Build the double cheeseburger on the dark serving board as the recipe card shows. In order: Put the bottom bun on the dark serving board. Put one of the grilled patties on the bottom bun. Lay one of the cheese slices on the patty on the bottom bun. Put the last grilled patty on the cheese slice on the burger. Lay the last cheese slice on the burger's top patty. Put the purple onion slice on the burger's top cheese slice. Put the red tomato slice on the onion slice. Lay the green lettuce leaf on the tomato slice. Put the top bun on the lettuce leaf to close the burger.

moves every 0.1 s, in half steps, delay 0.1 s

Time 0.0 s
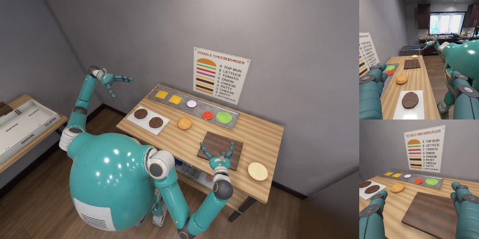C550 R542678356506523597600502493126t500425646i512574647m488574647e502726276 L412651442583515446444509417126t500575645i512426647m488426647e327696436

hold
L502500499
L507502499498500504500
L519506497496500511500
L532510494493498519500e519486513
L542514490491496526500e526484517
L552518486491496532500e531476520
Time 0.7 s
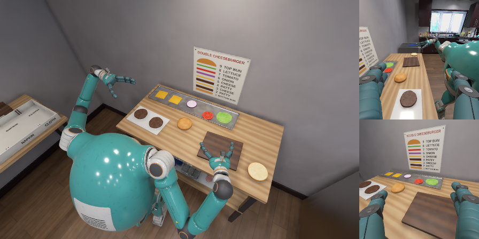C550 R542678356506523597600502493126t500425646i512574647m488574647e502726276 L416652441582520446444502417126t500575645i512426647m488426647e329695438

L561520484490492538500e535468522
L566522482490488543500e541462523
L571528481490484546500e544456523
L572530479493478549500e548450522
L571532481497472551500e553444520
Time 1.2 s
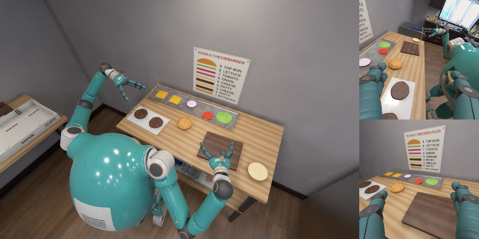C550 R542678356506523597600502493126t500425646i512574647m488574647e502726276 L432659437574544449456475414126t500575645i512426647m488426647e340686444

L569532482499466551500e553438518
L566532484502462548500
L560530487509456543500
L554528492512452538500
L548524500515450532500
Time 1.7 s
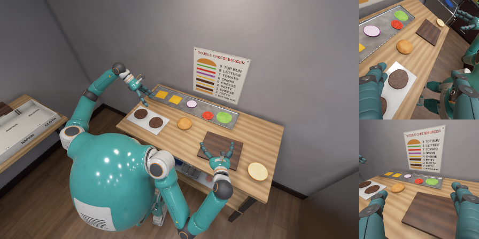C550 R542678356506523597600502493126t500425646i512574647m488574647e502726276 L450669433559576472501465406126t500575645i512426647m488426647e355668448

L542520506517448525500e547428493
L536514508521450518500e540428488
L530508510523452511500e538434485
L525502513521456506500e534442484
L520500514520460501500e530446482
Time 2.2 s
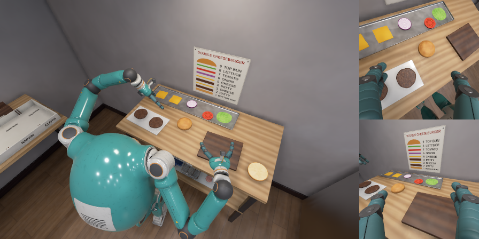C550 R542678356506523597600502493126t500425646i512574647m488574647e502725276 L461674436545589512550486414126t500575645i512426647m488426647e367650446

L516494515520466498500e524450482
L512492514519472497500e521462484
L509492511514478495500e519470486
L507494508512484495500e512478489
L504496505507490496500e509484492
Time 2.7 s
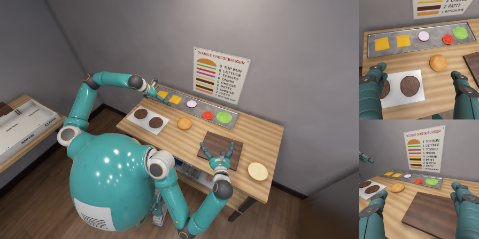C550 R542678356506523597600502493126t500425646i512574647m488574647e502726276 L465673440538584539573499432126t500575645i512426647m488426647e374638441

L501498502
hold
hold
hold
hold
B499496497
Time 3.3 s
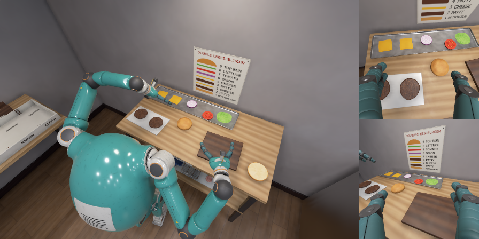C550 R542678356506523597600502493126t500425646i512574647m488574647e502726276 L466672441537582544576500435126t500575645i512426647m488426647e374636441

B497491492
B494485487
B492480483
B491475479
B489471475
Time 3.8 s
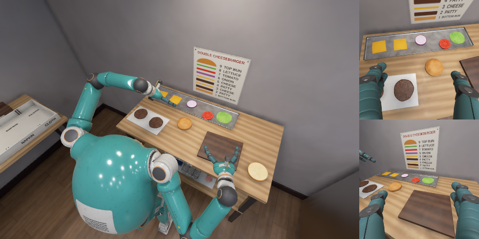C550 R547678348510523597599502489126t500425646i512574647m488574647e505726269 L474672435539582542574499433126t500575645i512426647m488426647e383636438

B488468473
B487466471
B486465470
B486465469
L500500500 B487465470
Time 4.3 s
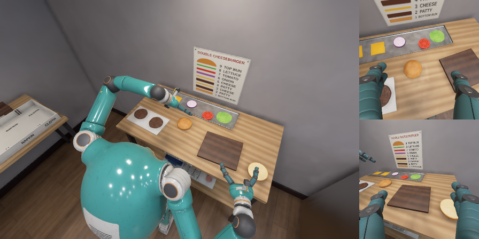C550 R563678323520523595598502479126t500425646i512574647m488574647e512726249 L500672417543582538566500425126t500575645i512426647m488426647e409636430

B487467471
B488469473
B489472476
B491476480
B493481484
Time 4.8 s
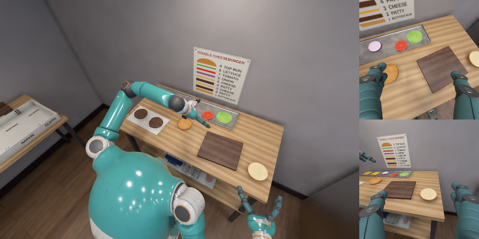C550 R576678295530523593595502469126t500425646i512574647m488574647e518726227 L523672396547582533558500419126t500575645i512426647m488426647e434636418

B495486488
L498500503500500500500 B497492492
hold
hold
hold
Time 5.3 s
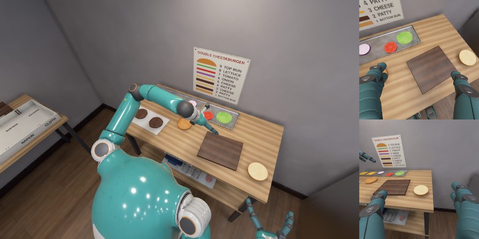C550 R580678284534523591594502465126t500425646i512574647m488574647e519726219 L531672387548582532555500416126t500575645i512426647m488426647e444636413

hold
hold
hold
R502498501
R507496507500500496500
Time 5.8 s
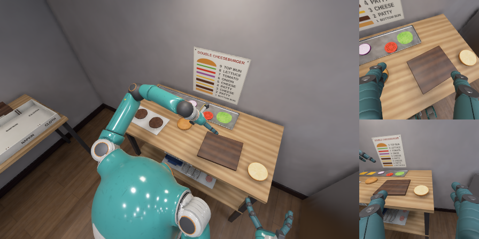C550 R580678285534523591594502465126t500425646i512574647m488574647e519726219 L531672388548582532555500416126t500575645i512426647m488426647e443636413

R516494512503500492500
R523490517502500489500e516498501
R529486521502500485500e520494498
R535484527503500481500e527496503
R540480535503500476500e533498507
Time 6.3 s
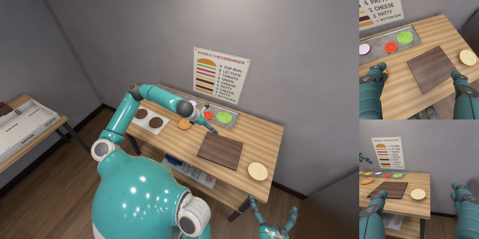C550 R585676289535519592594495465126t500425646i512574647m488574647e523725220 L531672388548582531555500416126t500575645i512426647m488426647e443636413

R545476541504502472500e539496510
R548472547504502467500e543494511
R549470553504502464500e548492514
R550466560504502460500e551490516
R548462566503504454500e555486518
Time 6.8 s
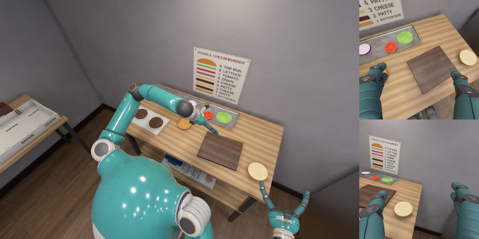C550 R597669301539506592588470464126t500425646i512574647m488574647e534724223 L531672388548582532555500416126t500575645i512426647m488426647e443636413

R544458573501506451500e559482519
R538456578501506446500e560478521
R529454585501506439500e560476524
R518452587501506434500e561472527
R510452589499508431500e562470530
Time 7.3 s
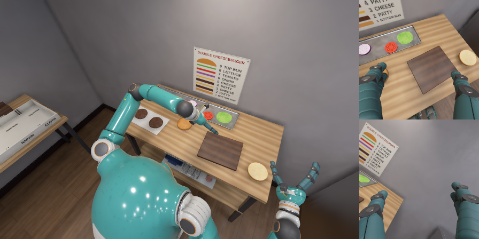C550 R609657321541485590562433461126t500425646i512574647m488574647e551718228 L531672388548582532555500416126t500575645i512426647m488426647e443636413

R506456584499512426500e557472534
R506466573500518425500e547478534
R510480556501522427500e533488530
R509492541499524431500e525496528
R506500535498526435500e519502526
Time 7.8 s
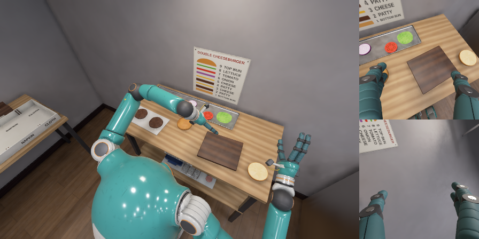C550 R612646342534460585500409458126t500425646i512574647m488574647e565712237 L531672388548582532555500416126t500575645i512426647m488426647e443636413

R500506533497524434500
R489506533496522429500
R480506528495522426500
R471500520494522420500
R463496510494520416500
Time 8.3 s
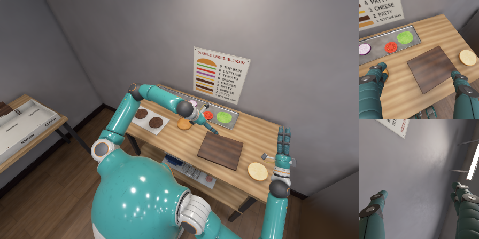C550 R610647351520444581436430468126t500425646i512574647m488574647e569712243 L531672388548582532555500416126t500575645i512426647m488426647e443636413

R456496503494518413500e511480498
R446500503491514409500e511478498
R434510510488510403500e513476501
R422524522490504396500e520472510
R414540531491498390500e527470522
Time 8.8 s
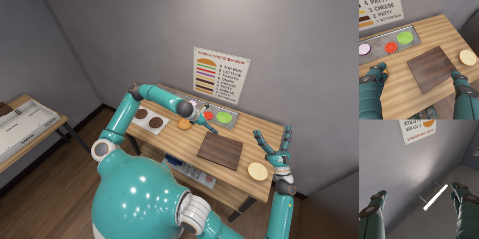C550 R595647354485448584401503484126t500425646i512574647m488574647e572707244 L531672388548582532555500416126t500575645i512426647m488426647e443636413

R412554534492492386500e531464526
R416568532491484383500e532462532
R430580524493478384500e531460536
R454586513494476387500e527462532
R478588505492474393500e526458530
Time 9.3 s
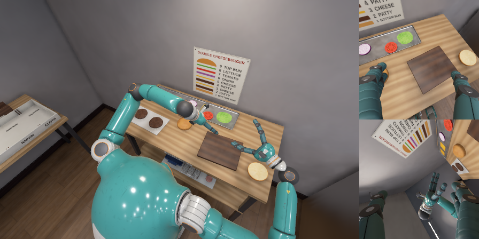C550 R572663362443496582457586474126t500425646i512574647m488574647e580698251 L531672388548582532555500416126t500575645i512426647m488426647e443636413

R500584496489472398500e523456527
R520576487486472406500e520456525
R536566480484472414500e516456520
R548552476481474422500e513460520
R556540472480476431500e511462516
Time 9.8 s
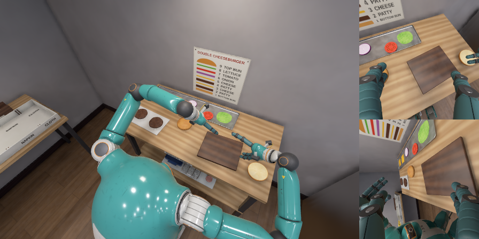C550 R573687360450558564549580466126t500425646i512574647m488574647e586687258 L531672388548582532555500416126t500575645i512426647m488426647e443636413

R560530469479480437500e509464513
R559518466479482444500e507468511
R556506467479484451500e505470510
R554502468478488460500e504474509
R547496471479490466500e503476507
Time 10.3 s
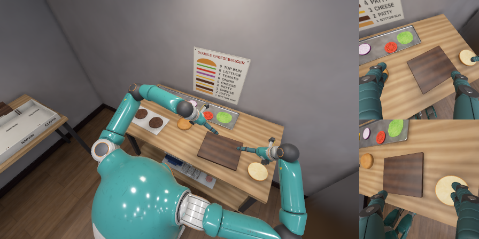C550 R589694351483589542589532468126t500425646i512574647m488574647e588678262 L531672388548582532555500416126t500575645i512426647m488426647e443636413

R540494474483492470500e502480504
R533494478486494477500e502488504
R526492481487496483500e501488506
R519494486491496487500e500488500
R510496492495498492500e500494500
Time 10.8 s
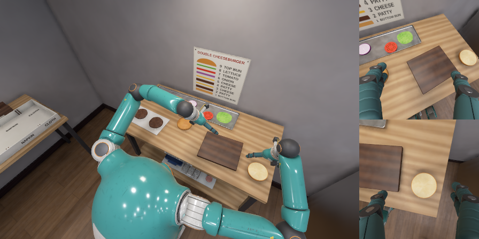C550 R600693344504596527596504472126t500425646i512574647m488574647e588674263 L531672388548582532555500416126t500575645i512426647m488426647e443636413

hold
hold
hold
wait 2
R501526503492500502500t500502500i500498500m500498500e499480497 L475500513496496500500t500497500i500503500m500503500
R501556506483500504500t500503501i500498501m500498501e498464499 L447498528491494499500t500489500i500511500m500511500
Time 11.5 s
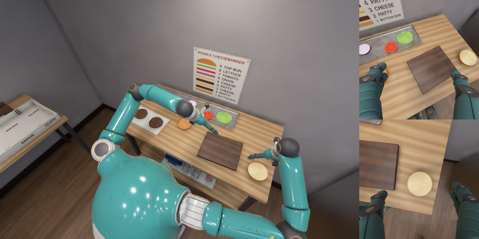C550 R602693342507597525596500473126t500425646i512574647m488574647e588673263 L531672388548582531555500416126t500575645i512426647m488426647e443636413

R502574508477500507500t500510503i500492502m500492502e504482517 L425498540489490498500t500488500i500512500m500512500
R502580508474500507500t500502500i500499500m500499500e509500539 L414498545485486498500t500490500i500511500m500511500
R503582507474500507500t500509503i500493502m500493502e510520540 L410508549481484500500t500493500i500511500m500511500
R504560505481500504500t500498498i500501498m500501498e507522533 L407500550481484497500t500494500i500504500m500504500
R499540502t500503501i500497501m500497501 L404508550478482498500t500494500i500504500m500504500
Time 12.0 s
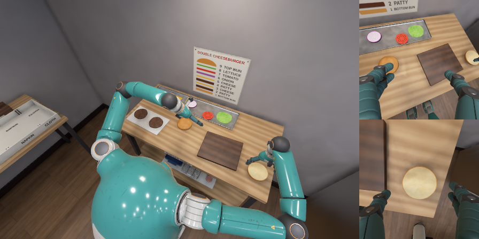C550 R602711344502600505596500473120t500432647i512569648m488569648e590670269 L511672398547584527563489423102t500561646i512442647m488442647e422639421

R499506502497500501500t500496497i500502498m500502498 L405500549479480496500t500501500i500501500m500501500
Rt500497498 L405510549478480498500t500496501i500508500m500508500
L407510550476480497500t500498500i500502500m500502500
L407510550475480498500t500497500i500502500m500502500e382514473
R500500500i500501500m500501500 L406510552475480498500t500489499i500508500m500508500e388504460
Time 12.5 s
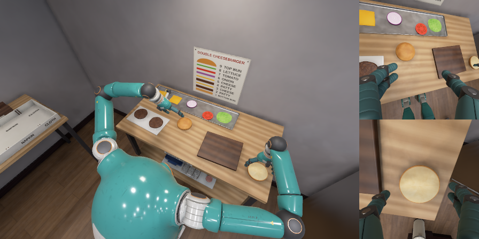C550 R602716344500600500596500473121t500430645i512568647m488568647e590673272 L485674411546587517575472440089t500555647i512449647m488449647e390646422

L406510552476478497500t500500499i500501500m500501500
L405512549476478497500i500497500m500497500
L405514549478480498500
L407512550478482498500t500502500
L407514550478482498500
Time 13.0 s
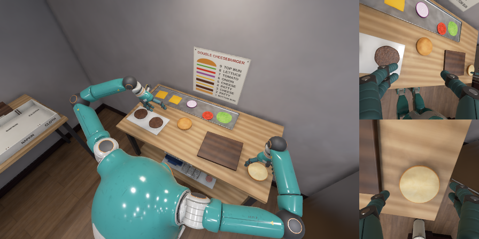C550 R602716344500600500596500473123t500430645i512569647m488569647e590673272 L459677425547588506583458464088t500554645i512448647m488448647e361647409

L405518549479482499500
L408518548482484498500
L412518546484486499500
L423518539488490500500
L440516531491492499500
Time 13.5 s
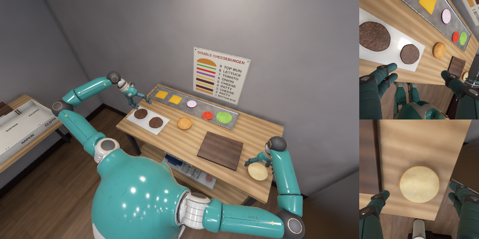C550 R602716344500600500596500473123t500430645i512569647m488569647e590673272 L434682438549587497586451486090t500554646i512447647m488447647e348644394

L468508517
L490502505
hold
hold
R501518498
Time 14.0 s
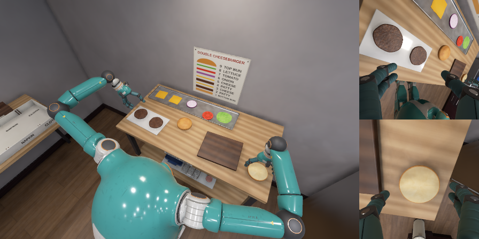C550 R602716344500600500596500473123t500430645i512569647m488569647e590673272 L426683442550587495586450491090t500554646i512447647m488447647e346643391

R501536498
R501542498
R500538500
R500532500
R500524500
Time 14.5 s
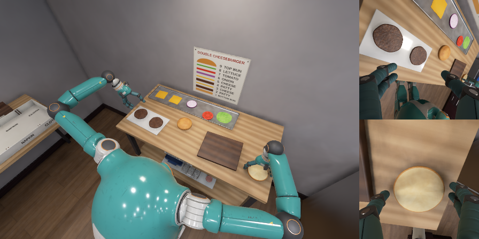C550 R602725344500600499596500473123t500430645i512569647m488569647e590676271 L426683442550587495586450491090t500554646i512447647m488447647e346643391

R500512500
R500504500
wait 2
R500502500
R500504500
R500504500
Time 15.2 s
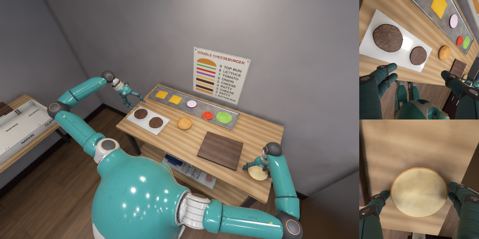C550 R602728344500600500596500473123t500430645i512569647m488569647e590677270 L426683442550587495586450491090t500554646i512447647m488447647e346643391

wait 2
Rt500509500i500491500m500491500
R500500500t500513500i500488500m500488500
Ri500488500m500488500
Rt500509500i500495500m500495500
Rt500503501i500499500m500499500
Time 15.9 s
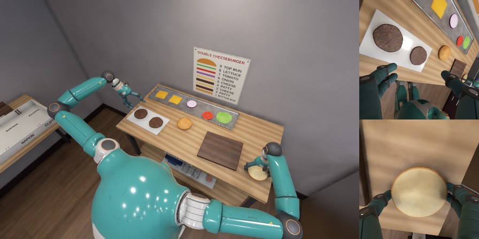C550 R602728344500600500596500473102t500440645i512559646m488558646e590677270 L426684442550587495586450491090t500554646i512447647m488447647e346643391

Rt500496501i500498500m500498500
Rt500496500i500497500m500497500
Rt500498500i500496500m500496500
Rt500501500
Rt500502500i500496500m500496500
Rt500503500
Ri500496501
Rm500497501
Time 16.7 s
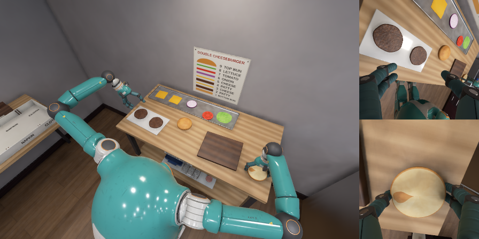C550 R602728344500600500596500473098t500440645i512555646m488554646e590677270 L426683442550587495586450491090t500554646i512447647m488447647e346643391

Rt500502501i500496501
hold
Rt500502500
hold
Rm500497500
hold
Ri500497500
R499500502
R495480504
R486460510t500502500i500497500
R468448527m500498500
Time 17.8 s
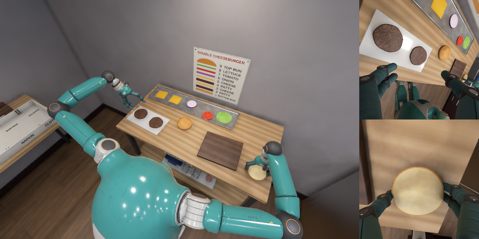C550 R602725344500600500596500473093t500441645i512552646m488551647e590677271 L426683442550587495586450491090t500554646i512447647m488447647e346643391

R448452545e507488545
R434470555i500498500m500498500e506486554
R426488560500500500500e504494564
R423496562t500502500m500498500e502496568
R423502562i500498500e499496568
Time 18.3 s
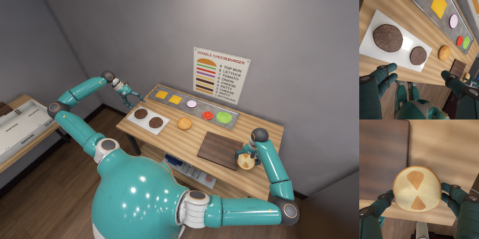C550 R585717358500600499596500473091t500443645i512550646m488550647e591674283 L426683442550587495586450491090t500554646i512447647m488447647e346643391

R424500563m500498500e494496572
R424502563t500502500e491496577
R425508562i500498500m500498500e487498577 L500502500
R430514558e483510575
R444520547t500502500m500498500e483516560
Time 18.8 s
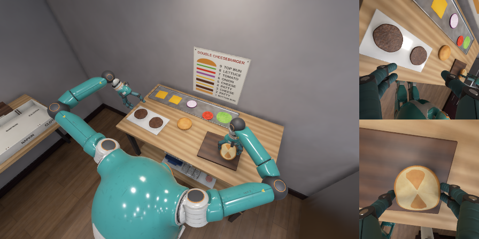C550 R565718375500600499596499473088t500444645i512549646m488548647e590673304 L426683442550587495586450491090t500554646i512447647m488447647e346643391

R461528532i500498500
R480514516m500498500
R492506505502500501500
R500502500t500502500m500498500
Ri500498500m500498500
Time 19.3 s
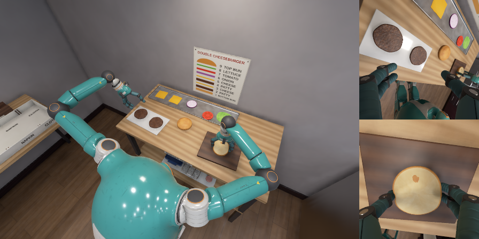C550 R557722381500600500596500473086t500445645i512548646m488548647e587677313 L426683442550587495586450491090t500554646i512447647m488447647e346643391

hold
R500502500t500497501i500504501m500504501
R500504500t500492501i500514501m500514501
R500504500t500486501i500519501m500516501
R500504500m500517499
R500504500t500492500i500510499
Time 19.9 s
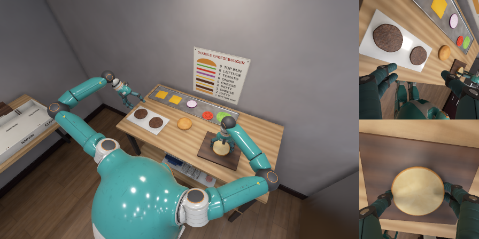C550 R557723381500600500596500473106t500437646i512560648m488559648e587677313 L426684442550587495586450491090t500554646i512447647m488447647e346643391

Rt500495499
R500488500
R500470500t500499500
R500450500e501460503
R500442500t500501500e501448503
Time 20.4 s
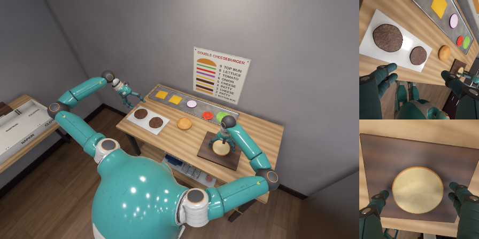C550 R557720381500600500596500473125t500428645i512569647m488569647e587676313 L426684442550587495586450491090t500554646i512447647m488447647e346643391

R500442500e499448502
R500454500e498454499
R502470501
R500492500
hold
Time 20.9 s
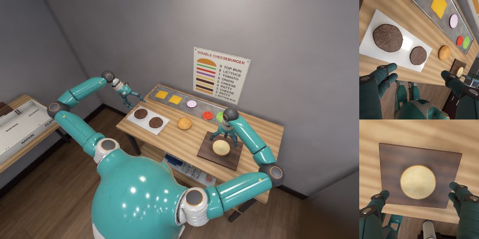C550 R557707381500600500596500473124t500429645i512569647m488569647e587664313 L426683442550587495586450491090t500554646i512447647m488447647e346642391

hold
hold
B499502500
B498506500
B496511500
B494515500
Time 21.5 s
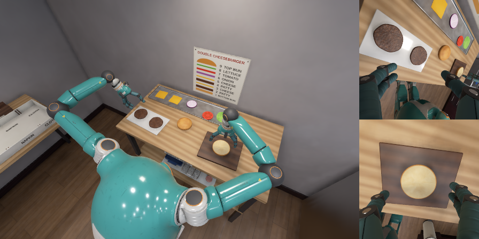C550 R557707381500600500596500473124t500429645i512569647m488569647e586664314 L425683442550587495586450491090t500554646i512447647m488447647e345643391

B492518500
B491521500
B490525500
B489528499
B487530499
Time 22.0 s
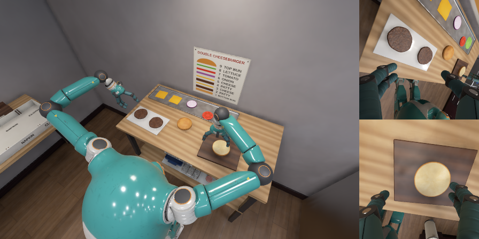C550 R545707383500600500596500473124t500429645i512569647m488569647e574664315 L414683443550587495586450491090t500554646i512447647m488447647e334643393

B486533500
B486535500
B485536500
B485537500
B485538499
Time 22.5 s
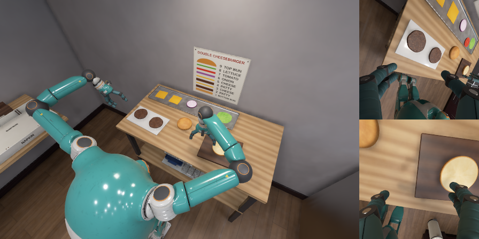C550 R526707385500600500596500473124t500429645i512569647m488569647e555664318 L395684447550587495586450491090t500554646i512447647m488447647e315643396

B484538499
B484537500
B485536500
B485536500
B486534499
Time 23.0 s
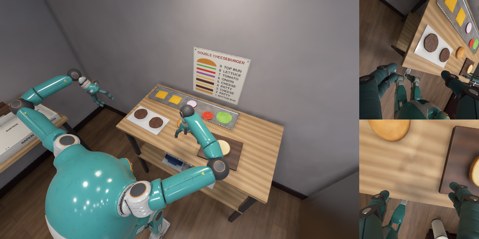C550 R504707388500600500596500473124t500429645i512569647m488569647e533664321 L373683450550587495586450491090t500554646i512447647m488447647e293643399

B487532499
B488529500
B489526500
B490523500
B492520500
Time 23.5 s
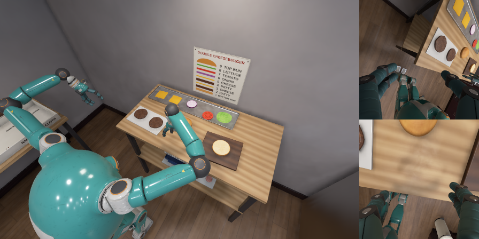C550 R486707391500600500596500473124t500429645i512569647m488569647e515664323 L355684452550587495586450490090t500554646i512447647m488447647e275643402

B494517500
B495513500
B496508500
B498504500
hold
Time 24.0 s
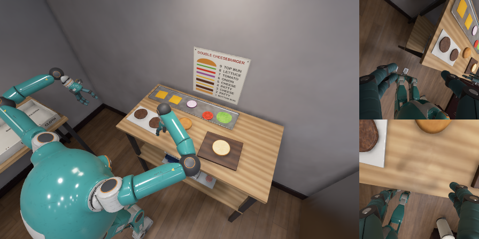C550 R477707392500600500596500473124t500429645i512569647m488569647e506664325 L346684454550587495586450490090t500554646i512447647m488447647e266643403

hold
hold
hold
R497500501500502500500t500501500m500499500 L503500499
R485498509503514502500t500509500i500491500m500491500 L527504503504506500500
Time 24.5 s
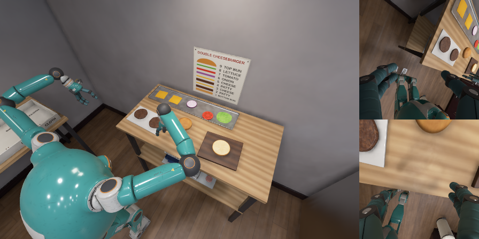C550 R477707392500600500596500473124t500429645i512569647m488569647e506664325 L346684454550587495586450490090t500554646i512447647m488447647e266643403

R471498520506528501500t500512500i500489500m500488500 L553508505510512499500
R466498524508534503500t500511500i500489500m500489500 L576514507514520500500
R468500520508534503500t500507500i500489500m500489500 L587516508517524499500
R472500518508534503500t500505500i500489500m500488500 L590518507520526498500
R473502516508536503500t500504500i500489500m500489500 L588518506521528497500
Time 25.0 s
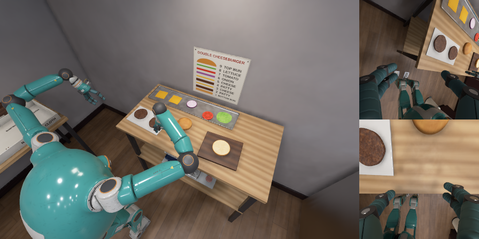C550 R470707397498600505587504451097t500442646i512556647m488555647e504664329 L361686455549587497584452474090t500554646i512447647m488447647e273648414

R474502515508536503500t500506500i500489500m500489500 L581518506521528497500
R474502515508534503500t500508500i500489500m500488500 L577518506522528499500
R476502516508534503500t500509500i500489500m500488500 L574518506522528499500
R478504517508534503500t500509500i500495500m500495500 L572518505520528498500e551516535
R477504514508534503500t500509500i500495500m500496500 L570520506521528497500
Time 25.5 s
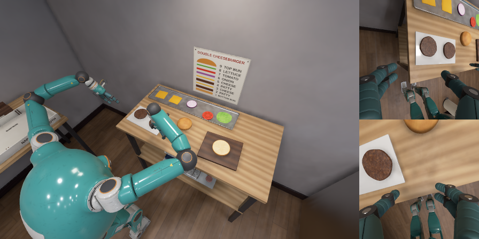C550 R463707401499599513566510426069t500452646i512539647m488537647e503665332 L383691457550587501572459444090t500554646i512447647m488447647e287655427

R477502514508536503500t500509500i500496500 L570518506523528498500
R477504514508536503500t500501500i500498500 L568520505522528499500
R477504514510534504500t500508499i500491499m500492499 L568518505520528498500
R477504514510534504500t500502499i500498499m500499499 L568520505520528498500
R479504515508536503500t500510499i500493499m500494499 L567520506523528498500
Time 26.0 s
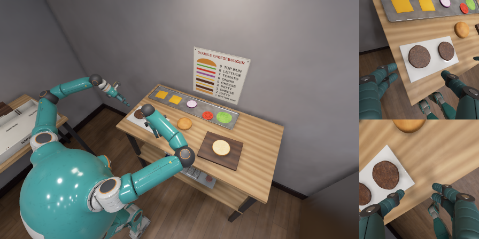C550 R457708405502598520538518409054t500462646i512533647m488532647e501666336 L402696459552586504553472420090t500554646i512447647m488447647e302660435

R477504514508534503500t500501500i500503500m500503500 L567520506523528498500
R477506514508534503500 L568520505520526498500
R477506514508534503500 L571520504520526498500
R477508514508536503500 L570522506523528498500
R477508514507536504500 L571524507523528498500
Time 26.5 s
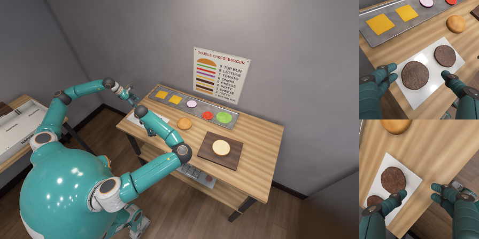C550 R451709410507596526507525403049t500466645i512532646m488532646e498667342 L421702460554584506529488405090t500554646i512447647m488447647e318666439

R476508516507534504500 L574524506520528498500
R476510516508534503500e481500526 L577526506520528498500
R476512516508536503500 L581528506522528499500
R473512516508536503500 L584530505522526499500
R472514518508534503500 L584532505520524498500
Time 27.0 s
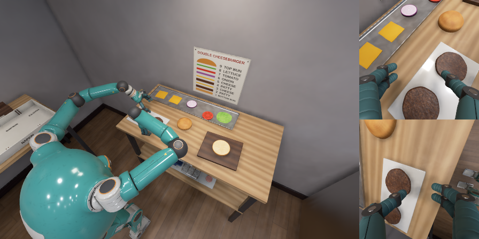C550 R444712414513595529474531409050t500466645i512533646m488533646e493669349 L442709462557582508502508400090t500554646i512447647m488447647e337671440

R468518520508534503500 L574530506515520498500
R469520519508532503500 L560524507511516497500
R481514512506520501500 L533514504
L509504501503502499500
R500500500500500500500
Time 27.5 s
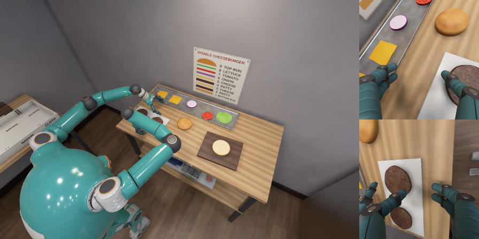C550 R437716418520593530449536422050t500466645i512533646m488533646e485672357 L459716464559580508486520403090t500554646i512447647m488447647e354675436

hold
R500502500 L500504500
R504512500 L503514502
R508524503 L506524501
R506530501 L504528500
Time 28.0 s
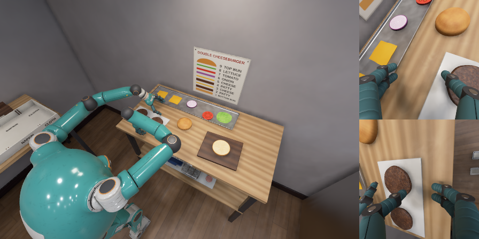C550 R437717418520593530449536422050t500466645i512533646m488533646e486672357 L459716464559580509486521403090t500554646i512447647m488447647e354675436

R502528501 L502526501
R500524500 L499520502
R500518500 L500516500
hold
R500502500
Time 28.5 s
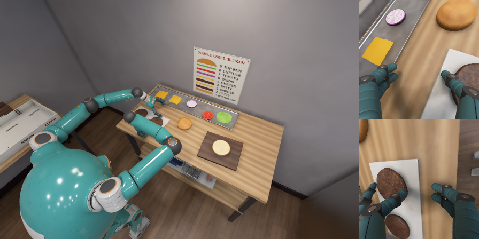C550 R438724419520593530449536422050t500466645i512533646m488533646e486676356 L460722464560580508486521403090t500554646i512447647m488447647e355678435

hold
hold
R502504501
R502506501
hold
hold
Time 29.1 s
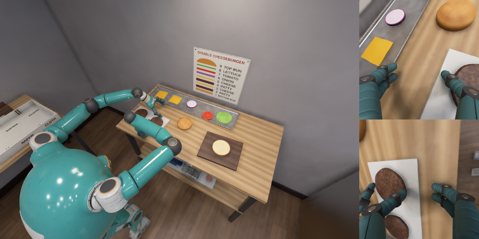C550 R438725419520593530449536422050t500466645i512533646m488533646e486677356 L460722464560580508486520403090t500554646i512447647m488447647e355678435

R500502500 L498502499
R500500500m500501501 L496498495
Ri500501501 L492498490
L488498485
L488498481
L488498481
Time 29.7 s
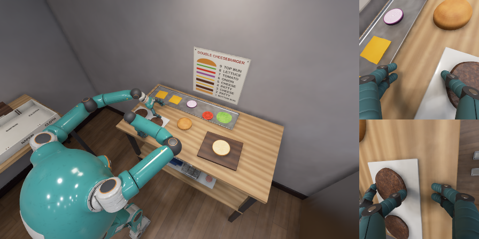C550 R438725419520593530449536422050t500466645i512533647m488533647e486677356 L458722461559580509486521403089t500554646i512447647m488447647e352678436

L488500481
L488500481
L487500483
L488500481500500500500
Ri500501500 L488500481
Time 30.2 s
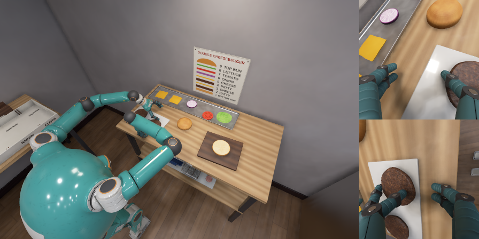C550 R438725419520593530449536422050t500466645i512533647m488533647e486677356 L455722456559580509486521403089t500554646i512447647m488447647e347678437

L488500481
L488502481
L487500483
Rm500502500 L490500489t500501499
L497500493
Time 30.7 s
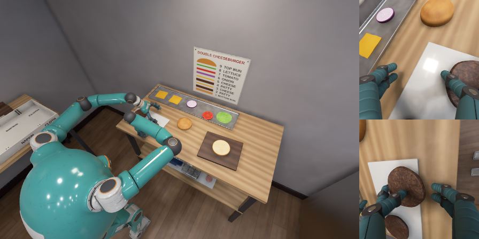C550 R438725419520593530449536422050t500466645i512533647m488533647e486677356 L452722451559580509486521403089t500554646i512447647m488447647e343678438

hold
Lt500502500
hold
hold
R508502510499498502500
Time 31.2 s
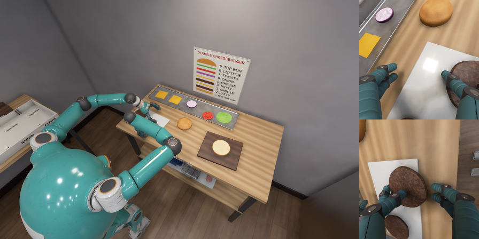C550 R438725419520593530449536422050t500466645i512533647m488533647e486677356 L451722451559580509486521403090t500555645i512447647m488447647e343678438

R515502517496498502500
R514502516i500501500 L500500500
R509502513501500498500
R504498505515500491500
R500496500527502484500 Lt500500501
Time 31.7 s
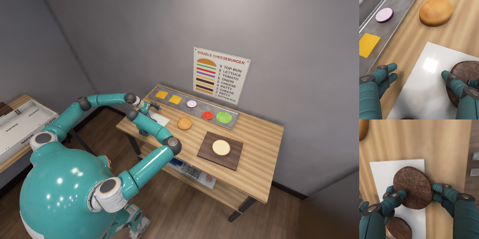C550 R441725422519593530450536421052t500466645i512534647m488535646e486676356 L451722451559580509486521403090t500555645i512447647m488447647e343678438

R498496496532502480500i500499500m500499501
R496494495533500478500
R497494493533500478500m500498501
R497494493532500480500i500498500e497500505
R497494493532500480500m500498500e492488509 Le499492502
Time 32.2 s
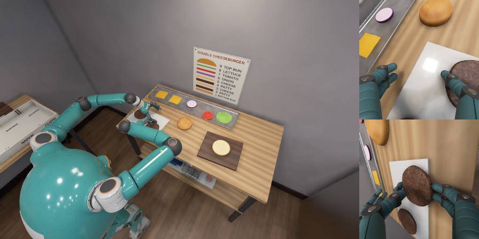C550 R440723421535576554459565436052t500466645i512534647m488534647e486677355 L451722451559580509486521403089t500554646i512447647m488447647e343678438

R496494495532500480500e486480515 Lt500501499
R494494494531500481500e482476517
R494498494527500484500m500498499e480478521
R498496496523500486500e481482519
R499496497516500489500e483488515
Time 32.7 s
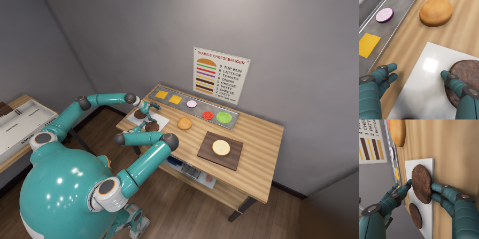C550 R439721419546551572472586457050t500466645i512533647m488533647e483672359 L451722451559580509486521403089t500553645i512447647m488447647e343677438

R504496505505500496500e494482506
R505498510496500502500e500478500
Re501484498 Lt500502500
R503500502m500501500
hold
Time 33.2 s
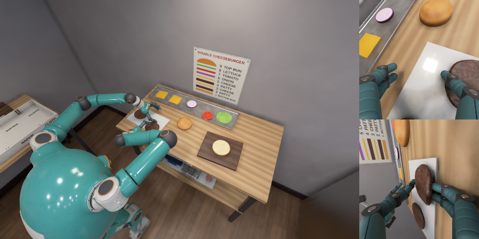C550 R440720420547548574474588460050t500466645i512533647m488532646e481668361 L451722451559580509486521403089t500554645i512447647m488447647e343677438

hold
hold
R501502506492500505500t500508500i500491500m500492500
R505504510486500508500t500512500i500488500m500488500e505478496
R507502511487500509500t500512500i500488500m500488500e505468496
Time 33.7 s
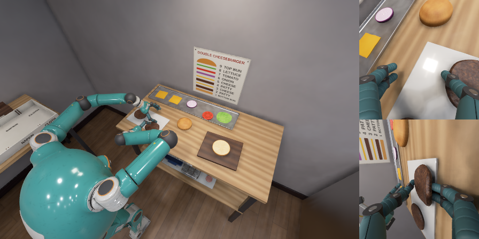C550 R440720421546552572472585456043t500470645i512529647m488530646e482668360 L451722451559580509486521403090t500554645i512447647m488447647e343677438

R507500511489500507500t500512500i500488500m500488500e506472494
R508500510489500507500t500512500i500488500m500488500e504482493 Lt500502500
R506502509491500506500t500501500i500498500m500499500
R504506505t500502499i500497499m500498499
R501506503t500502500m500497500 L500498500
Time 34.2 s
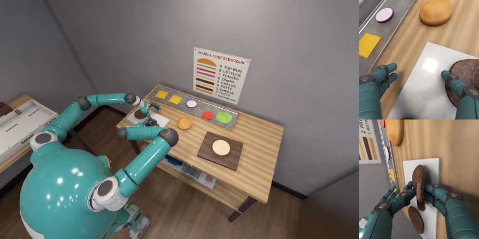C550 R442721424543561566467579448016t500483645i512516647m488517647e483662359 L451722451559580509486521403090t500554646i512447647m488447647e343677438

R500506500t500504499i500496499m500497499 L499484502
R499506497t500502500m500498500 L497468508
R498504496 L490454512
R497504498t500499500i500501500m500501500 L480446516t500499500
R497502498t500501500i500499500m500499500 L471446517
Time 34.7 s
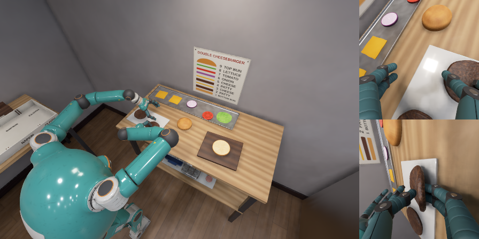C550 R442723423543561566467579448011t500486645i512514646m488515646e483663359 L450714453559580509486521403091t500556646i512447647m488447647e342674439

R498498499 L463448517
R498494499501500498500 L461450518
R498490499504500498500 L458456518
R499480497t500501500m500498500 L459460517
R501464498503500499500 L465466514
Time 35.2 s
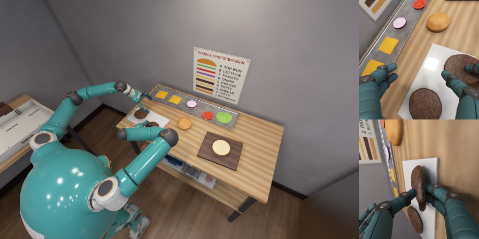C550 R441721423543560567467580450011t500487645i512514646m488515647e483663359 L439701457559580509486521403090t500555646i512447647m488447647e333667440

R500444500504500498500 L479480508
R500432500505500496500t500502499i500498499m500498499e500454493
R500430500505500496500
R500442500
R500466500501502498500i500498500
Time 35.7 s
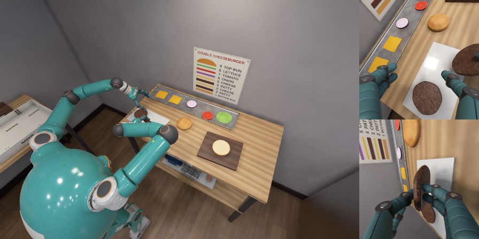C550 R441705423545556569469583453010t500487645i512513646m488514646e483654357 L436697459559580509486521403090t500555646i512447647m488447647e329665440

hold
hold
hold
hold
hold
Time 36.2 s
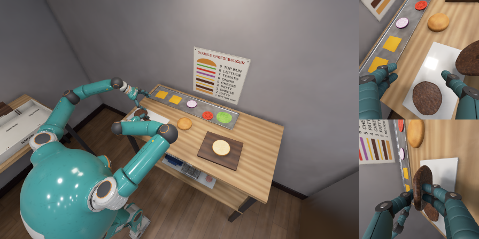C550 R441702423545556569469583453009t500487645i512513647m488514646e483651357 L436697459559580509486521403090t500555646i512447647m488447647e329665440

R524496492 L474490500494492501500
R550494480 L447482498487482501500
R572492472503502499500e554488437 L429478496483476501500
R583492469503504499500e556488426 L426482494478472501500
R590490469501506498500e557490417 L427482496478470501500
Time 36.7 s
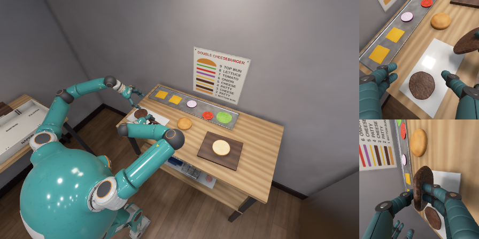C550 R453701418546555569469583454009t500487645i512513647m488514646e490650349 L424694458558581509500511401090t500555646i512447647m488447647e321663440

R594494467501506498500e550494413 L433486498477470502500
R594494467501506498500e546492408 L437484498477472502500
R592496466500506500500 L438488497477472502500
R592496466501506498500 L438488497478470501500
R594496467501506498500 L443488497478470501500
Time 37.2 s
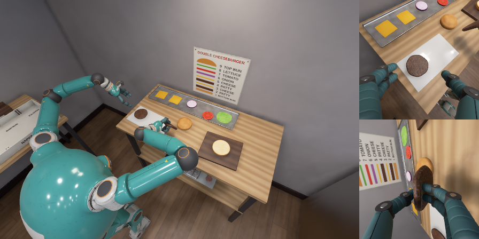C550 R479699409550554567467584457009t500487645i512513647m488514646e503648325 L406690457554584507528490404090t500555646i512447647m488447647e305659436

R594498467501506498500e519496410 L443490497477472502500
R594500467503506499500e509494414 L444492498477472502500
R594500467503506499500 L444492498478470501500
R594500467501508498500 L443490497478470501500
R594498467501508498500 L443490497477472502500
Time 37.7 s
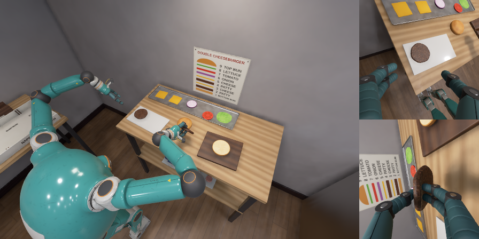C550 R505699400555553565466585460009t500487645i512513647m488514646e508648300 L390687456552585505553472420090t500555646i512447647m488447647e293656431

R594500467501506498500 L446492497477472502500
R594502467501506498500 L443492497477470502500
R594504467501506498500 L441492496478470501500
R594504467503506499500 L440494498478472501500
R592504466503504499500 L439494499477472502500
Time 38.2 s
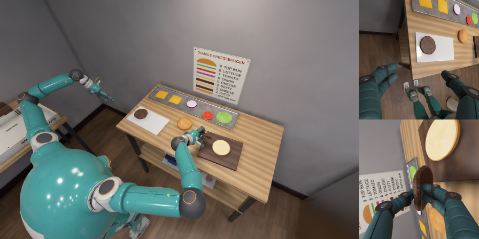C550 R531700391559551562465586463009t500487645i512513647m488514646e506649284 L375685455551586501572458445090t500555646i512447647m488447647e281651423

R591506467501504498500 L436492497477472502500
R587508470501504498500 L432494495480470502500
R575508474500504500500 L427494496480470502500
R559506478500504500500 L424496497477472502500
R534502488 L427498496480476502500
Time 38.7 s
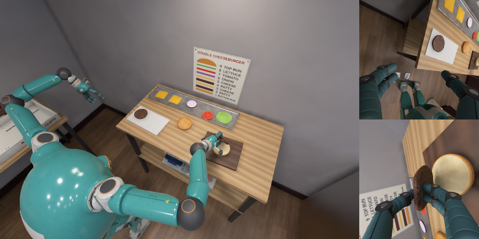C550 R554701383562550561464586465009t500487645i512513647m488514646e505650277 L356683455550587497584451476090t500555646i512447647m488447647e271646411

L436500497485480502500
L461500499
L488500500497496501500
L500500500
hold
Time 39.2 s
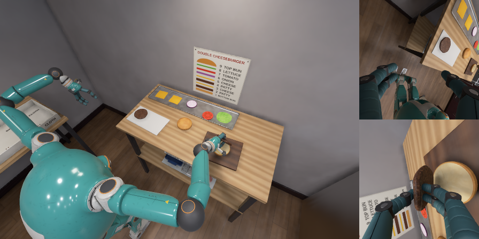C550 R557702381562550560464587465009t500487645i512513647m488514646e505650277 L345683454550587495586450492090t500555646i512447647m488447647e266642403

hold
R507516497e500496507
R510534495
R504540493
R494540487
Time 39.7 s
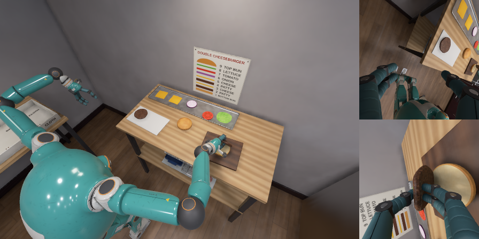C550 R558706381562550560464587465009t500487645i512513647m488513646e505650278 L345683454550587495586450492090t500555646i512447647m488447647e266642403

R487534487t500501500 L500500500
R487530487
R489524488498500503500
R490518489495500504500
R494508494495500504500
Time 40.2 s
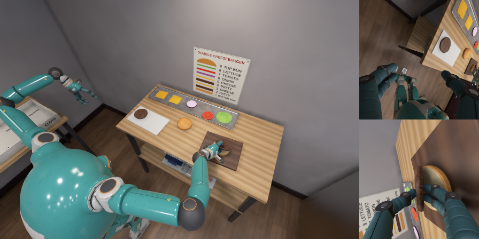C550 R555715378561551560463586464009t500488645i512513647m488513646e505651277 L345683454550587495586450491090t500555646i512447647m488447647e266642403

R498502499
hold
hold
R500500500498500503500i500499500
R500498500495500504500t500497500i500503500m500502500
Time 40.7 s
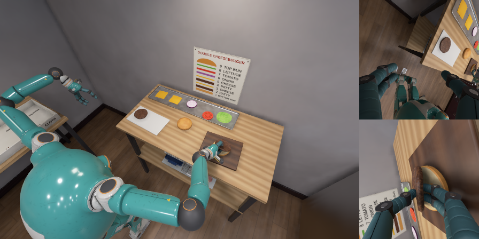C550 R555715377561554559461584463009t500488645i512513647m488513646e505651277 L345683454550587495586450491090t500555646i512447647m488447647e266642403

R498496499494500506500t500493501i500506500m500505501
R496498495493500507500t500492501i500506500m500506501
R494496491493500507500t500494500i500506500m500506500
R489498488494500506500
R483498485494500506500
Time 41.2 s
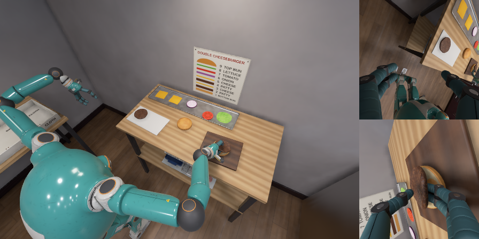C550 R554715376557560556457580458024t500479646i512520647m488520647e505650276 L345683454550587495586450491090t500555646i512447647m488447647e266642403

R480500483493500507500
R479502480493500507500i500499500m500499500
R478502479493500507500
R478500479494500506500
R478496479494500506500
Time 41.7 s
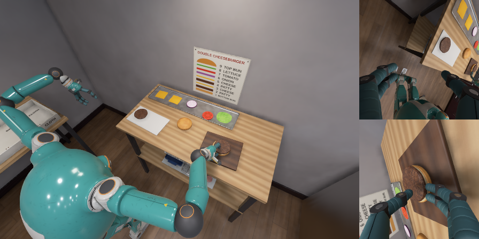C550 R548715371553567552452574453025t500479645i512521647m488521647e503649272 L345683454550587495586450491090t500555646i512447647m488447647e266642403

R479484480493500507500
R481472481493500507500
R488456485490500508500
R492444490488500511500
R493444496490500512500
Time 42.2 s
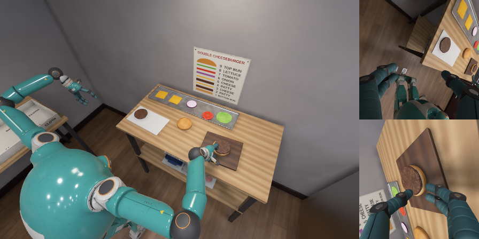C550 R543708366548574546447567448025t500479645i512520647m488520647e501647267 L345683454550587495586450491090t500555646i512447647m488447647e266642403

R497456498492500509500
R498476499
hold
hold
hold
B504500500
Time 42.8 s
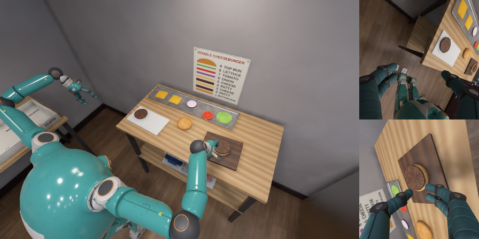C550 R542700365544579543443562445025t500479645i512520647m488520647e500646267 L345683454550587495586450491090t500555646i512447647m488447647e266642403

B516502500
B532504500
B544506499
B549507499
B545506499
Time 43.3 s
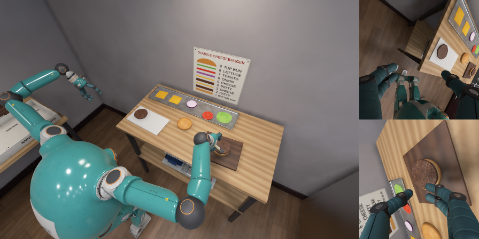C550 R548700378544579543443562445025t500479645i512520647m488520647e505646278 L351683468550587495586450491090t500555646i512447647m488447647e270642414

B533504500
B516502500
hold
B499500500
B500500500
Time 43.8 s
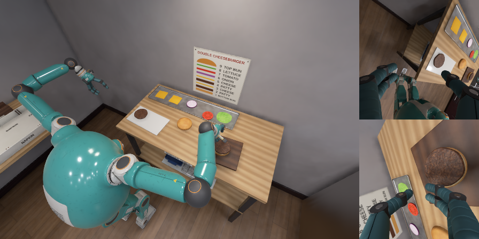C550 R553700389544579543443562445025t500479645i512520647m488520647e511646292 L356683479550587495586450491090t500555646i512447647m488447647e277642428

B503501500
B505501500
B505501500
B506500500
B507501500
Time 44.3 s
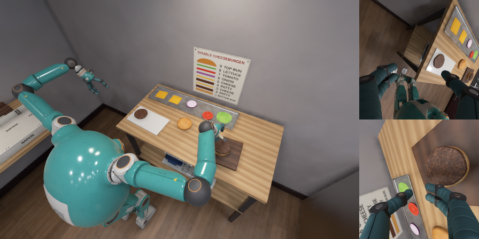C550 R554700391544579543443562445025t500479645i512520647m488520647e511646293 L357683480550587495586450491090t500555646i512447647m488447647e277642429

B507501500
B507501500
B508501500
B509501500
B510501500
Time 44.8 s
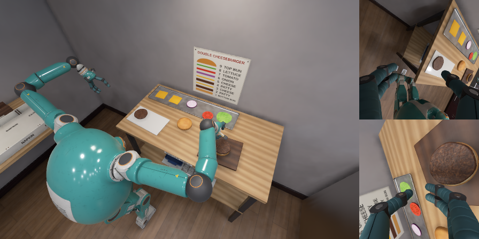C550 R555700394544579543443562445025t500479645i512520647m488520647e513646296 L358683484550587495586450491090t500555646i512447647m488447647e279642433

B510501500
B510502500
B510502500
B510501500
B511501499
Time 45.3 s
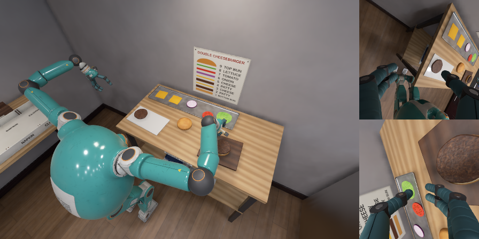C550 R557700400544579543443562445025t500479645i512520647m488520647e515646302 L360683489550587495586450491090t500555646i512447647m488447647e281642438

B511502499
B511502500
B510501500
B510501500
B510501500
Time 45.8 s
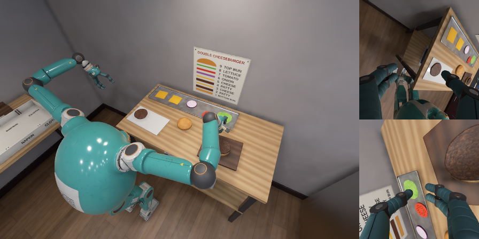C550 R560700405544579543443562445025t500479645i512520647m488520647e517646307 L363683495550587495586450491090t500555646i512447647m488447647e283642443

B510501500
B509501500
B508502500
B508502500
B507501500
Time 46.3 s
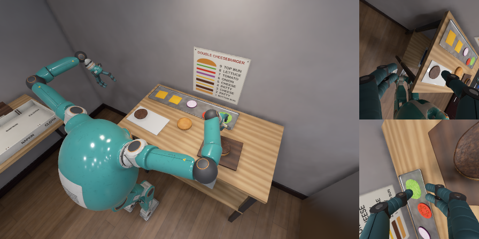C550 R562700410544579543443562446025t500479645i512520647m488520647e519646311 L365683499550587495586450491090t500555646i512447647m488447647e285642448

B506500500
B506500500
B505501500
B504501500
B503501500
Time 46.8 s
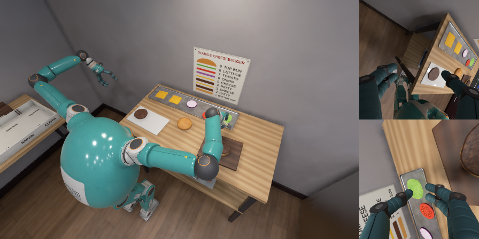C550 R563700412544579543443562445025t500479645i512520647m488520647e521646315 L367683502550587495586450491090t500555646i512447647m488447647e287642451

B502500500
B502500500
hold
hold
hold
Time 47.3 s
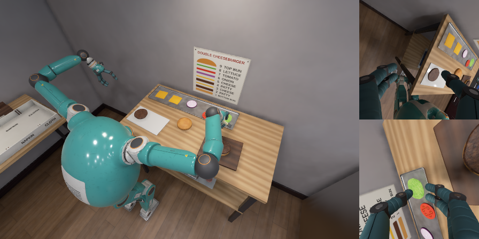C550 R564700413544579543443562445025t500479645i512520647m488520647e521646316 L367683503550587495586450491090t500555646i512447647m488447647e287642452

hold
hold
hold
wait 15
R479500518497498501500t500499500i500501500m500501500 Lt500495500i500504500m500504500
R460500538495498504500 Lt500488500i500511500m500511500
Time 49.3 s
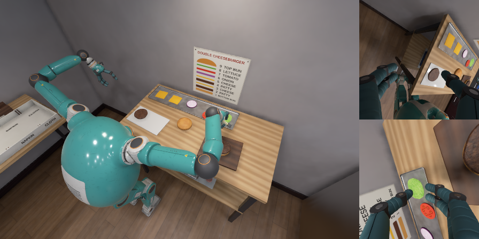C550 R564700413544579543443562446025t500479645i512520647m488520647e521646316 L367683503550587495586450491090t500555646i512447647m488447647e287642452

R442502556491496506500 Li500511500m500511500
R432504564490496508500 Lt500492500i500511500m500511500
R426504569488494509500 Lt500495500i500511500m500511500
R425504571486494510500 Lt500496500i500505500m500505500
R425506571486492510500e510492593 Lt500497500i500505500m500505500
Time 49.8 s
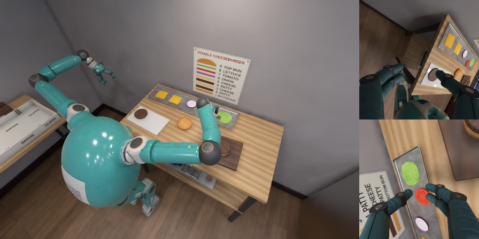C550 R548701428538584538442554439027t500478645i512521647m488521647e526646331 L367683503550587495586450491063t500542646i512461647m488461647e287642452

R427506572485492512500 Lt500496500i500503500m500503500
R427506572485492512500 Lt500495500
R425508571485492512500 Lt500495500
R425506571483492513500 Lt500496499i500504499m500504499
R424506573483492513500 Lt500498500i500501500m500501500
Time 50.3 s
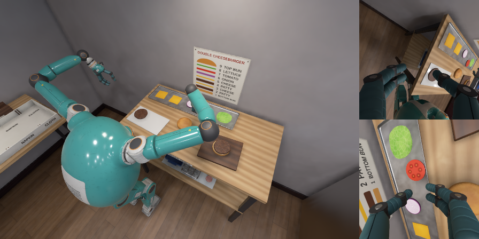C550 R527703448526593528442538428027t500478645i512521647m488521647e527645358 L367683503550587495586450491052t500536646i512466647m488466647e287642452

R426510574485492512500e468500605
R427512572485492512500 Li500499500m500499500
R426514569485492512500
R426522569485492512500
R427524572485492512500
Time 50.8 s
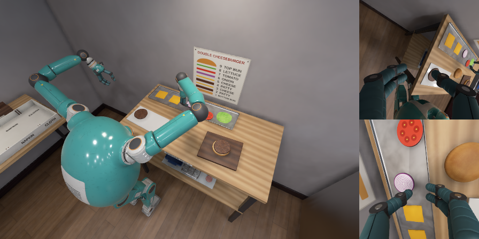C550 R506706467513598514444519419027t500478645i512521647m488521647e518647386 L367683503550587495586450491049t500534646i512467647m488467647e287642452

R428526571486494510500
R430530567489494510500
R433534562490494508500
R443532554494496506500
R456526544495498504500
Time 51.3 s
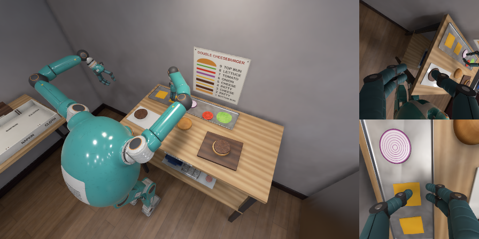C550 R486714485502600502448503414027t500478645i512521647m488521647e499654410 L367683503550587495586450491049t500534646i512467647m488467647e287642452

R478516524
R493506507
hold
hold
hold
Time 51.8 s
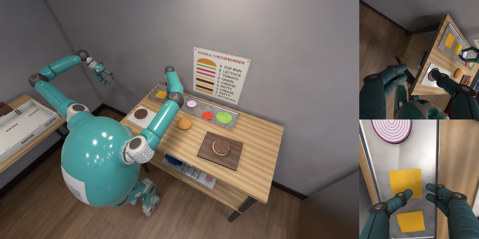C550 R480717491500600500449500414027t500478645i512521647m488521647e490658417 L367683503550587495586450491049t500534646i512467647m488467647e287642452

hold
R506514501
R510530504500498500500
R508538503
R503534502
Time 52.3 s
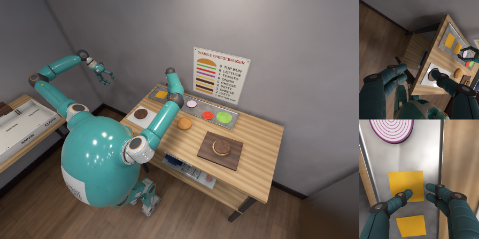C550 R481722491500600500450500413027t500478645i512521647m488521647e490660417 L367683503550587495586450491049t500534646i512467647m488467647e287642452

R500528500
R500522500
hold
hold
R499508497t500499501
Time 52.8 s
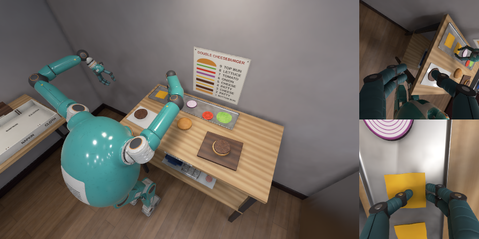C550 R482726492501600500450501413026t500479645i512521647m488521647e490663418 L367683503550587495586450491049t500534646i512467647m488467647e287642452

hold
hold
R500506500t500502501i500495500m500496500
R501506503t500503501i500494500m500495500
R502506504t500504501i500494500m500495500
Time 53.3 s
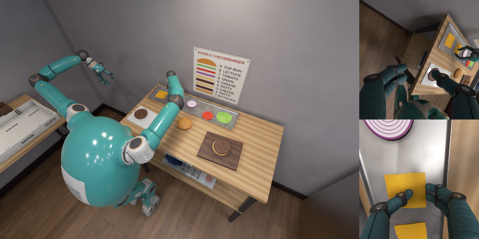C550 R482726492501600501450501413023t500480645i512519647m488519647e491663417 L367683503550587495586450491049t500534646i512467647m488467647e287642452

R502506504t500504501i500494500m500495500
R502506504t500505500i500494500m500495500
R502508504t500505500i500493499m500494500
R502508504t500505500i500493499m500494500
R502508504t500505500i500493499m500494499
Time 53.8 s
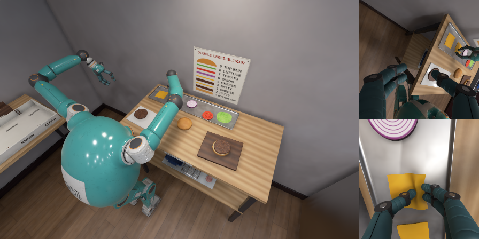C550 R483726493501600501450501413010t500486645i512512647m488513647e489663418 L367683503550587495586450491049t500534646i512467647m488467647e287642452

R502508504t500499500m500493499
R502508504i500494499m500494499
Ri500494500m500494500
Rm500495500
Ri500499500m500494500
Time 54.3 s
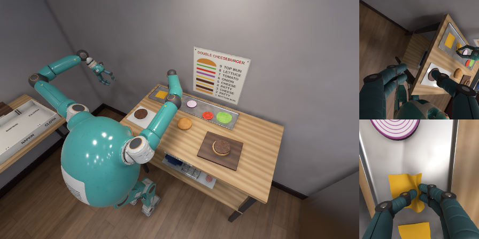C550 R483726494500600500450500413003t500487645i512506647m488506647e487664420 L367683503550587495586450491049t500534646i512467647m488467647e287642452

Rt500501500i500497499m500497499
Rt500507498i500493497m500494497
R502504501t500511496i500490496m500492496
R500498500t500508497i500492497m500494497
R500486500t500506498m500495498
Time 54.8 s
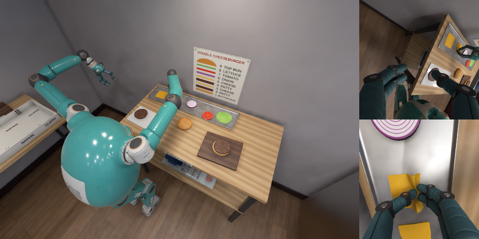C550 R483726494500600500450500413000t500488645i512504647m488503647e487664420 L367683503550587495586450491049t500534646i512467647m488467647e287642452

R502472501t500505498i500495498m500496498
R501458503504500498500i500496498
R501444503510500495500t500504499m500497499
R502438504518500490500i500497499
R503440502525500487500t500503499
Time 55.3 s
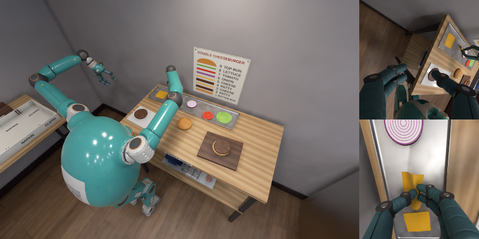C550 R483715495503600505450506414000t500488645i512503646m488503647e489658418 L367683503550587495586450491049t500534646i512467647m488467647e287642452

R502444501525500487500t500503499
R502450501519500488500
R502466501511500493500
R501484503
hold
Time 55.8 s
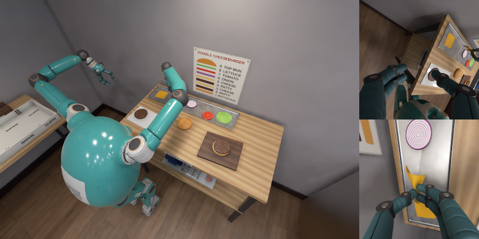C550 R484703496513597522452526416000t500488645i512503647m488501646e497648411 L367683503550587495586450491049t500534646i512467647m488467647e287642452

R500500500
hold
hold
hold
B499500500
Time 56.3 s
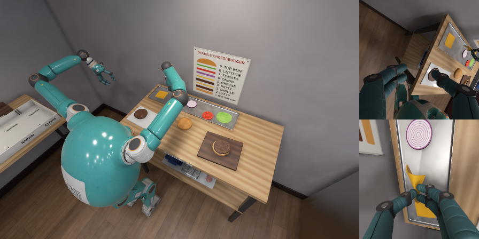C550 R484702496513597522452525416000t500488645i512503647m488501646e497648411 L367683503550587495586450491049t500534646i512467647m488467647e287642452

B493502500
B482506500
B468510500
B457514500
B448516500
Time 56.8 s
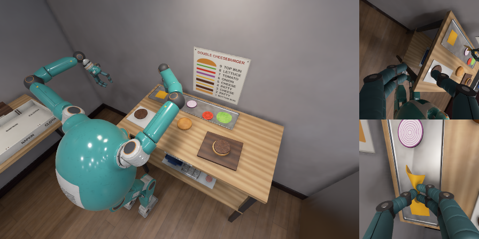C550 R477703490512597522452525416000t500488645i512503647m488501646e491648406 L360683497549587495586450491049t500534646i512467647m488467647e282642447

B444518500
B442518500
B444518500
B449516500
B457514500
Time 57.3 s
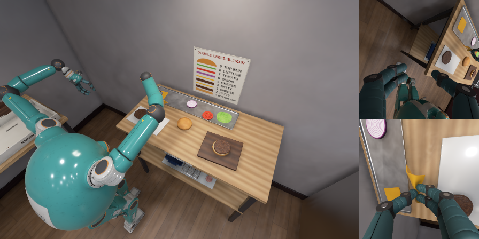C550 R452702468513597522452525416000t500488645i512503647m488501646e467648385 L335683475550587495586450491049t500534646i512467647m488467647e258642426

B468510500
R505504503500500500500 B480506500
hold
hold
hold
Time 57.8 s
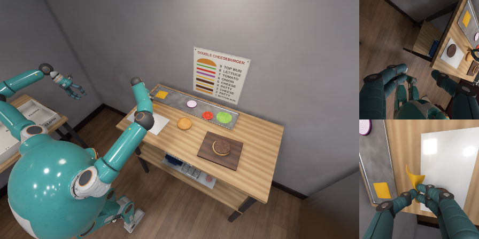C550 R442702459513597522452526416000t500488645i512503647m488501646e455648374 L325683466550587495586450491049t500534646i512467647m488467647e246642415

hold
hold
hold
hold
hold
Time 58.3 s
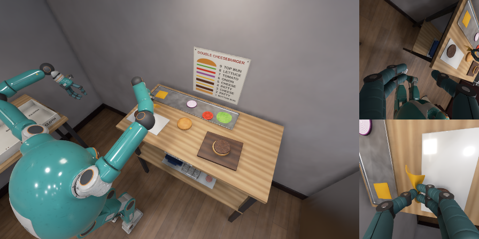C550 R443702460513597522452526416000t500488645i512503647m488501646e456648375 L326683467550587495586450491049t500534646i512467647m488467647e246642416

hold
hold
R521492485501500498500
R543482468504502498500
R565476453504504498500
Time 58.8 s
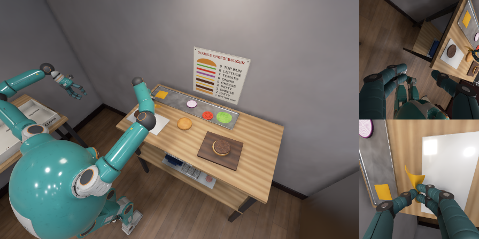C550 R446701457514596523452527417000t500488645i512503647m488501646e457648373 L325683467550587495586450491049t500534646i512467647m488467647e246642416

R574476445505504496500
R579478441505504496500
R579480441506506494500
R582484440508506495500
R583488439508506495500
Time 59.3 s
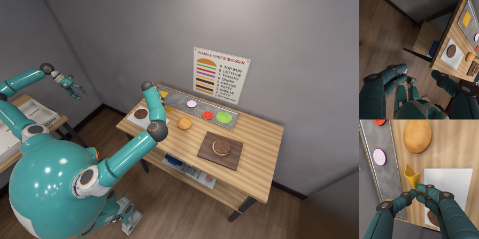C550 R467695442519594528449534421000t500488645i512503647m488501646e472644356 L326683467550587495586450491049t500534646i512467647m488467647e246642416

R583490439507506493500
R583492439507506493500e532494421
R583496439509508494500e528496421
R583500439509508494500e524500420
R583502439509506494500
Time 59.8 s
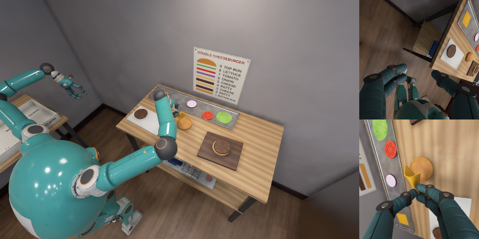C550 R490693426526590534447543427000t500488645i512503647m488501646e483643334 L326683467550587495586450491049t500534646i512467647m488467647e246642416

R583500439509506494500
R583500439509508494500
R583500439509508494500
R583502439509506494500
R584502441507506493500
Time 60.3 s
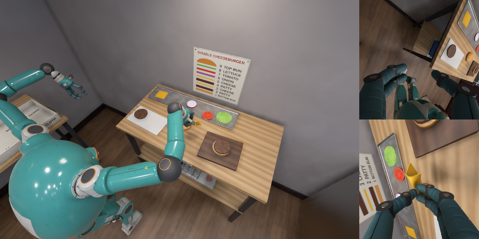C550 R513693409534586539445552434000t500488645i512503647m488501646e487645313 L326683467550587495586450491049t500534646i512467647m488467647e246642416

R585504440507506493500
R583506439509506494500
R583508439509506494500
R582508440509506494500
R581510442508506495500
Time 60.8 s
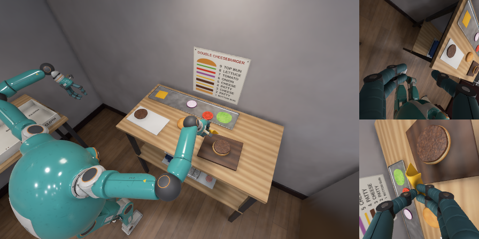C550 R536695392542580543445560442000t500488645i512503647m488501646e486647298 L326683467550587495586450491049t500534646i512467647m488467647e246642416

R577510444505506496500
R568510451505504496500
R555510461
R530506479501502498500
R509502494
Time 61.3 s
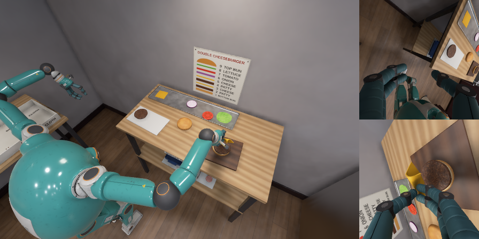C550 R554697379546577545445564446000t500488645i512503647m488501646e485648291 L326683467550587495586450491049t500534646i512467647m488467647e246642416

hold
hold
hold
R498518496
R495538492
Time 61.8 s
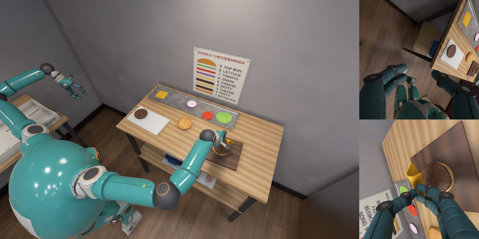C550 R555698379546577545445564447000t500488645i512503647m488501646e485649291 L326683467550587495586450491049t500534646i512467647m488467647e246642416

R493544489
R490538486
R487534487
R489530488
R491528492
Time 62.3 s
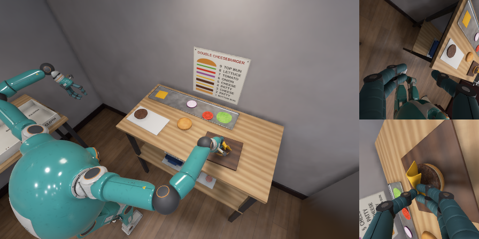C550 R552708375546577545445564447000t500488645i512503647m488501646e485649288 L326683467550587495586450491049t500534646i512467647m488467647e246642416

R491524492
R494514494
hold
hold
hold
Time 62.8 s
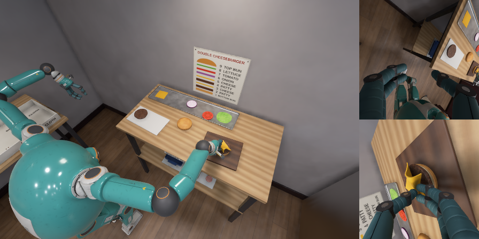C550 R551712374546577545445564447000t500488645i512503647m488500646e484650287 L326683467550587495586450491049t500534646i512467647m488467647e246642416

Rt500502499i500499499m500502500
R500500500t500497500i500507500m500510501
Rt500492500i500515500m500517501
Rt500491500i500516500m500517500
Rm500512500
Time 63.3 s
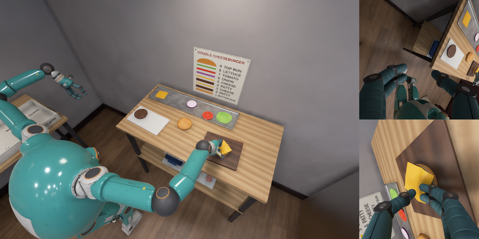C550 R551712374546577545445564447012t500483645i512511646m488511646e484650287 L326683467550587495586450491049t500534646i512467647m488467647e246642416

Rm500506500
hold
hold
R498500499
R497498498
R494496494
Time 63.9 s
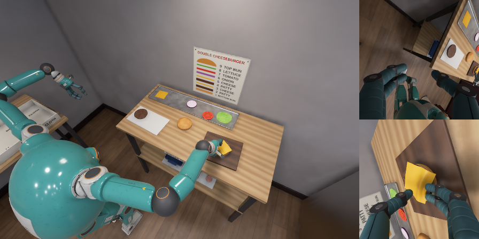C550 R550712374546577545445564447024t500479645i512520646m488520646e484650287 L326683467550587495586450491049t500534646i512467647m488467647e246642416

R492494490
R490492489
R487490490
R485484486
R483478482499500502500
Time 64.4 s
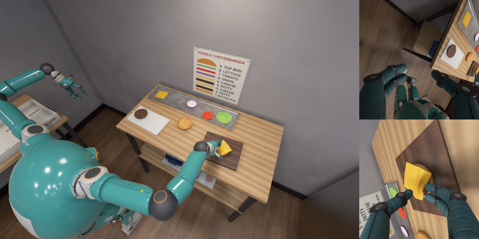C550 R548710371546577545445564447024t500479645i512520646m488520646e483648284 L326683467550587495586450491049t500534646i512467647m488467647e246642416

R483466482
R485452486498500503500
R490450489
R495456497496498502500
R498470499
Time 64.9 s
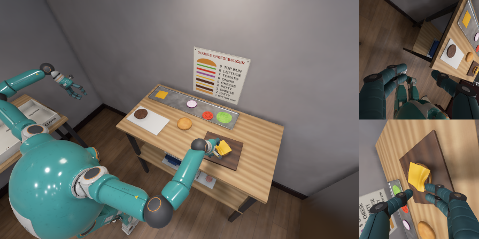C550 R544699367545578544444562446024t500479645i512520646m488520646e480646278 L326683467550587495586450491049t500534646i512467647m488467647e246642416

hold
hold
R498500503t500499500i500502500m500502500 L504500498
R481500519500490500500t500490500i500510500m500510500 L527506491500492500500
R464502539497478501500t500482500i500518500m500518500 L554514482499484502500
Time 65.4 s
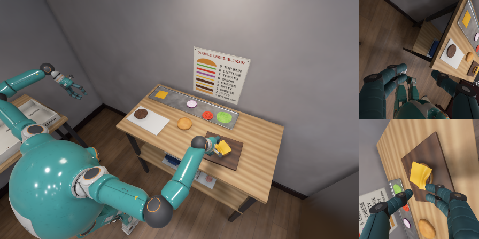C550 R543697368544579543444562444026t500478645i512521646m488521646e480645278 L326683467550587496586450492049t500534646i512467647m488467647e246642416

R451502552497470501500t500476500i500524500m500524500 L577520475498476503500
R447502559497466501500t500476500i500525500m500524500 L589526471498470503500
R448502557496464500500i500517500m500517500 L593528468500466504500
R449502555496462500500 L590528469500462504500
R452504550496462500500 L585530470498462503500
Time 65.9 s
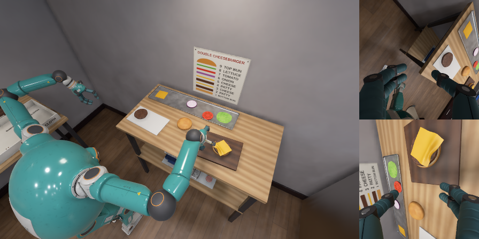C550 R529697383529580552464559428087t500448646i512551647m488551647e482646283 L348690459546589507587454515049t500534646i512467647m488467647e252647426

R455504550497464501500 L581530472496462502500
R456502548497464501500 L581530472496462502500e579528563
R460504546496464500500 L578530473497460505500e592522560
R461504544496462500500 L578532473497460505500
R461502544497462501500 L581534472498462503500
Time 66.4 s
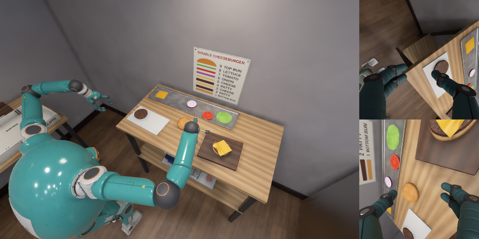C550 R517698396511582555491556418090t500446645i512553647m488553647e485649292 L370698452537591519578458546049t500534646i512467647m488467647e272655443

R462506542496464502500e509506543 L582538471497462505500
R462504542496464500500 L583538472497462505500
R462502542496462500500 L586542471498464503500
R463504541496462500500 L587542469498466503500
R466506540497464501500 L576540472498472503500e608516497
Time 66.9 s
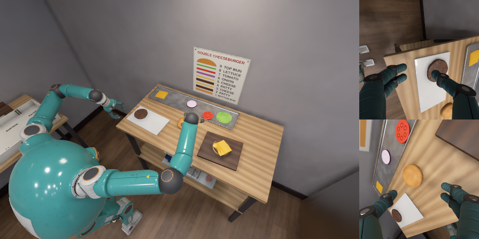C550 R506699408492585552521553418090t500446645i512553647m488553647e488651304 L393709445525593528560463571049t500534646i512467647m488467647e305663453

R466504540497464501500 L560534479499480502500
R465502542496464500500 L532520490500490500500
R463504541496464500500
R463504541496464500500
R466504540496464500500 L498500499
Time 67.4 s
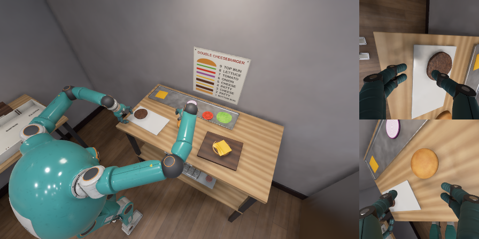C550 R496700419475587543548550428090t500446645i512553647m488553647e488654320 L403715441519593530551464578049t500534646i512467647m488467647e323666451

R466504540496464500500
R465504542497464501500
R465504542498464499500
R466504540501466494500
R464504539507468488500
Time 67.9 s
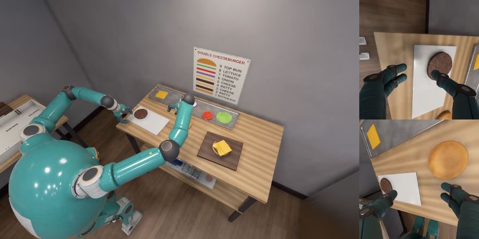C550 R486702430463588530570547447090t500446645i512553647m488553647e484658340 L403715441520593530551464578049t500534646i512467647m488467647e323666452

R461504540513472482500e489494526
R461506540517474480500e492492516
R461504540517474480500
R462506538516474482500
R461508540516474482500
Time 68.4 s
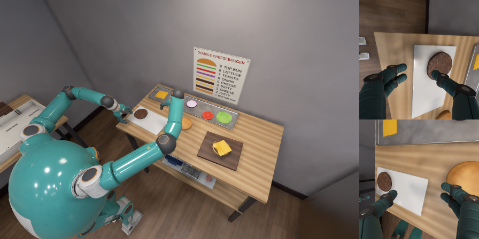C550 R475703440470590532588539474090t500446645i512553647m488553647e481657347 L403715441520593530551464578049t500534646i512467647m488467647e323666451

R461506540517474480500
R459506540519472481500
R460508541518474483500
R459510543516474482500
R458510545517474480500
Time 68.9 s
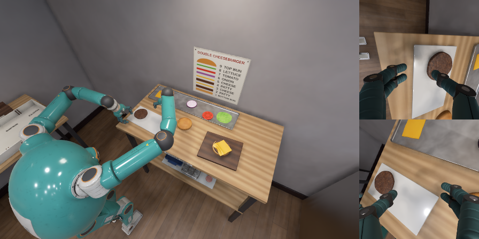C550 R465705452477589540597524502090t500446645i512553647m488553647e478658353 L403715441520593530551464578049t500534646i512467647m488467647e323666451

R456512544517474480500
R455512545516472482500
R454512547516472482500
R453514549519474481500
R449518551519474481500
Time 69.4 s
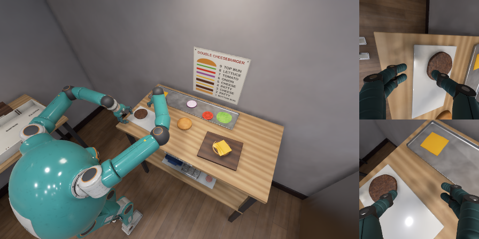C550 R452708464482586548595503530090t500446645i512553647m488553647e472661361 L403715441520593530551464578049t500534646i512467647m488467647e323666451

R446520553516474482500
R446520556516474482500
R450520554515478483500
R458518545513482487500
R475510525507490493500
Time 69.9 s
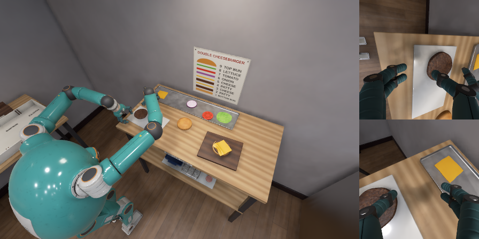C550 R438713479484581556585482550090t500446645i512553647m488553647e463665371 L403715441520593530551464578049t500534646i512467647m488467647e323666451

R493504507
hold
R500500500
R501502498 L501502498
R512512496 L509514494
R521524492 L516528489
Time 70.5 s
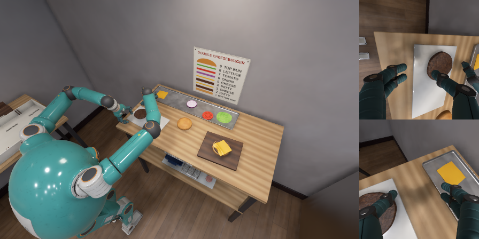C550 R437714481484580558583479552090t500446645i512553647m488553647e460666374 L403715441520593530551464578049t500534646i512467647m488467647e323666451

R520532494 L516536489
R512534496 L511536490500502500500
R506530499e503508495 L505532496
R501524498 L500524500
R500510500 L500512500
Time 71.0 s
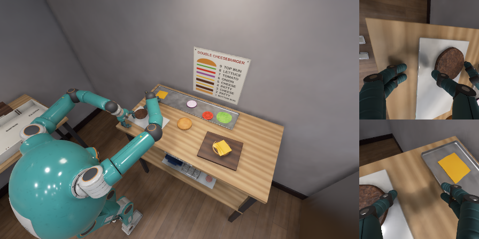C550 R441722480484580558583479552090t500446645i512553647m488553647e462670372 L406724439520593530552464578049t500534646i512467647m488467647e326671451

L500504500
hold
hold
R499502497
R497498493 L500500500
R495498490t500498500 Li500498501m500498501
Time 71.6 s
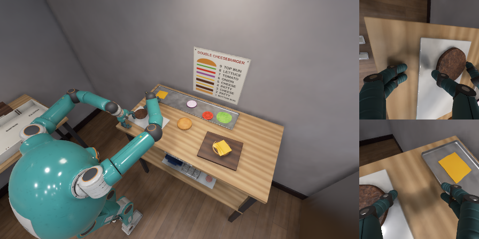C550 R440723480484580558583480552089t500447645i512553647m488553647e462670372 L406725439520593530552464578049t500534646i512468646m488468646e326672451

R491498485
R486498482t500499500
R487498480
R488500481 Li500498500m500498500
R490500482
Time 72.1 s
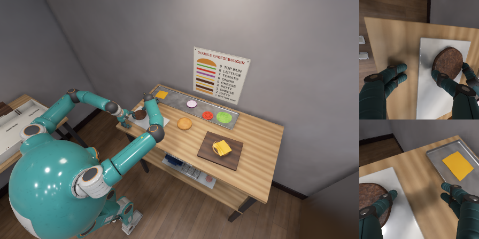C550 R438722475484580558583479551090t500446645i512553647m488553647e465668369 L406725439520593530552464578049t500534646i512468647m488467647e326672451

R487500483500500500500
R486500482t500499500
R488500481
R488500481 Li500498500
R488500481t500499500
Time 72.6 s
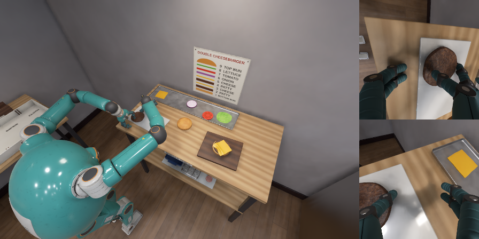C550 R434722470484580558583479551090t500446645i512553647m488553647e468667366 L406725439520593530552464578049t500534646i512467647m488467647e326672451

R488500481 Lm500498500
R487500483 Li500498500
R487500483
R491500488 Lm500498500
R497500493
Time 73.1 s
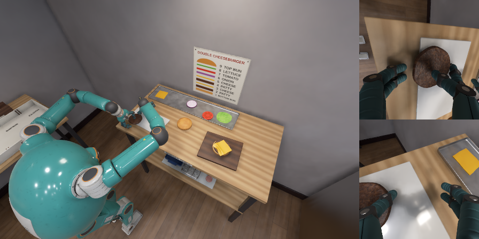C550 R431722466484580558583479551090t500446646i512553647m488553647e470666364 L406725439520593530552464578050t500534646i512467646m488467646e326672451

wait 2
Li500498501
hold
L499502502
L501502506499500502500
L503504511496500502500
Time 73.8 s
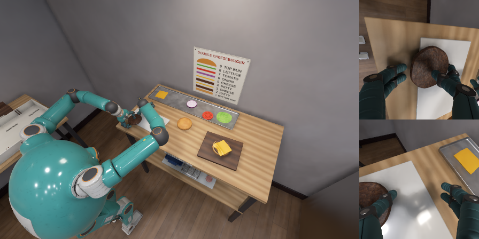C550 R431722465484580558583479551090t500446646i512553647m488553647e471666363 L406725439520593530552464578050t500534646i512467647m488466646e326672451

L505504515
L506502513503500499500m500501500
L503500507515500491500
L498498499525500483500
L496496495530500479500i500500501
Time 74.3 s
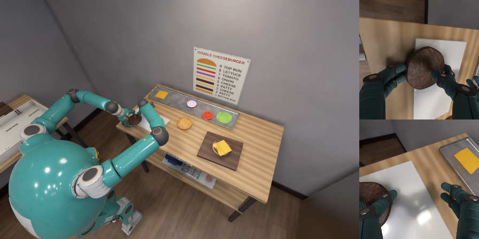C550 R431722465484580558583479551090t500446646i512553647m488553647e471666363 L407724441523591534551459576051t500534646i512466647m488466646e326672451

L496494495533500478500
L496494495533500478500i500499500m500501500
R500500500 L496494495533500478500i500500499e503508499
L497494493533500478500m500502500
L497494493530500479500
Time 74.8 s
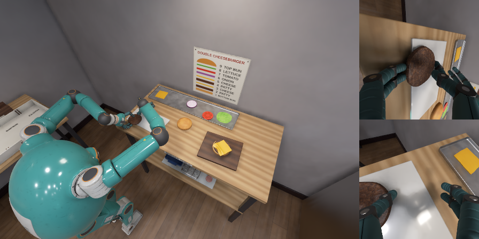C550 R431722465484580558583479551090t500446646i512553647m488553647e471666363 L406722440539571559540430559051t500534646i512466647m488466646e325674451

L497494493529500480500i500501500
L497494493526500481500e518502494
L496496495521500485500e520490494
L498496499516500489500e519486496
L504498505507500497500e513482498
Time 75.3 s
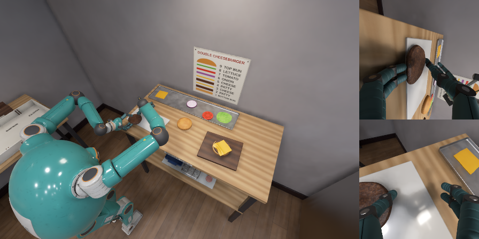C550 R431722465484580558583479551090t500446646i512553647m488553647e471666363 L405720438549548573527412540050t500534646i512466646m488467646e328675450

L508498510497500501500e503478499
L505498508
L501500503499500502500
Li500501501
hold
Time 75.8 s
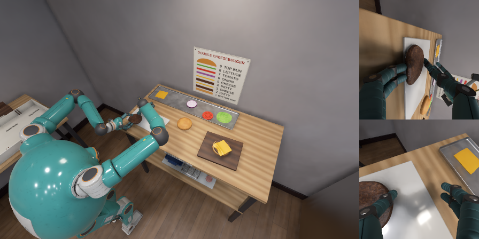C550 R431722465484580558583479551090t500446646i512553647m488553647e471666363 L406720439549548573527412540050t500534646i512467646m488467646e329672450

hold
hold
L503502507492500505500t500491500i500509499m500509500
L507504511488500509500t500488500i500513499m500512500
L509502512488500509500t500488500i500513499m500512500
L507500511488500509500t500488500i500512500m500512500
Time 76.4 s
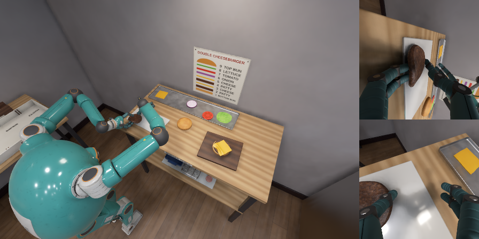C550 R431722465484580558583479551090t500446646i512553647m488553647e471666363 L407721441546554570530416545033t500525646i512475647m488475647e328671450

L505500510489500507500t500488500i500512500m500512500
L505504508492500505500t500497499i500502499m500502499
Rt500498499 L504506505496500502500t500497499i500503499m500503499
R500498500 L503506502t500499500i500501500m500501500
R502484501 L500506500t500497500i500503500m500503500
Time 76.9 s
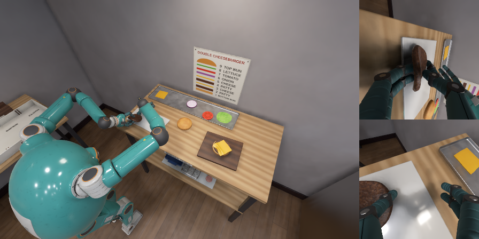C550 R431722465484580558583479551090t500446645i512553647m488553647e471666363 L408721443544562566534421551013t500514645i512484646m488484646e327669451

R507468500 L497506498
R515454495 L498504496
R522446488t500500501 L498504496
R527446479t500501501
R530450474 L499498497
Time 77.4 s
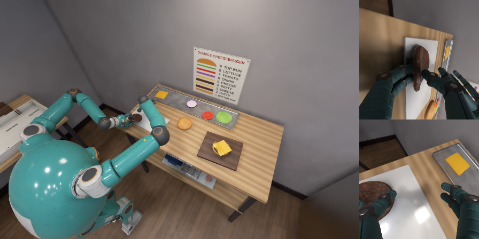C550 R434712463484580558583479551091t500445645i512553647m488553647e472661361 L408723442544562566534421551010t500513645i512486646m488486646e327670451

R532452471 L499494497503500499500
R533456469 L501490498504500498500
R531460470 L500480500e500484500
R527464472 L500464500501500498500e500472500
R517478484e507482481 L500444500504500498500e497464501
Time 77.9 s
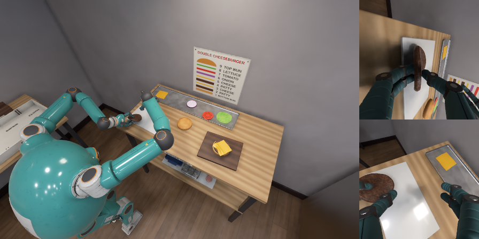C550 R443699455484580558583479551090t500446646i512553647m488553647e478655352 L408719442544560567533420550010t500513645i512486646m488486646e327669451

R506494494 L498430499507500497500e496460500
L497428501e495458497
L500442500504500498500e495466497
L500466500
hold
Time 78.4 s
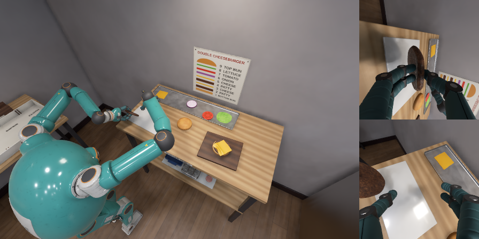C550 R444697453484580558583479551090t500446646i512553647m488553647e479653349 L408703442546556569531417547010t500513645i512486646m488486646e326659450

hold
hold
hold
B501499500
B502497500
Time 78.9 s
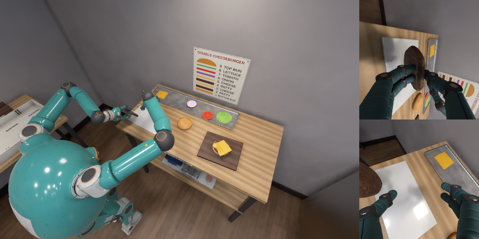C550 R444698454484580558583479551090t500446646i512553647m488553647e479653349 L408702442546556569531417547010t500513645i512486646m488486646e326658450

B503494500
B504491500
B506487500
B507484500
B508482500
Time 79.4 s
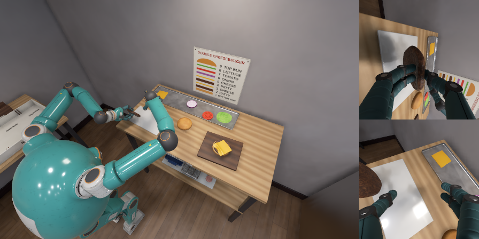C550 R449697453484580558583479551090t500446646i512553647m488553647e483653349 L413702441546556569531417547010t500513645i512486646m488486646e330658450

B510480500
B511477500
B512475500
B513473500
B514471500
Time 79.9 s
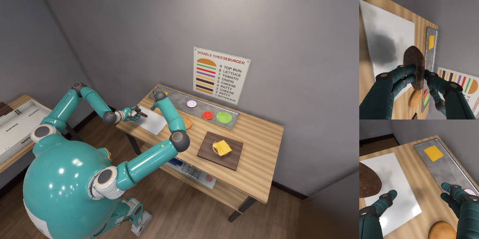C550 R463698452484580558583479551090t500446646i512553647m488553647e496653348 L426702440546556569531417547010t500513645i512486646m488486646e343658449

B515468500
B516466500
B516465500
B517464500
B518463500
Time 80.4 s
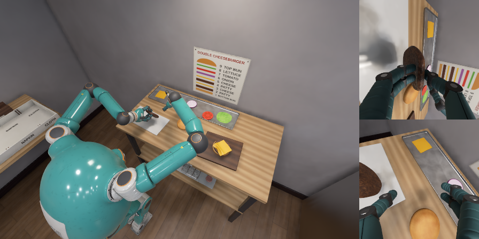C550 R483698450484580558583479551090t500446646i512553647m488553647e515653346 L446703438546556569531417547010t500513645i512486646m488486646e362658447

B518462500
B518462500
B518461500
B519460500
B519460499
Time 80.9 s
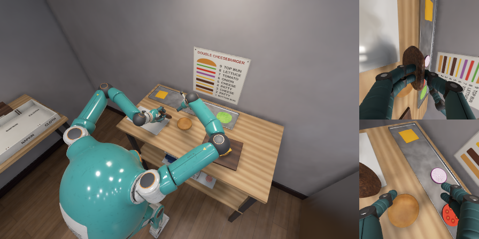C550 R506698447484580558583479551090t500446646i512553647m488553647e538653343 L469702436546556569531417547010t500513645i512486646m488486646e385658444

B519461499
B518462500
B518462500
B518463500
B517464500
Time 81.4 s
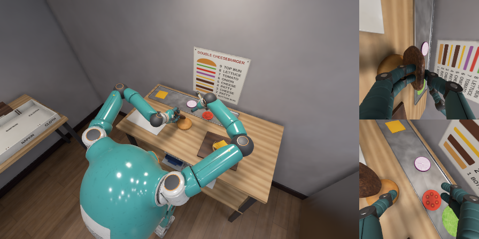C550 R529698445484580558583479551090t500446646i512553647m488553647e562653341 L493702433546556569531417547010t500513645i512486646m488486646e409658442

B516465500
B516466500
B515468500
B514471500
B513473500
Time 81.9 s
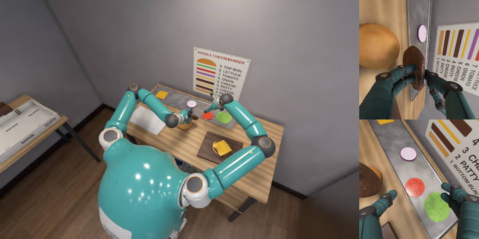C550 R550698443484580558583479551090t500446646i512553647m488553647e583653338 L513703431546556569531417547010t500513645i512486646m488486646e430658440

B512475500
B511477500
B510479500
B508482500
B507485500
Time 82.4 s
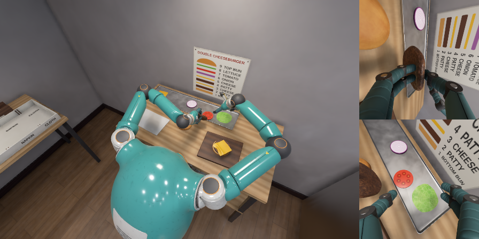C550 R564698441484580558583479551090t500446646i512553647m488553647e597653337 L527703430546556569531417547010t500513645i512486646m488486646e444658438

B506488500
B505490500
B503493500
hold
hold
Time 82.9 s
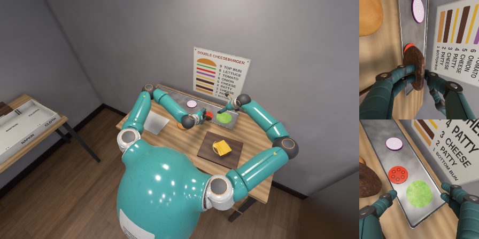C550 R570698441484580558583480551090t500446646i512553647m488553647e604653336 L534703429546556569531417547010t500513645i512486646m488486646e451658438

hold
hold
hold
R515492476497506505500 L511492479500514500500
R527484453495514508500 L520484460501528498500
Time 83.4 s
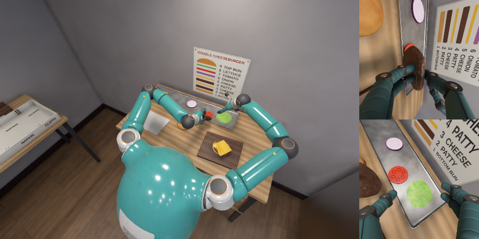C550 R570698440484580558584480551090t500446646i512553647m488553647e604653336 L534702428547556568532417546010t500513645i512486646m488486646e451658438

R537480433493522515500 L522482453501534498500
R542482425489526517500 L523486455501536498500
R544482426488528519500 L521488459499538497500
R540484431488528519500 L519492462499538497500e472492504
R536486435488528519500 L518494464501538498500
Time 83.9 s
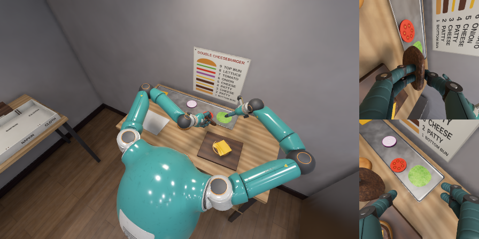C550 R581692422485582555595497532090t500446646i512553647m488553647e610650320 L540699416567555549543416534010t500513645i512486646m488486646e448656438

R535486437488528519500 L519494465501538498500
R535486439488528519500 L518494467499538497500
R535488439487528520500e501486444 L517496468499538497500
R534490441489530521500 L517496468501538498500
R533490443490530520500 L517496468501536498500
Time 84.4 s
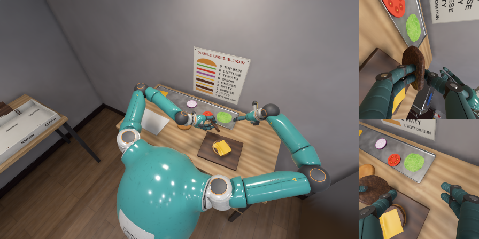C550 R590689404483585550598517505090t500446646i512553647m488553647e613647303 L545697406582553523551415516010t500513645i512486646m488486646e441656439

R533494443488528519500 L518500467501536498500e487490502
R533490443488528519500 L520498468501538498500
R533490443488528519500 L520498468499538497500
R533490443488528519500 L519498465499538497500
R533492443488528519500 L520502463501538498500
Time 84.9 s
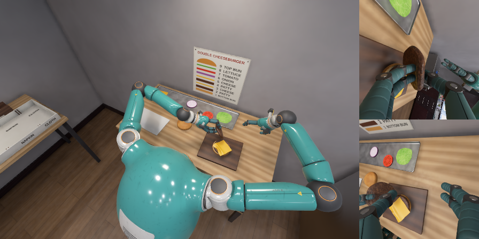C550 R599686389481586547591534476090t500446646i512553647m488553647e612645288 L551697397585552494551414498010t500513645i512486646m488486646e438653439

R536492442488528519500 L521502462501538498500e526456488
R538494439487530520500 L524502458500538500500e537442483
R537494436489530521500 L525502456500538500500e553430472
R537494433488528519500 L527506453499536497500e566416461
R540492431488528519500e491496476 L526506455499532497500e575414448
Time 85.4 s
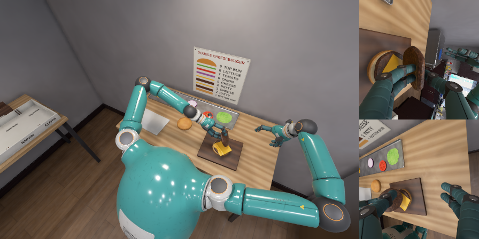C550 R609685372476587544573546449090t500446646i512553647m488553647e608644275 L557697385579550465546414480010t500513645i512486646m488486646e447641435

R543494428488528519500 L515504472500520500500e551442459
R543498423491528518500 L505502492e519480484
R538496432493522515500 Le500500500
R532498445493516512500
R519500469
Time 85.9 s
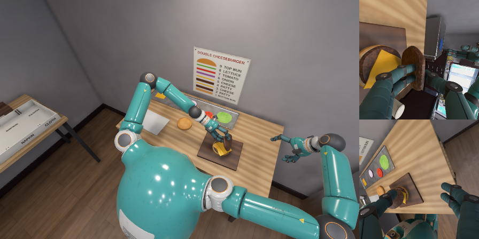C550 R620683352473586542551550430090t500446646i512553647m488553647e603643262 L560698380574550456543413474010t500513645i512486646m488486646e457630427

R506500490
hold
hold
R500500500500502500500
hold
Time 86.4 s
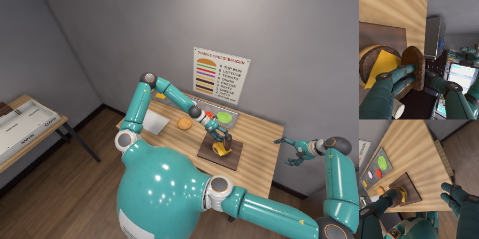C550 R622683350472587542548550428090t500446646i512553647m488553647e602643261 L560698380574550456543413475010t500513645i512486646m488486646e457630427

hold
L496512500
L490528501
L488538504
L487538506
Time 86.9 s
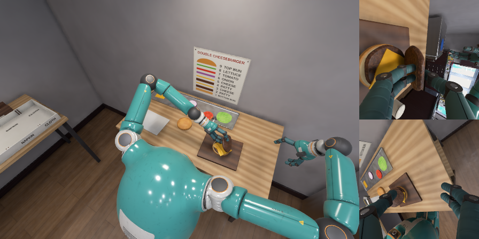C550 R622683350472586542548550428090t500446646i512553647m488553647e602643260 L559702380574550456543413475010t500513645i512486646m488486646e456634430

L484536507
L483532508
L485526509502500501500
L489520507504500505500
L492512505503500507500
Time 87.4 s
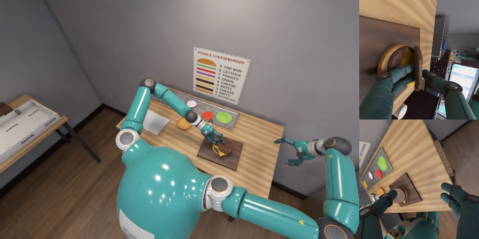C550 R622683350472586542548550428090t500446646i512553647m488553647e602643260 L555711382574551456544414474009t500513645i512486646m488486646e452644434

hold
hold
Lm500501500
Lt500498500
L501498498502500501500t500500499i500501500m500499500
L501498498504500505500t500504500i500498500m500497500
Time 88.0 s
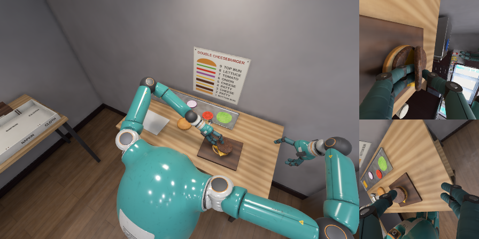C550 R622683350472586542548550428090t500446646i512553647m488553647e602643260 L554712383573553456546415473009t500512645i512486646m488487646e453642433

L497498501505500508500t500508500i500495500m500494500
L496496502505500508500t500508501i500495500m500494500
L492496505505500508500i500495500m500494500
L486498508505500510500t500502500
L482500510505500510500i500499500m500498500
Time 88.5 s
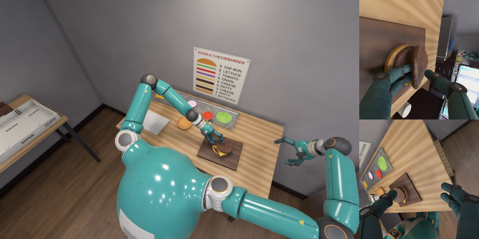C550 R622683350472586542548550428090t500446646i512553647m488553647e602643260 L553711383570559459550419470023t500520646i512480647m488481646e457632429

L478500512505500508500i500501500m500501500
L474502515505500508500m500501500
L473502516505500508500
L474500515505500508500
L474498515506500509500
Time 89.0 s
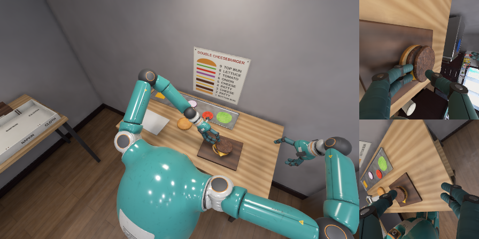C550 R622683350472586542548550428090t500446646i512553647m488553647e602643261 L547711387565566462557425466024t500521645i512480647m488480646e458621421

L476488516506500509500
L477476514504500509500e501448453
L481460512505500510500e502440440
L486448508508500514500e505430420
L492444505508500514500e508436415
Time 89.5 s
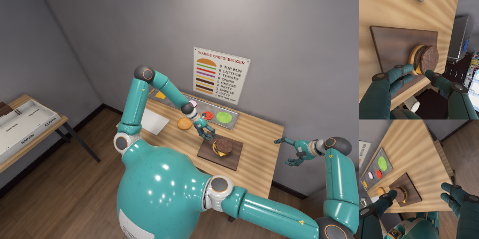C550 R622683350472586542548550428090t500446646i512553647m488553647e602643260 L540706391559572465562431463024t500521645i512480647m488480646e458607410

L496452502507500511500e503456434
L499470502e497476463
L499488502501500503500e497492489
hold
hold
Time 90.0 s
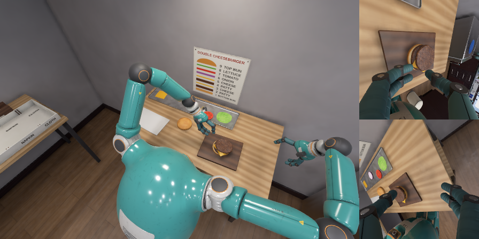C550 R622684350472586542548550428090t500446646i512553647m488553647e602643261 L539696392553579469568438460024t500521645i512480647m488480646e458597396

hold
hold
hold
L507498504502498497500
L519492512501496491500
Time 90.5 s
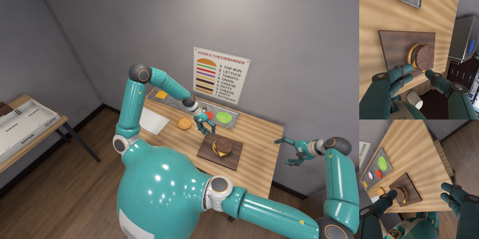C550 R622683350472586542548550428090t500446646i512553647m488553647e602643260 L539696392553579469568438460024t500521645i512480647m488480646e458597396

L532484524501490484500
L543474541500484477500
L549464558501478472500
L548458582502470471500
L540454607502460471500
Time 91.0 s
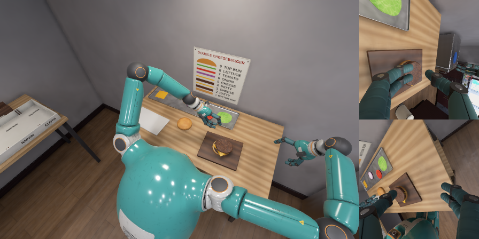C550 R622683350472586542548550428090t500446646i512553647m488553647e602643260 L550689403571567478560426469024t500521645i512480647m488480646e453602406

L520454635502452473500
L493460660503444480500e425564569
L462472679500440488500e414570562
L425488686497438498500e406574553
L388506685494436506500e401578542
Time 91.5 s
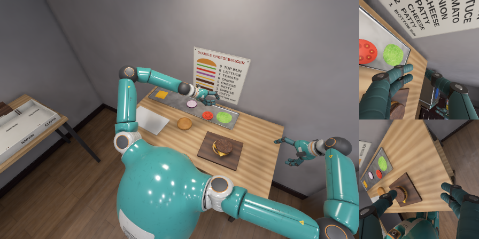C550 R622684350472586542548550428090t500446646i512553647m488553647e602643260 L548679445582554518555417496024t500521645i512480647m488480646e435617423

Re503506502 L357518670489438514500e399574527
L331532647483442520500e399566511
L320542616479450522500e405556498
L317540587476458523500e411548487
L323540557474464524500e419536478
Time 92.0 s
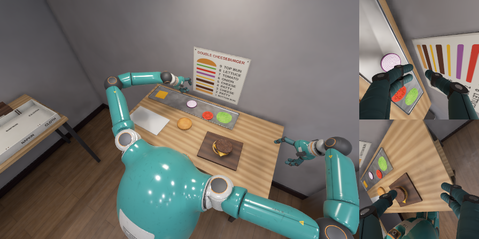C550 R622683350472586542548550428090t500446646i512553647m488553647e602643260 L505687485555570546559429538024t500521645i512480647m488480646e408635429

L338534534473472521500e431526474
L361524515478478517500e443520474
L387518503480484513500e454516476
L415510497485490509500e467512482
L446506497489494507500
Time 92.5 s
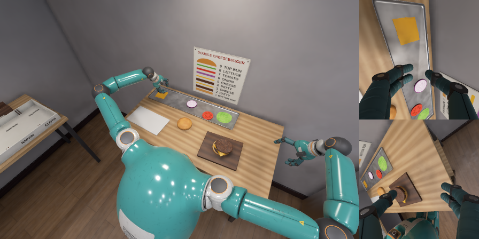C550 R622683350472586542548550428090t500446646i512553647m488553647e602643260 L466695491533586538557449564024t500521645i512480647m488480646e390643422

L473504498
hold
hold
hold
Rt500508500i500493500m500493500 L491512518492494505500t500501500i500499500m500499500
Rt500512500i500488500m500488500 L482524536484490511500
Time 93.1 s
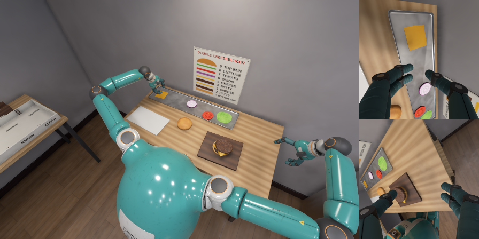C550 R622683350472586542548550428090t500446646i512553647m488553647e602643260 L461695490531588536557453567024t500521645i512480647m488480646e387644420

Ri500488500m500488500 L481534542480488513500
Rt500507500i500488500m500488500 L482536541477484514500
Rt500504500i500488500m500488500 L482538536476484516500
Rt500504500i500488500m500488500 L484540533475484517500
Rt500508500i500495500m500495500 L485542531475484517500
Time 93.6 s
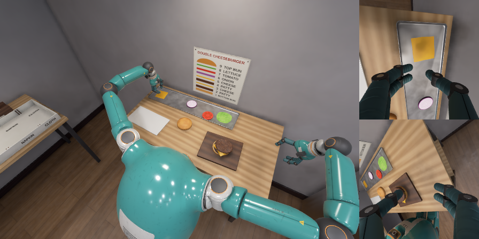C550 R622683350472587542548550428061t500458646i512536647m488536647e602643260 L455704500516597521553474581025t500522645i512479647m488479646e400646429

Rt500512500i500495500m500495500 L485544531478484517500
Rt500506499i500495499m500495499 L485548528480486513500
Rt500502500i500498500m500498500 L488546523484488511500
Rt500504499i500497499m500497499 L492528514490494508500
Rt500511498i500493499m500493499 L497508505498498503500
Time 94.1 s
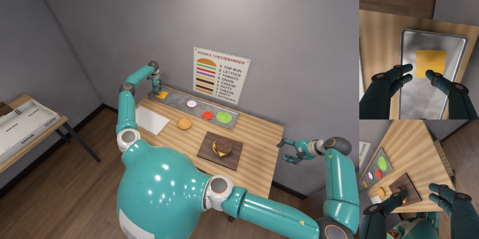C550 R622683350472587542548550428043t500468645i512527646m488527646e602643260 L451716507502600501543499590025t500522645i512479647m488479646e422655438

Rt500502500i500499500m500499500
Ri500503501m500503501
hold
hold
Ri500501500m500501500 L503516499
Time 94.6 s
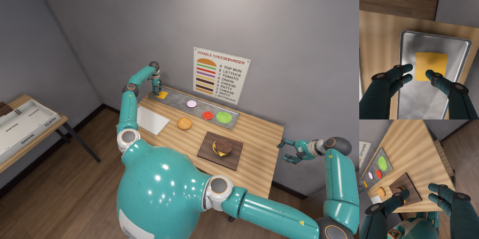C550 R622683350472586542548550428039t500471645i512527647m488527647e602643260 L451717508500600500543500590025t500522645i512479647m488479646e424656439

L506530499
L506536499
L504534500
L502528501
L500520500
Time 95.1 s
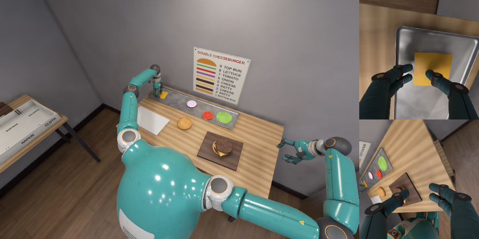C550 R622683350472586542548550428040t500471645i512528647m488528647e602643260 L452724508500600500543500590025t500522645i512479647m488479646e424659439

L498512499
hold
Lt500502501
hold
Lt500498501i500504500m500504500
L500508500t500497501i500505500m500505500
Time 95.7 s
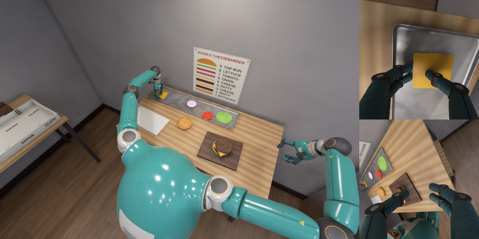C550 R622684350472586542548550428040t500471645i512528647m488528647e602643260 L452726508501600501543499590025t500521645i512479647m488479646e424660439

L501506503t500496501i500505500
L501506503t500496500i500505500m500505500
L501508503t500495500i500505500m500505500
L501508503t500495500i500506500m500505500
L502508504t500501500i500506500m500506500
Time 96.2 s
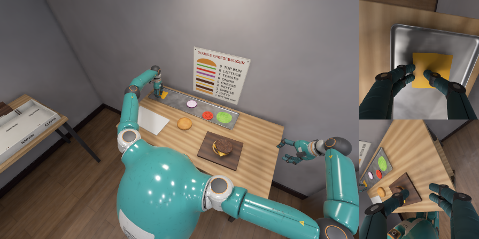C550 R622683350472586542548550428040t500471645i512528647m488528647e602643260 L452726509501600501543499590015t500517645i512485647m488484647e425661439

L502508504t500501500i500506500m500506500
L502508504i500507499m500506499
L503508507i500507499m500507499
L503508507i500507499m500506499
Li500507499m500506500
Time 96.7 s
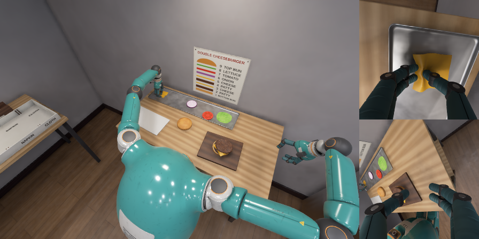C550 R622683349472586542548550428040t500471645i512528647m488528647e602643260 L453726510500600500543500590007t500516645i512491647m488491647e429662440

Li500507499m500506500
Li500502499m500506500
Lt500498500i500504498m500504498
Lt500493498i500508497m500507497
L501502503t500490497i500510496m500508496
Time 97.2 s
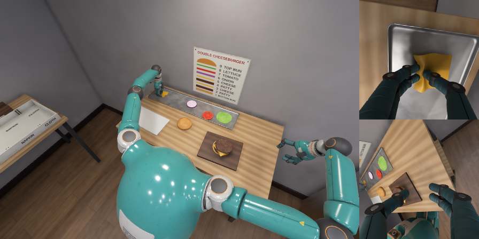C550 R622683349472586542548550428040t500471645i512528647m488528647e602643260 L453726510500600500543500590004t500516645i512494647m488495647e430662440

L499494502t500493498i500508497m500506497
L501480503t500496499
L501466503i500504498m500503499
L502452504507500497500t500497499
L502444504516500493500m500502499
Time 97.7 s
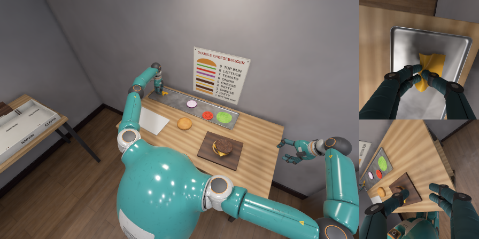C550 R622683350472586542548550428040t500471645i512528647m488528647e602643260 L453720511500600501543499590000t500514645i512498646m488498646e431661440

L500440504523500489500i500503499
L501442503525500487500t500498499
L502448501522500488500m500502499
L502458501517500492500
L501476503510500495500
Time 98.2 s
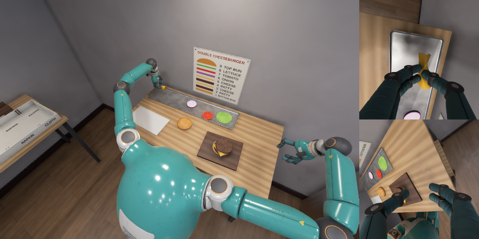C550 R622683350472586542548550428040t500471645i512528647m488528647e602643260 L454705512510597521541477588000t500514645i512498647m488498646e413650435

hold
Lt500498500
hold
hold
hold
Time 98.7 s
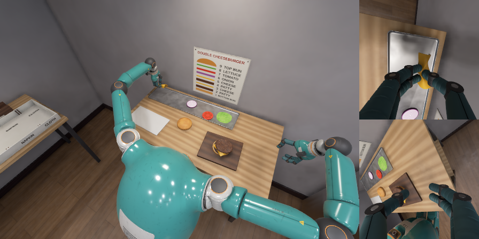C550 R622683350472586542548550428040t500471645i512528647m488528647e602643260 L454703512511597523541474587000t500514645i512498647m488498646e410648434

hold
L498502499
Le502494501
hold
hold
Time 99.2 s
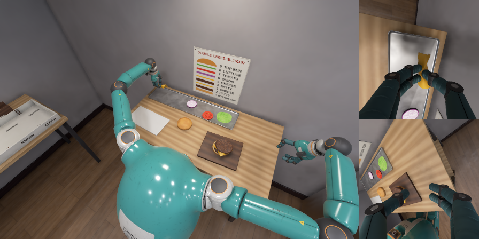C550 R622683350472586542548550428040t500471645i512528647m488528647e602643260 L454704512511597523541474587000t500514645i512498647m488498646e410648434

hold
hold
hold
hold
hold
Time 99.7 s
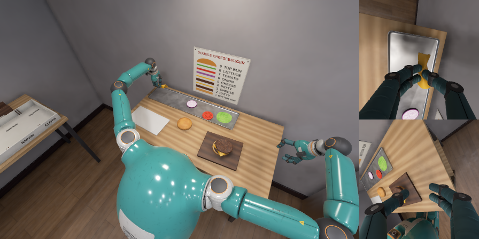C550 R622683350472586542548550428040t500471645i512528647m488528647e602643260 L454704512511597523541474587000t500514645i512498647m488498646e410648434

hold
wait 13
L515488479501504498500
L534476457501510498500
L548468438502516497500
L555466426501522494500
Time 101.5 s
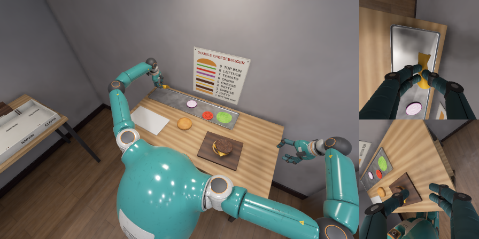C550 R622683350472586542548550428040t500471645i512528647m488528647e602643260 L459700506513596523545473585000t500514645i512498647m488498646e408646433

L560466422501526491500
L562470419501526491500
L563474417501528491500e482486487
L563478417501530491500e489484488
L564482415501532491500
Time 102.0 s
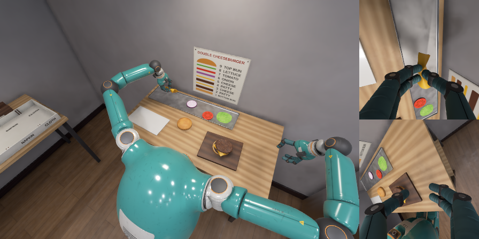C550 R622683350472586542548550428040t500471645i512528647m488528647e602643260 L476692484526594521562467571000t500514645i512498646m488498646e401642428

L564488415502534489500
L564490415502534489500
L564496415502536489500
L564500415502536489500
L564500415502536489500
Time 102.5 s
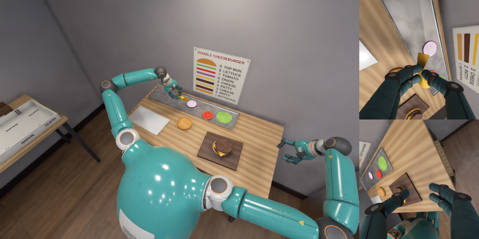C550 R622683350472586542548550428040t500471645i512528647m488528647e602644260 L494689460540591513578459547000t500514645i512498646m488498646e400640427

L564500415502536489500e519494507
L563502417502536489500e527494510
L565500418502536489500e532498513
L566502416502536489500e540500515
L565500413503536488500
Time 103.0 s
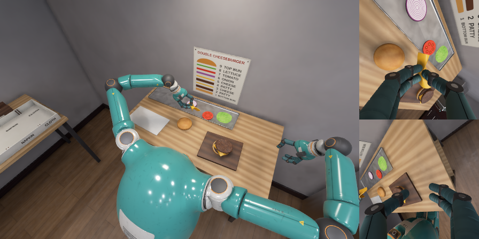C550 R622683350472587542548550428040t500471645i512528647m488528647e602643260 L511690437550587500585451518000t500514645i512499646m488498646e407640430

L564500415503536488500
L564504415502534489500
L566504416502534489500
L566504416502532489500e571500511
L566504416503532492500
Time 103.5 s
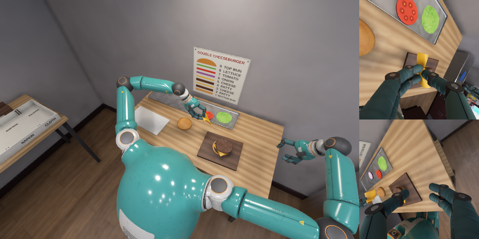C550 R622683350472587542548550428040t500471645i512528647m488528647e602643260 L529690413556581484581442489000t500514645i512499646m488498646e421641434

L566506416503530492500
L566508416501528491500
L564510415501524491500
L562508419503522492500e583504491
L553508429501518494500e572498486
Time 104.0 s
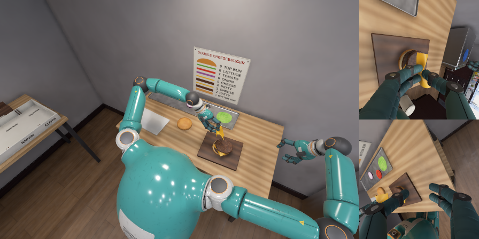C550 R622683350472587542548550428040t500471645i512528647m488528647e602643260 L547692390556578471571437468000t500514645i512499646m488498646e444642435

L543508446500514496500
L523504470
hold
hold
hold
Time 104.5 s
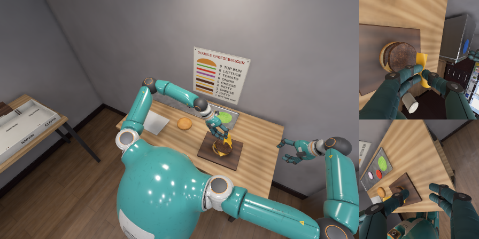C550 R622683350472586542548550428040t500471645i512528647m488528647e602643260 L555693380555577467566436461000t500514645i512499646m488498646e456642433

hold
hold
L493522503
L488542509
L484546511
L485540509
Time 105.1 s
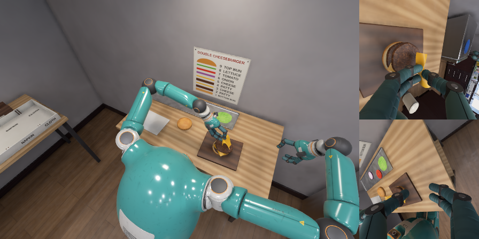C550 R622683350472586542548550428040t500471645i512528647m488528647e602643260 L553698381555577467566436461000t500514645i512499646m488498646e455645434

L486536508
L489532507
L489528507
L490524505
L493512503
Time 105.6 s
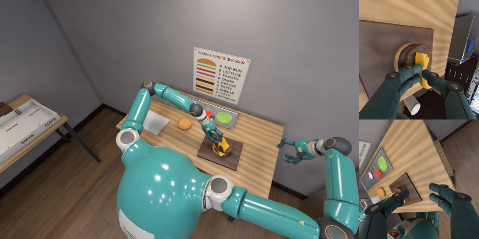C550 R622683350472586542548550428040t500471645i512528647m488528647e602643260 L550707383555577467566436462000t500514645i512499646m488498646e452650436

hold
L500500500
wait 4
L502498501
hold
hold
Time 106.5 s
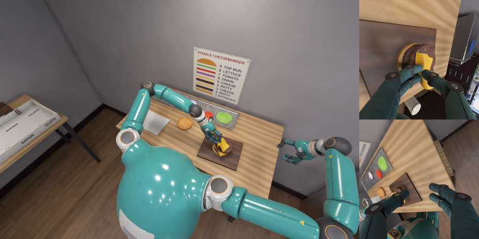C550 R622683350472586542548550428040t500471645i512528647m488528647e602643260 L549709384555577467566436462000t500514645i512499646m488498646e452651436

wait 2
Lt500500499i500496500m500497500
Lt500504500i500487501m500489501
Lt500507500i500483500m500484500
Li500485500m500486500
hold
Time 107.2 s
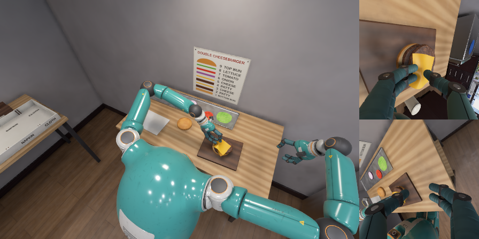C550 R622683350472586542548550428040t500471645i512528647m488528647e602643260 L549709384555577467566436462015t500519645i512487646m488486646e452651436

hold
hold
L497500501
hold
L496498502
L492496505
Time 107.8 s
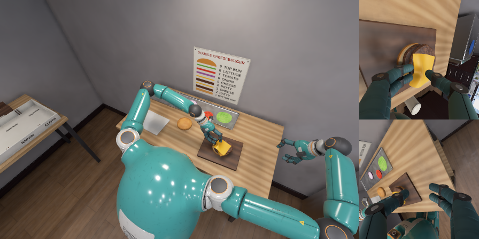C550 R622683350472586542548550428040t500471645i512528647m488528647e602643260 L549709384555577467566436462023t500521645i512481646m488480646e451650436

L489494507
L485492509
L483488508
L481482512
L477474514502500501500
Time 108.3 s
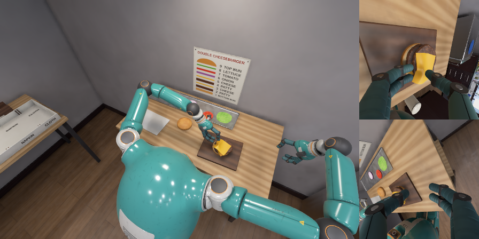C550 R622683350472586542548550428040t500471645i512528647m488528647e602643260 L546707386555577467566436462023t500521645i512480646m488480646e447650437

L481460512503500502500e476472497
L486450508502500504500e485468493
L491452506e490476494
L495460504501502503500e494480494
L497478501
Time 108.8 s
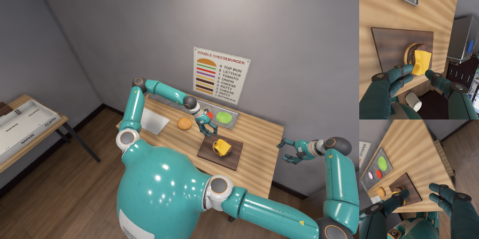C550 R622683350472586542548550428040t500471645i512528647m488528647e602643260 L541696389554578469568438461023t500521645i512480646m488480646e441644436

L500492500
hold
hold
hold
B501504500
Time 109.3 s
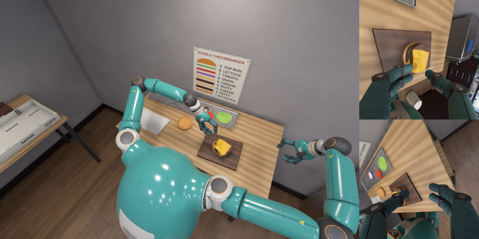C550 R622683350472586542548550428040t500471645i512528647m488528647e602643260 L541693389553579468568438460023t500521645i512480646m488480646e441642436

B503510500
B505517500
B506524500
B508529500
B509532500
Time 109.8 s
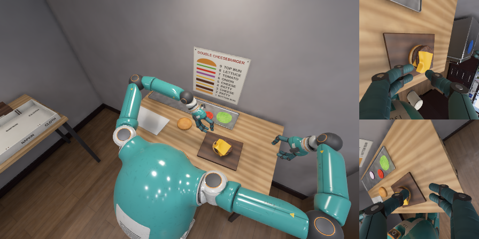C550 R616684356472586542548550428040t500471645i512528647m488528647e597643265 L535693395553579468568438460023t500521645i512480646m488480646e436642441

B509533500
B509532501
B509531501
B508528500
B506523500
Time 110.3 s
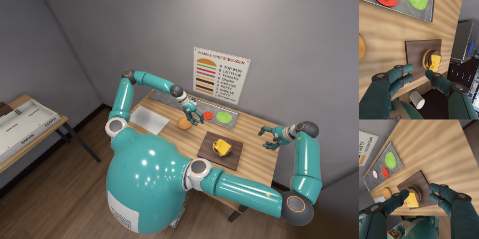C550 R603683370472586542548550428040t500471645i512528647m488528647e585643279 L522693409553579468568438460023t500521645i512480646m488480646e424642454

B505516500
B503510500
hold
hold
hold
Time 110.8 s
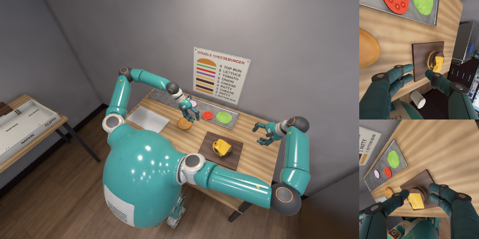C550 R599683375472587542548550428040t500471645i512528647m488528647e579643285 L518693414553579468568438460023t500521645i512480646m488480646e418642460

hold
hold
R485500524505494496500 L498504527500488504500t500502500i500497500m500498500
R473502547508486491500 L494508551497476508500t500511500i500489500m500489500
R463504564510478487500 L494512560498468511500t500513500i500487500m500487500
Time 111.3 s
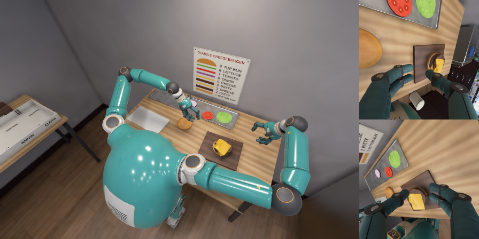C550 R597683378473586543551551431040t500471645i512528647m488528647e579643285 L518694417553580471571440465026t500522645i512479646m488479646e418642460

R459504573514474485500 L494514560497466512500
R459506573517474484500 L497512554497466512500
R460508567518474483500 L497514550497464512500
R464508562518472483500 L495514546497464512500
R466506559517472484500 L496512545497466512500
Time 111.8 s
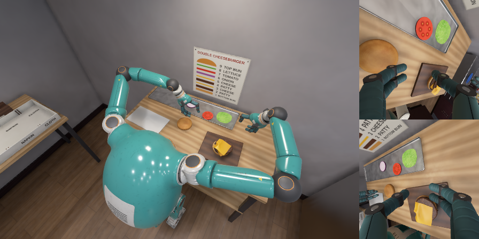C550 R586685396475584548573549452040t500471645i512528647m488528647e584644295 L516697432551585486585448492050t500534645i512467646m488467647e415640460

R466506559517474484500 L497514543497466512500e509484494
R467508557518474483500 L497514543498464511500
R469508554517472484500 L498514541500464512500
R469510554515472483500 L498516541499466513500
R472510553515474483500 L498514541497466512500
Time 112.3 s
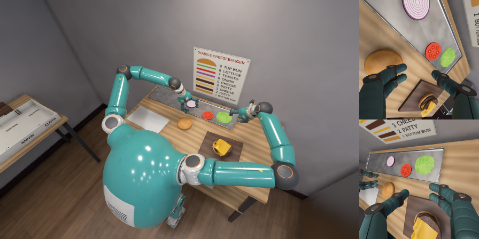C550 R577687412474580554589542481040t500471645i512528647m488528647e588646305 L515701444544590499588458522050t500534645i512467646m488467647e417637458

R470510552517474484500 L497516543497466512500
R470508552518472483500e505502541 L497516543497466512500
R470508552518472483500 L498516541497464512500
R471508550517474484500 L498516541497464512500
R471510550517474484500 L497518543498466511500e526492493
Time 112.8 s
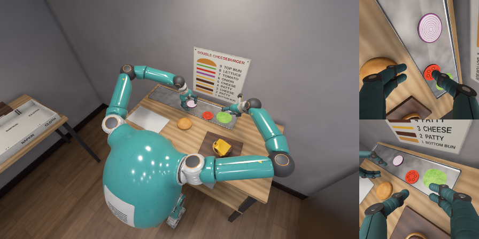C550 R569689427472576559596527510040t500471645i512528647m488528647e590648317 L514706456531595508580469552050t500534645i512467646m488467647e422637457

R473510551515472483500 L496520545498466511500e529496495
R472510553515472483500e503510525 L497520547499466513500e530508497
R470510552517474484500e501514548 L497524550497466512500e533514497
R471506555518474483500 L498524553498466511500e534516498
R471516555515472483500 L495532553497466512500e533524500
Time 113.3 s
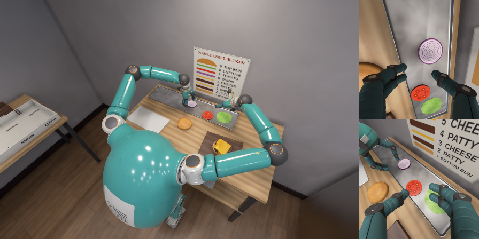C550 R561692441468571562592509537040t500471645i512528647m488528647e591651329 L513711469517598514562478576050t500534645i512467646m488467647e430637456

R470510556517472484500 L497528550498472511500
R467512557517474484500 L498518529500484504500
R466514559518474483500 L499506509
R464514562518474483500 L499498502
R464516565515474483500
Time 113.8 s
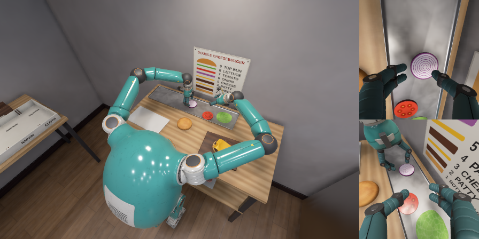C550 R552695457463567564579487560040t500471645i512528647m488528647e589657345 L512716478509599515549483585050t500534645i512467646m488467647e436642456

R464518569515472483500
R461520570517474484500
R463518564515478488500
R469514554511484490500
R483510532506492494500
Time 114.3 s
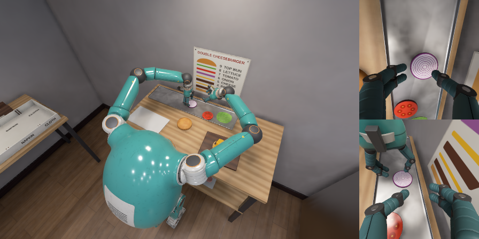C550 R541700475457564563560468573040t500471645i512528647m488528647e582666363 L512716478509598515550483585050t500534645i512467646m488467647e435642456

hold
hold
hold
R500500500
hold
R495512504 L503508499
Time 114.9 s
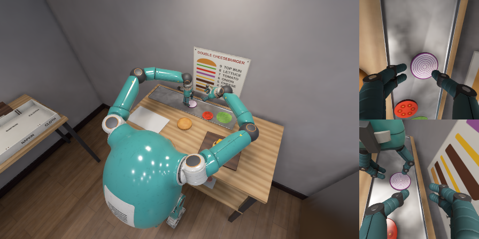C550 R540701478457564564558466574040t500471645i512528647m488528647e579667367 L512716478509598515550483585050t500534645i512467646m488467647e435642456

R488532511e493508512 L507522500
R483548516 L509532501
R482550514 L506532501
R486538510 L504526500500500500500
L500522500
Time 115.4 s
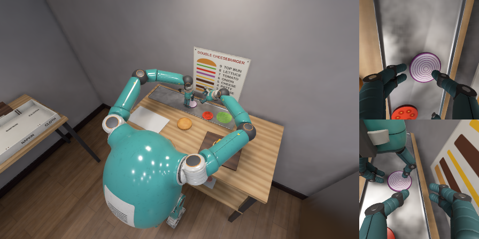C550 R537710481457564563558466574040t500471645i512528647m488528647e577671370 L514722478509598515549483585050t500534645i512467646m488467647e438645457

R499502502 L500516500
hold
hold
hold
L502502501i500500501
L504502505
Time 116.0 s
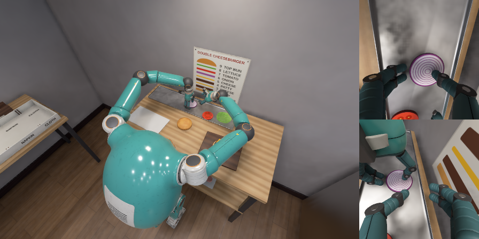C550 R536712481457564564558466574040t500471645i512528647m488528647e577672371 L514725478509599515550483585050t500534645i512467646m488467646e438647457

L508502510
L509502515i500500501m500500501
L511502521
L513504525
L512504522m500501500
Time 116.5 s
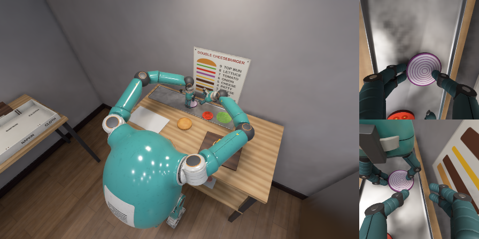C550 R536712481457564564558466574040t500471645i512528647m488528647e577672371 L516725481509599514550483585051t500534645i512466647m488466647e440648456

L510504518i500501500
L507504511m500501499
hold
hold
Li500501500
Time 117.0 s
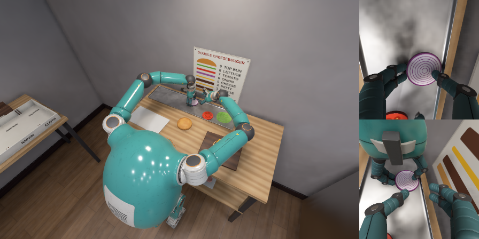C550 R536712481457564564558466574040t500471645i512528647m488528647e577672371 L518725484509599514550483585050t500534645i512467647m488468646e443650456

L501504503m500499500
L504504509
L506502513503500499500
L505498508514500492500
L500494500528500485500
L496492495533500481500
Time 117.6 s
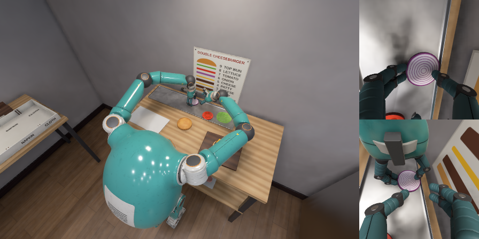C550 R536712481457564564558466574040t500471645i512528647m488528647e577672371 L519724486512597521549475584050t500534645i512467647m488467646e443650456

L495494492532500480500e471458498
L496494491530500481500m500501501
L496494491532500482500
L496496491532500482500m500501500
L495494492532500480500
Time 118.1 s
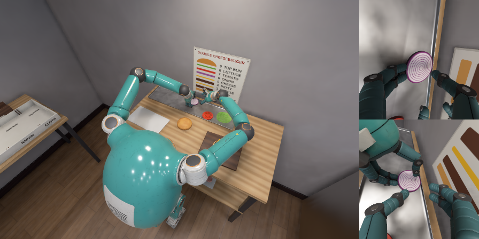C550 R536712481457564564558466574040t500471645i512528647m488528647e576672371 L518722484528583549542444571050t500534645i512467647m488467647e436640455

L495494492532500480500
L496494491532500480500e501508503
L496494491533500481500i500500499e508514503
L496494491533500481500e512520503
L497492493530500481500
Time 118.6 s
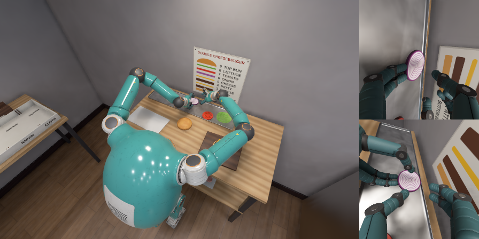C550 R536712481457564564558466574040t500471645i512528647m488528647e576672371 L516720482541558570529419550050t500534645i512467646m488467646e435641456

L499490494527500484500
L501486498523500486500
L502482504518500490500i500500501
L505478510511500493500
L506478513507500497500
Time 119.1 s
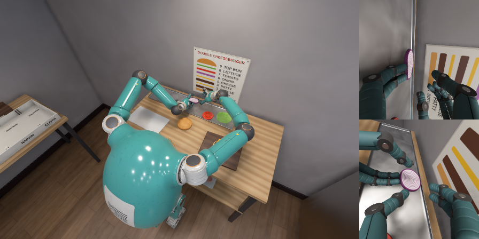C550 R536712481457564564558466574040t500471645i512528647m488528647e577672371 L516716482547537580518407532050t500534645i512467646m488467646e437646457

L508478517m500499500
L510480518
R499504506 L510482518501500498500e500486496
R494508513 L511486516
R489512514 L511486516499500502500
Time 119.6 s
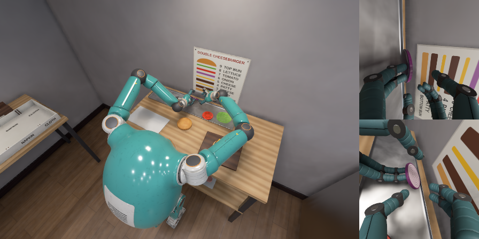C550 R536712482457564564558466574040t500471645i512528647m488528647e576672371 L519710487547534581517406530050t500534645i512467647m488467646e436643456

R486516515 L509486515496500502500
R481520516 L505490510
R478522520
R477520518
R478518517
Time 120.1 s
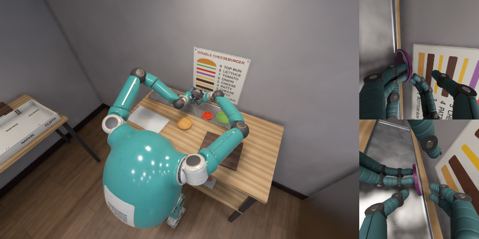C550 R531717487457564564558466574040t500471645i512528647m488528647e572675376 L520708489547536581518407531050t500534645i512467647m488467646e436641456

R482514514
R485508512
hold
R496500502 Lm500501500
hold
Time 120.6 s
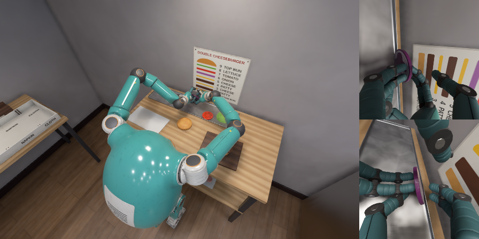C550 R527720490457564564558466574040t500471645i512528647m488528647e569676379 L520708489547536581518407531050t500534645i512467647m488467646e436641456

hold
Rt500504500i500495500m500495500
Rt500505500
R497498501i500495500m500495500
Rt500505500i500495500m500495500 Lm500499500
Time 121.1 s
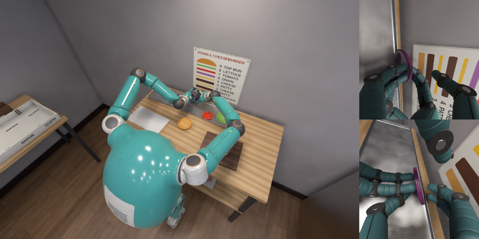C550 R527720490457564563558466574033t500474645i512524647m488524647e568676379 L520708489547536581518407531049t500534645i512467647m488468646e436641456

Rt500504500i500495500m500495500
Rt500505500i500495500m500495500 Lm500497501
Rt500505500i500495500m500495500
Rt500505500i500495500m500495500 Lm500496501
R499498502t500505500i500495500m500495500 Lm500496500
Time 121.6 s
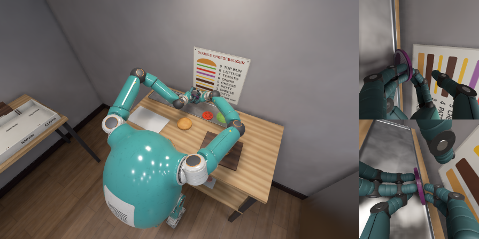C550 R527720490457564564558466574021t500480646i512517647m488517647e568676379 L520708489547536581518407531049t500534645i512467647m488469647e436641456

Rt500505500i500495500m500494500
Rt500505500i500495500m500494500 Lm500496500
Rt500506500i500496500 L498500499m500495500
R499498502500500500500t500506500 L485494498495502504500
Rt500503499i500497499m500497499 L469484497489504507500
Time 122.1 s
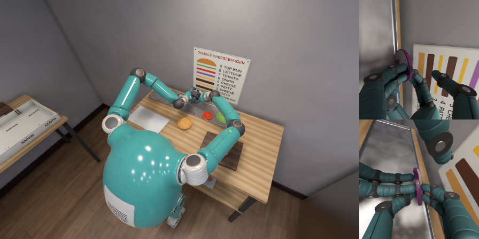C550 R527719490457564564558466574007t500486646i512510647m488510647e568676380 L520708489547536580518407531050t500534645i512467647m488467647e436641456

Rt500503499i500497499m500496499 L453476508483504513500m500499500
R501500498 L443476519477506518500m500502500e427448492
R502488497497502501500 L444478529473508521500e426444487
R503474495493504500500 L448484534470510521500
R503464495484508499500 L449486537471508520500
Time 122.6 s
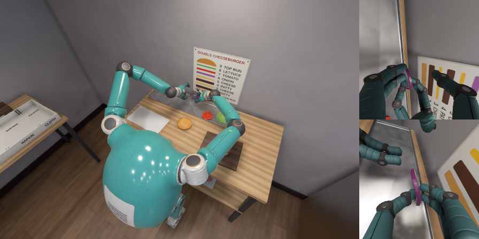C550 R527717490457565563559467574004t500487646i512509646m488509647e569675380 L507703493545558568534419548051t500534645i512467647m488466647e420630455

R503462495474512500500t500502499 L451484538473508521500e449482492
R504464493469516500500 L448484538473508521500e454492495
R504470493469516500500 L444486541471508520500
R504472493469516500500 L439484542475508517500
R504470493469516500500 L436484543483508513500
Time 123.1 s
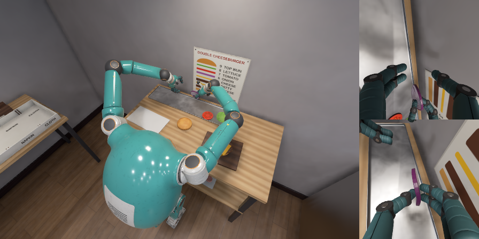C550 R528708487464578551568485572004t500487646i512509646m488508647e564664384 L492699503537580547550441563050t500534645i512467647m488466647e406625453

R503470492469516500500 L441488539490504508500
R504470490469516500500 L452490531
R506468487469516500500 L473494516
R506468487474514500500 L492498505
R504480490486508500500
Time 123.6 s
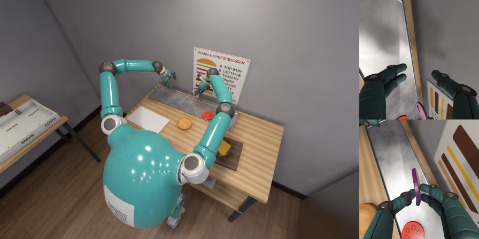C550 R529700484470590531578505562004t500487646i512509646m488508647e554655391 L480696510534585540554447565050t500534645i512467647m488466647e397628453

R502494497
R500500500498500499500
L500500500
hold
hold
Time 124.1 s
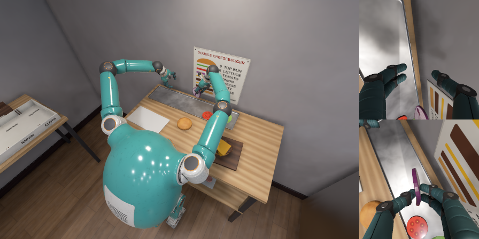C550 R529699483470591528580508560004t500487646i512509646m488508647e550653393 L480696510534585541555447565050t500534645i512467647m488466647e397628453

hold
R508490476496504502500 L480490487500508500500
R515482450492510505500 L455480474499518502500
R519474427490514505500 L440472465499528502500
R522476412484518507500 L433472460499534502500e415512473
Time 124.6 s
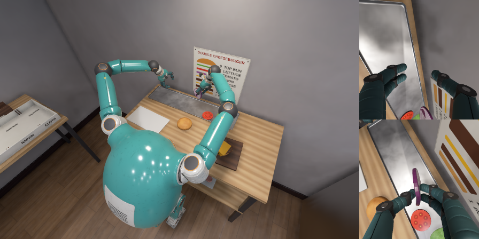C550 R531696476470592526582511556004t500487646i512509646m488508647e556651389 L474693507537585537561448560050t500534645i512467647m488466647e390628451

R525478407481522507500 L433476463499534502500e417516470
R524482404480524509500e558474430 L437480465499536502500e427518469
R524486404479526511500e552478431 L440484465499536502500e434524470
R525490407476526511500e545486436 L441484466499536502500
R524494412476526511500e539490437 L441486466499536502500
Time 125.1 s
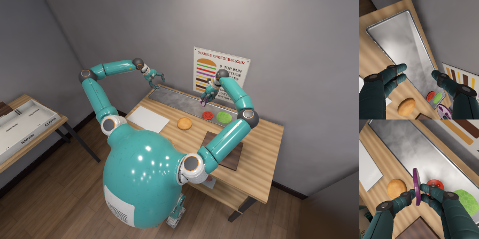C550 R538691451467593517591526533004t500487646i512509646m488508647e573645370 L457687496546586523577448537050t500534645i512467647m488466647e369633443

R523496413478526510500 L442486469497536501500
R523498413478526510500 L440488467496536502500
R523500413478526510500 L438490464498536503500
R522500415478526510500 L434490462499536502500
R523502413478526510500 L431492459499536502500
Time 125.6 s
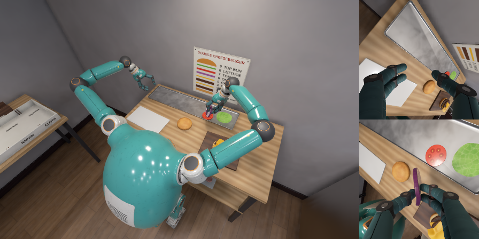C550 R544690427461592507592539503004t500487646i512509646m488508647e583643351 L441684486550586506586449509050t500534645i512467647m488466647e356640436

R524502412478524510500 L435496464499530502500
R524504409478524510500e515498422 L446498469499522502500
R525506407478526510500e511496418 L469500481499512502500
R526506405479524511500e507498413
R526510405480522509500
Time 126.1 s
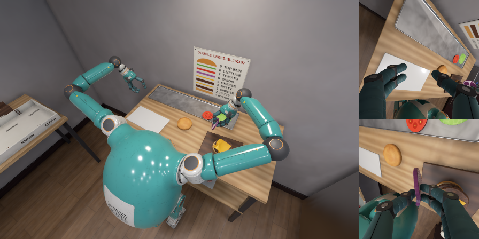C550 R550691401454589499585544473004t500487646i512509646m488508647e588643330 L427683478550586495586450492050t500534645i512467647m488466647e347646428

R524512409483520508500
R521510421487516506500
R515510438490510505500
R508506468493506503500
R504502490
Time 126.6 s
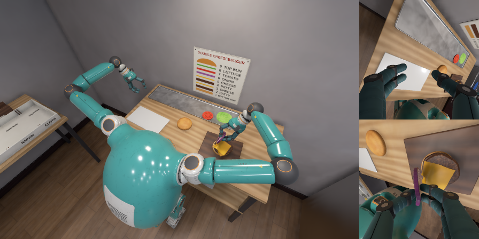C550 R556694380447585496577545455004t500487646i512509646m488508647e588644309 L427683478550587495586450492050t500534645i512467647m488466647e347646429

R500500500
hold
hold
R505512508505498510500
R508526517509498520500
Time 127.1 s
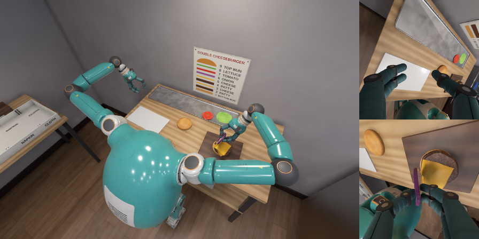C550 R556694380447585496576546455004t500487646i512509646m488508647e588644308 L427683478550587495586450492050t500534645i512467647m488466647e347646429

R506528513507498516500 L500500500
R502522504
R500516500
R501514498
R501510498
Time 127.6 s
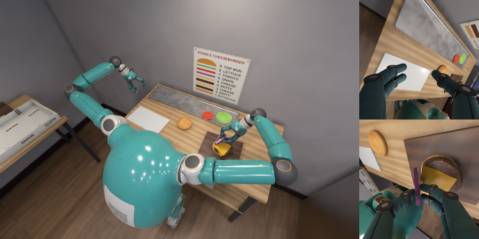C550 R557701382439579499572554457004t500487646i512509646m488508647e588646309 L427683478550587495586450492050t500534645i512467647m488466647e347646429

R501506498
R501504498
hold
hold
hold
R499496502t500501499i500499499m500499499
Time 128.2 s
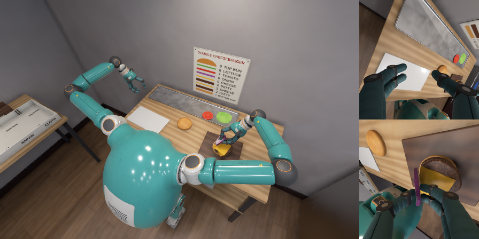C550 R557702382439580499572554457004t500487646i512509646m488508647e588647308 L427683478550587495586450492050t500534645i512467647m488466647e347646429

R498494503t500498500i500504500m500504500
R499492502501500503500t500494500i500508500m500509500
R500492500t500493500i500509500m500510500
R502492497503502502500m500507500
R505492496508504503500
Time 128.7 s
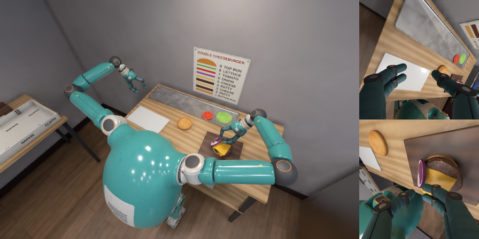C550 R557701382439579499572555458016t500482646i512515646m488515647e588646309 L427683478550587495586450492050t500534645i512467647m488466647e347646429

R509500494511506502500
R511508490514508500500
R512514489515512498500
R512518489517512496500
R512522489516512493500
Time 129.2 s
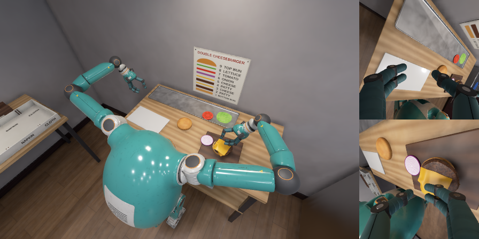C550 R559701381439578512569560459022t500480645i512518646m488519647e586646300 L427683478550587495586450492050t500534645i512467647m488466647e347646429

R509526489515514491500
R508524491513512487500
R507520493508510484500
R509512494499506483500
R511506493493504484500
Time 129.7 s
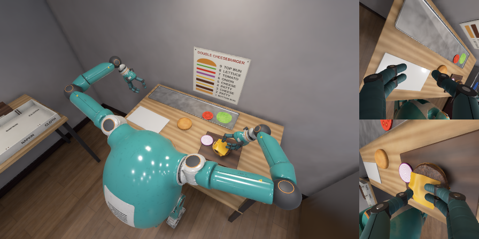C550 R562707378449582528570558459022t500480645i512519646m488519647e582645289 L427683478550587495586450492050t500534645i512467647m488466647e347646429

R516502493492502486500
R518498490494500487500
R522486488
R527474484500500500500
R527456484501500503500
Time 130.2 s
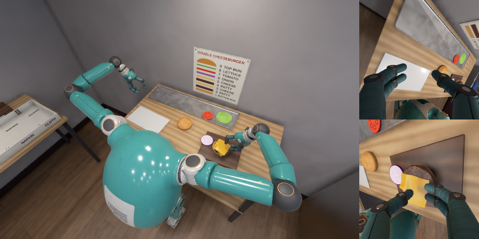C550 R567707376460588524576547455022t500480645i512519646m488519647e581645288 L427683478550587495586450492050t500534645i512467647m488466647e347646429

R523442486502500504500
R517442492
R510454495501500503500
R505474496
R503492499
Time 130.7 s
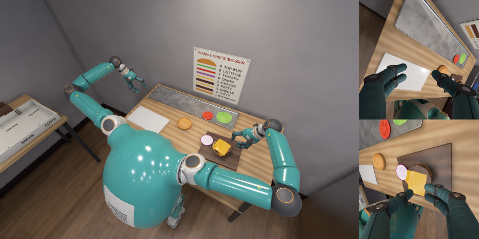C550 R572694372457587526575550456022t500480645i512519646m488519647e579644285 L427683478550587495586450492050t500534645i512467647m488466647e347646429

hold
hold
B500499500
B500496500
B499490500
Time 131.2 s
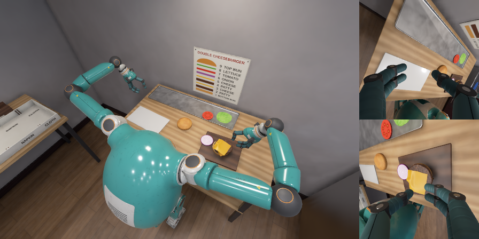C550 R573693372457587526574550456022t500480645i512519646m488519647e579644285 L428683478550587495586450492050t500534645i512467647m488466647e348646428

B499484500
B499478500
B499472500
B498468500
B498467500
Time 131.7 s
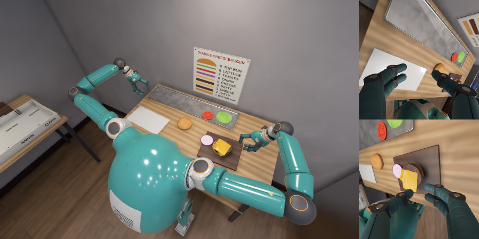C550 R582693366457587526574550456022t500480645i512519646m488519647e587644279 L437683472550587495586450492050t500534645i512467647m488466647e355646423

B498466500
B498467500
B498470500
B499473500
B499478500
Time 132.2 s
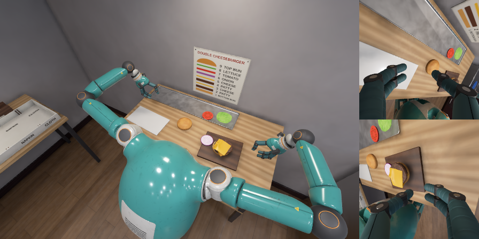C550 R597693356457587526574550456022t500480645i512519646m488519647e602644269 L452683461550587495586450492050t500534645i512467647m488466647e370646413

B499484501
B500491500
hold
hold
hold
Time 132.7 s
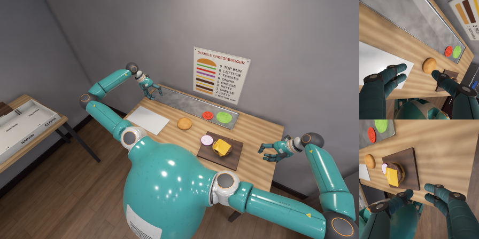C550 R602693352457587526574550456022t500480645i512519646m488519647e608644265 L457683458550587495586450492050t500534645i512467647m488466647e377646409

hold
R501500498
hold
hold
L521506482499502497500t500499500i500502500m500502500
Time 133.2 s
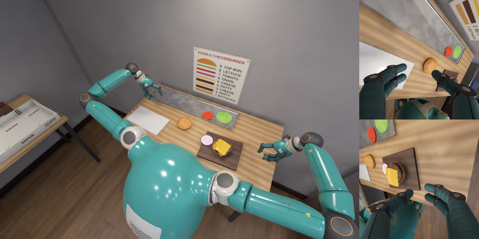C550 R602693353457587526574550456022t500480645i512519646m488519647e608644265 L457683458550587495586450492050t500534645i512467647m488466647e377646409

L546512465499504497500t500490500i500510500m500510500
L564518450499506494500t500497500i500503500m500503500
L574520442498508492500t500490498i500508498m500508498
L580524436497512489500t500495500i500505500m500506500
L581524435497512489500m500505500
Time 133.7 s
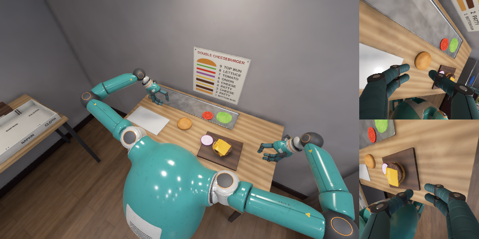C550 R602693353457587526574550456022t500480645i512519646m488519647e608644265 L472687446553584491583446488035t500526645i512474646m488474646e378645410

L581526435497512489500t500500501i500501500m500501500
L582526436496514488500t500491497i500507498m500507498
L581528437496514488500t500500501i500501500m500500501
L580528436497512486500t500496499i500504499m500503499e545476533
L580532436497512486500t500503501i500498501m500498501e555472537
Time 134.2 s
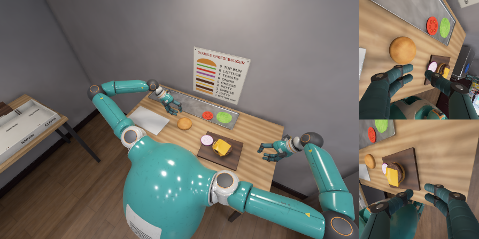C550 R602693353457587526574550456022t500480645i512519646m488519647e608644265 L494694429560578482575437480024t500521645i512480646m488479646e387640418

L579534438497514486500e566476541
L576544439496512488500
L575548440497512489500
L570552445497510489500
L565556449496510491500
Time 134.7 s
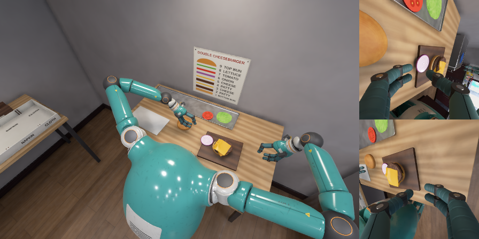C550 R602693353457587526574550456022t500480645i512519646m488519647e608644265 L515705412565570472565429473027t500523645i512479647m488478647e406635430

L554552456498508492500
L542544467499504494500
L522526480499502497500
L506508494
hold
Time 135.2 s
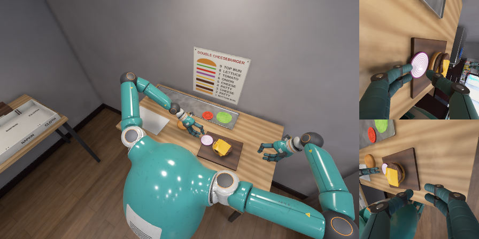C550 R602693353457587526574550456022t500480645i512519646m488519647e608644265 L526716403567567468560425472027t500523645i512478647m488478647e427635437

hold
hold
hold
hold
Le496510502
Le487520506
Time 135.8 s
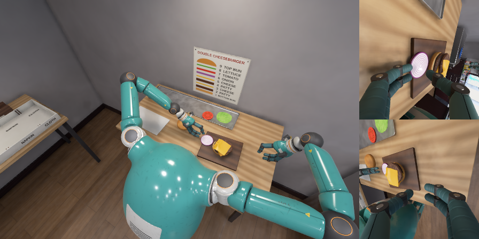C550 R602693353457587526574550456022t500480645i512519646m488519647e608644265 L526716403567567468560425472027t500523645i512478647m488478647e427635437

Le483532508
L500502500e479540511
Le479544511
Re501506498 L500500500e478548510
Le479550508
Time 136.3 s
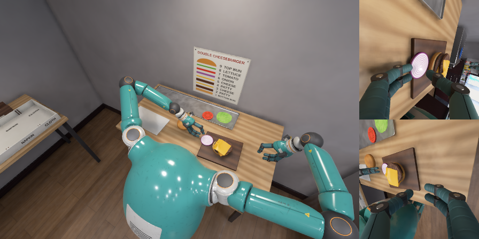C550 R602693353457587526574550455022t500480645i512519646m488519647e608644265 L526716403567567468560426472027t500523645i512478647m488478647e423644439

Re500492500 L502498501e480548506
Le482552506
Le483550504
Le488554504
Le489554503
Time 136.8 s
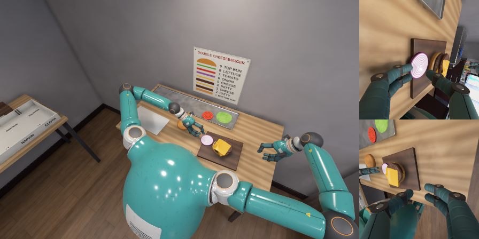C550 R602693353457587526574550456022t500480645i512519646m488519647e608643265 L526716403567567468561426471027t500523645i512478647m488478647e418657441

Le488554500
L500498500e489552498
L499500502501498498500e495534497
hold
L500500500500500500500
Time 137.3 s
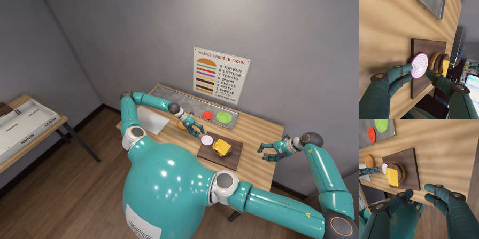C550 R602693353457587526574550456022t500480645i512519646m488519647e608644265 L526716403567567468560426471027t500523645i512478647m488478647e415670441

L501500498
hold
L501504498
L503514492499500497500
L506524487498500496500
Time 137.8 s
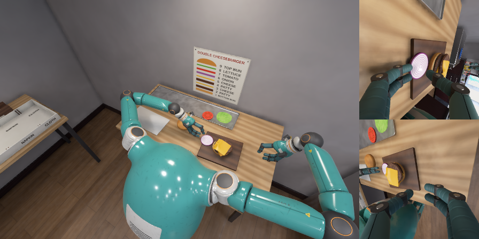C550 R602693353457587526574550456022t500480645i512519646m488519647e608644265 L526717403567567468560425471027t500523645i512478647m488478647e415671441

L505528489498500496500
L501528494
L501522498499500497500
L500516500
hold
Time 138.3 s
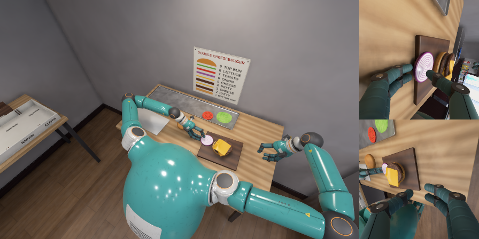C550 R602693353457587526574550456022t500480645i512519646m488519647e608644265 L527723401569564467558423472027t500523645i512478647m488478647e416676441

L500504500
hold
Li500498500
hold
L507502497m500498500
L512500496i500497501
L513500494m500497501
L513500494
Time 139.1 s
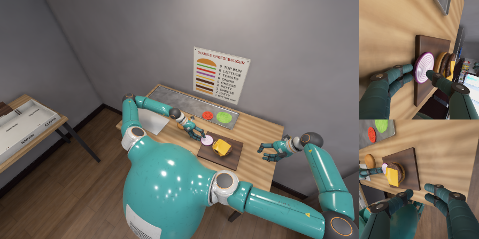C550 R601693353457587526574550456022t500480645i512519646m488519647e608644265 L528724400569564467558424472027t500523645i512479646m488479646e417677441

L513502494
L513502494
L513502494
L513502494m500499500
hold
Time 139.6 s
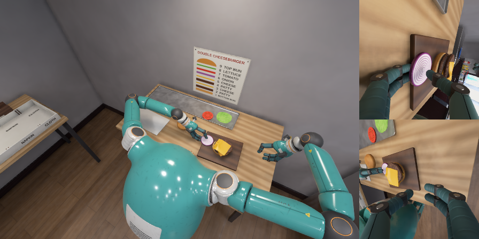C550 R602693353457587526574550456022t500480645i512519646m488519647e608644265 L531724399569564467558424472028t500523645i512478647m488478647e421679442

hold
hold
hold
Lt500496501i500505500m500505500
L498504499
L497504501t500495500i500501500m500501500
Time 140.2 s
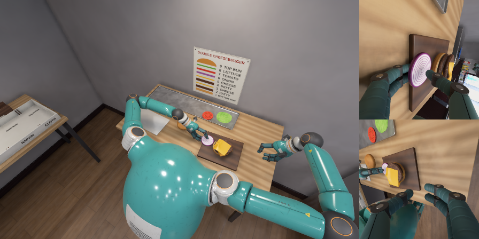C550 R602693353457587526574550456022t500480645i512519646m488519647e608644265 L532724398569565467558424472025t500521646i512479647m488479647e422679442

L497504501t500494500
L496504502t500494500
Lt500495500
L496500502t500498499i500502500m500501500
L496498502t500498499i500503500m500503500
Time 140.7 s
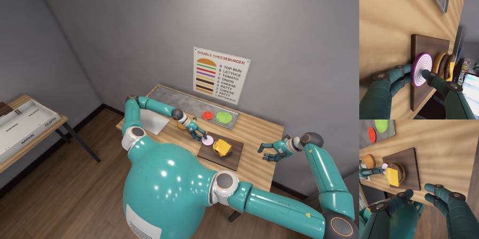C550 R602693352457587526574550456022t500480645i512519646m488519647e608644265 L532724399569564467558423472014t500513646i512482646m488482646e421679442

L497492501
L501486498
L503482499
L504482498t500499501i500505500m500505500e505484503
L506482499
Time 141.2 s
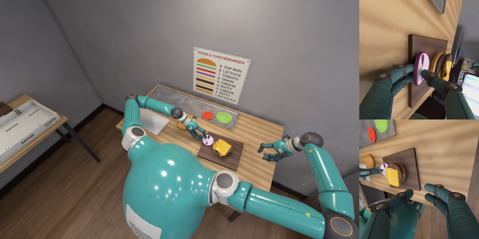C550 R602693353457587526574550456022t500480645i512519646m488519647e608644265 L531721399569564467558423472010t500512645i512484647m488484646e420678442

L507480497i500505500m500505500
L508480495t500497499i500502499m500501499
L509482496i500502499m500501499
L509484496t500496499
L509484496m500502500
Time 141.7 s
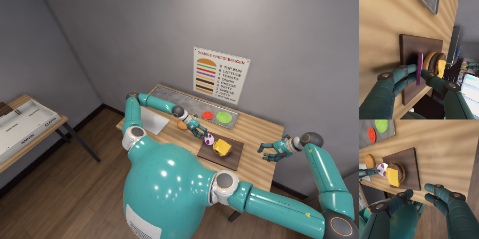C550 R602693353457587526574550456022t500480645i512519646m488519647e608644265 L533716398569564467558423472005t500510645i512488646m488488646e423675443

L507476497502500504500
L503464499504500509500
L503444499507500516500
L503432499510500522500
L503432499511500521500
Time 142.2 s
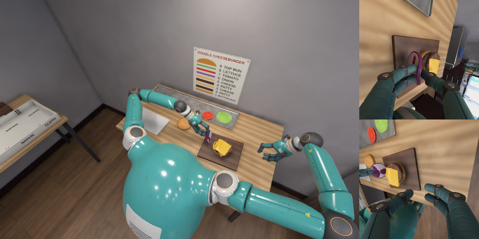C550 R602693353457587526574550456022t500480645i512519646m488519647e608644265 L535706397563571470565430470004t500510646i512488646m488488647e428668444

L503442499508500517500e532444498
L500466500
hold
hold
hold
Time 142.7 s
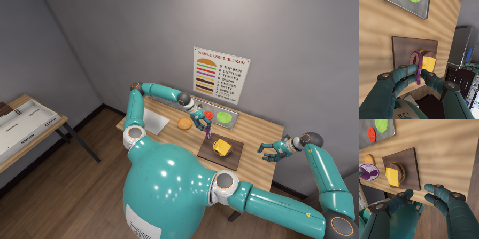C550 R602693353457587526574550456022t500480645i512519646m488519647e608644265 L535696397556579473571438466004t500510646i512488646m488488647e434657444

hold
hold
hold
hold
hold
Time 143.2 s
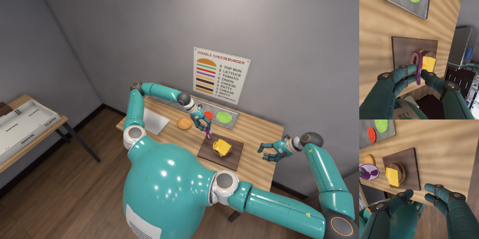C550 R602693353457587526574550456022t500480645i512519646m488519647e608644265 L535696397556579473571438466004t500510646i512488646m488488647e434657444

R517484503500510500500 L514486490499500494500
R532468508500522500500 L528472477497500489500
R542466512500530500500 L544470466494500482500
R545472511500532500500 L555474461491502476500
R548476513500532500500 L562486456489502472500
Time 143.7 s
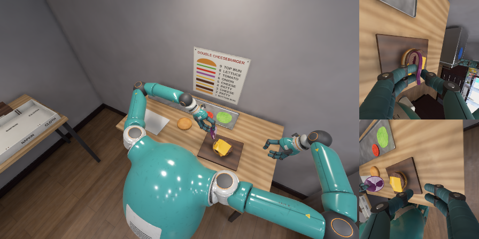C550 R609687354462587532566550444022t500480645i512519646m488519647e608643265 L542691392563572471564431468004t500510646i512488646m488488647e439657444

R548478513500532500500 L562496456489500472500e547530501
R550488515500530500500 L553506460492500479500
R548496513501526498500 L541508469495502485500
R531498507501516498500 L525506483
L508502495498500496500
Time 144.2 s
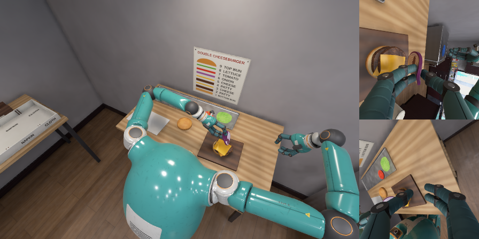C550 R622683358472586542548550428022t500480645i512519646m488519647e609644266 L556691382575557465550418473004t500510646i512488646m488488647e450665444

R500500500 L500500500
hold
hold
L498504499
L497514493
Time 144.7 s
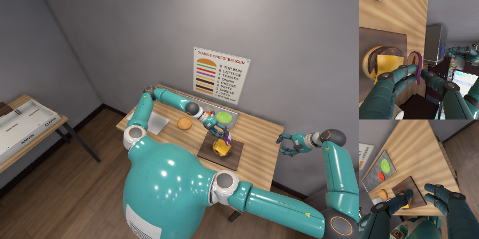C550 R622683358472586542548550428022t500480645i512519646m488519647e609644266 L557691381576555465549417473004t500510646i512488646m488488647e451666444

L493526489
L495528492
L498522496
L498518499
L497514501
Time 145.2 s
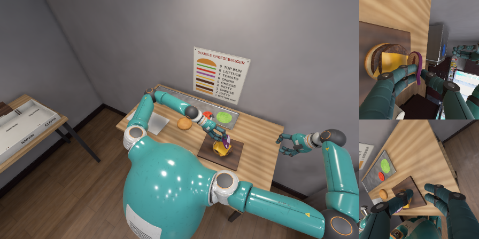C550 R622683358472586542548550428022t500480645i512519646m488519647e609644266 L556697380576555465549417473004t500510646i512488646m488488647e451671444

L499510502
L498508503
hold
hold
hold
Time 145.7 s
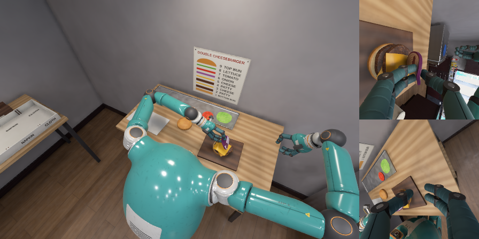C550 R622683358472586542548550428022t500480645i512519646m488519647e609644266 L555699380575555465549417473004t500510646i512488646m488488647e451673444

L501496498
L501494498t500501499i500499500m500499500
L503494499t500506500i500496500m500496500
L503496499499500497500t500510500i500493500m500493500e500494500
Lt500509500
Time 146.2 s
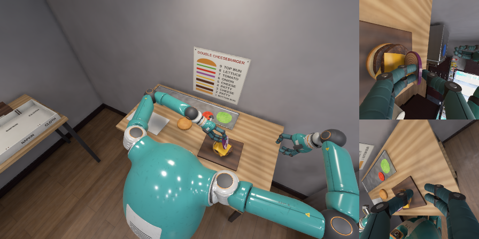C550 R622683358472586542548550428022t500480645i512519646m488519647e609644266 L556698380576555465549417473010t500513646i512486646m488486647e451672444

L497500501499500502500
L495506504502502508500t500502500
L492514505504502512500
L493520503507502516500
L493524503509504520500
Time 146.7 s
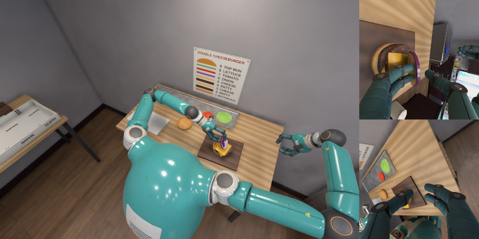C550 R622683358472586542548550428022t500480645i512519646m488519647e609644266 L554700381572560465553420472022t500520646i512481646m488481647e451669444

L495526504510504522500
L496526502510502525500
L496524502513502529500
L495520504513502529500
L492514505513502525500
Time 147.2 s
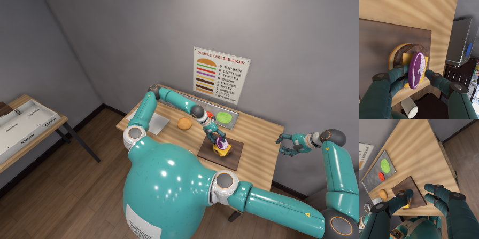C550 R622683358472586542548550428022t500480645i512519646m488519647e609644266 L553707382555578470569438463022t500520646i512481646m488481647e459663442

L490506505511500521500
L486502508509500515500
L483498508507500511500
L476488511
L472474515
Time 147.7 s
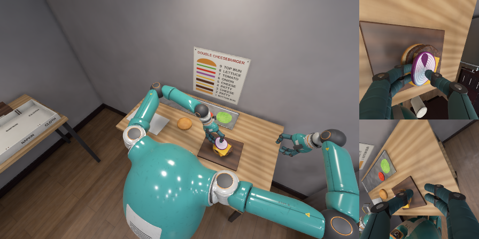C550 R622683358472586542548550428022t500480645i512519646m488519647e609644266 L549708384542588477577452458022t500520646i512481646m488481647e464657440

L473456516498500499500e465472504
L478442512498500496500
L483442508
L489454507498500499500
L495472504
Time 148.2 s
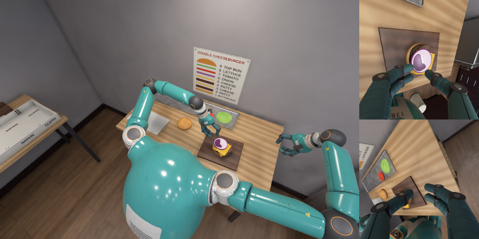C550 R622683358472586542548550428022t500480645i512519646m488519647e609643266 L542695387544587477576451458022t500520646i512481646m488481647e455651441

hold
hold
hold
L503524495504494505500
L506548490507488511500
L511560486506488513500
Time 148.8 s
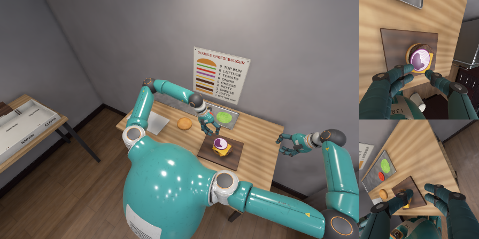C550 R622683358472586542548550428022t500480645i512519646m488519647e609643266 L542695387543588478578452459022t500520646i512481646m488481647e455649441

L512562489505490510500
L510554492
L508540495
L510520495e515504495
L513504494
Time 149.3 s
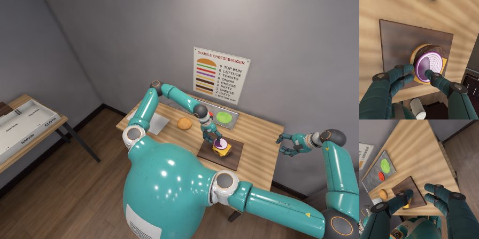C550 R622683358472586542548550428022t500480645i512519646m488519647e609643266 L545710385537591484584459463022t500520646i512481646m488481647e464654440

L517494492500500500500
L517494492
L516494493
L514496492
L509498496
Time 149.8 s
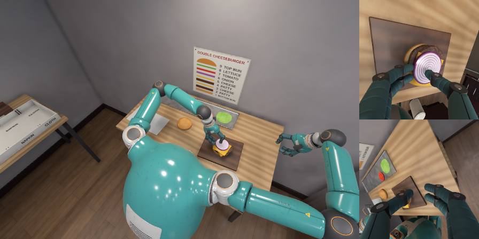C550 R622683358472586542548550428022t500480645i512519646m488519647e609643266 L549709383537591484584459463022t500520646i512481646m488481647e469653438

L503498499
L490492505
L478480510
L474462512
L476450511
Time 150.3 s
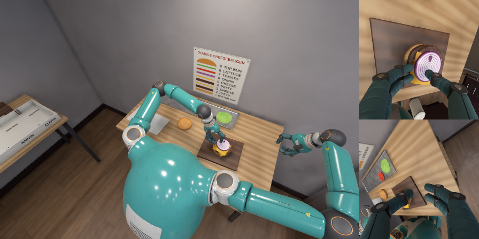C550 R622683358472586542548550428022t500480645i512519646m488519647e609643266 L548707383537591484584459464022t500520646i512481646m488481647e467652438

L480448509
L484456507
L491474504
hold
hold
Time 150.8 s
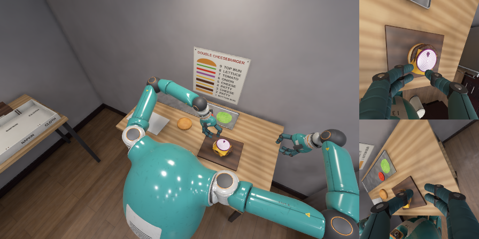C550 R622683358472586542548550428022t500480645i512519646m488519647e609643266 L543696385537591484584459463022t500520646i512481646m488481647e461646439

hold
R488500528503492495500t500492500i500509500m500509500 L500502526499488502500t500508500i500492500m500491500
R476502553509482489500t500491500 L501506552500476504500t500514500i500486500m500486500
R466506570514476485500i500508500 L499508566499468506500
R465506572517474484500 L498506564499464506500e480492502
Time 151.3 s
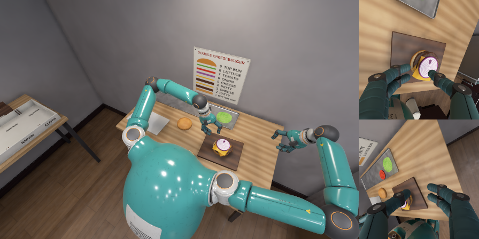C550 R619683366473586543557550435036t500473646i512526646m488526647e610643269 L543696392537592488588461474041t500530646i512472647m488472647e459646439

R466506570518472483500 L498504560499464506500e483490501
R469506565518470483500 L499504554499464506500e487494502
R471508562518470483500 L499506551497464508500e496496500
R472506560518472483500 L499502551499464506500e494492499
R471510558518472483500 L500504549499464506500e496494500
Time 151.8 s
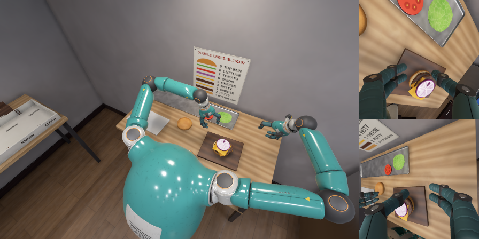C550 R610685384475583550579547461040t500471646i512528646m488528647e615644280 L543697408534594498594467506050t500534646i512467647m488467647e455645440

R472510556518472483500 L501504548499464506500e498494499
R476510553518472483500 L499506547499464506500
R476510553518472483500 L499508547499464506500
R474510552516472482500 L499510547499464506500
R474508552518470483500 L499512547499464506500
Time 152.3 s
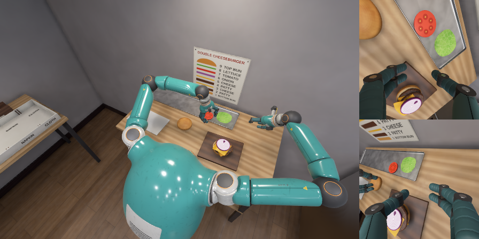C550 R603688400474579556593537492040t500471646i512528646m488528647e618646291 L542699422527596506588472538050t500534646i512467647m488467647e455644440

R477510552518470483500 L499516547499464506500
R477512552518472483500 L500520545499464506500
R476510551518472483500 L500526545499464506500
R476510551518472483500 L500530545499464506500
R476510553518472483500 L500536545499464506500
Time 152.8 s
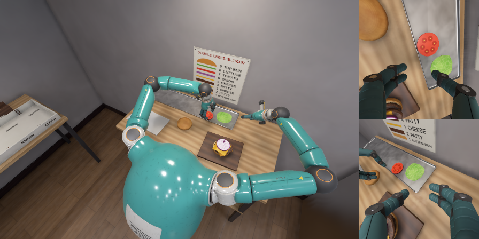C550 R596690414471574561595519522040t500471646i512528646m488528647e620650303 L542705434518598512571478567050t500534646i512467647m488467647e458645440

R476512553518472483500 L500542545499466506500
R475512555517472484500 L500546545499468506500
R475512555516472482500e495514553 L500544538500472504500
R474512557516472482500e492514554 L501528522501484503500
R471512558518470483500
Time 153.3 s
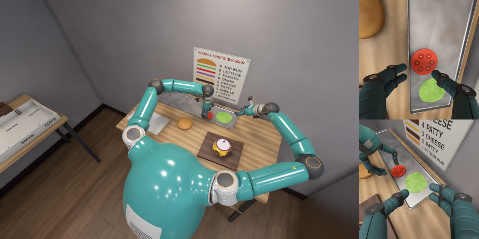C550 R589693429466570563587498549040t500471646i512528646m488528647e619655317 L542716446509598515550483585050t500534646i512467647m488467647e462651440

R472514560518470483500 L500500500
R471518562518472483500
R469518568518472483500
R467520572518472483500
R469522568514476485500
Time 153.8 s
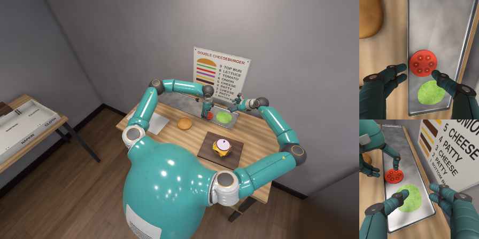C550 R581698447459566564568476569040t500471646i512528646m488528647e615662333 L542716446509598515550482585050t500534646i512467647m488467647e463651440

R473520559512482489500
R483510534509490494500
hold
hold
hold
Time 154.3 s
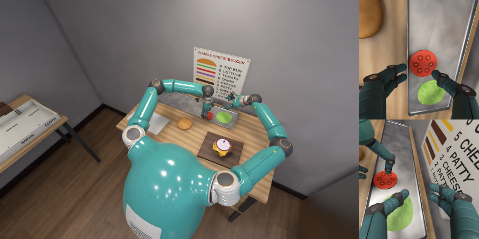C550 R576701457457564564558466574040t500471646i512528646m488528647e610668345 L542716446509598515550482585050t500534646i512467647m488467647e463651440

L507506519
L514512535
L516520536
L514524530
L508526517
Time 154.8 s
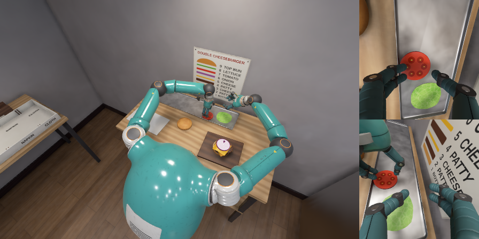C550 R576701457457564564558466574040t500471646i512528646m488528647e610668345 L545719452509598515550483585050t500534646i512467647m488467647e465654439

L501524506
L500514500
hold
hold
hold
L500502500
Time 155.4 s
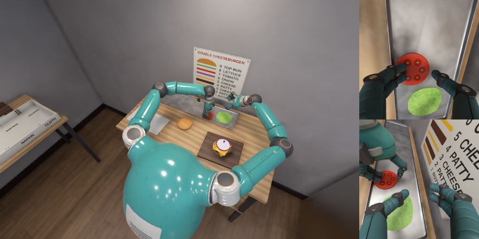C550 R576701457457564564558466574040t500471646i512528646m488528647e610667345 L545723454509598515550482585050t500534646i512467647m488467647e467656439

L500506500
hold
Lm500499500
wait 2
L502504504
L505502508
L507502511i500499501m500498501
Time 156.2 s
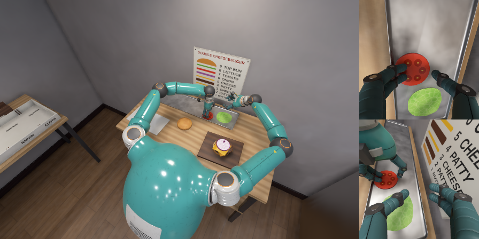C550 R576701457457564564558466574040t500471646i512528646m488528647e610668345 L546723454509598515550482585050t500534646i512467646m488467646e467657439

L508504514500500500500
L508504517
L508504517
L508504517
L508502514m500501500
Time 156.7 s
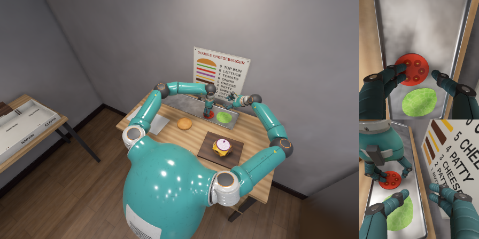C550 R576701457457564564558466574040t500471646i512528646m488528647e610668345 L548723457509599515550483585051t500534646i512466647m488466647e469658438

L504492509
L499480502
L493470489
L487468475
L482476468e481474504
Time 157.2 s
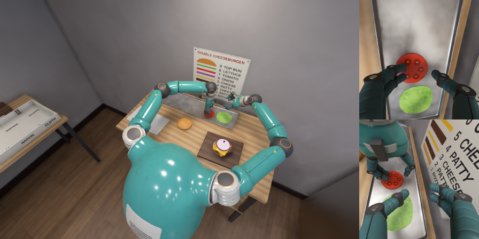C550 R576701457457564564558466574040t500471646i512528646m488528647e610667345 L548720458509598515550483585051t500534646i512466647m488466647e470656438

L481488470
L488496481
hold
hold
hold
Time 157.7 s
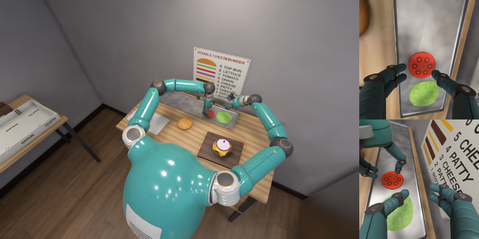C550 R576701457457564564558466574040t500471646i512528646m488528647e610668345 L545716452509598515550482585051t500534646i512466647m488466647e465652439

hold
R489522510 L501514498
R477544518e487514520 L500528496
R473554521 L499534497
R477542518 L500528500
R486526510 L501524498
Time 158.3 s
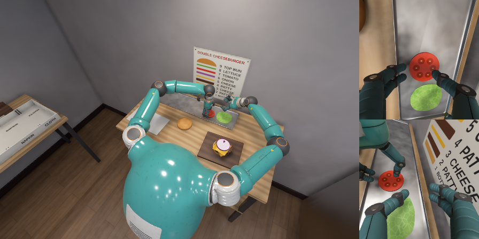C550 R572708460457564564558466574040t500471646i512528646m488528647e608670348 L545721452509598515550483585051t500534646i512466647m488466647e466654439

L501518498
L500510500
hold
R500502500
Li500501500
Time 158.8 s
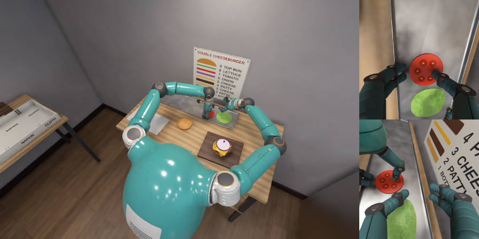C550 R570711461457564564558466574040t500471646i512528646m488528647e607672350 L545725452509598515550483585050t500534646i512466647m488467647e466656439

Li500501499m500500499
hold
L500502500
L500504500
L500506500
Li500499501m500500501
hold
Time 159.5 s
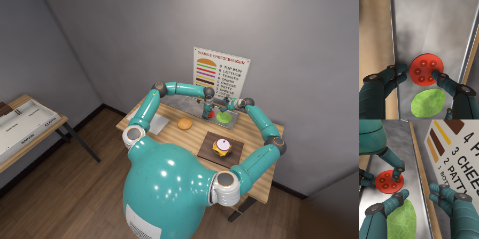C550 R570711461457564564558466574040t500471646i512528646m488528647e607672350 L545725452509598515550483585049t500534646i512468646m488467646e466657439

hold
R500500500 L503502502i500498501
L506500506m500499501
L510500514i500498501
L517502522
L519502530i500499500
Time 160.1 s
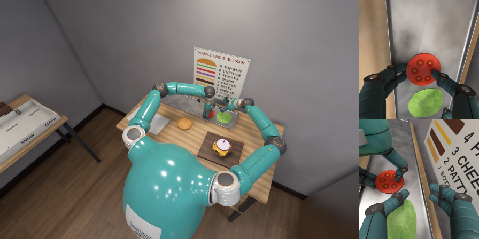C550 R570712461457564564558466574040t500471646i512528646m488528647e607672350 L546725454508599515550483585051t500534646i512466647m488466647e467657439

L518504535
L520504536
L520504536i500501500
L519504533m500501500
L516504527
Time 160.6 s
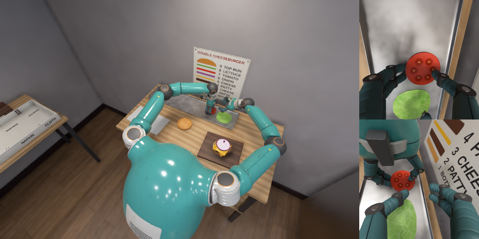C550 R570711461457564564558466574040t500471646i512528646m488528647e607672350 L551724463509599515550483585051t500534646i512465647m488466647e474659437

L508504517i500502500
L503504507
hold
hold
L504504509m500501500
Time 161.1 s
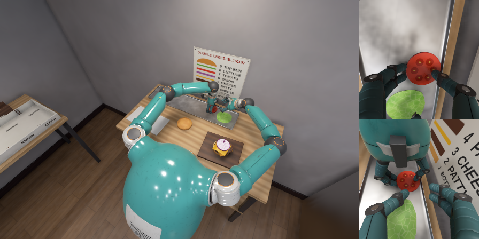C550 R570711461457564564558466574040t500471646i512528646m488528647e607672350 L553724465509599515550483585050t500534646i512467647m488467647e477660435

L507502516503500499500
L505498510514500492500
L502496501526500485500i500501499
L496494495533500481500m500501499
L495492492533500481500
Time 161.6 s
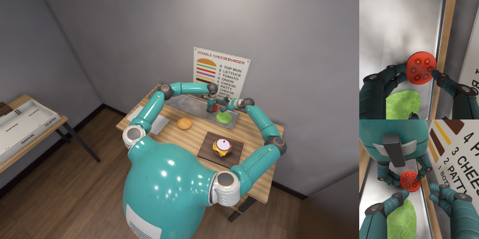C550 R570711461457564564558466574040t500471646i512528646m488528647e607672350 L554724467515595527548469582050t500534646i512467646m488467647e474659437

L495492492532500480500i500502500
L498494492532500480500e472480506
L496494491533500481500
L495494492532500482500m500500501
L495496492530500481500
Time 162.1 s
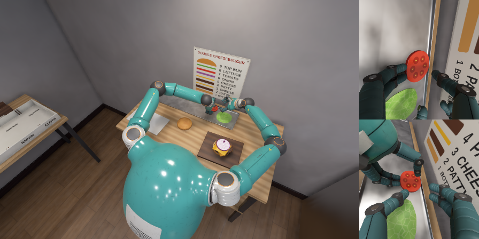C550 R570711461457564564558466574040t500471646i512528646m488528647e607672350 L553721465531578554539437567050t500534646i512467646m488467646e464654440

L495496492532500480500
L494494491533500481500m500501500
L496494491532500482500
L498492492529500483500e507516500
L499490494528500482500e507516500
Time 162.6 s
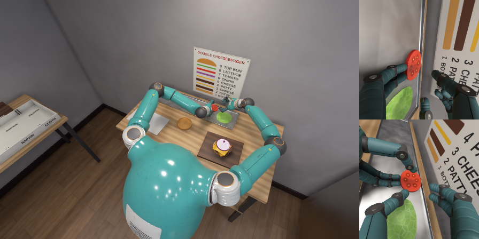C550 R570712461457564564558466574040t500471646i512528646m488528647e607672350 L552719463543553573527415546050t500534646i512468646m488467647e462658441

L500486500524500484500m500501500e507514500
L502484504518500490500i500500501
L506478509513500494500m500501500
L507478511
L508480517
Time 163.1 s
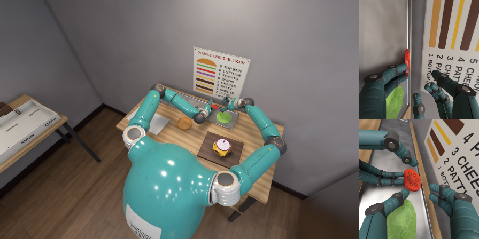C550 R570711461457564564558466574040t500471646i512528646m488528647e607672350 L552714464547535581518406530049t500534646i512468647m488467647e464660441

L509482520i500499500
R500504507 L510482518
R499508513 L511482516
R492514516 L511484516m500499500
R485518517 L509486515497500501500
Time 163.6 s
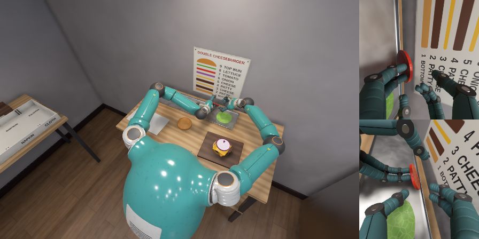C550 R570713463457564564558466574040t500471646i512528646m488528647e606673351 L555709469547535581518406530050t500534646i512467647m488468647e463657441

R481520516 L505492510
R477520518
R477520518
R477518518
R482512514
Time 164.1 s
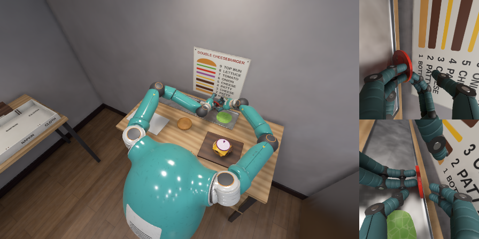C550 R564718468457564564558466574040t500471646i512528646m488528647e601676356 L556708470547536581518407531050t500534646i512467647m488467647e463656440

R486508510
R491504506
hold
hold
hold
R499498502t500505500i500495500m500495500
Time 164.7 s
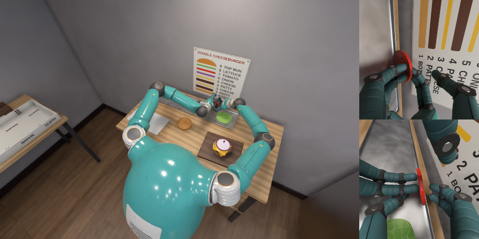C550 R562720470457564564558466574040t500471645i512528646m488528647e599677359 L556708470547536581518407531050t500534646i512467647m488467647e463656440

hold
R499496502t500505500m500495500
Rt500505500i500496500m500495500
R499498502t500505500i500496500m500495500
Rt500506500i500496500m500495500
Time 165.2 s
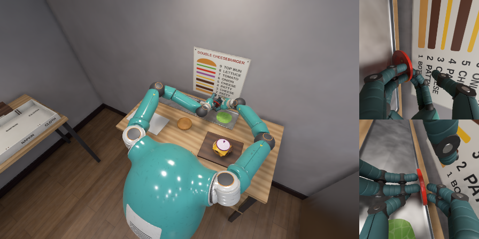C550 R562719470457564564558466574030t500475646i512522646m488521647e599677359 L556708470547536581518407531049t500534646i512467647m488469647e463656440

Rt500506500i500496500m500495500 Lm500497500
Rt500506500i500496501m500495500 Lm500496500
Rt500507499i500496500m500494499 Lm500495500
Rt500507499i500495500m500494500
Rt500507499i500494500m500495500 Lm500494500
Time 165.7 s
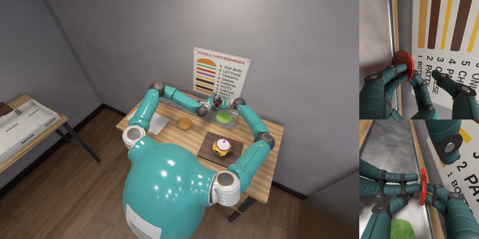C550 R562719470457564564558466574017t500481646i512517647m488514647e599677359 L556708471547535581518406531049t500534646i512467647m488470646e463656440

Rt500506500i500495500 L498500496m500493500
Rt500506500i500495500 L484494495495502504500
Rt500503499i500498499m500497499 L469486497488504509500e465468504
Rm500499500 L454478506482506514500m500498501e444450503
R501498498t500503499i500498499m500497499 L444476517477506518500m500502501
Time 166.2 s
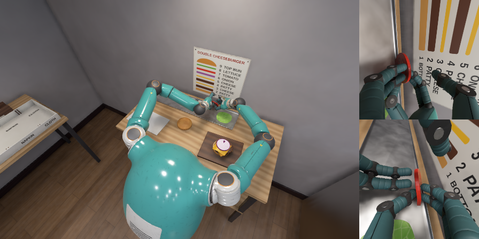C550 R562719470457564564558466574006t500488646i512511647m488510647e599677359 L551706470547542577523409536052t500534646i512467647m488464646e459653441

R502486497497500501500 L444478526474508519500m500503500
R502474497493502500500 L447484533471508520500
R503464495484508499500 L450484535471508520500
R504464493474514500500 L450484535471508520500m500501500
R504466493469516500500 L446486537470508521500e463470491
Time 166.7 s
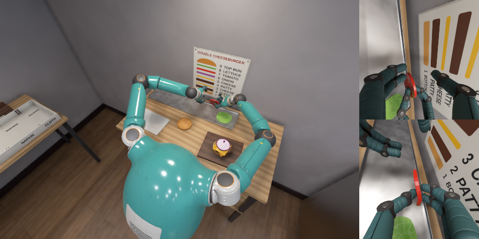C550 R562713469459569560561472574005t500488646i512510646m488509647e598672359 L537701477542568560541427554050t500534646i512467647m488466647e442642440

R503468492469516500500 L445486539471510520500
R503470492469516500500 L439484542476508516500
R503472492469516500500 L434484541483506513500
R504470493469516500500 L439486537490504508500
R505468492469516500500 L452490529
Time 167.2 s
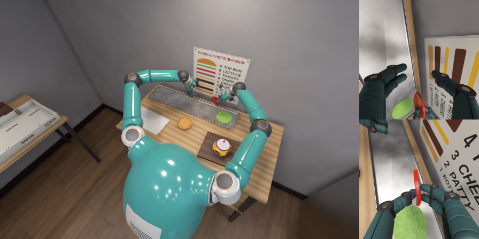C550 R563705466467584543572493569005t500488646i512511646m488509647e591660366 L520697487535584541554446565050t500534646i512467647m488467647e431638439

R505468489471516501500 L473494516
R504468486474514500500
R504480490483508501500 L500500500
hold
hold
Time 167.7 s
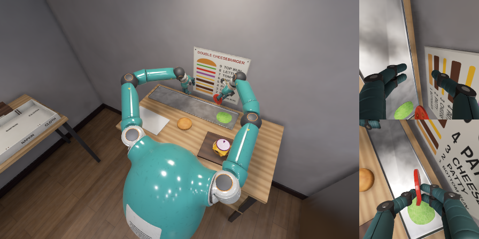C550 R564698463470591528580508560005t500488646i512511646m488509647e580654372 L515696490534585540555447565050t500534646i512467647m488467647e427639438

hold
hold
hold
hold
hold
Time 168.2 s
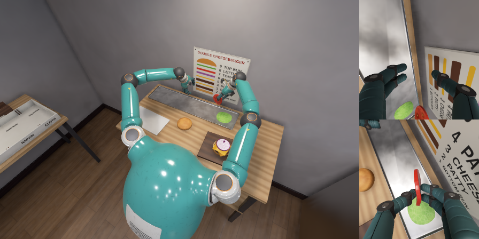C550 R564698463470591528580508560005t500488646i512511646m488509647e579654373 L515696490534585541555447565050t500534646i512467647m488467647e427639438

R499486476496506502500 L477490488500508500500
R497474448492512505500 L452480475499518502500
R496466427488518509500 L434472466499526502500
R493468416482524510500 L427472462499532502500
R496474415481526512500e557470439 L426476463499536502500
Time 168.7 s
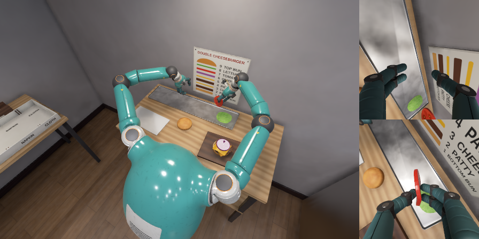C550 R563693451468591525585516550005t500488646i512511646m488509647e590650365 L505691485539585535564447556050t500534646i512467647m488467647e416638435

R496480415480526513500e549472441 L431480464499538502500e424502462
R497488418479528515500 L432484465499538502500
R495488421480528513500 L434484466499538502500
R495496424480528513500 L435488469498536503500
R494496426480526513500 L435486469499536502500
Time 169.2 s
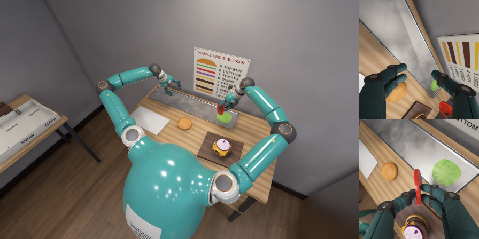C550 R562689429463591518592533523005t500488646i512511646m488509647e603644349 L486686474548586520580448531050t500534646i512467647m488467647e396640426

R497498425480526513500 L434486466499538502500
R497500425480528513500 L431488464499538502500
R495502424479528515500e525492440 L427490462498536503500
R494504423479526515500 L426494461498536503500
R496504420480526513500 L431496464499530502500
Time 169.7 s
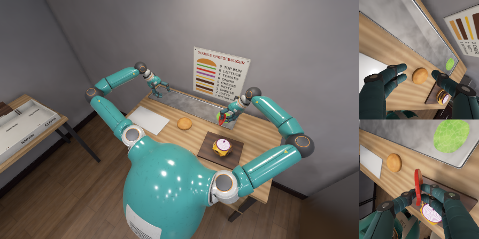C550 R561689408454588512588547491005t500488646i512511646m488509647e612642333 L467683464550586502586450502050t500534646i512467647m488467647e383642416

R496508415480526513500 L441500470499522502500
R496508412481526512500 L466498483499512502500
R494512411481526512500
R496514420484520511500
R495512436489514507500
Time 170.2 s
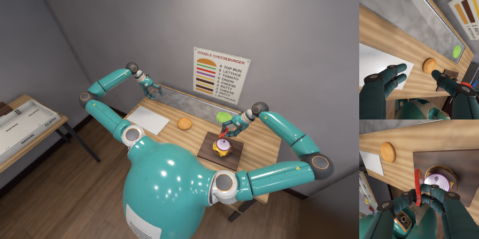C550 R559691385447584509576553462005t500488646i512511646m488509647e617642312 L457683459550587495586450491050t500534646i512467647m488467647e377644409

R497508463493508503500
hold
hold
hold
hold
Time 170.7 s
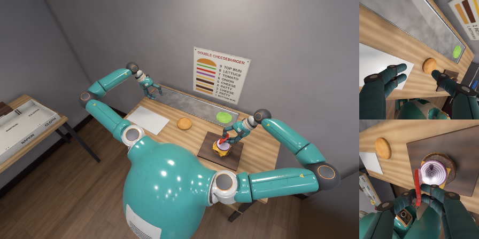C550 R558693378445583509573553456005t500488646i512511646m488509647e618643303 L457683459549587495586450491050t500534646i512467647m488467647e377644409

hold
R502510508e497494508
R503522514e499498513
R501524510e502508513
R501522503e502508504
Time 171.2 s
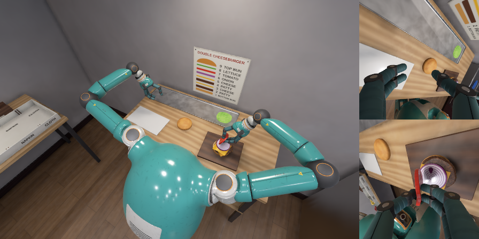C550 R559696380445583508573553456005t500488646i512511646m488509647e618642305 L457683459549587495586450491050t500534646i512467647m488467647e377644409

R501518498
R501514498
R501510498
R503506499
R503502499
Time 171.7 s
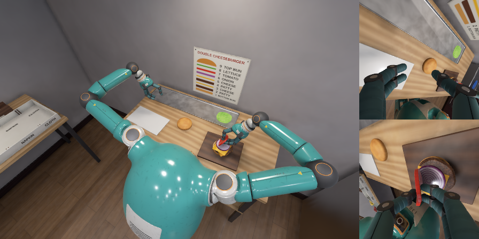C550 R559700380445583508573553456005t500488646i512511646m488509647e618644305 L457683459549587495586450491050t500534646i512467647m488467647e377644409

hold
hold
R497498501
R496496502t500500499i500501500m500501500
R496494502501500503500t500495500i500505500m500506500
R497492501502500504500t500492500i500508500m500509500
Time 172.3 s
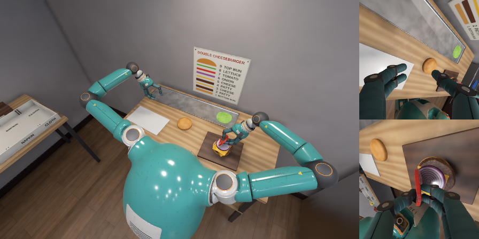C550 R559699380445583509573553456005t500488646i512511646m488510647e618644305 L457683459549587495586450491050t500534646i512467647m488467647e377644409

R500494500504500505500m500508500
R504496498507502504500
R509502494508504503500t500498500
R511508490511506502500
R511516490512506500500
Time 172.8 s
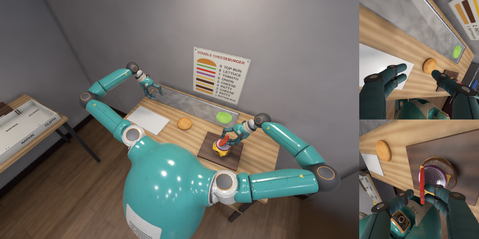C550 R560698380443581513571557458021t500480646i512519646m488519647e618645302 L457683459549587495586450491050t500534646i512467647m488467647e377644409

R512520491512508500500
R511522490511508497500
R510524492510508495500
R509522494506508490500
R509518494503506488500
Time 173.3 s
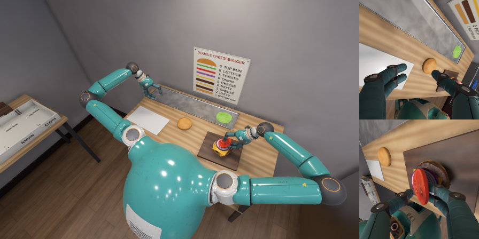C550 R563704378445580526569560459022t500480646i512519646m488519647e618646292 L457683459549587495586450491050t500534646i512467647m488467647e377644409

R510510492500504486500
R511504493495502485500
R514502492492500486500
R515500491491500488500
R522488488
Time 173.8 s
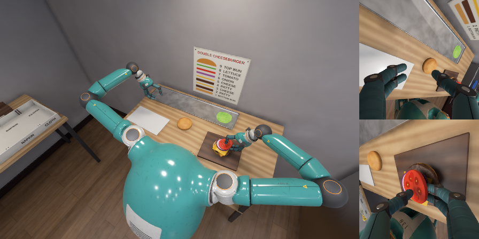C550 R566707375457586526574550456022t500480646i512519646m488519647e618645291 L457683459549587495586450491050t500534646i512467647m488467647e377644409

R527472484
R527454484502500501500
R523444486502500504500
R517444492502500504500
R512454496
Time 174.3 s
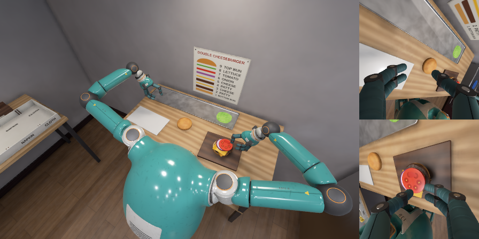C550 R572697371458587525575549455022t500480646i512519646m488519647e616644284 L457683459549587495586450491050t500534646i512467647m488467647e377644409

R507474497
hold
R500498500
hold
hold
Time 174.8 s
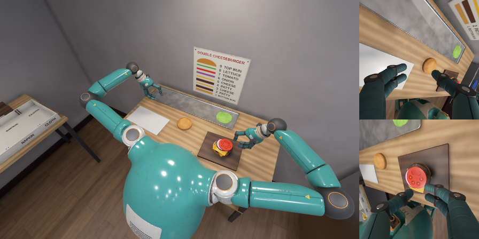C550 R574691371457587525575550456022t500480646i512519646m488519647e615643283 L457683459549587495586450491050t500534646i512467647m488467647e377644409

hold
R499522513498488496500
R497542524495476490500
R494556525494474487500e512502564
R493560519495478490500e508502555
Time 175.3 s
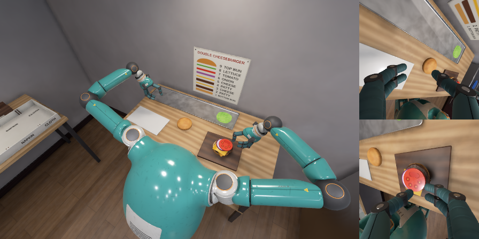C550 R573697374459589518582545463022t500480646i512519646m488519647e617643289 L457683459549587495586450491050t500534646i512467647m488467647e377644409

R491554511497486493500
R490544505
R486524503
R482506506
R480496506
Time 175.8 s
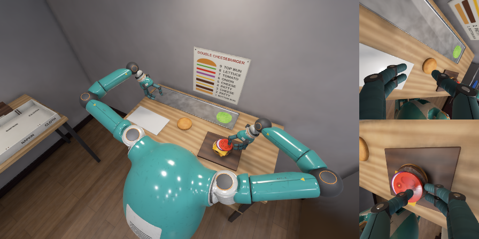C550 R570708376462591513586541469022t500480646i512519646m488519647e618645298 L457683459549587495586450491050t500534646i512467647m488467647e377644409

R480492506
R481494507
R481498507
hold
R497498501
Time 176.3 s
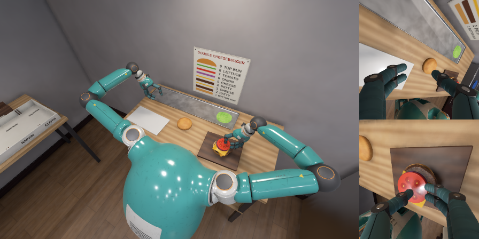C550 R565707378462591513586541469022t500480646i512519646m488519647e618645302 L457683459549587495586450491050t500534646i512467647m488467647e377644409

R509490496
R521478492
R527462491
R525450490
R523450493
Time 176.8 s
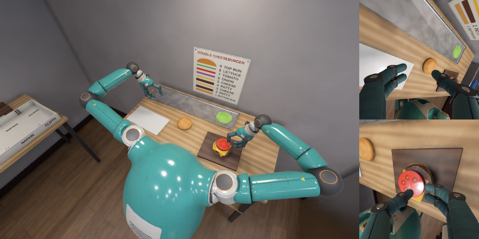C550 R570701376462591513586541469022t500480646i512519646m488519647e618644299 L457683459549587495586450491050t500534646i512467647m488467647e377644409

R517458496
R508474498
hold
hold
hold
R500504526497510498500t500498500i500502500m500502500 Lt500508500i500492500m500492500
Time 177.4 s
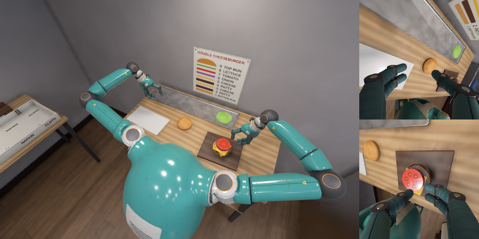C550 R572693376462591513586541469022t500480646i512519646m488519647e617642296 L457683459549587495586450491050t500534646i512467647m488467647e377644409

R499508554493522496500e499492554 Lt500516500i500483500m500484500
R498510567492530495500e496486563 L500502500t500523500i500476500m500477500
R498508567493534493500e493488564 Lt500525500i500474500m500477500
R499504563493536493500 Lt500519500m500479499
R499506558490536494500 Li500488499
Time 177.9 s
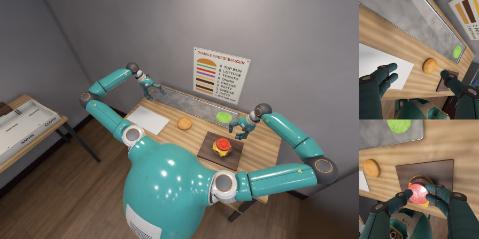C550 R572695389468593515579535450026t500478646i512521646m488521647e617640309 L457683459549587495586450491096t500557646i512443648m488445647e377644409

R500506557490536494500 Lt500507500i500494499
R498504556493534493500 Lt500505499
R498504553493534493500 Lt500503499
R499504551490536494500 Lt500500499
R499506551490536494500 Lt500499500
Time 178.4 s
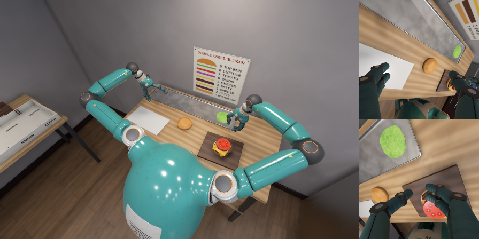C550 R572696404478596515560526424026t500478646i512521646m488521647e613638325 L457683459549587495586450491122t500571645i512431647m488432646e377644409

R499508551490534494500
R499512551493534493500
R500514549493536493500
R498520548490536494500e466496554
R498524548490534494500e462500557
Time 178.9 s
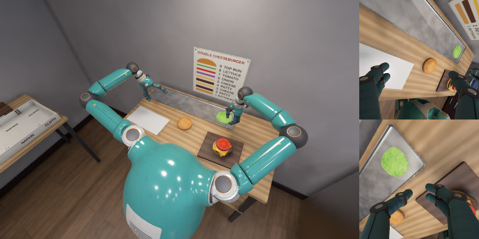C550 R572699418488599512532515406026t500478646i512521646m488521647e605637341 L457683459549587495586450491121t500570645i512431647m488432646e377644409

R498530548490534494500e462510557
R499536547493534493500e463516555
R499540547493534493500e460518553
R500548545490534494500
R499550544492532495500
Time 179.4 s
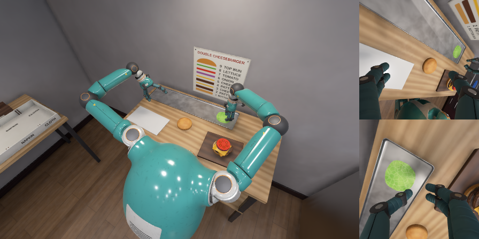C550 R572708431496600505500505400026t500478646i512521646m488521647e595640357 L457683459549587495586450491121t500570645i512431647m488432646e377644409

R498550537493526496500
R499530521498516496500
hold
R500500500
hold
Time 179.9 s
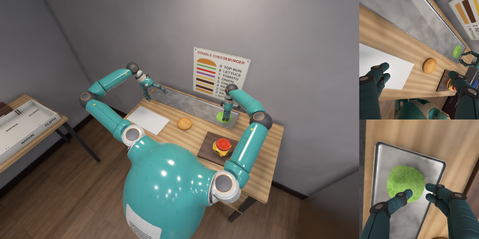C550 R572717438500600500481500402026t500478646i512521646m488521647e587646366 L457683459549587495586450491121t500570645i512431647m488432646e377644409

R500504500
R499516497
R500528493
R501532494
R501530498
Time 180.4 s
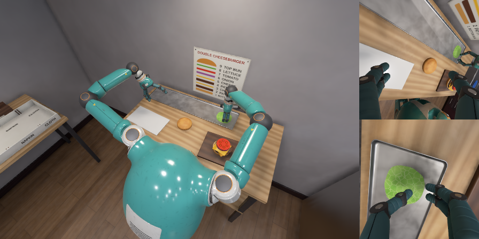C550 R572721437500600500481500402026t500478646i512521646m488521647e588647366 L457683459549587495586450491121t500570645i512431647m488432646e377644409

R498526499
R498520499
R500510500
hold
hold
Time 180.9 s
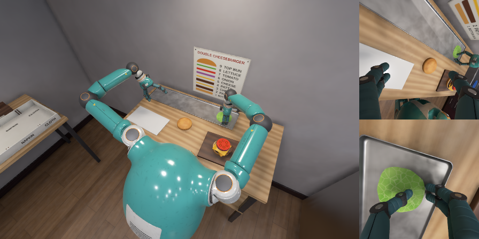C550 R572726437500600501481501402025t500479645i512521646m488521647e588650366 L457683459549587495586450491121t500570645i512431647m488432646e377644409

R499506502t500504500i500496500m500496500
R501506503i500495500m500495500
R500506504t500504500m500495500
R500506504t500504500i500495500m500495500
R500506504t500504500i500495500m500495500
R500506504t500504501i500495500m500495500
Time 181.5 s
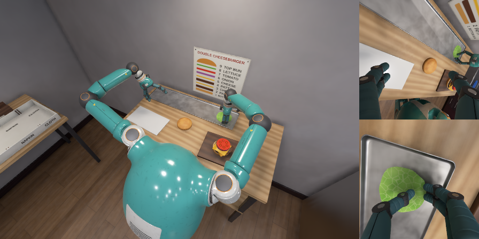C550 R572726438500600501481501402016t500483645i512516647m488516647e587651367 L457683459549587495586450491121t500570645i512431647m488432646e377644409

R500506504t500504501i500495500m500495500
R500506504t500504501i500495500m500495500
R501506503t500505500i500495500m500495500
R501508503t500505500i500494500m500494500
Rt500505500i500494500m500494500
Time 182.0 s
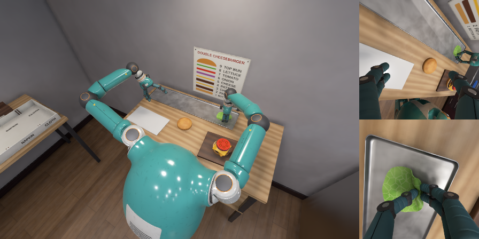C550 R572726440500600501481501402003t500489646i512509647m488509647e586651368 L457683459549587495586450491121t500570645i512431647m488432646e377644409

Rt500499500i500494499m500494499
Ri500492499m500493499
Rt500507497i500494497m500494497
R500508500t500512496i500491496m500491496
R500504500t500514495i500491495m500491495
R500498500t500511496i500493496m500493496
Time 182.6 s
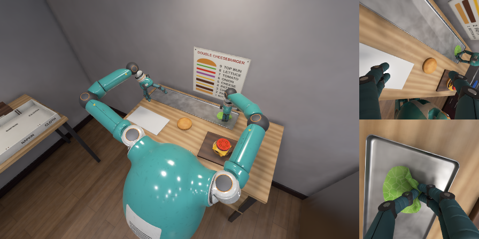C550 R572726440500600501481501402000t500491646i512505647m488505647e586652368 L457683459549587495586450491121t500570645i512431647m488432646e377644409

R500484500t500508497i500494497m500494497
R499468502t500507497i500495498m500495498
R501446503504500500500t500506498i500496498
R502430504513500498500t500505498m500495498
R502420504521500497500m500496498 L500500500
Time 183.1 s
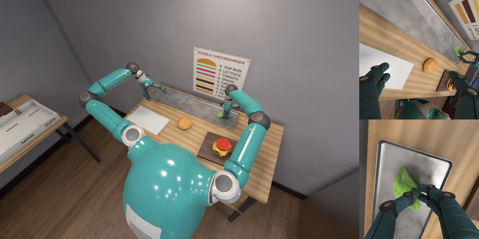C550 R573717441500600503481503402000t500492646i512505647m488505647e586648367 L457683459549587495586450491121t500570645i512431647m488432646e377644409

R501420503528500494500i500496499
R501428503526500495500e521444454
R499440502521500497500t500504498
R499462502513500498500
R501484503i500497498
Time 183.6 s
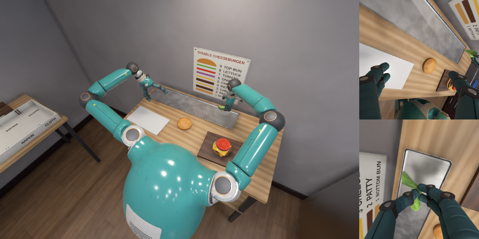C550 R573698442505597524482525405000t500492646i512505647m488505647e591634357 L457683459549587495586450491121t500570645i512431647m488432646e377644409

R502498501
hold
Ri500497499
hold
hold
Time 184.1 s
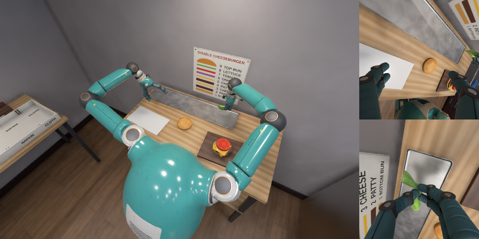C550 R573697442504597525482526405000t500492646i512505647m488505647e592633356 L457683459549587495586450491121t500570645i512431647m488432646e377644409

B499499500
B498494500
B495487500
B492480500
B490475500
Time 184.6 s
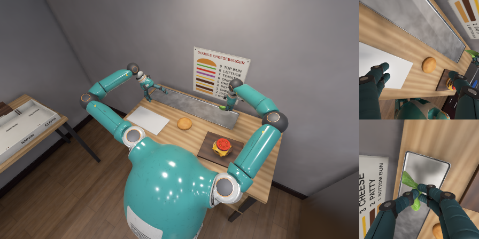C550 R575697439504597525482525405000t500492646i512505647m488505647e594633354 L459683456550587495586450491121t500570645i512431647m488432646e379644407

B489471500
B488468500
B487466500
B487466500
B487467500
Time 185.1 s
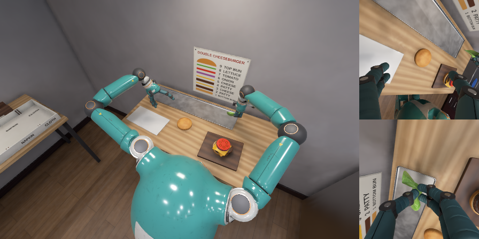C550 R586697425504597525482526405000t500492646i512505647m488505647e604633340 L471683441549587495586450491121t500570645i512431647m488432646e389644393

B488470501
B490474501
B492479500
B494485500
B497491500
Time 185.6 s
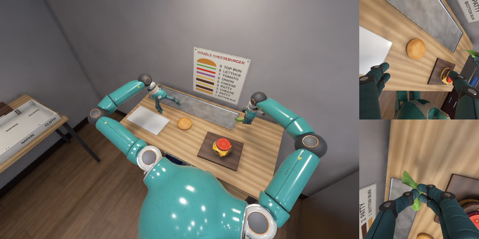C550 R596697412504597525482526405000t500492646i512505647m488505647e614633327 L480683429549587495586450491121t500570645i512431647m488432646e399644380

hold
hold
hold
hold
R501498498501500498500
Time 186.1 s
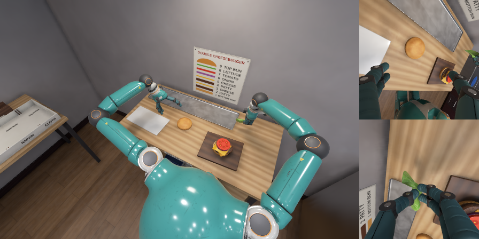C550 R596697412504597525482526405000t500492646i512505647m488505647e616633325 L481683428549587495586450491121t500570645i512431647m488432646e401644378

hold
hold
hold
R487482490503488502500
R478462479510476504500
R472456473511470505500
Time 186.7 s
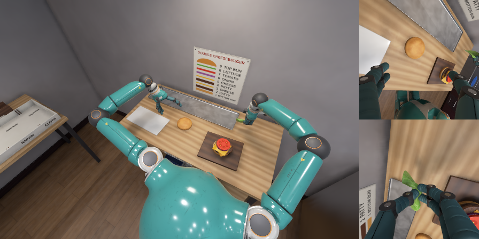C550 R596696411504596527485527405000t500492646i512505647m488505647e617632324 L481683428549587495586450491121t500570645i512431647m488432646e401644378

R470466472510468506500
R468472473510468506500
R469476474510468506500
R469482474511466505500
R469486474511466505500
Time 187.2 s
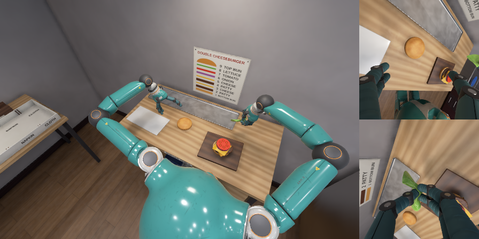C550 R587686403490593536511537408000t500492646i512505647m488505647e623630314 L481683428549587495586450491121t500570645i512431647m488432646e401644378

R470490472510468506500
R469494474512468507500
R469498474512468507500
R469498474510466506500
R468498473510466506500e514510481
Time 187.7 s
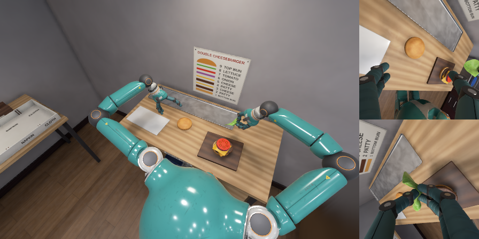C550 R578684396474588540536548420000t500492646i512505647m488505647e630633307 L481683428549587495586450491121t500570645i512431647m488432646e401644378

R468500473510468506500e512510484
R466500472511468505500
R464502471511466505500
R464502468510466506500
R462502467510468506500
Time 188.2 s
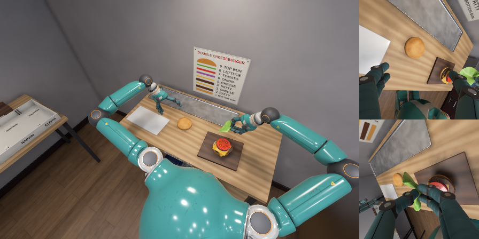C550 R568683389457582538556557441000t500492646i512505647m488505647e633637303 L481683428549587495586450491121t500570645i512431647m488432646e401644378

R459502467510470506500
R459500467508474505500
R475500480505484503500
hold
R500500500
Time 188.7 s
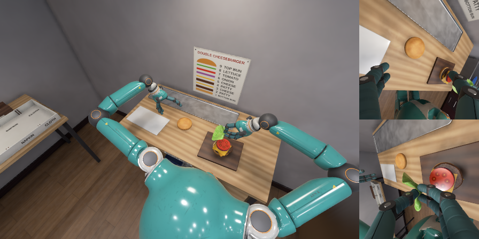C550 R559683380445577533566564461000t500492646i512505647m488505647e636641301 L481683428549587495586450491121t500570645i512431647m488432646e401644378

hold
hold
hold
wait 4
R505524496
R511546493
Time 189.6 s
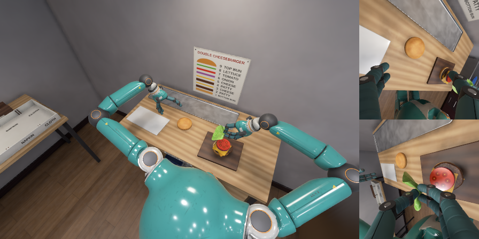C550 R559684380445577533566564461000t500492646i512505647m488505647e636642301 L481683428549587495586450491121t500570645i512431647m488432646e401644378

R518552490
R519546488
R516542489
R513538491e506512490
R513534491e506506487
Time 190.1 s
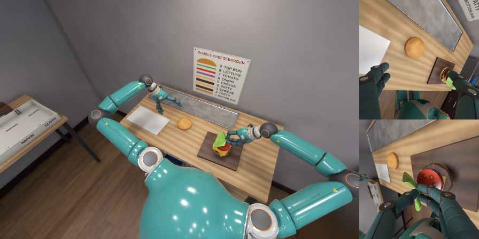C550 R563697378445577533566564461000t500492646i512505647m488505647e639648298 L481683428549587495586450491121t500570645i512431647m488432646e401644378

R514532492
R511528493
R510524492
R505512496
R503504499
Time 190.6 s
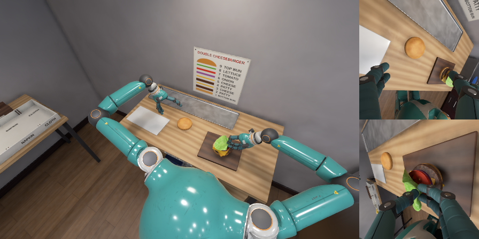C550 R566704376445577533566564461000t500492646i512505647m488505647e640650295 L481683428549587495586450491121t500570645i512431647m488432646e401643378

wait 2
Rm500497499
Rt500499499i500502499m500502499
Rt500492500i500510500m500510500
Rt500488500i500514500m500514500
Ri500513500m500513500
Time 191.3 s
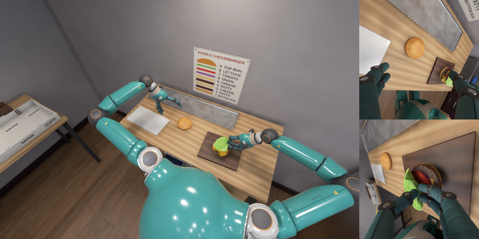C550 R566704376445577533566564461001t500489645i512507646m488507646e640650295 L481683428549587495586450491121t500570645i512431647m488432646e401643378

Rt500494500i500508500
hold
hold
R501500498
R504500498
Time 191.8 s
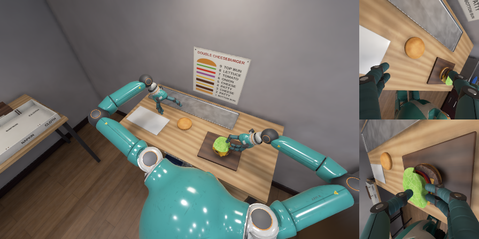C550 R566704376445577533566564461024t500479645i512520646m488520646e640650295 L481683428549587495586450491121t500570645i512431647m488432646e401643378

R507498497
R508496495
R510494495
R513492491
R516486489
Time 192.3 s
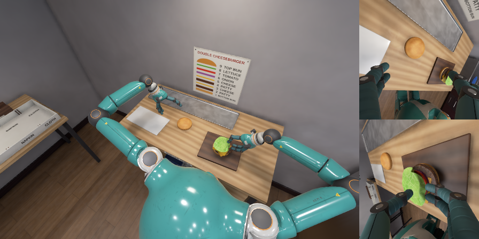C550 R568703375445577533566564461024t500479645i512520646m488520646e641650293 L481683428549587495586450491121t500570645i512431647m488432646e401643378

R519480488
R522472488
R521460489498500496500
R514450492
R509452496498498496500
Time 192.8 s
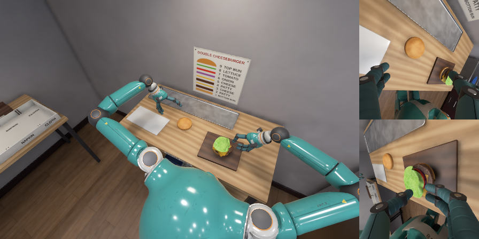C550 R574695371446578532567563460024t500479645i512520646m488520646e642648287 L481683428549587495586450491121t500570645i512431647m488432646e401643378

R504462498
R501480498
R502494501
hold
hold
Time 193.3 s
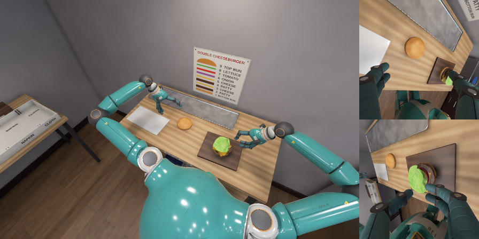C550 R575689371447579531568562460024t500479645i512520646m488520646e641645286 L481683428549587495586450491121t500570645i512431647m488432646e401643378

R520494487498504499500 L517514503506508506500
R543488473498508499500 L534530507510518511500
R564486462498510499500 L540536508512524515500
R574484457498512496500 L535538508514524516500
R579484453496514495500 L531536507514524516500
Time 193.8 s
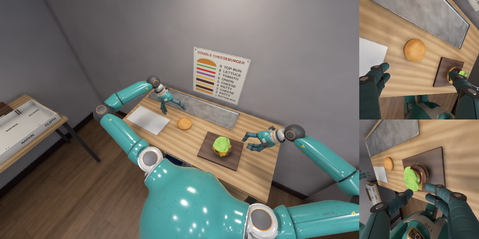C550 R585686365450580534566561455024t500479645i512520646m488520646e642645278 L487689430541591495588459476121t500570645i512431647m488432646e406642383

R581486449496516495500 L529536506514526516500
R583490450496518495500 L527534505515526517500
R585492451495520497500 L527534505515526517500
R585492451495520497500 L525534506514524516500
R583494450494518494500 L525538506513524517500
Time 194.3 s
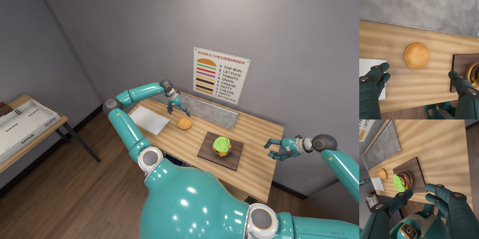C550 R608683351459583538559556442024t500479645i512520646m488520646e641643257 L494699431526597500584478450121t500570645i512431647m488432646e415642392

R583496450494518494500 L523540505513526517500
R585498451496518495500 L526542504514526516500
R582500452496516495500 L526546504515522514500
R576502453495514497500 L521546504513518513500
R567504461497510498500 L512528503506512509500
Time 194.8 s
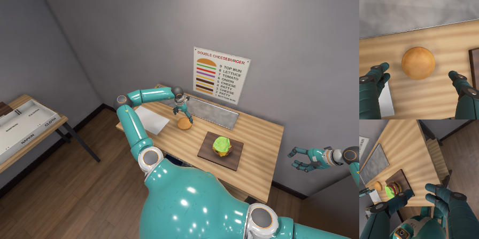C550 R631682338469586541551551431024t500479645i512520646m488520646e636643242 L501711433512599508572497431121t500570645i512431647m488432646e425643399

R554506470499508497500e493508481
R529504483 L500500500e503496499
hold
R500498500 L500496500501500498500
hold
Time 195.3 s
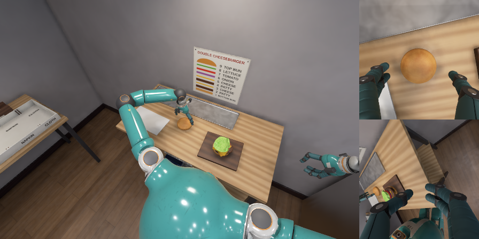C550 R641683332472586542549550429024t500479645i512520646m488520646e634643237 L502713433510599510570500428121t500570645i512431647m488432646e428643401

R500500500
hold
L500508500
L500524500
L498536499
L498542499
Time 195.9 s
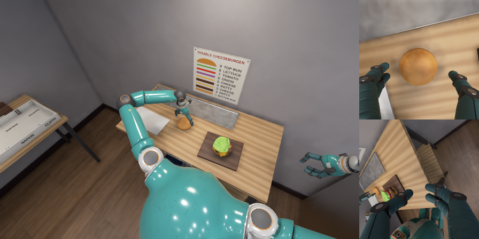C550 R641683332472586542549550429024t500479645i512520646m488520646e634643237 L502716433510599510570500428121t500570645i512431647m488432646e428644401

L497542501
L498538499
L500530500
L500524500
L500514500
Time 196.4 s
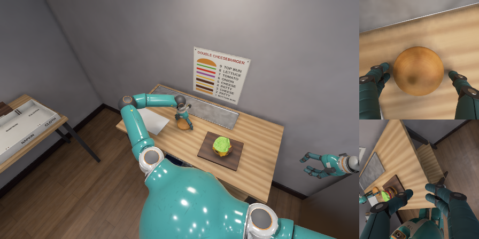C550 R640683332472586542549550429024t500479645i512520646m488520646e634643237 L501726433510599510570500428121t500570645i512431647m488432646e428648403

L500506500
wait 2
Lt500491500i500508500m500509500
L500500500t500488500i500511500m500513500
Lt500489500i500511500m500513501
Lt500492500i500504500m500506501
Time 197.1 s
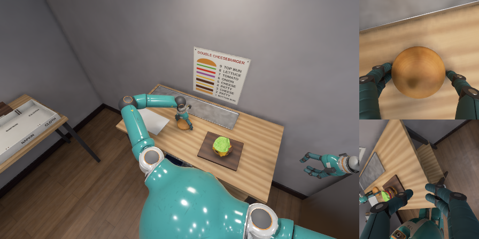C550 R641683332472586542549550429024t500479645i512520646m488520646e634643237 L501727433510599510570500428108t500563645i512438647m488438646e429648403

Li500504500m500505501
Lt500506501i500501500m500503501
Lt500506500i500501500m500504500
L500502500t500503500i500502500m500505500
hold
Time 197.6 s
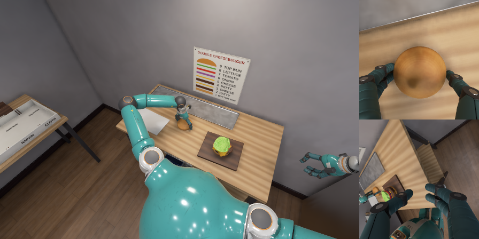C550 R640683332472586542549550429024t500479645i512520646m488520646e634643237 L501727433509599510570501428102t500562646i512444647m488443646e429648403

Lt500498500i500502500m500505501
Li500502500
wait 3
Lt500499500
hold
Lm500505500
Li500502500
hold
Lt500499500m500504501
Lt500498500i500502500m500505501
Lt500497500i500503500
hold
Lt500498500m500506500
Lt500498500i500502500
hold
Li500503500m500505501
hold
hold
L501482498
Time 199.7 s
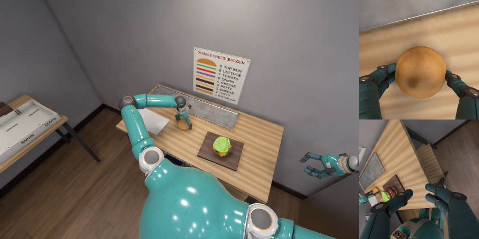C550 R640683332472586542549550429024t500479645i512520646m488520646e634643237 L501727433509599510570501428093t500558646i512449646m488447646e429648403

L506460494
L515436488m500503500
L526424476e510468495
L543428461e525468501
L559440447t500498500i500502500m500502500
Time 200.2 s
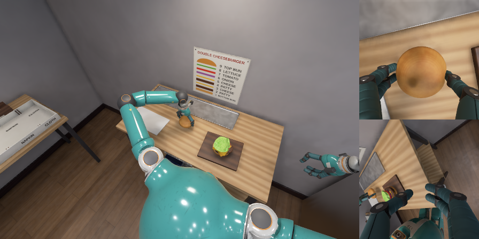C550 R640683332472586542549550429024t500479645i512520646m488520646e634643237 L506713429510599510570500428091t500558646i512449646m488450647e429644402

L569456439
L574464435m500502500
L575470433t500498500m500503500
L576470432e571476511
L574474431i500502500e574472506
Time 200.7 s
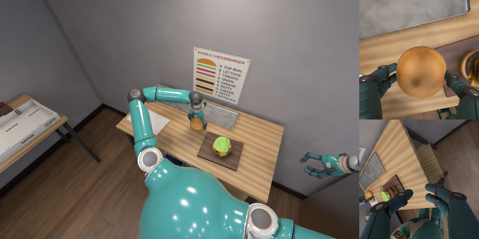C550 R640683332472586542549550429024t500479645i512520646m488520646e634643237 L525702412509599510570501428089t500557645i512450646m488451646e443638405

L576480432t500498500e581476503
L577490430e583484502
L577498430i500502500m500502500e588488498
L577502430t500498500e590488492
L574508431e587492488
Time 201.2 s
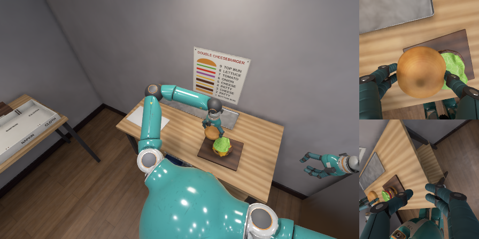C550 R640683332472586542549550429024t500479645i512520646m488520646e634643237 L545699393509599510570501428087t500556645i512451646m488452646e466632406

L563508440i500502500m500503500e574496487
L550504454499500497500t500498500e558498487
L528502475e532496490
L509502494i500502500e509498496
Lt500498500
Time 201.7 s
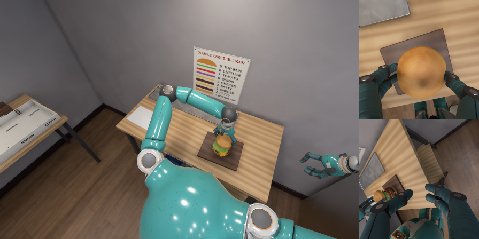C550 R641683332472586542549550429024t500479645i512520646m488520646e634643237 L558700381510599510570500429085t500555645i512452646m488453646e484631403

hold
Li500502500m500502500
Lt500498500
L498506496
L492518490i500499500m500499500
L491526487i500497500m500496500
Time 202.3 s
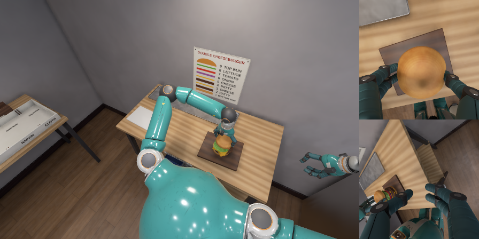C550 R641683332472586542549550429024t500479645i512520646m488520646e634643237 L558701380510599510570500428084t500554645i512452646m488454646e484631403

L495526492i500496500m500495500
L498518496m500496500
L498508499t500498500
Lm500499500
Lt500498501i500500501
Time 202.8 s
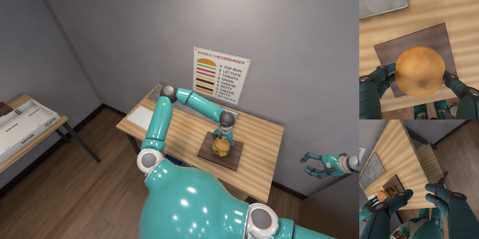C550 R641683332472586542549550429024t500479645i512520646m488520646e634643237 L557706379510599510570500428088t500553645i512448646m488448646e485633403

hold
Lt500507501i500492501m500491500
L500502500t500517500i500482500m500482500
L500504500t500524498i500478499m500478499
L500504500t500514500i500486499m500486500
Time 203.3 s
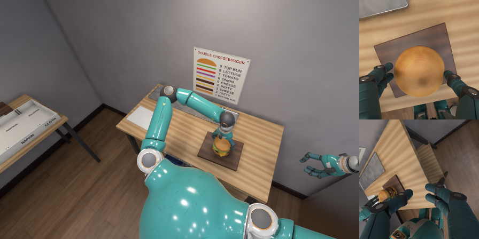C550 R641683332472586542549550429024t500479645i512520646m488520646e634643237 L557706379510599510570500428113t500565646i512434647m488434647e485633403

Lt500505500i500496499m500495500
Lt500501500i500501500
L500498500t500500499m500502500
L500496500t500501500m500501500
L500488500
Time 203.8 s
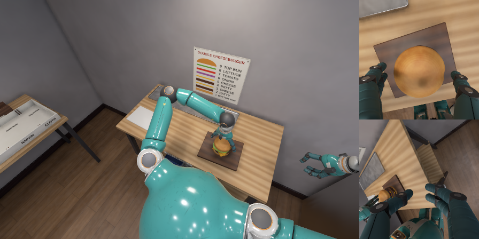C550 R641683332472586542549550429024t500479645i512520646m488520646e634643237 L557706379510599510570500428126t500575645i512426646m488426647e485633404

L500474500
L500454500
L497432501
L479422499502504497500
L449424494507514493500
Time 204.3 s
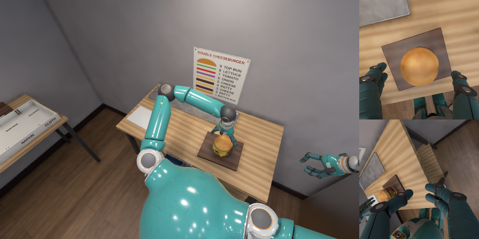C550 R641683332472586542549550429024t500479645i512520646m488520646e634643237 L556694379511599510570500428126t500576646i512426646m488426647e483629402

L426440494511522486500e401470497
L415460492512526481500
L411474492513528480500
L411478492514528481500
L419482494512524484500
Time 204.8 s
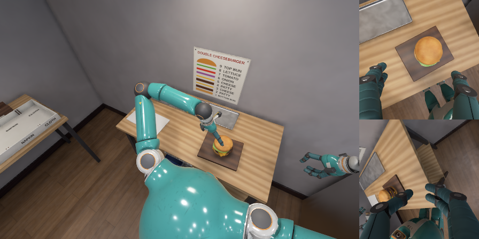C550 R640683332472586542549550429024t500479645i512520646m488520646e634643237 L535681377529594516552499414126t500576646i512426646m488426647e456624401

L430484494507518488500
L454488495504512493500
L480496497
L497500501
hold
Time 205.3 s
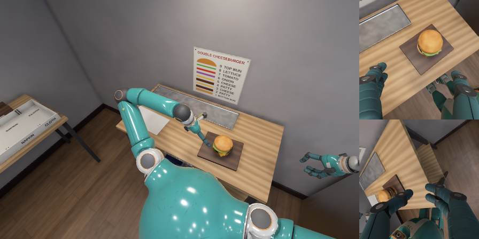C550 R640683332472586542549550429024t500479645i512520646m488520646e634643237 L523678375539590517541500409126t500576646i512426646m488426647e432628397

hold
hold
hold
hold
hold
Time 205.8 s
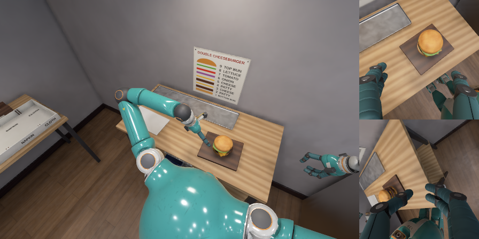C550 R640683332472586542549550429024t500479645i512520646m488520646e634643237 L523678376539591517541500409126t500576646i512426646m488426647e433628397

hold
hold
hold
hold
hold
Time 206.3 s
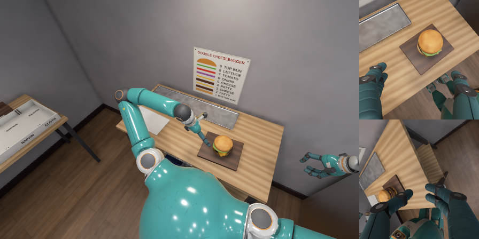C550 R640683332472586542549550429024t500479645i512520646m488520646e634643237 L523678376539591517541500409126t500576646i512426646m488426647e433628397

done
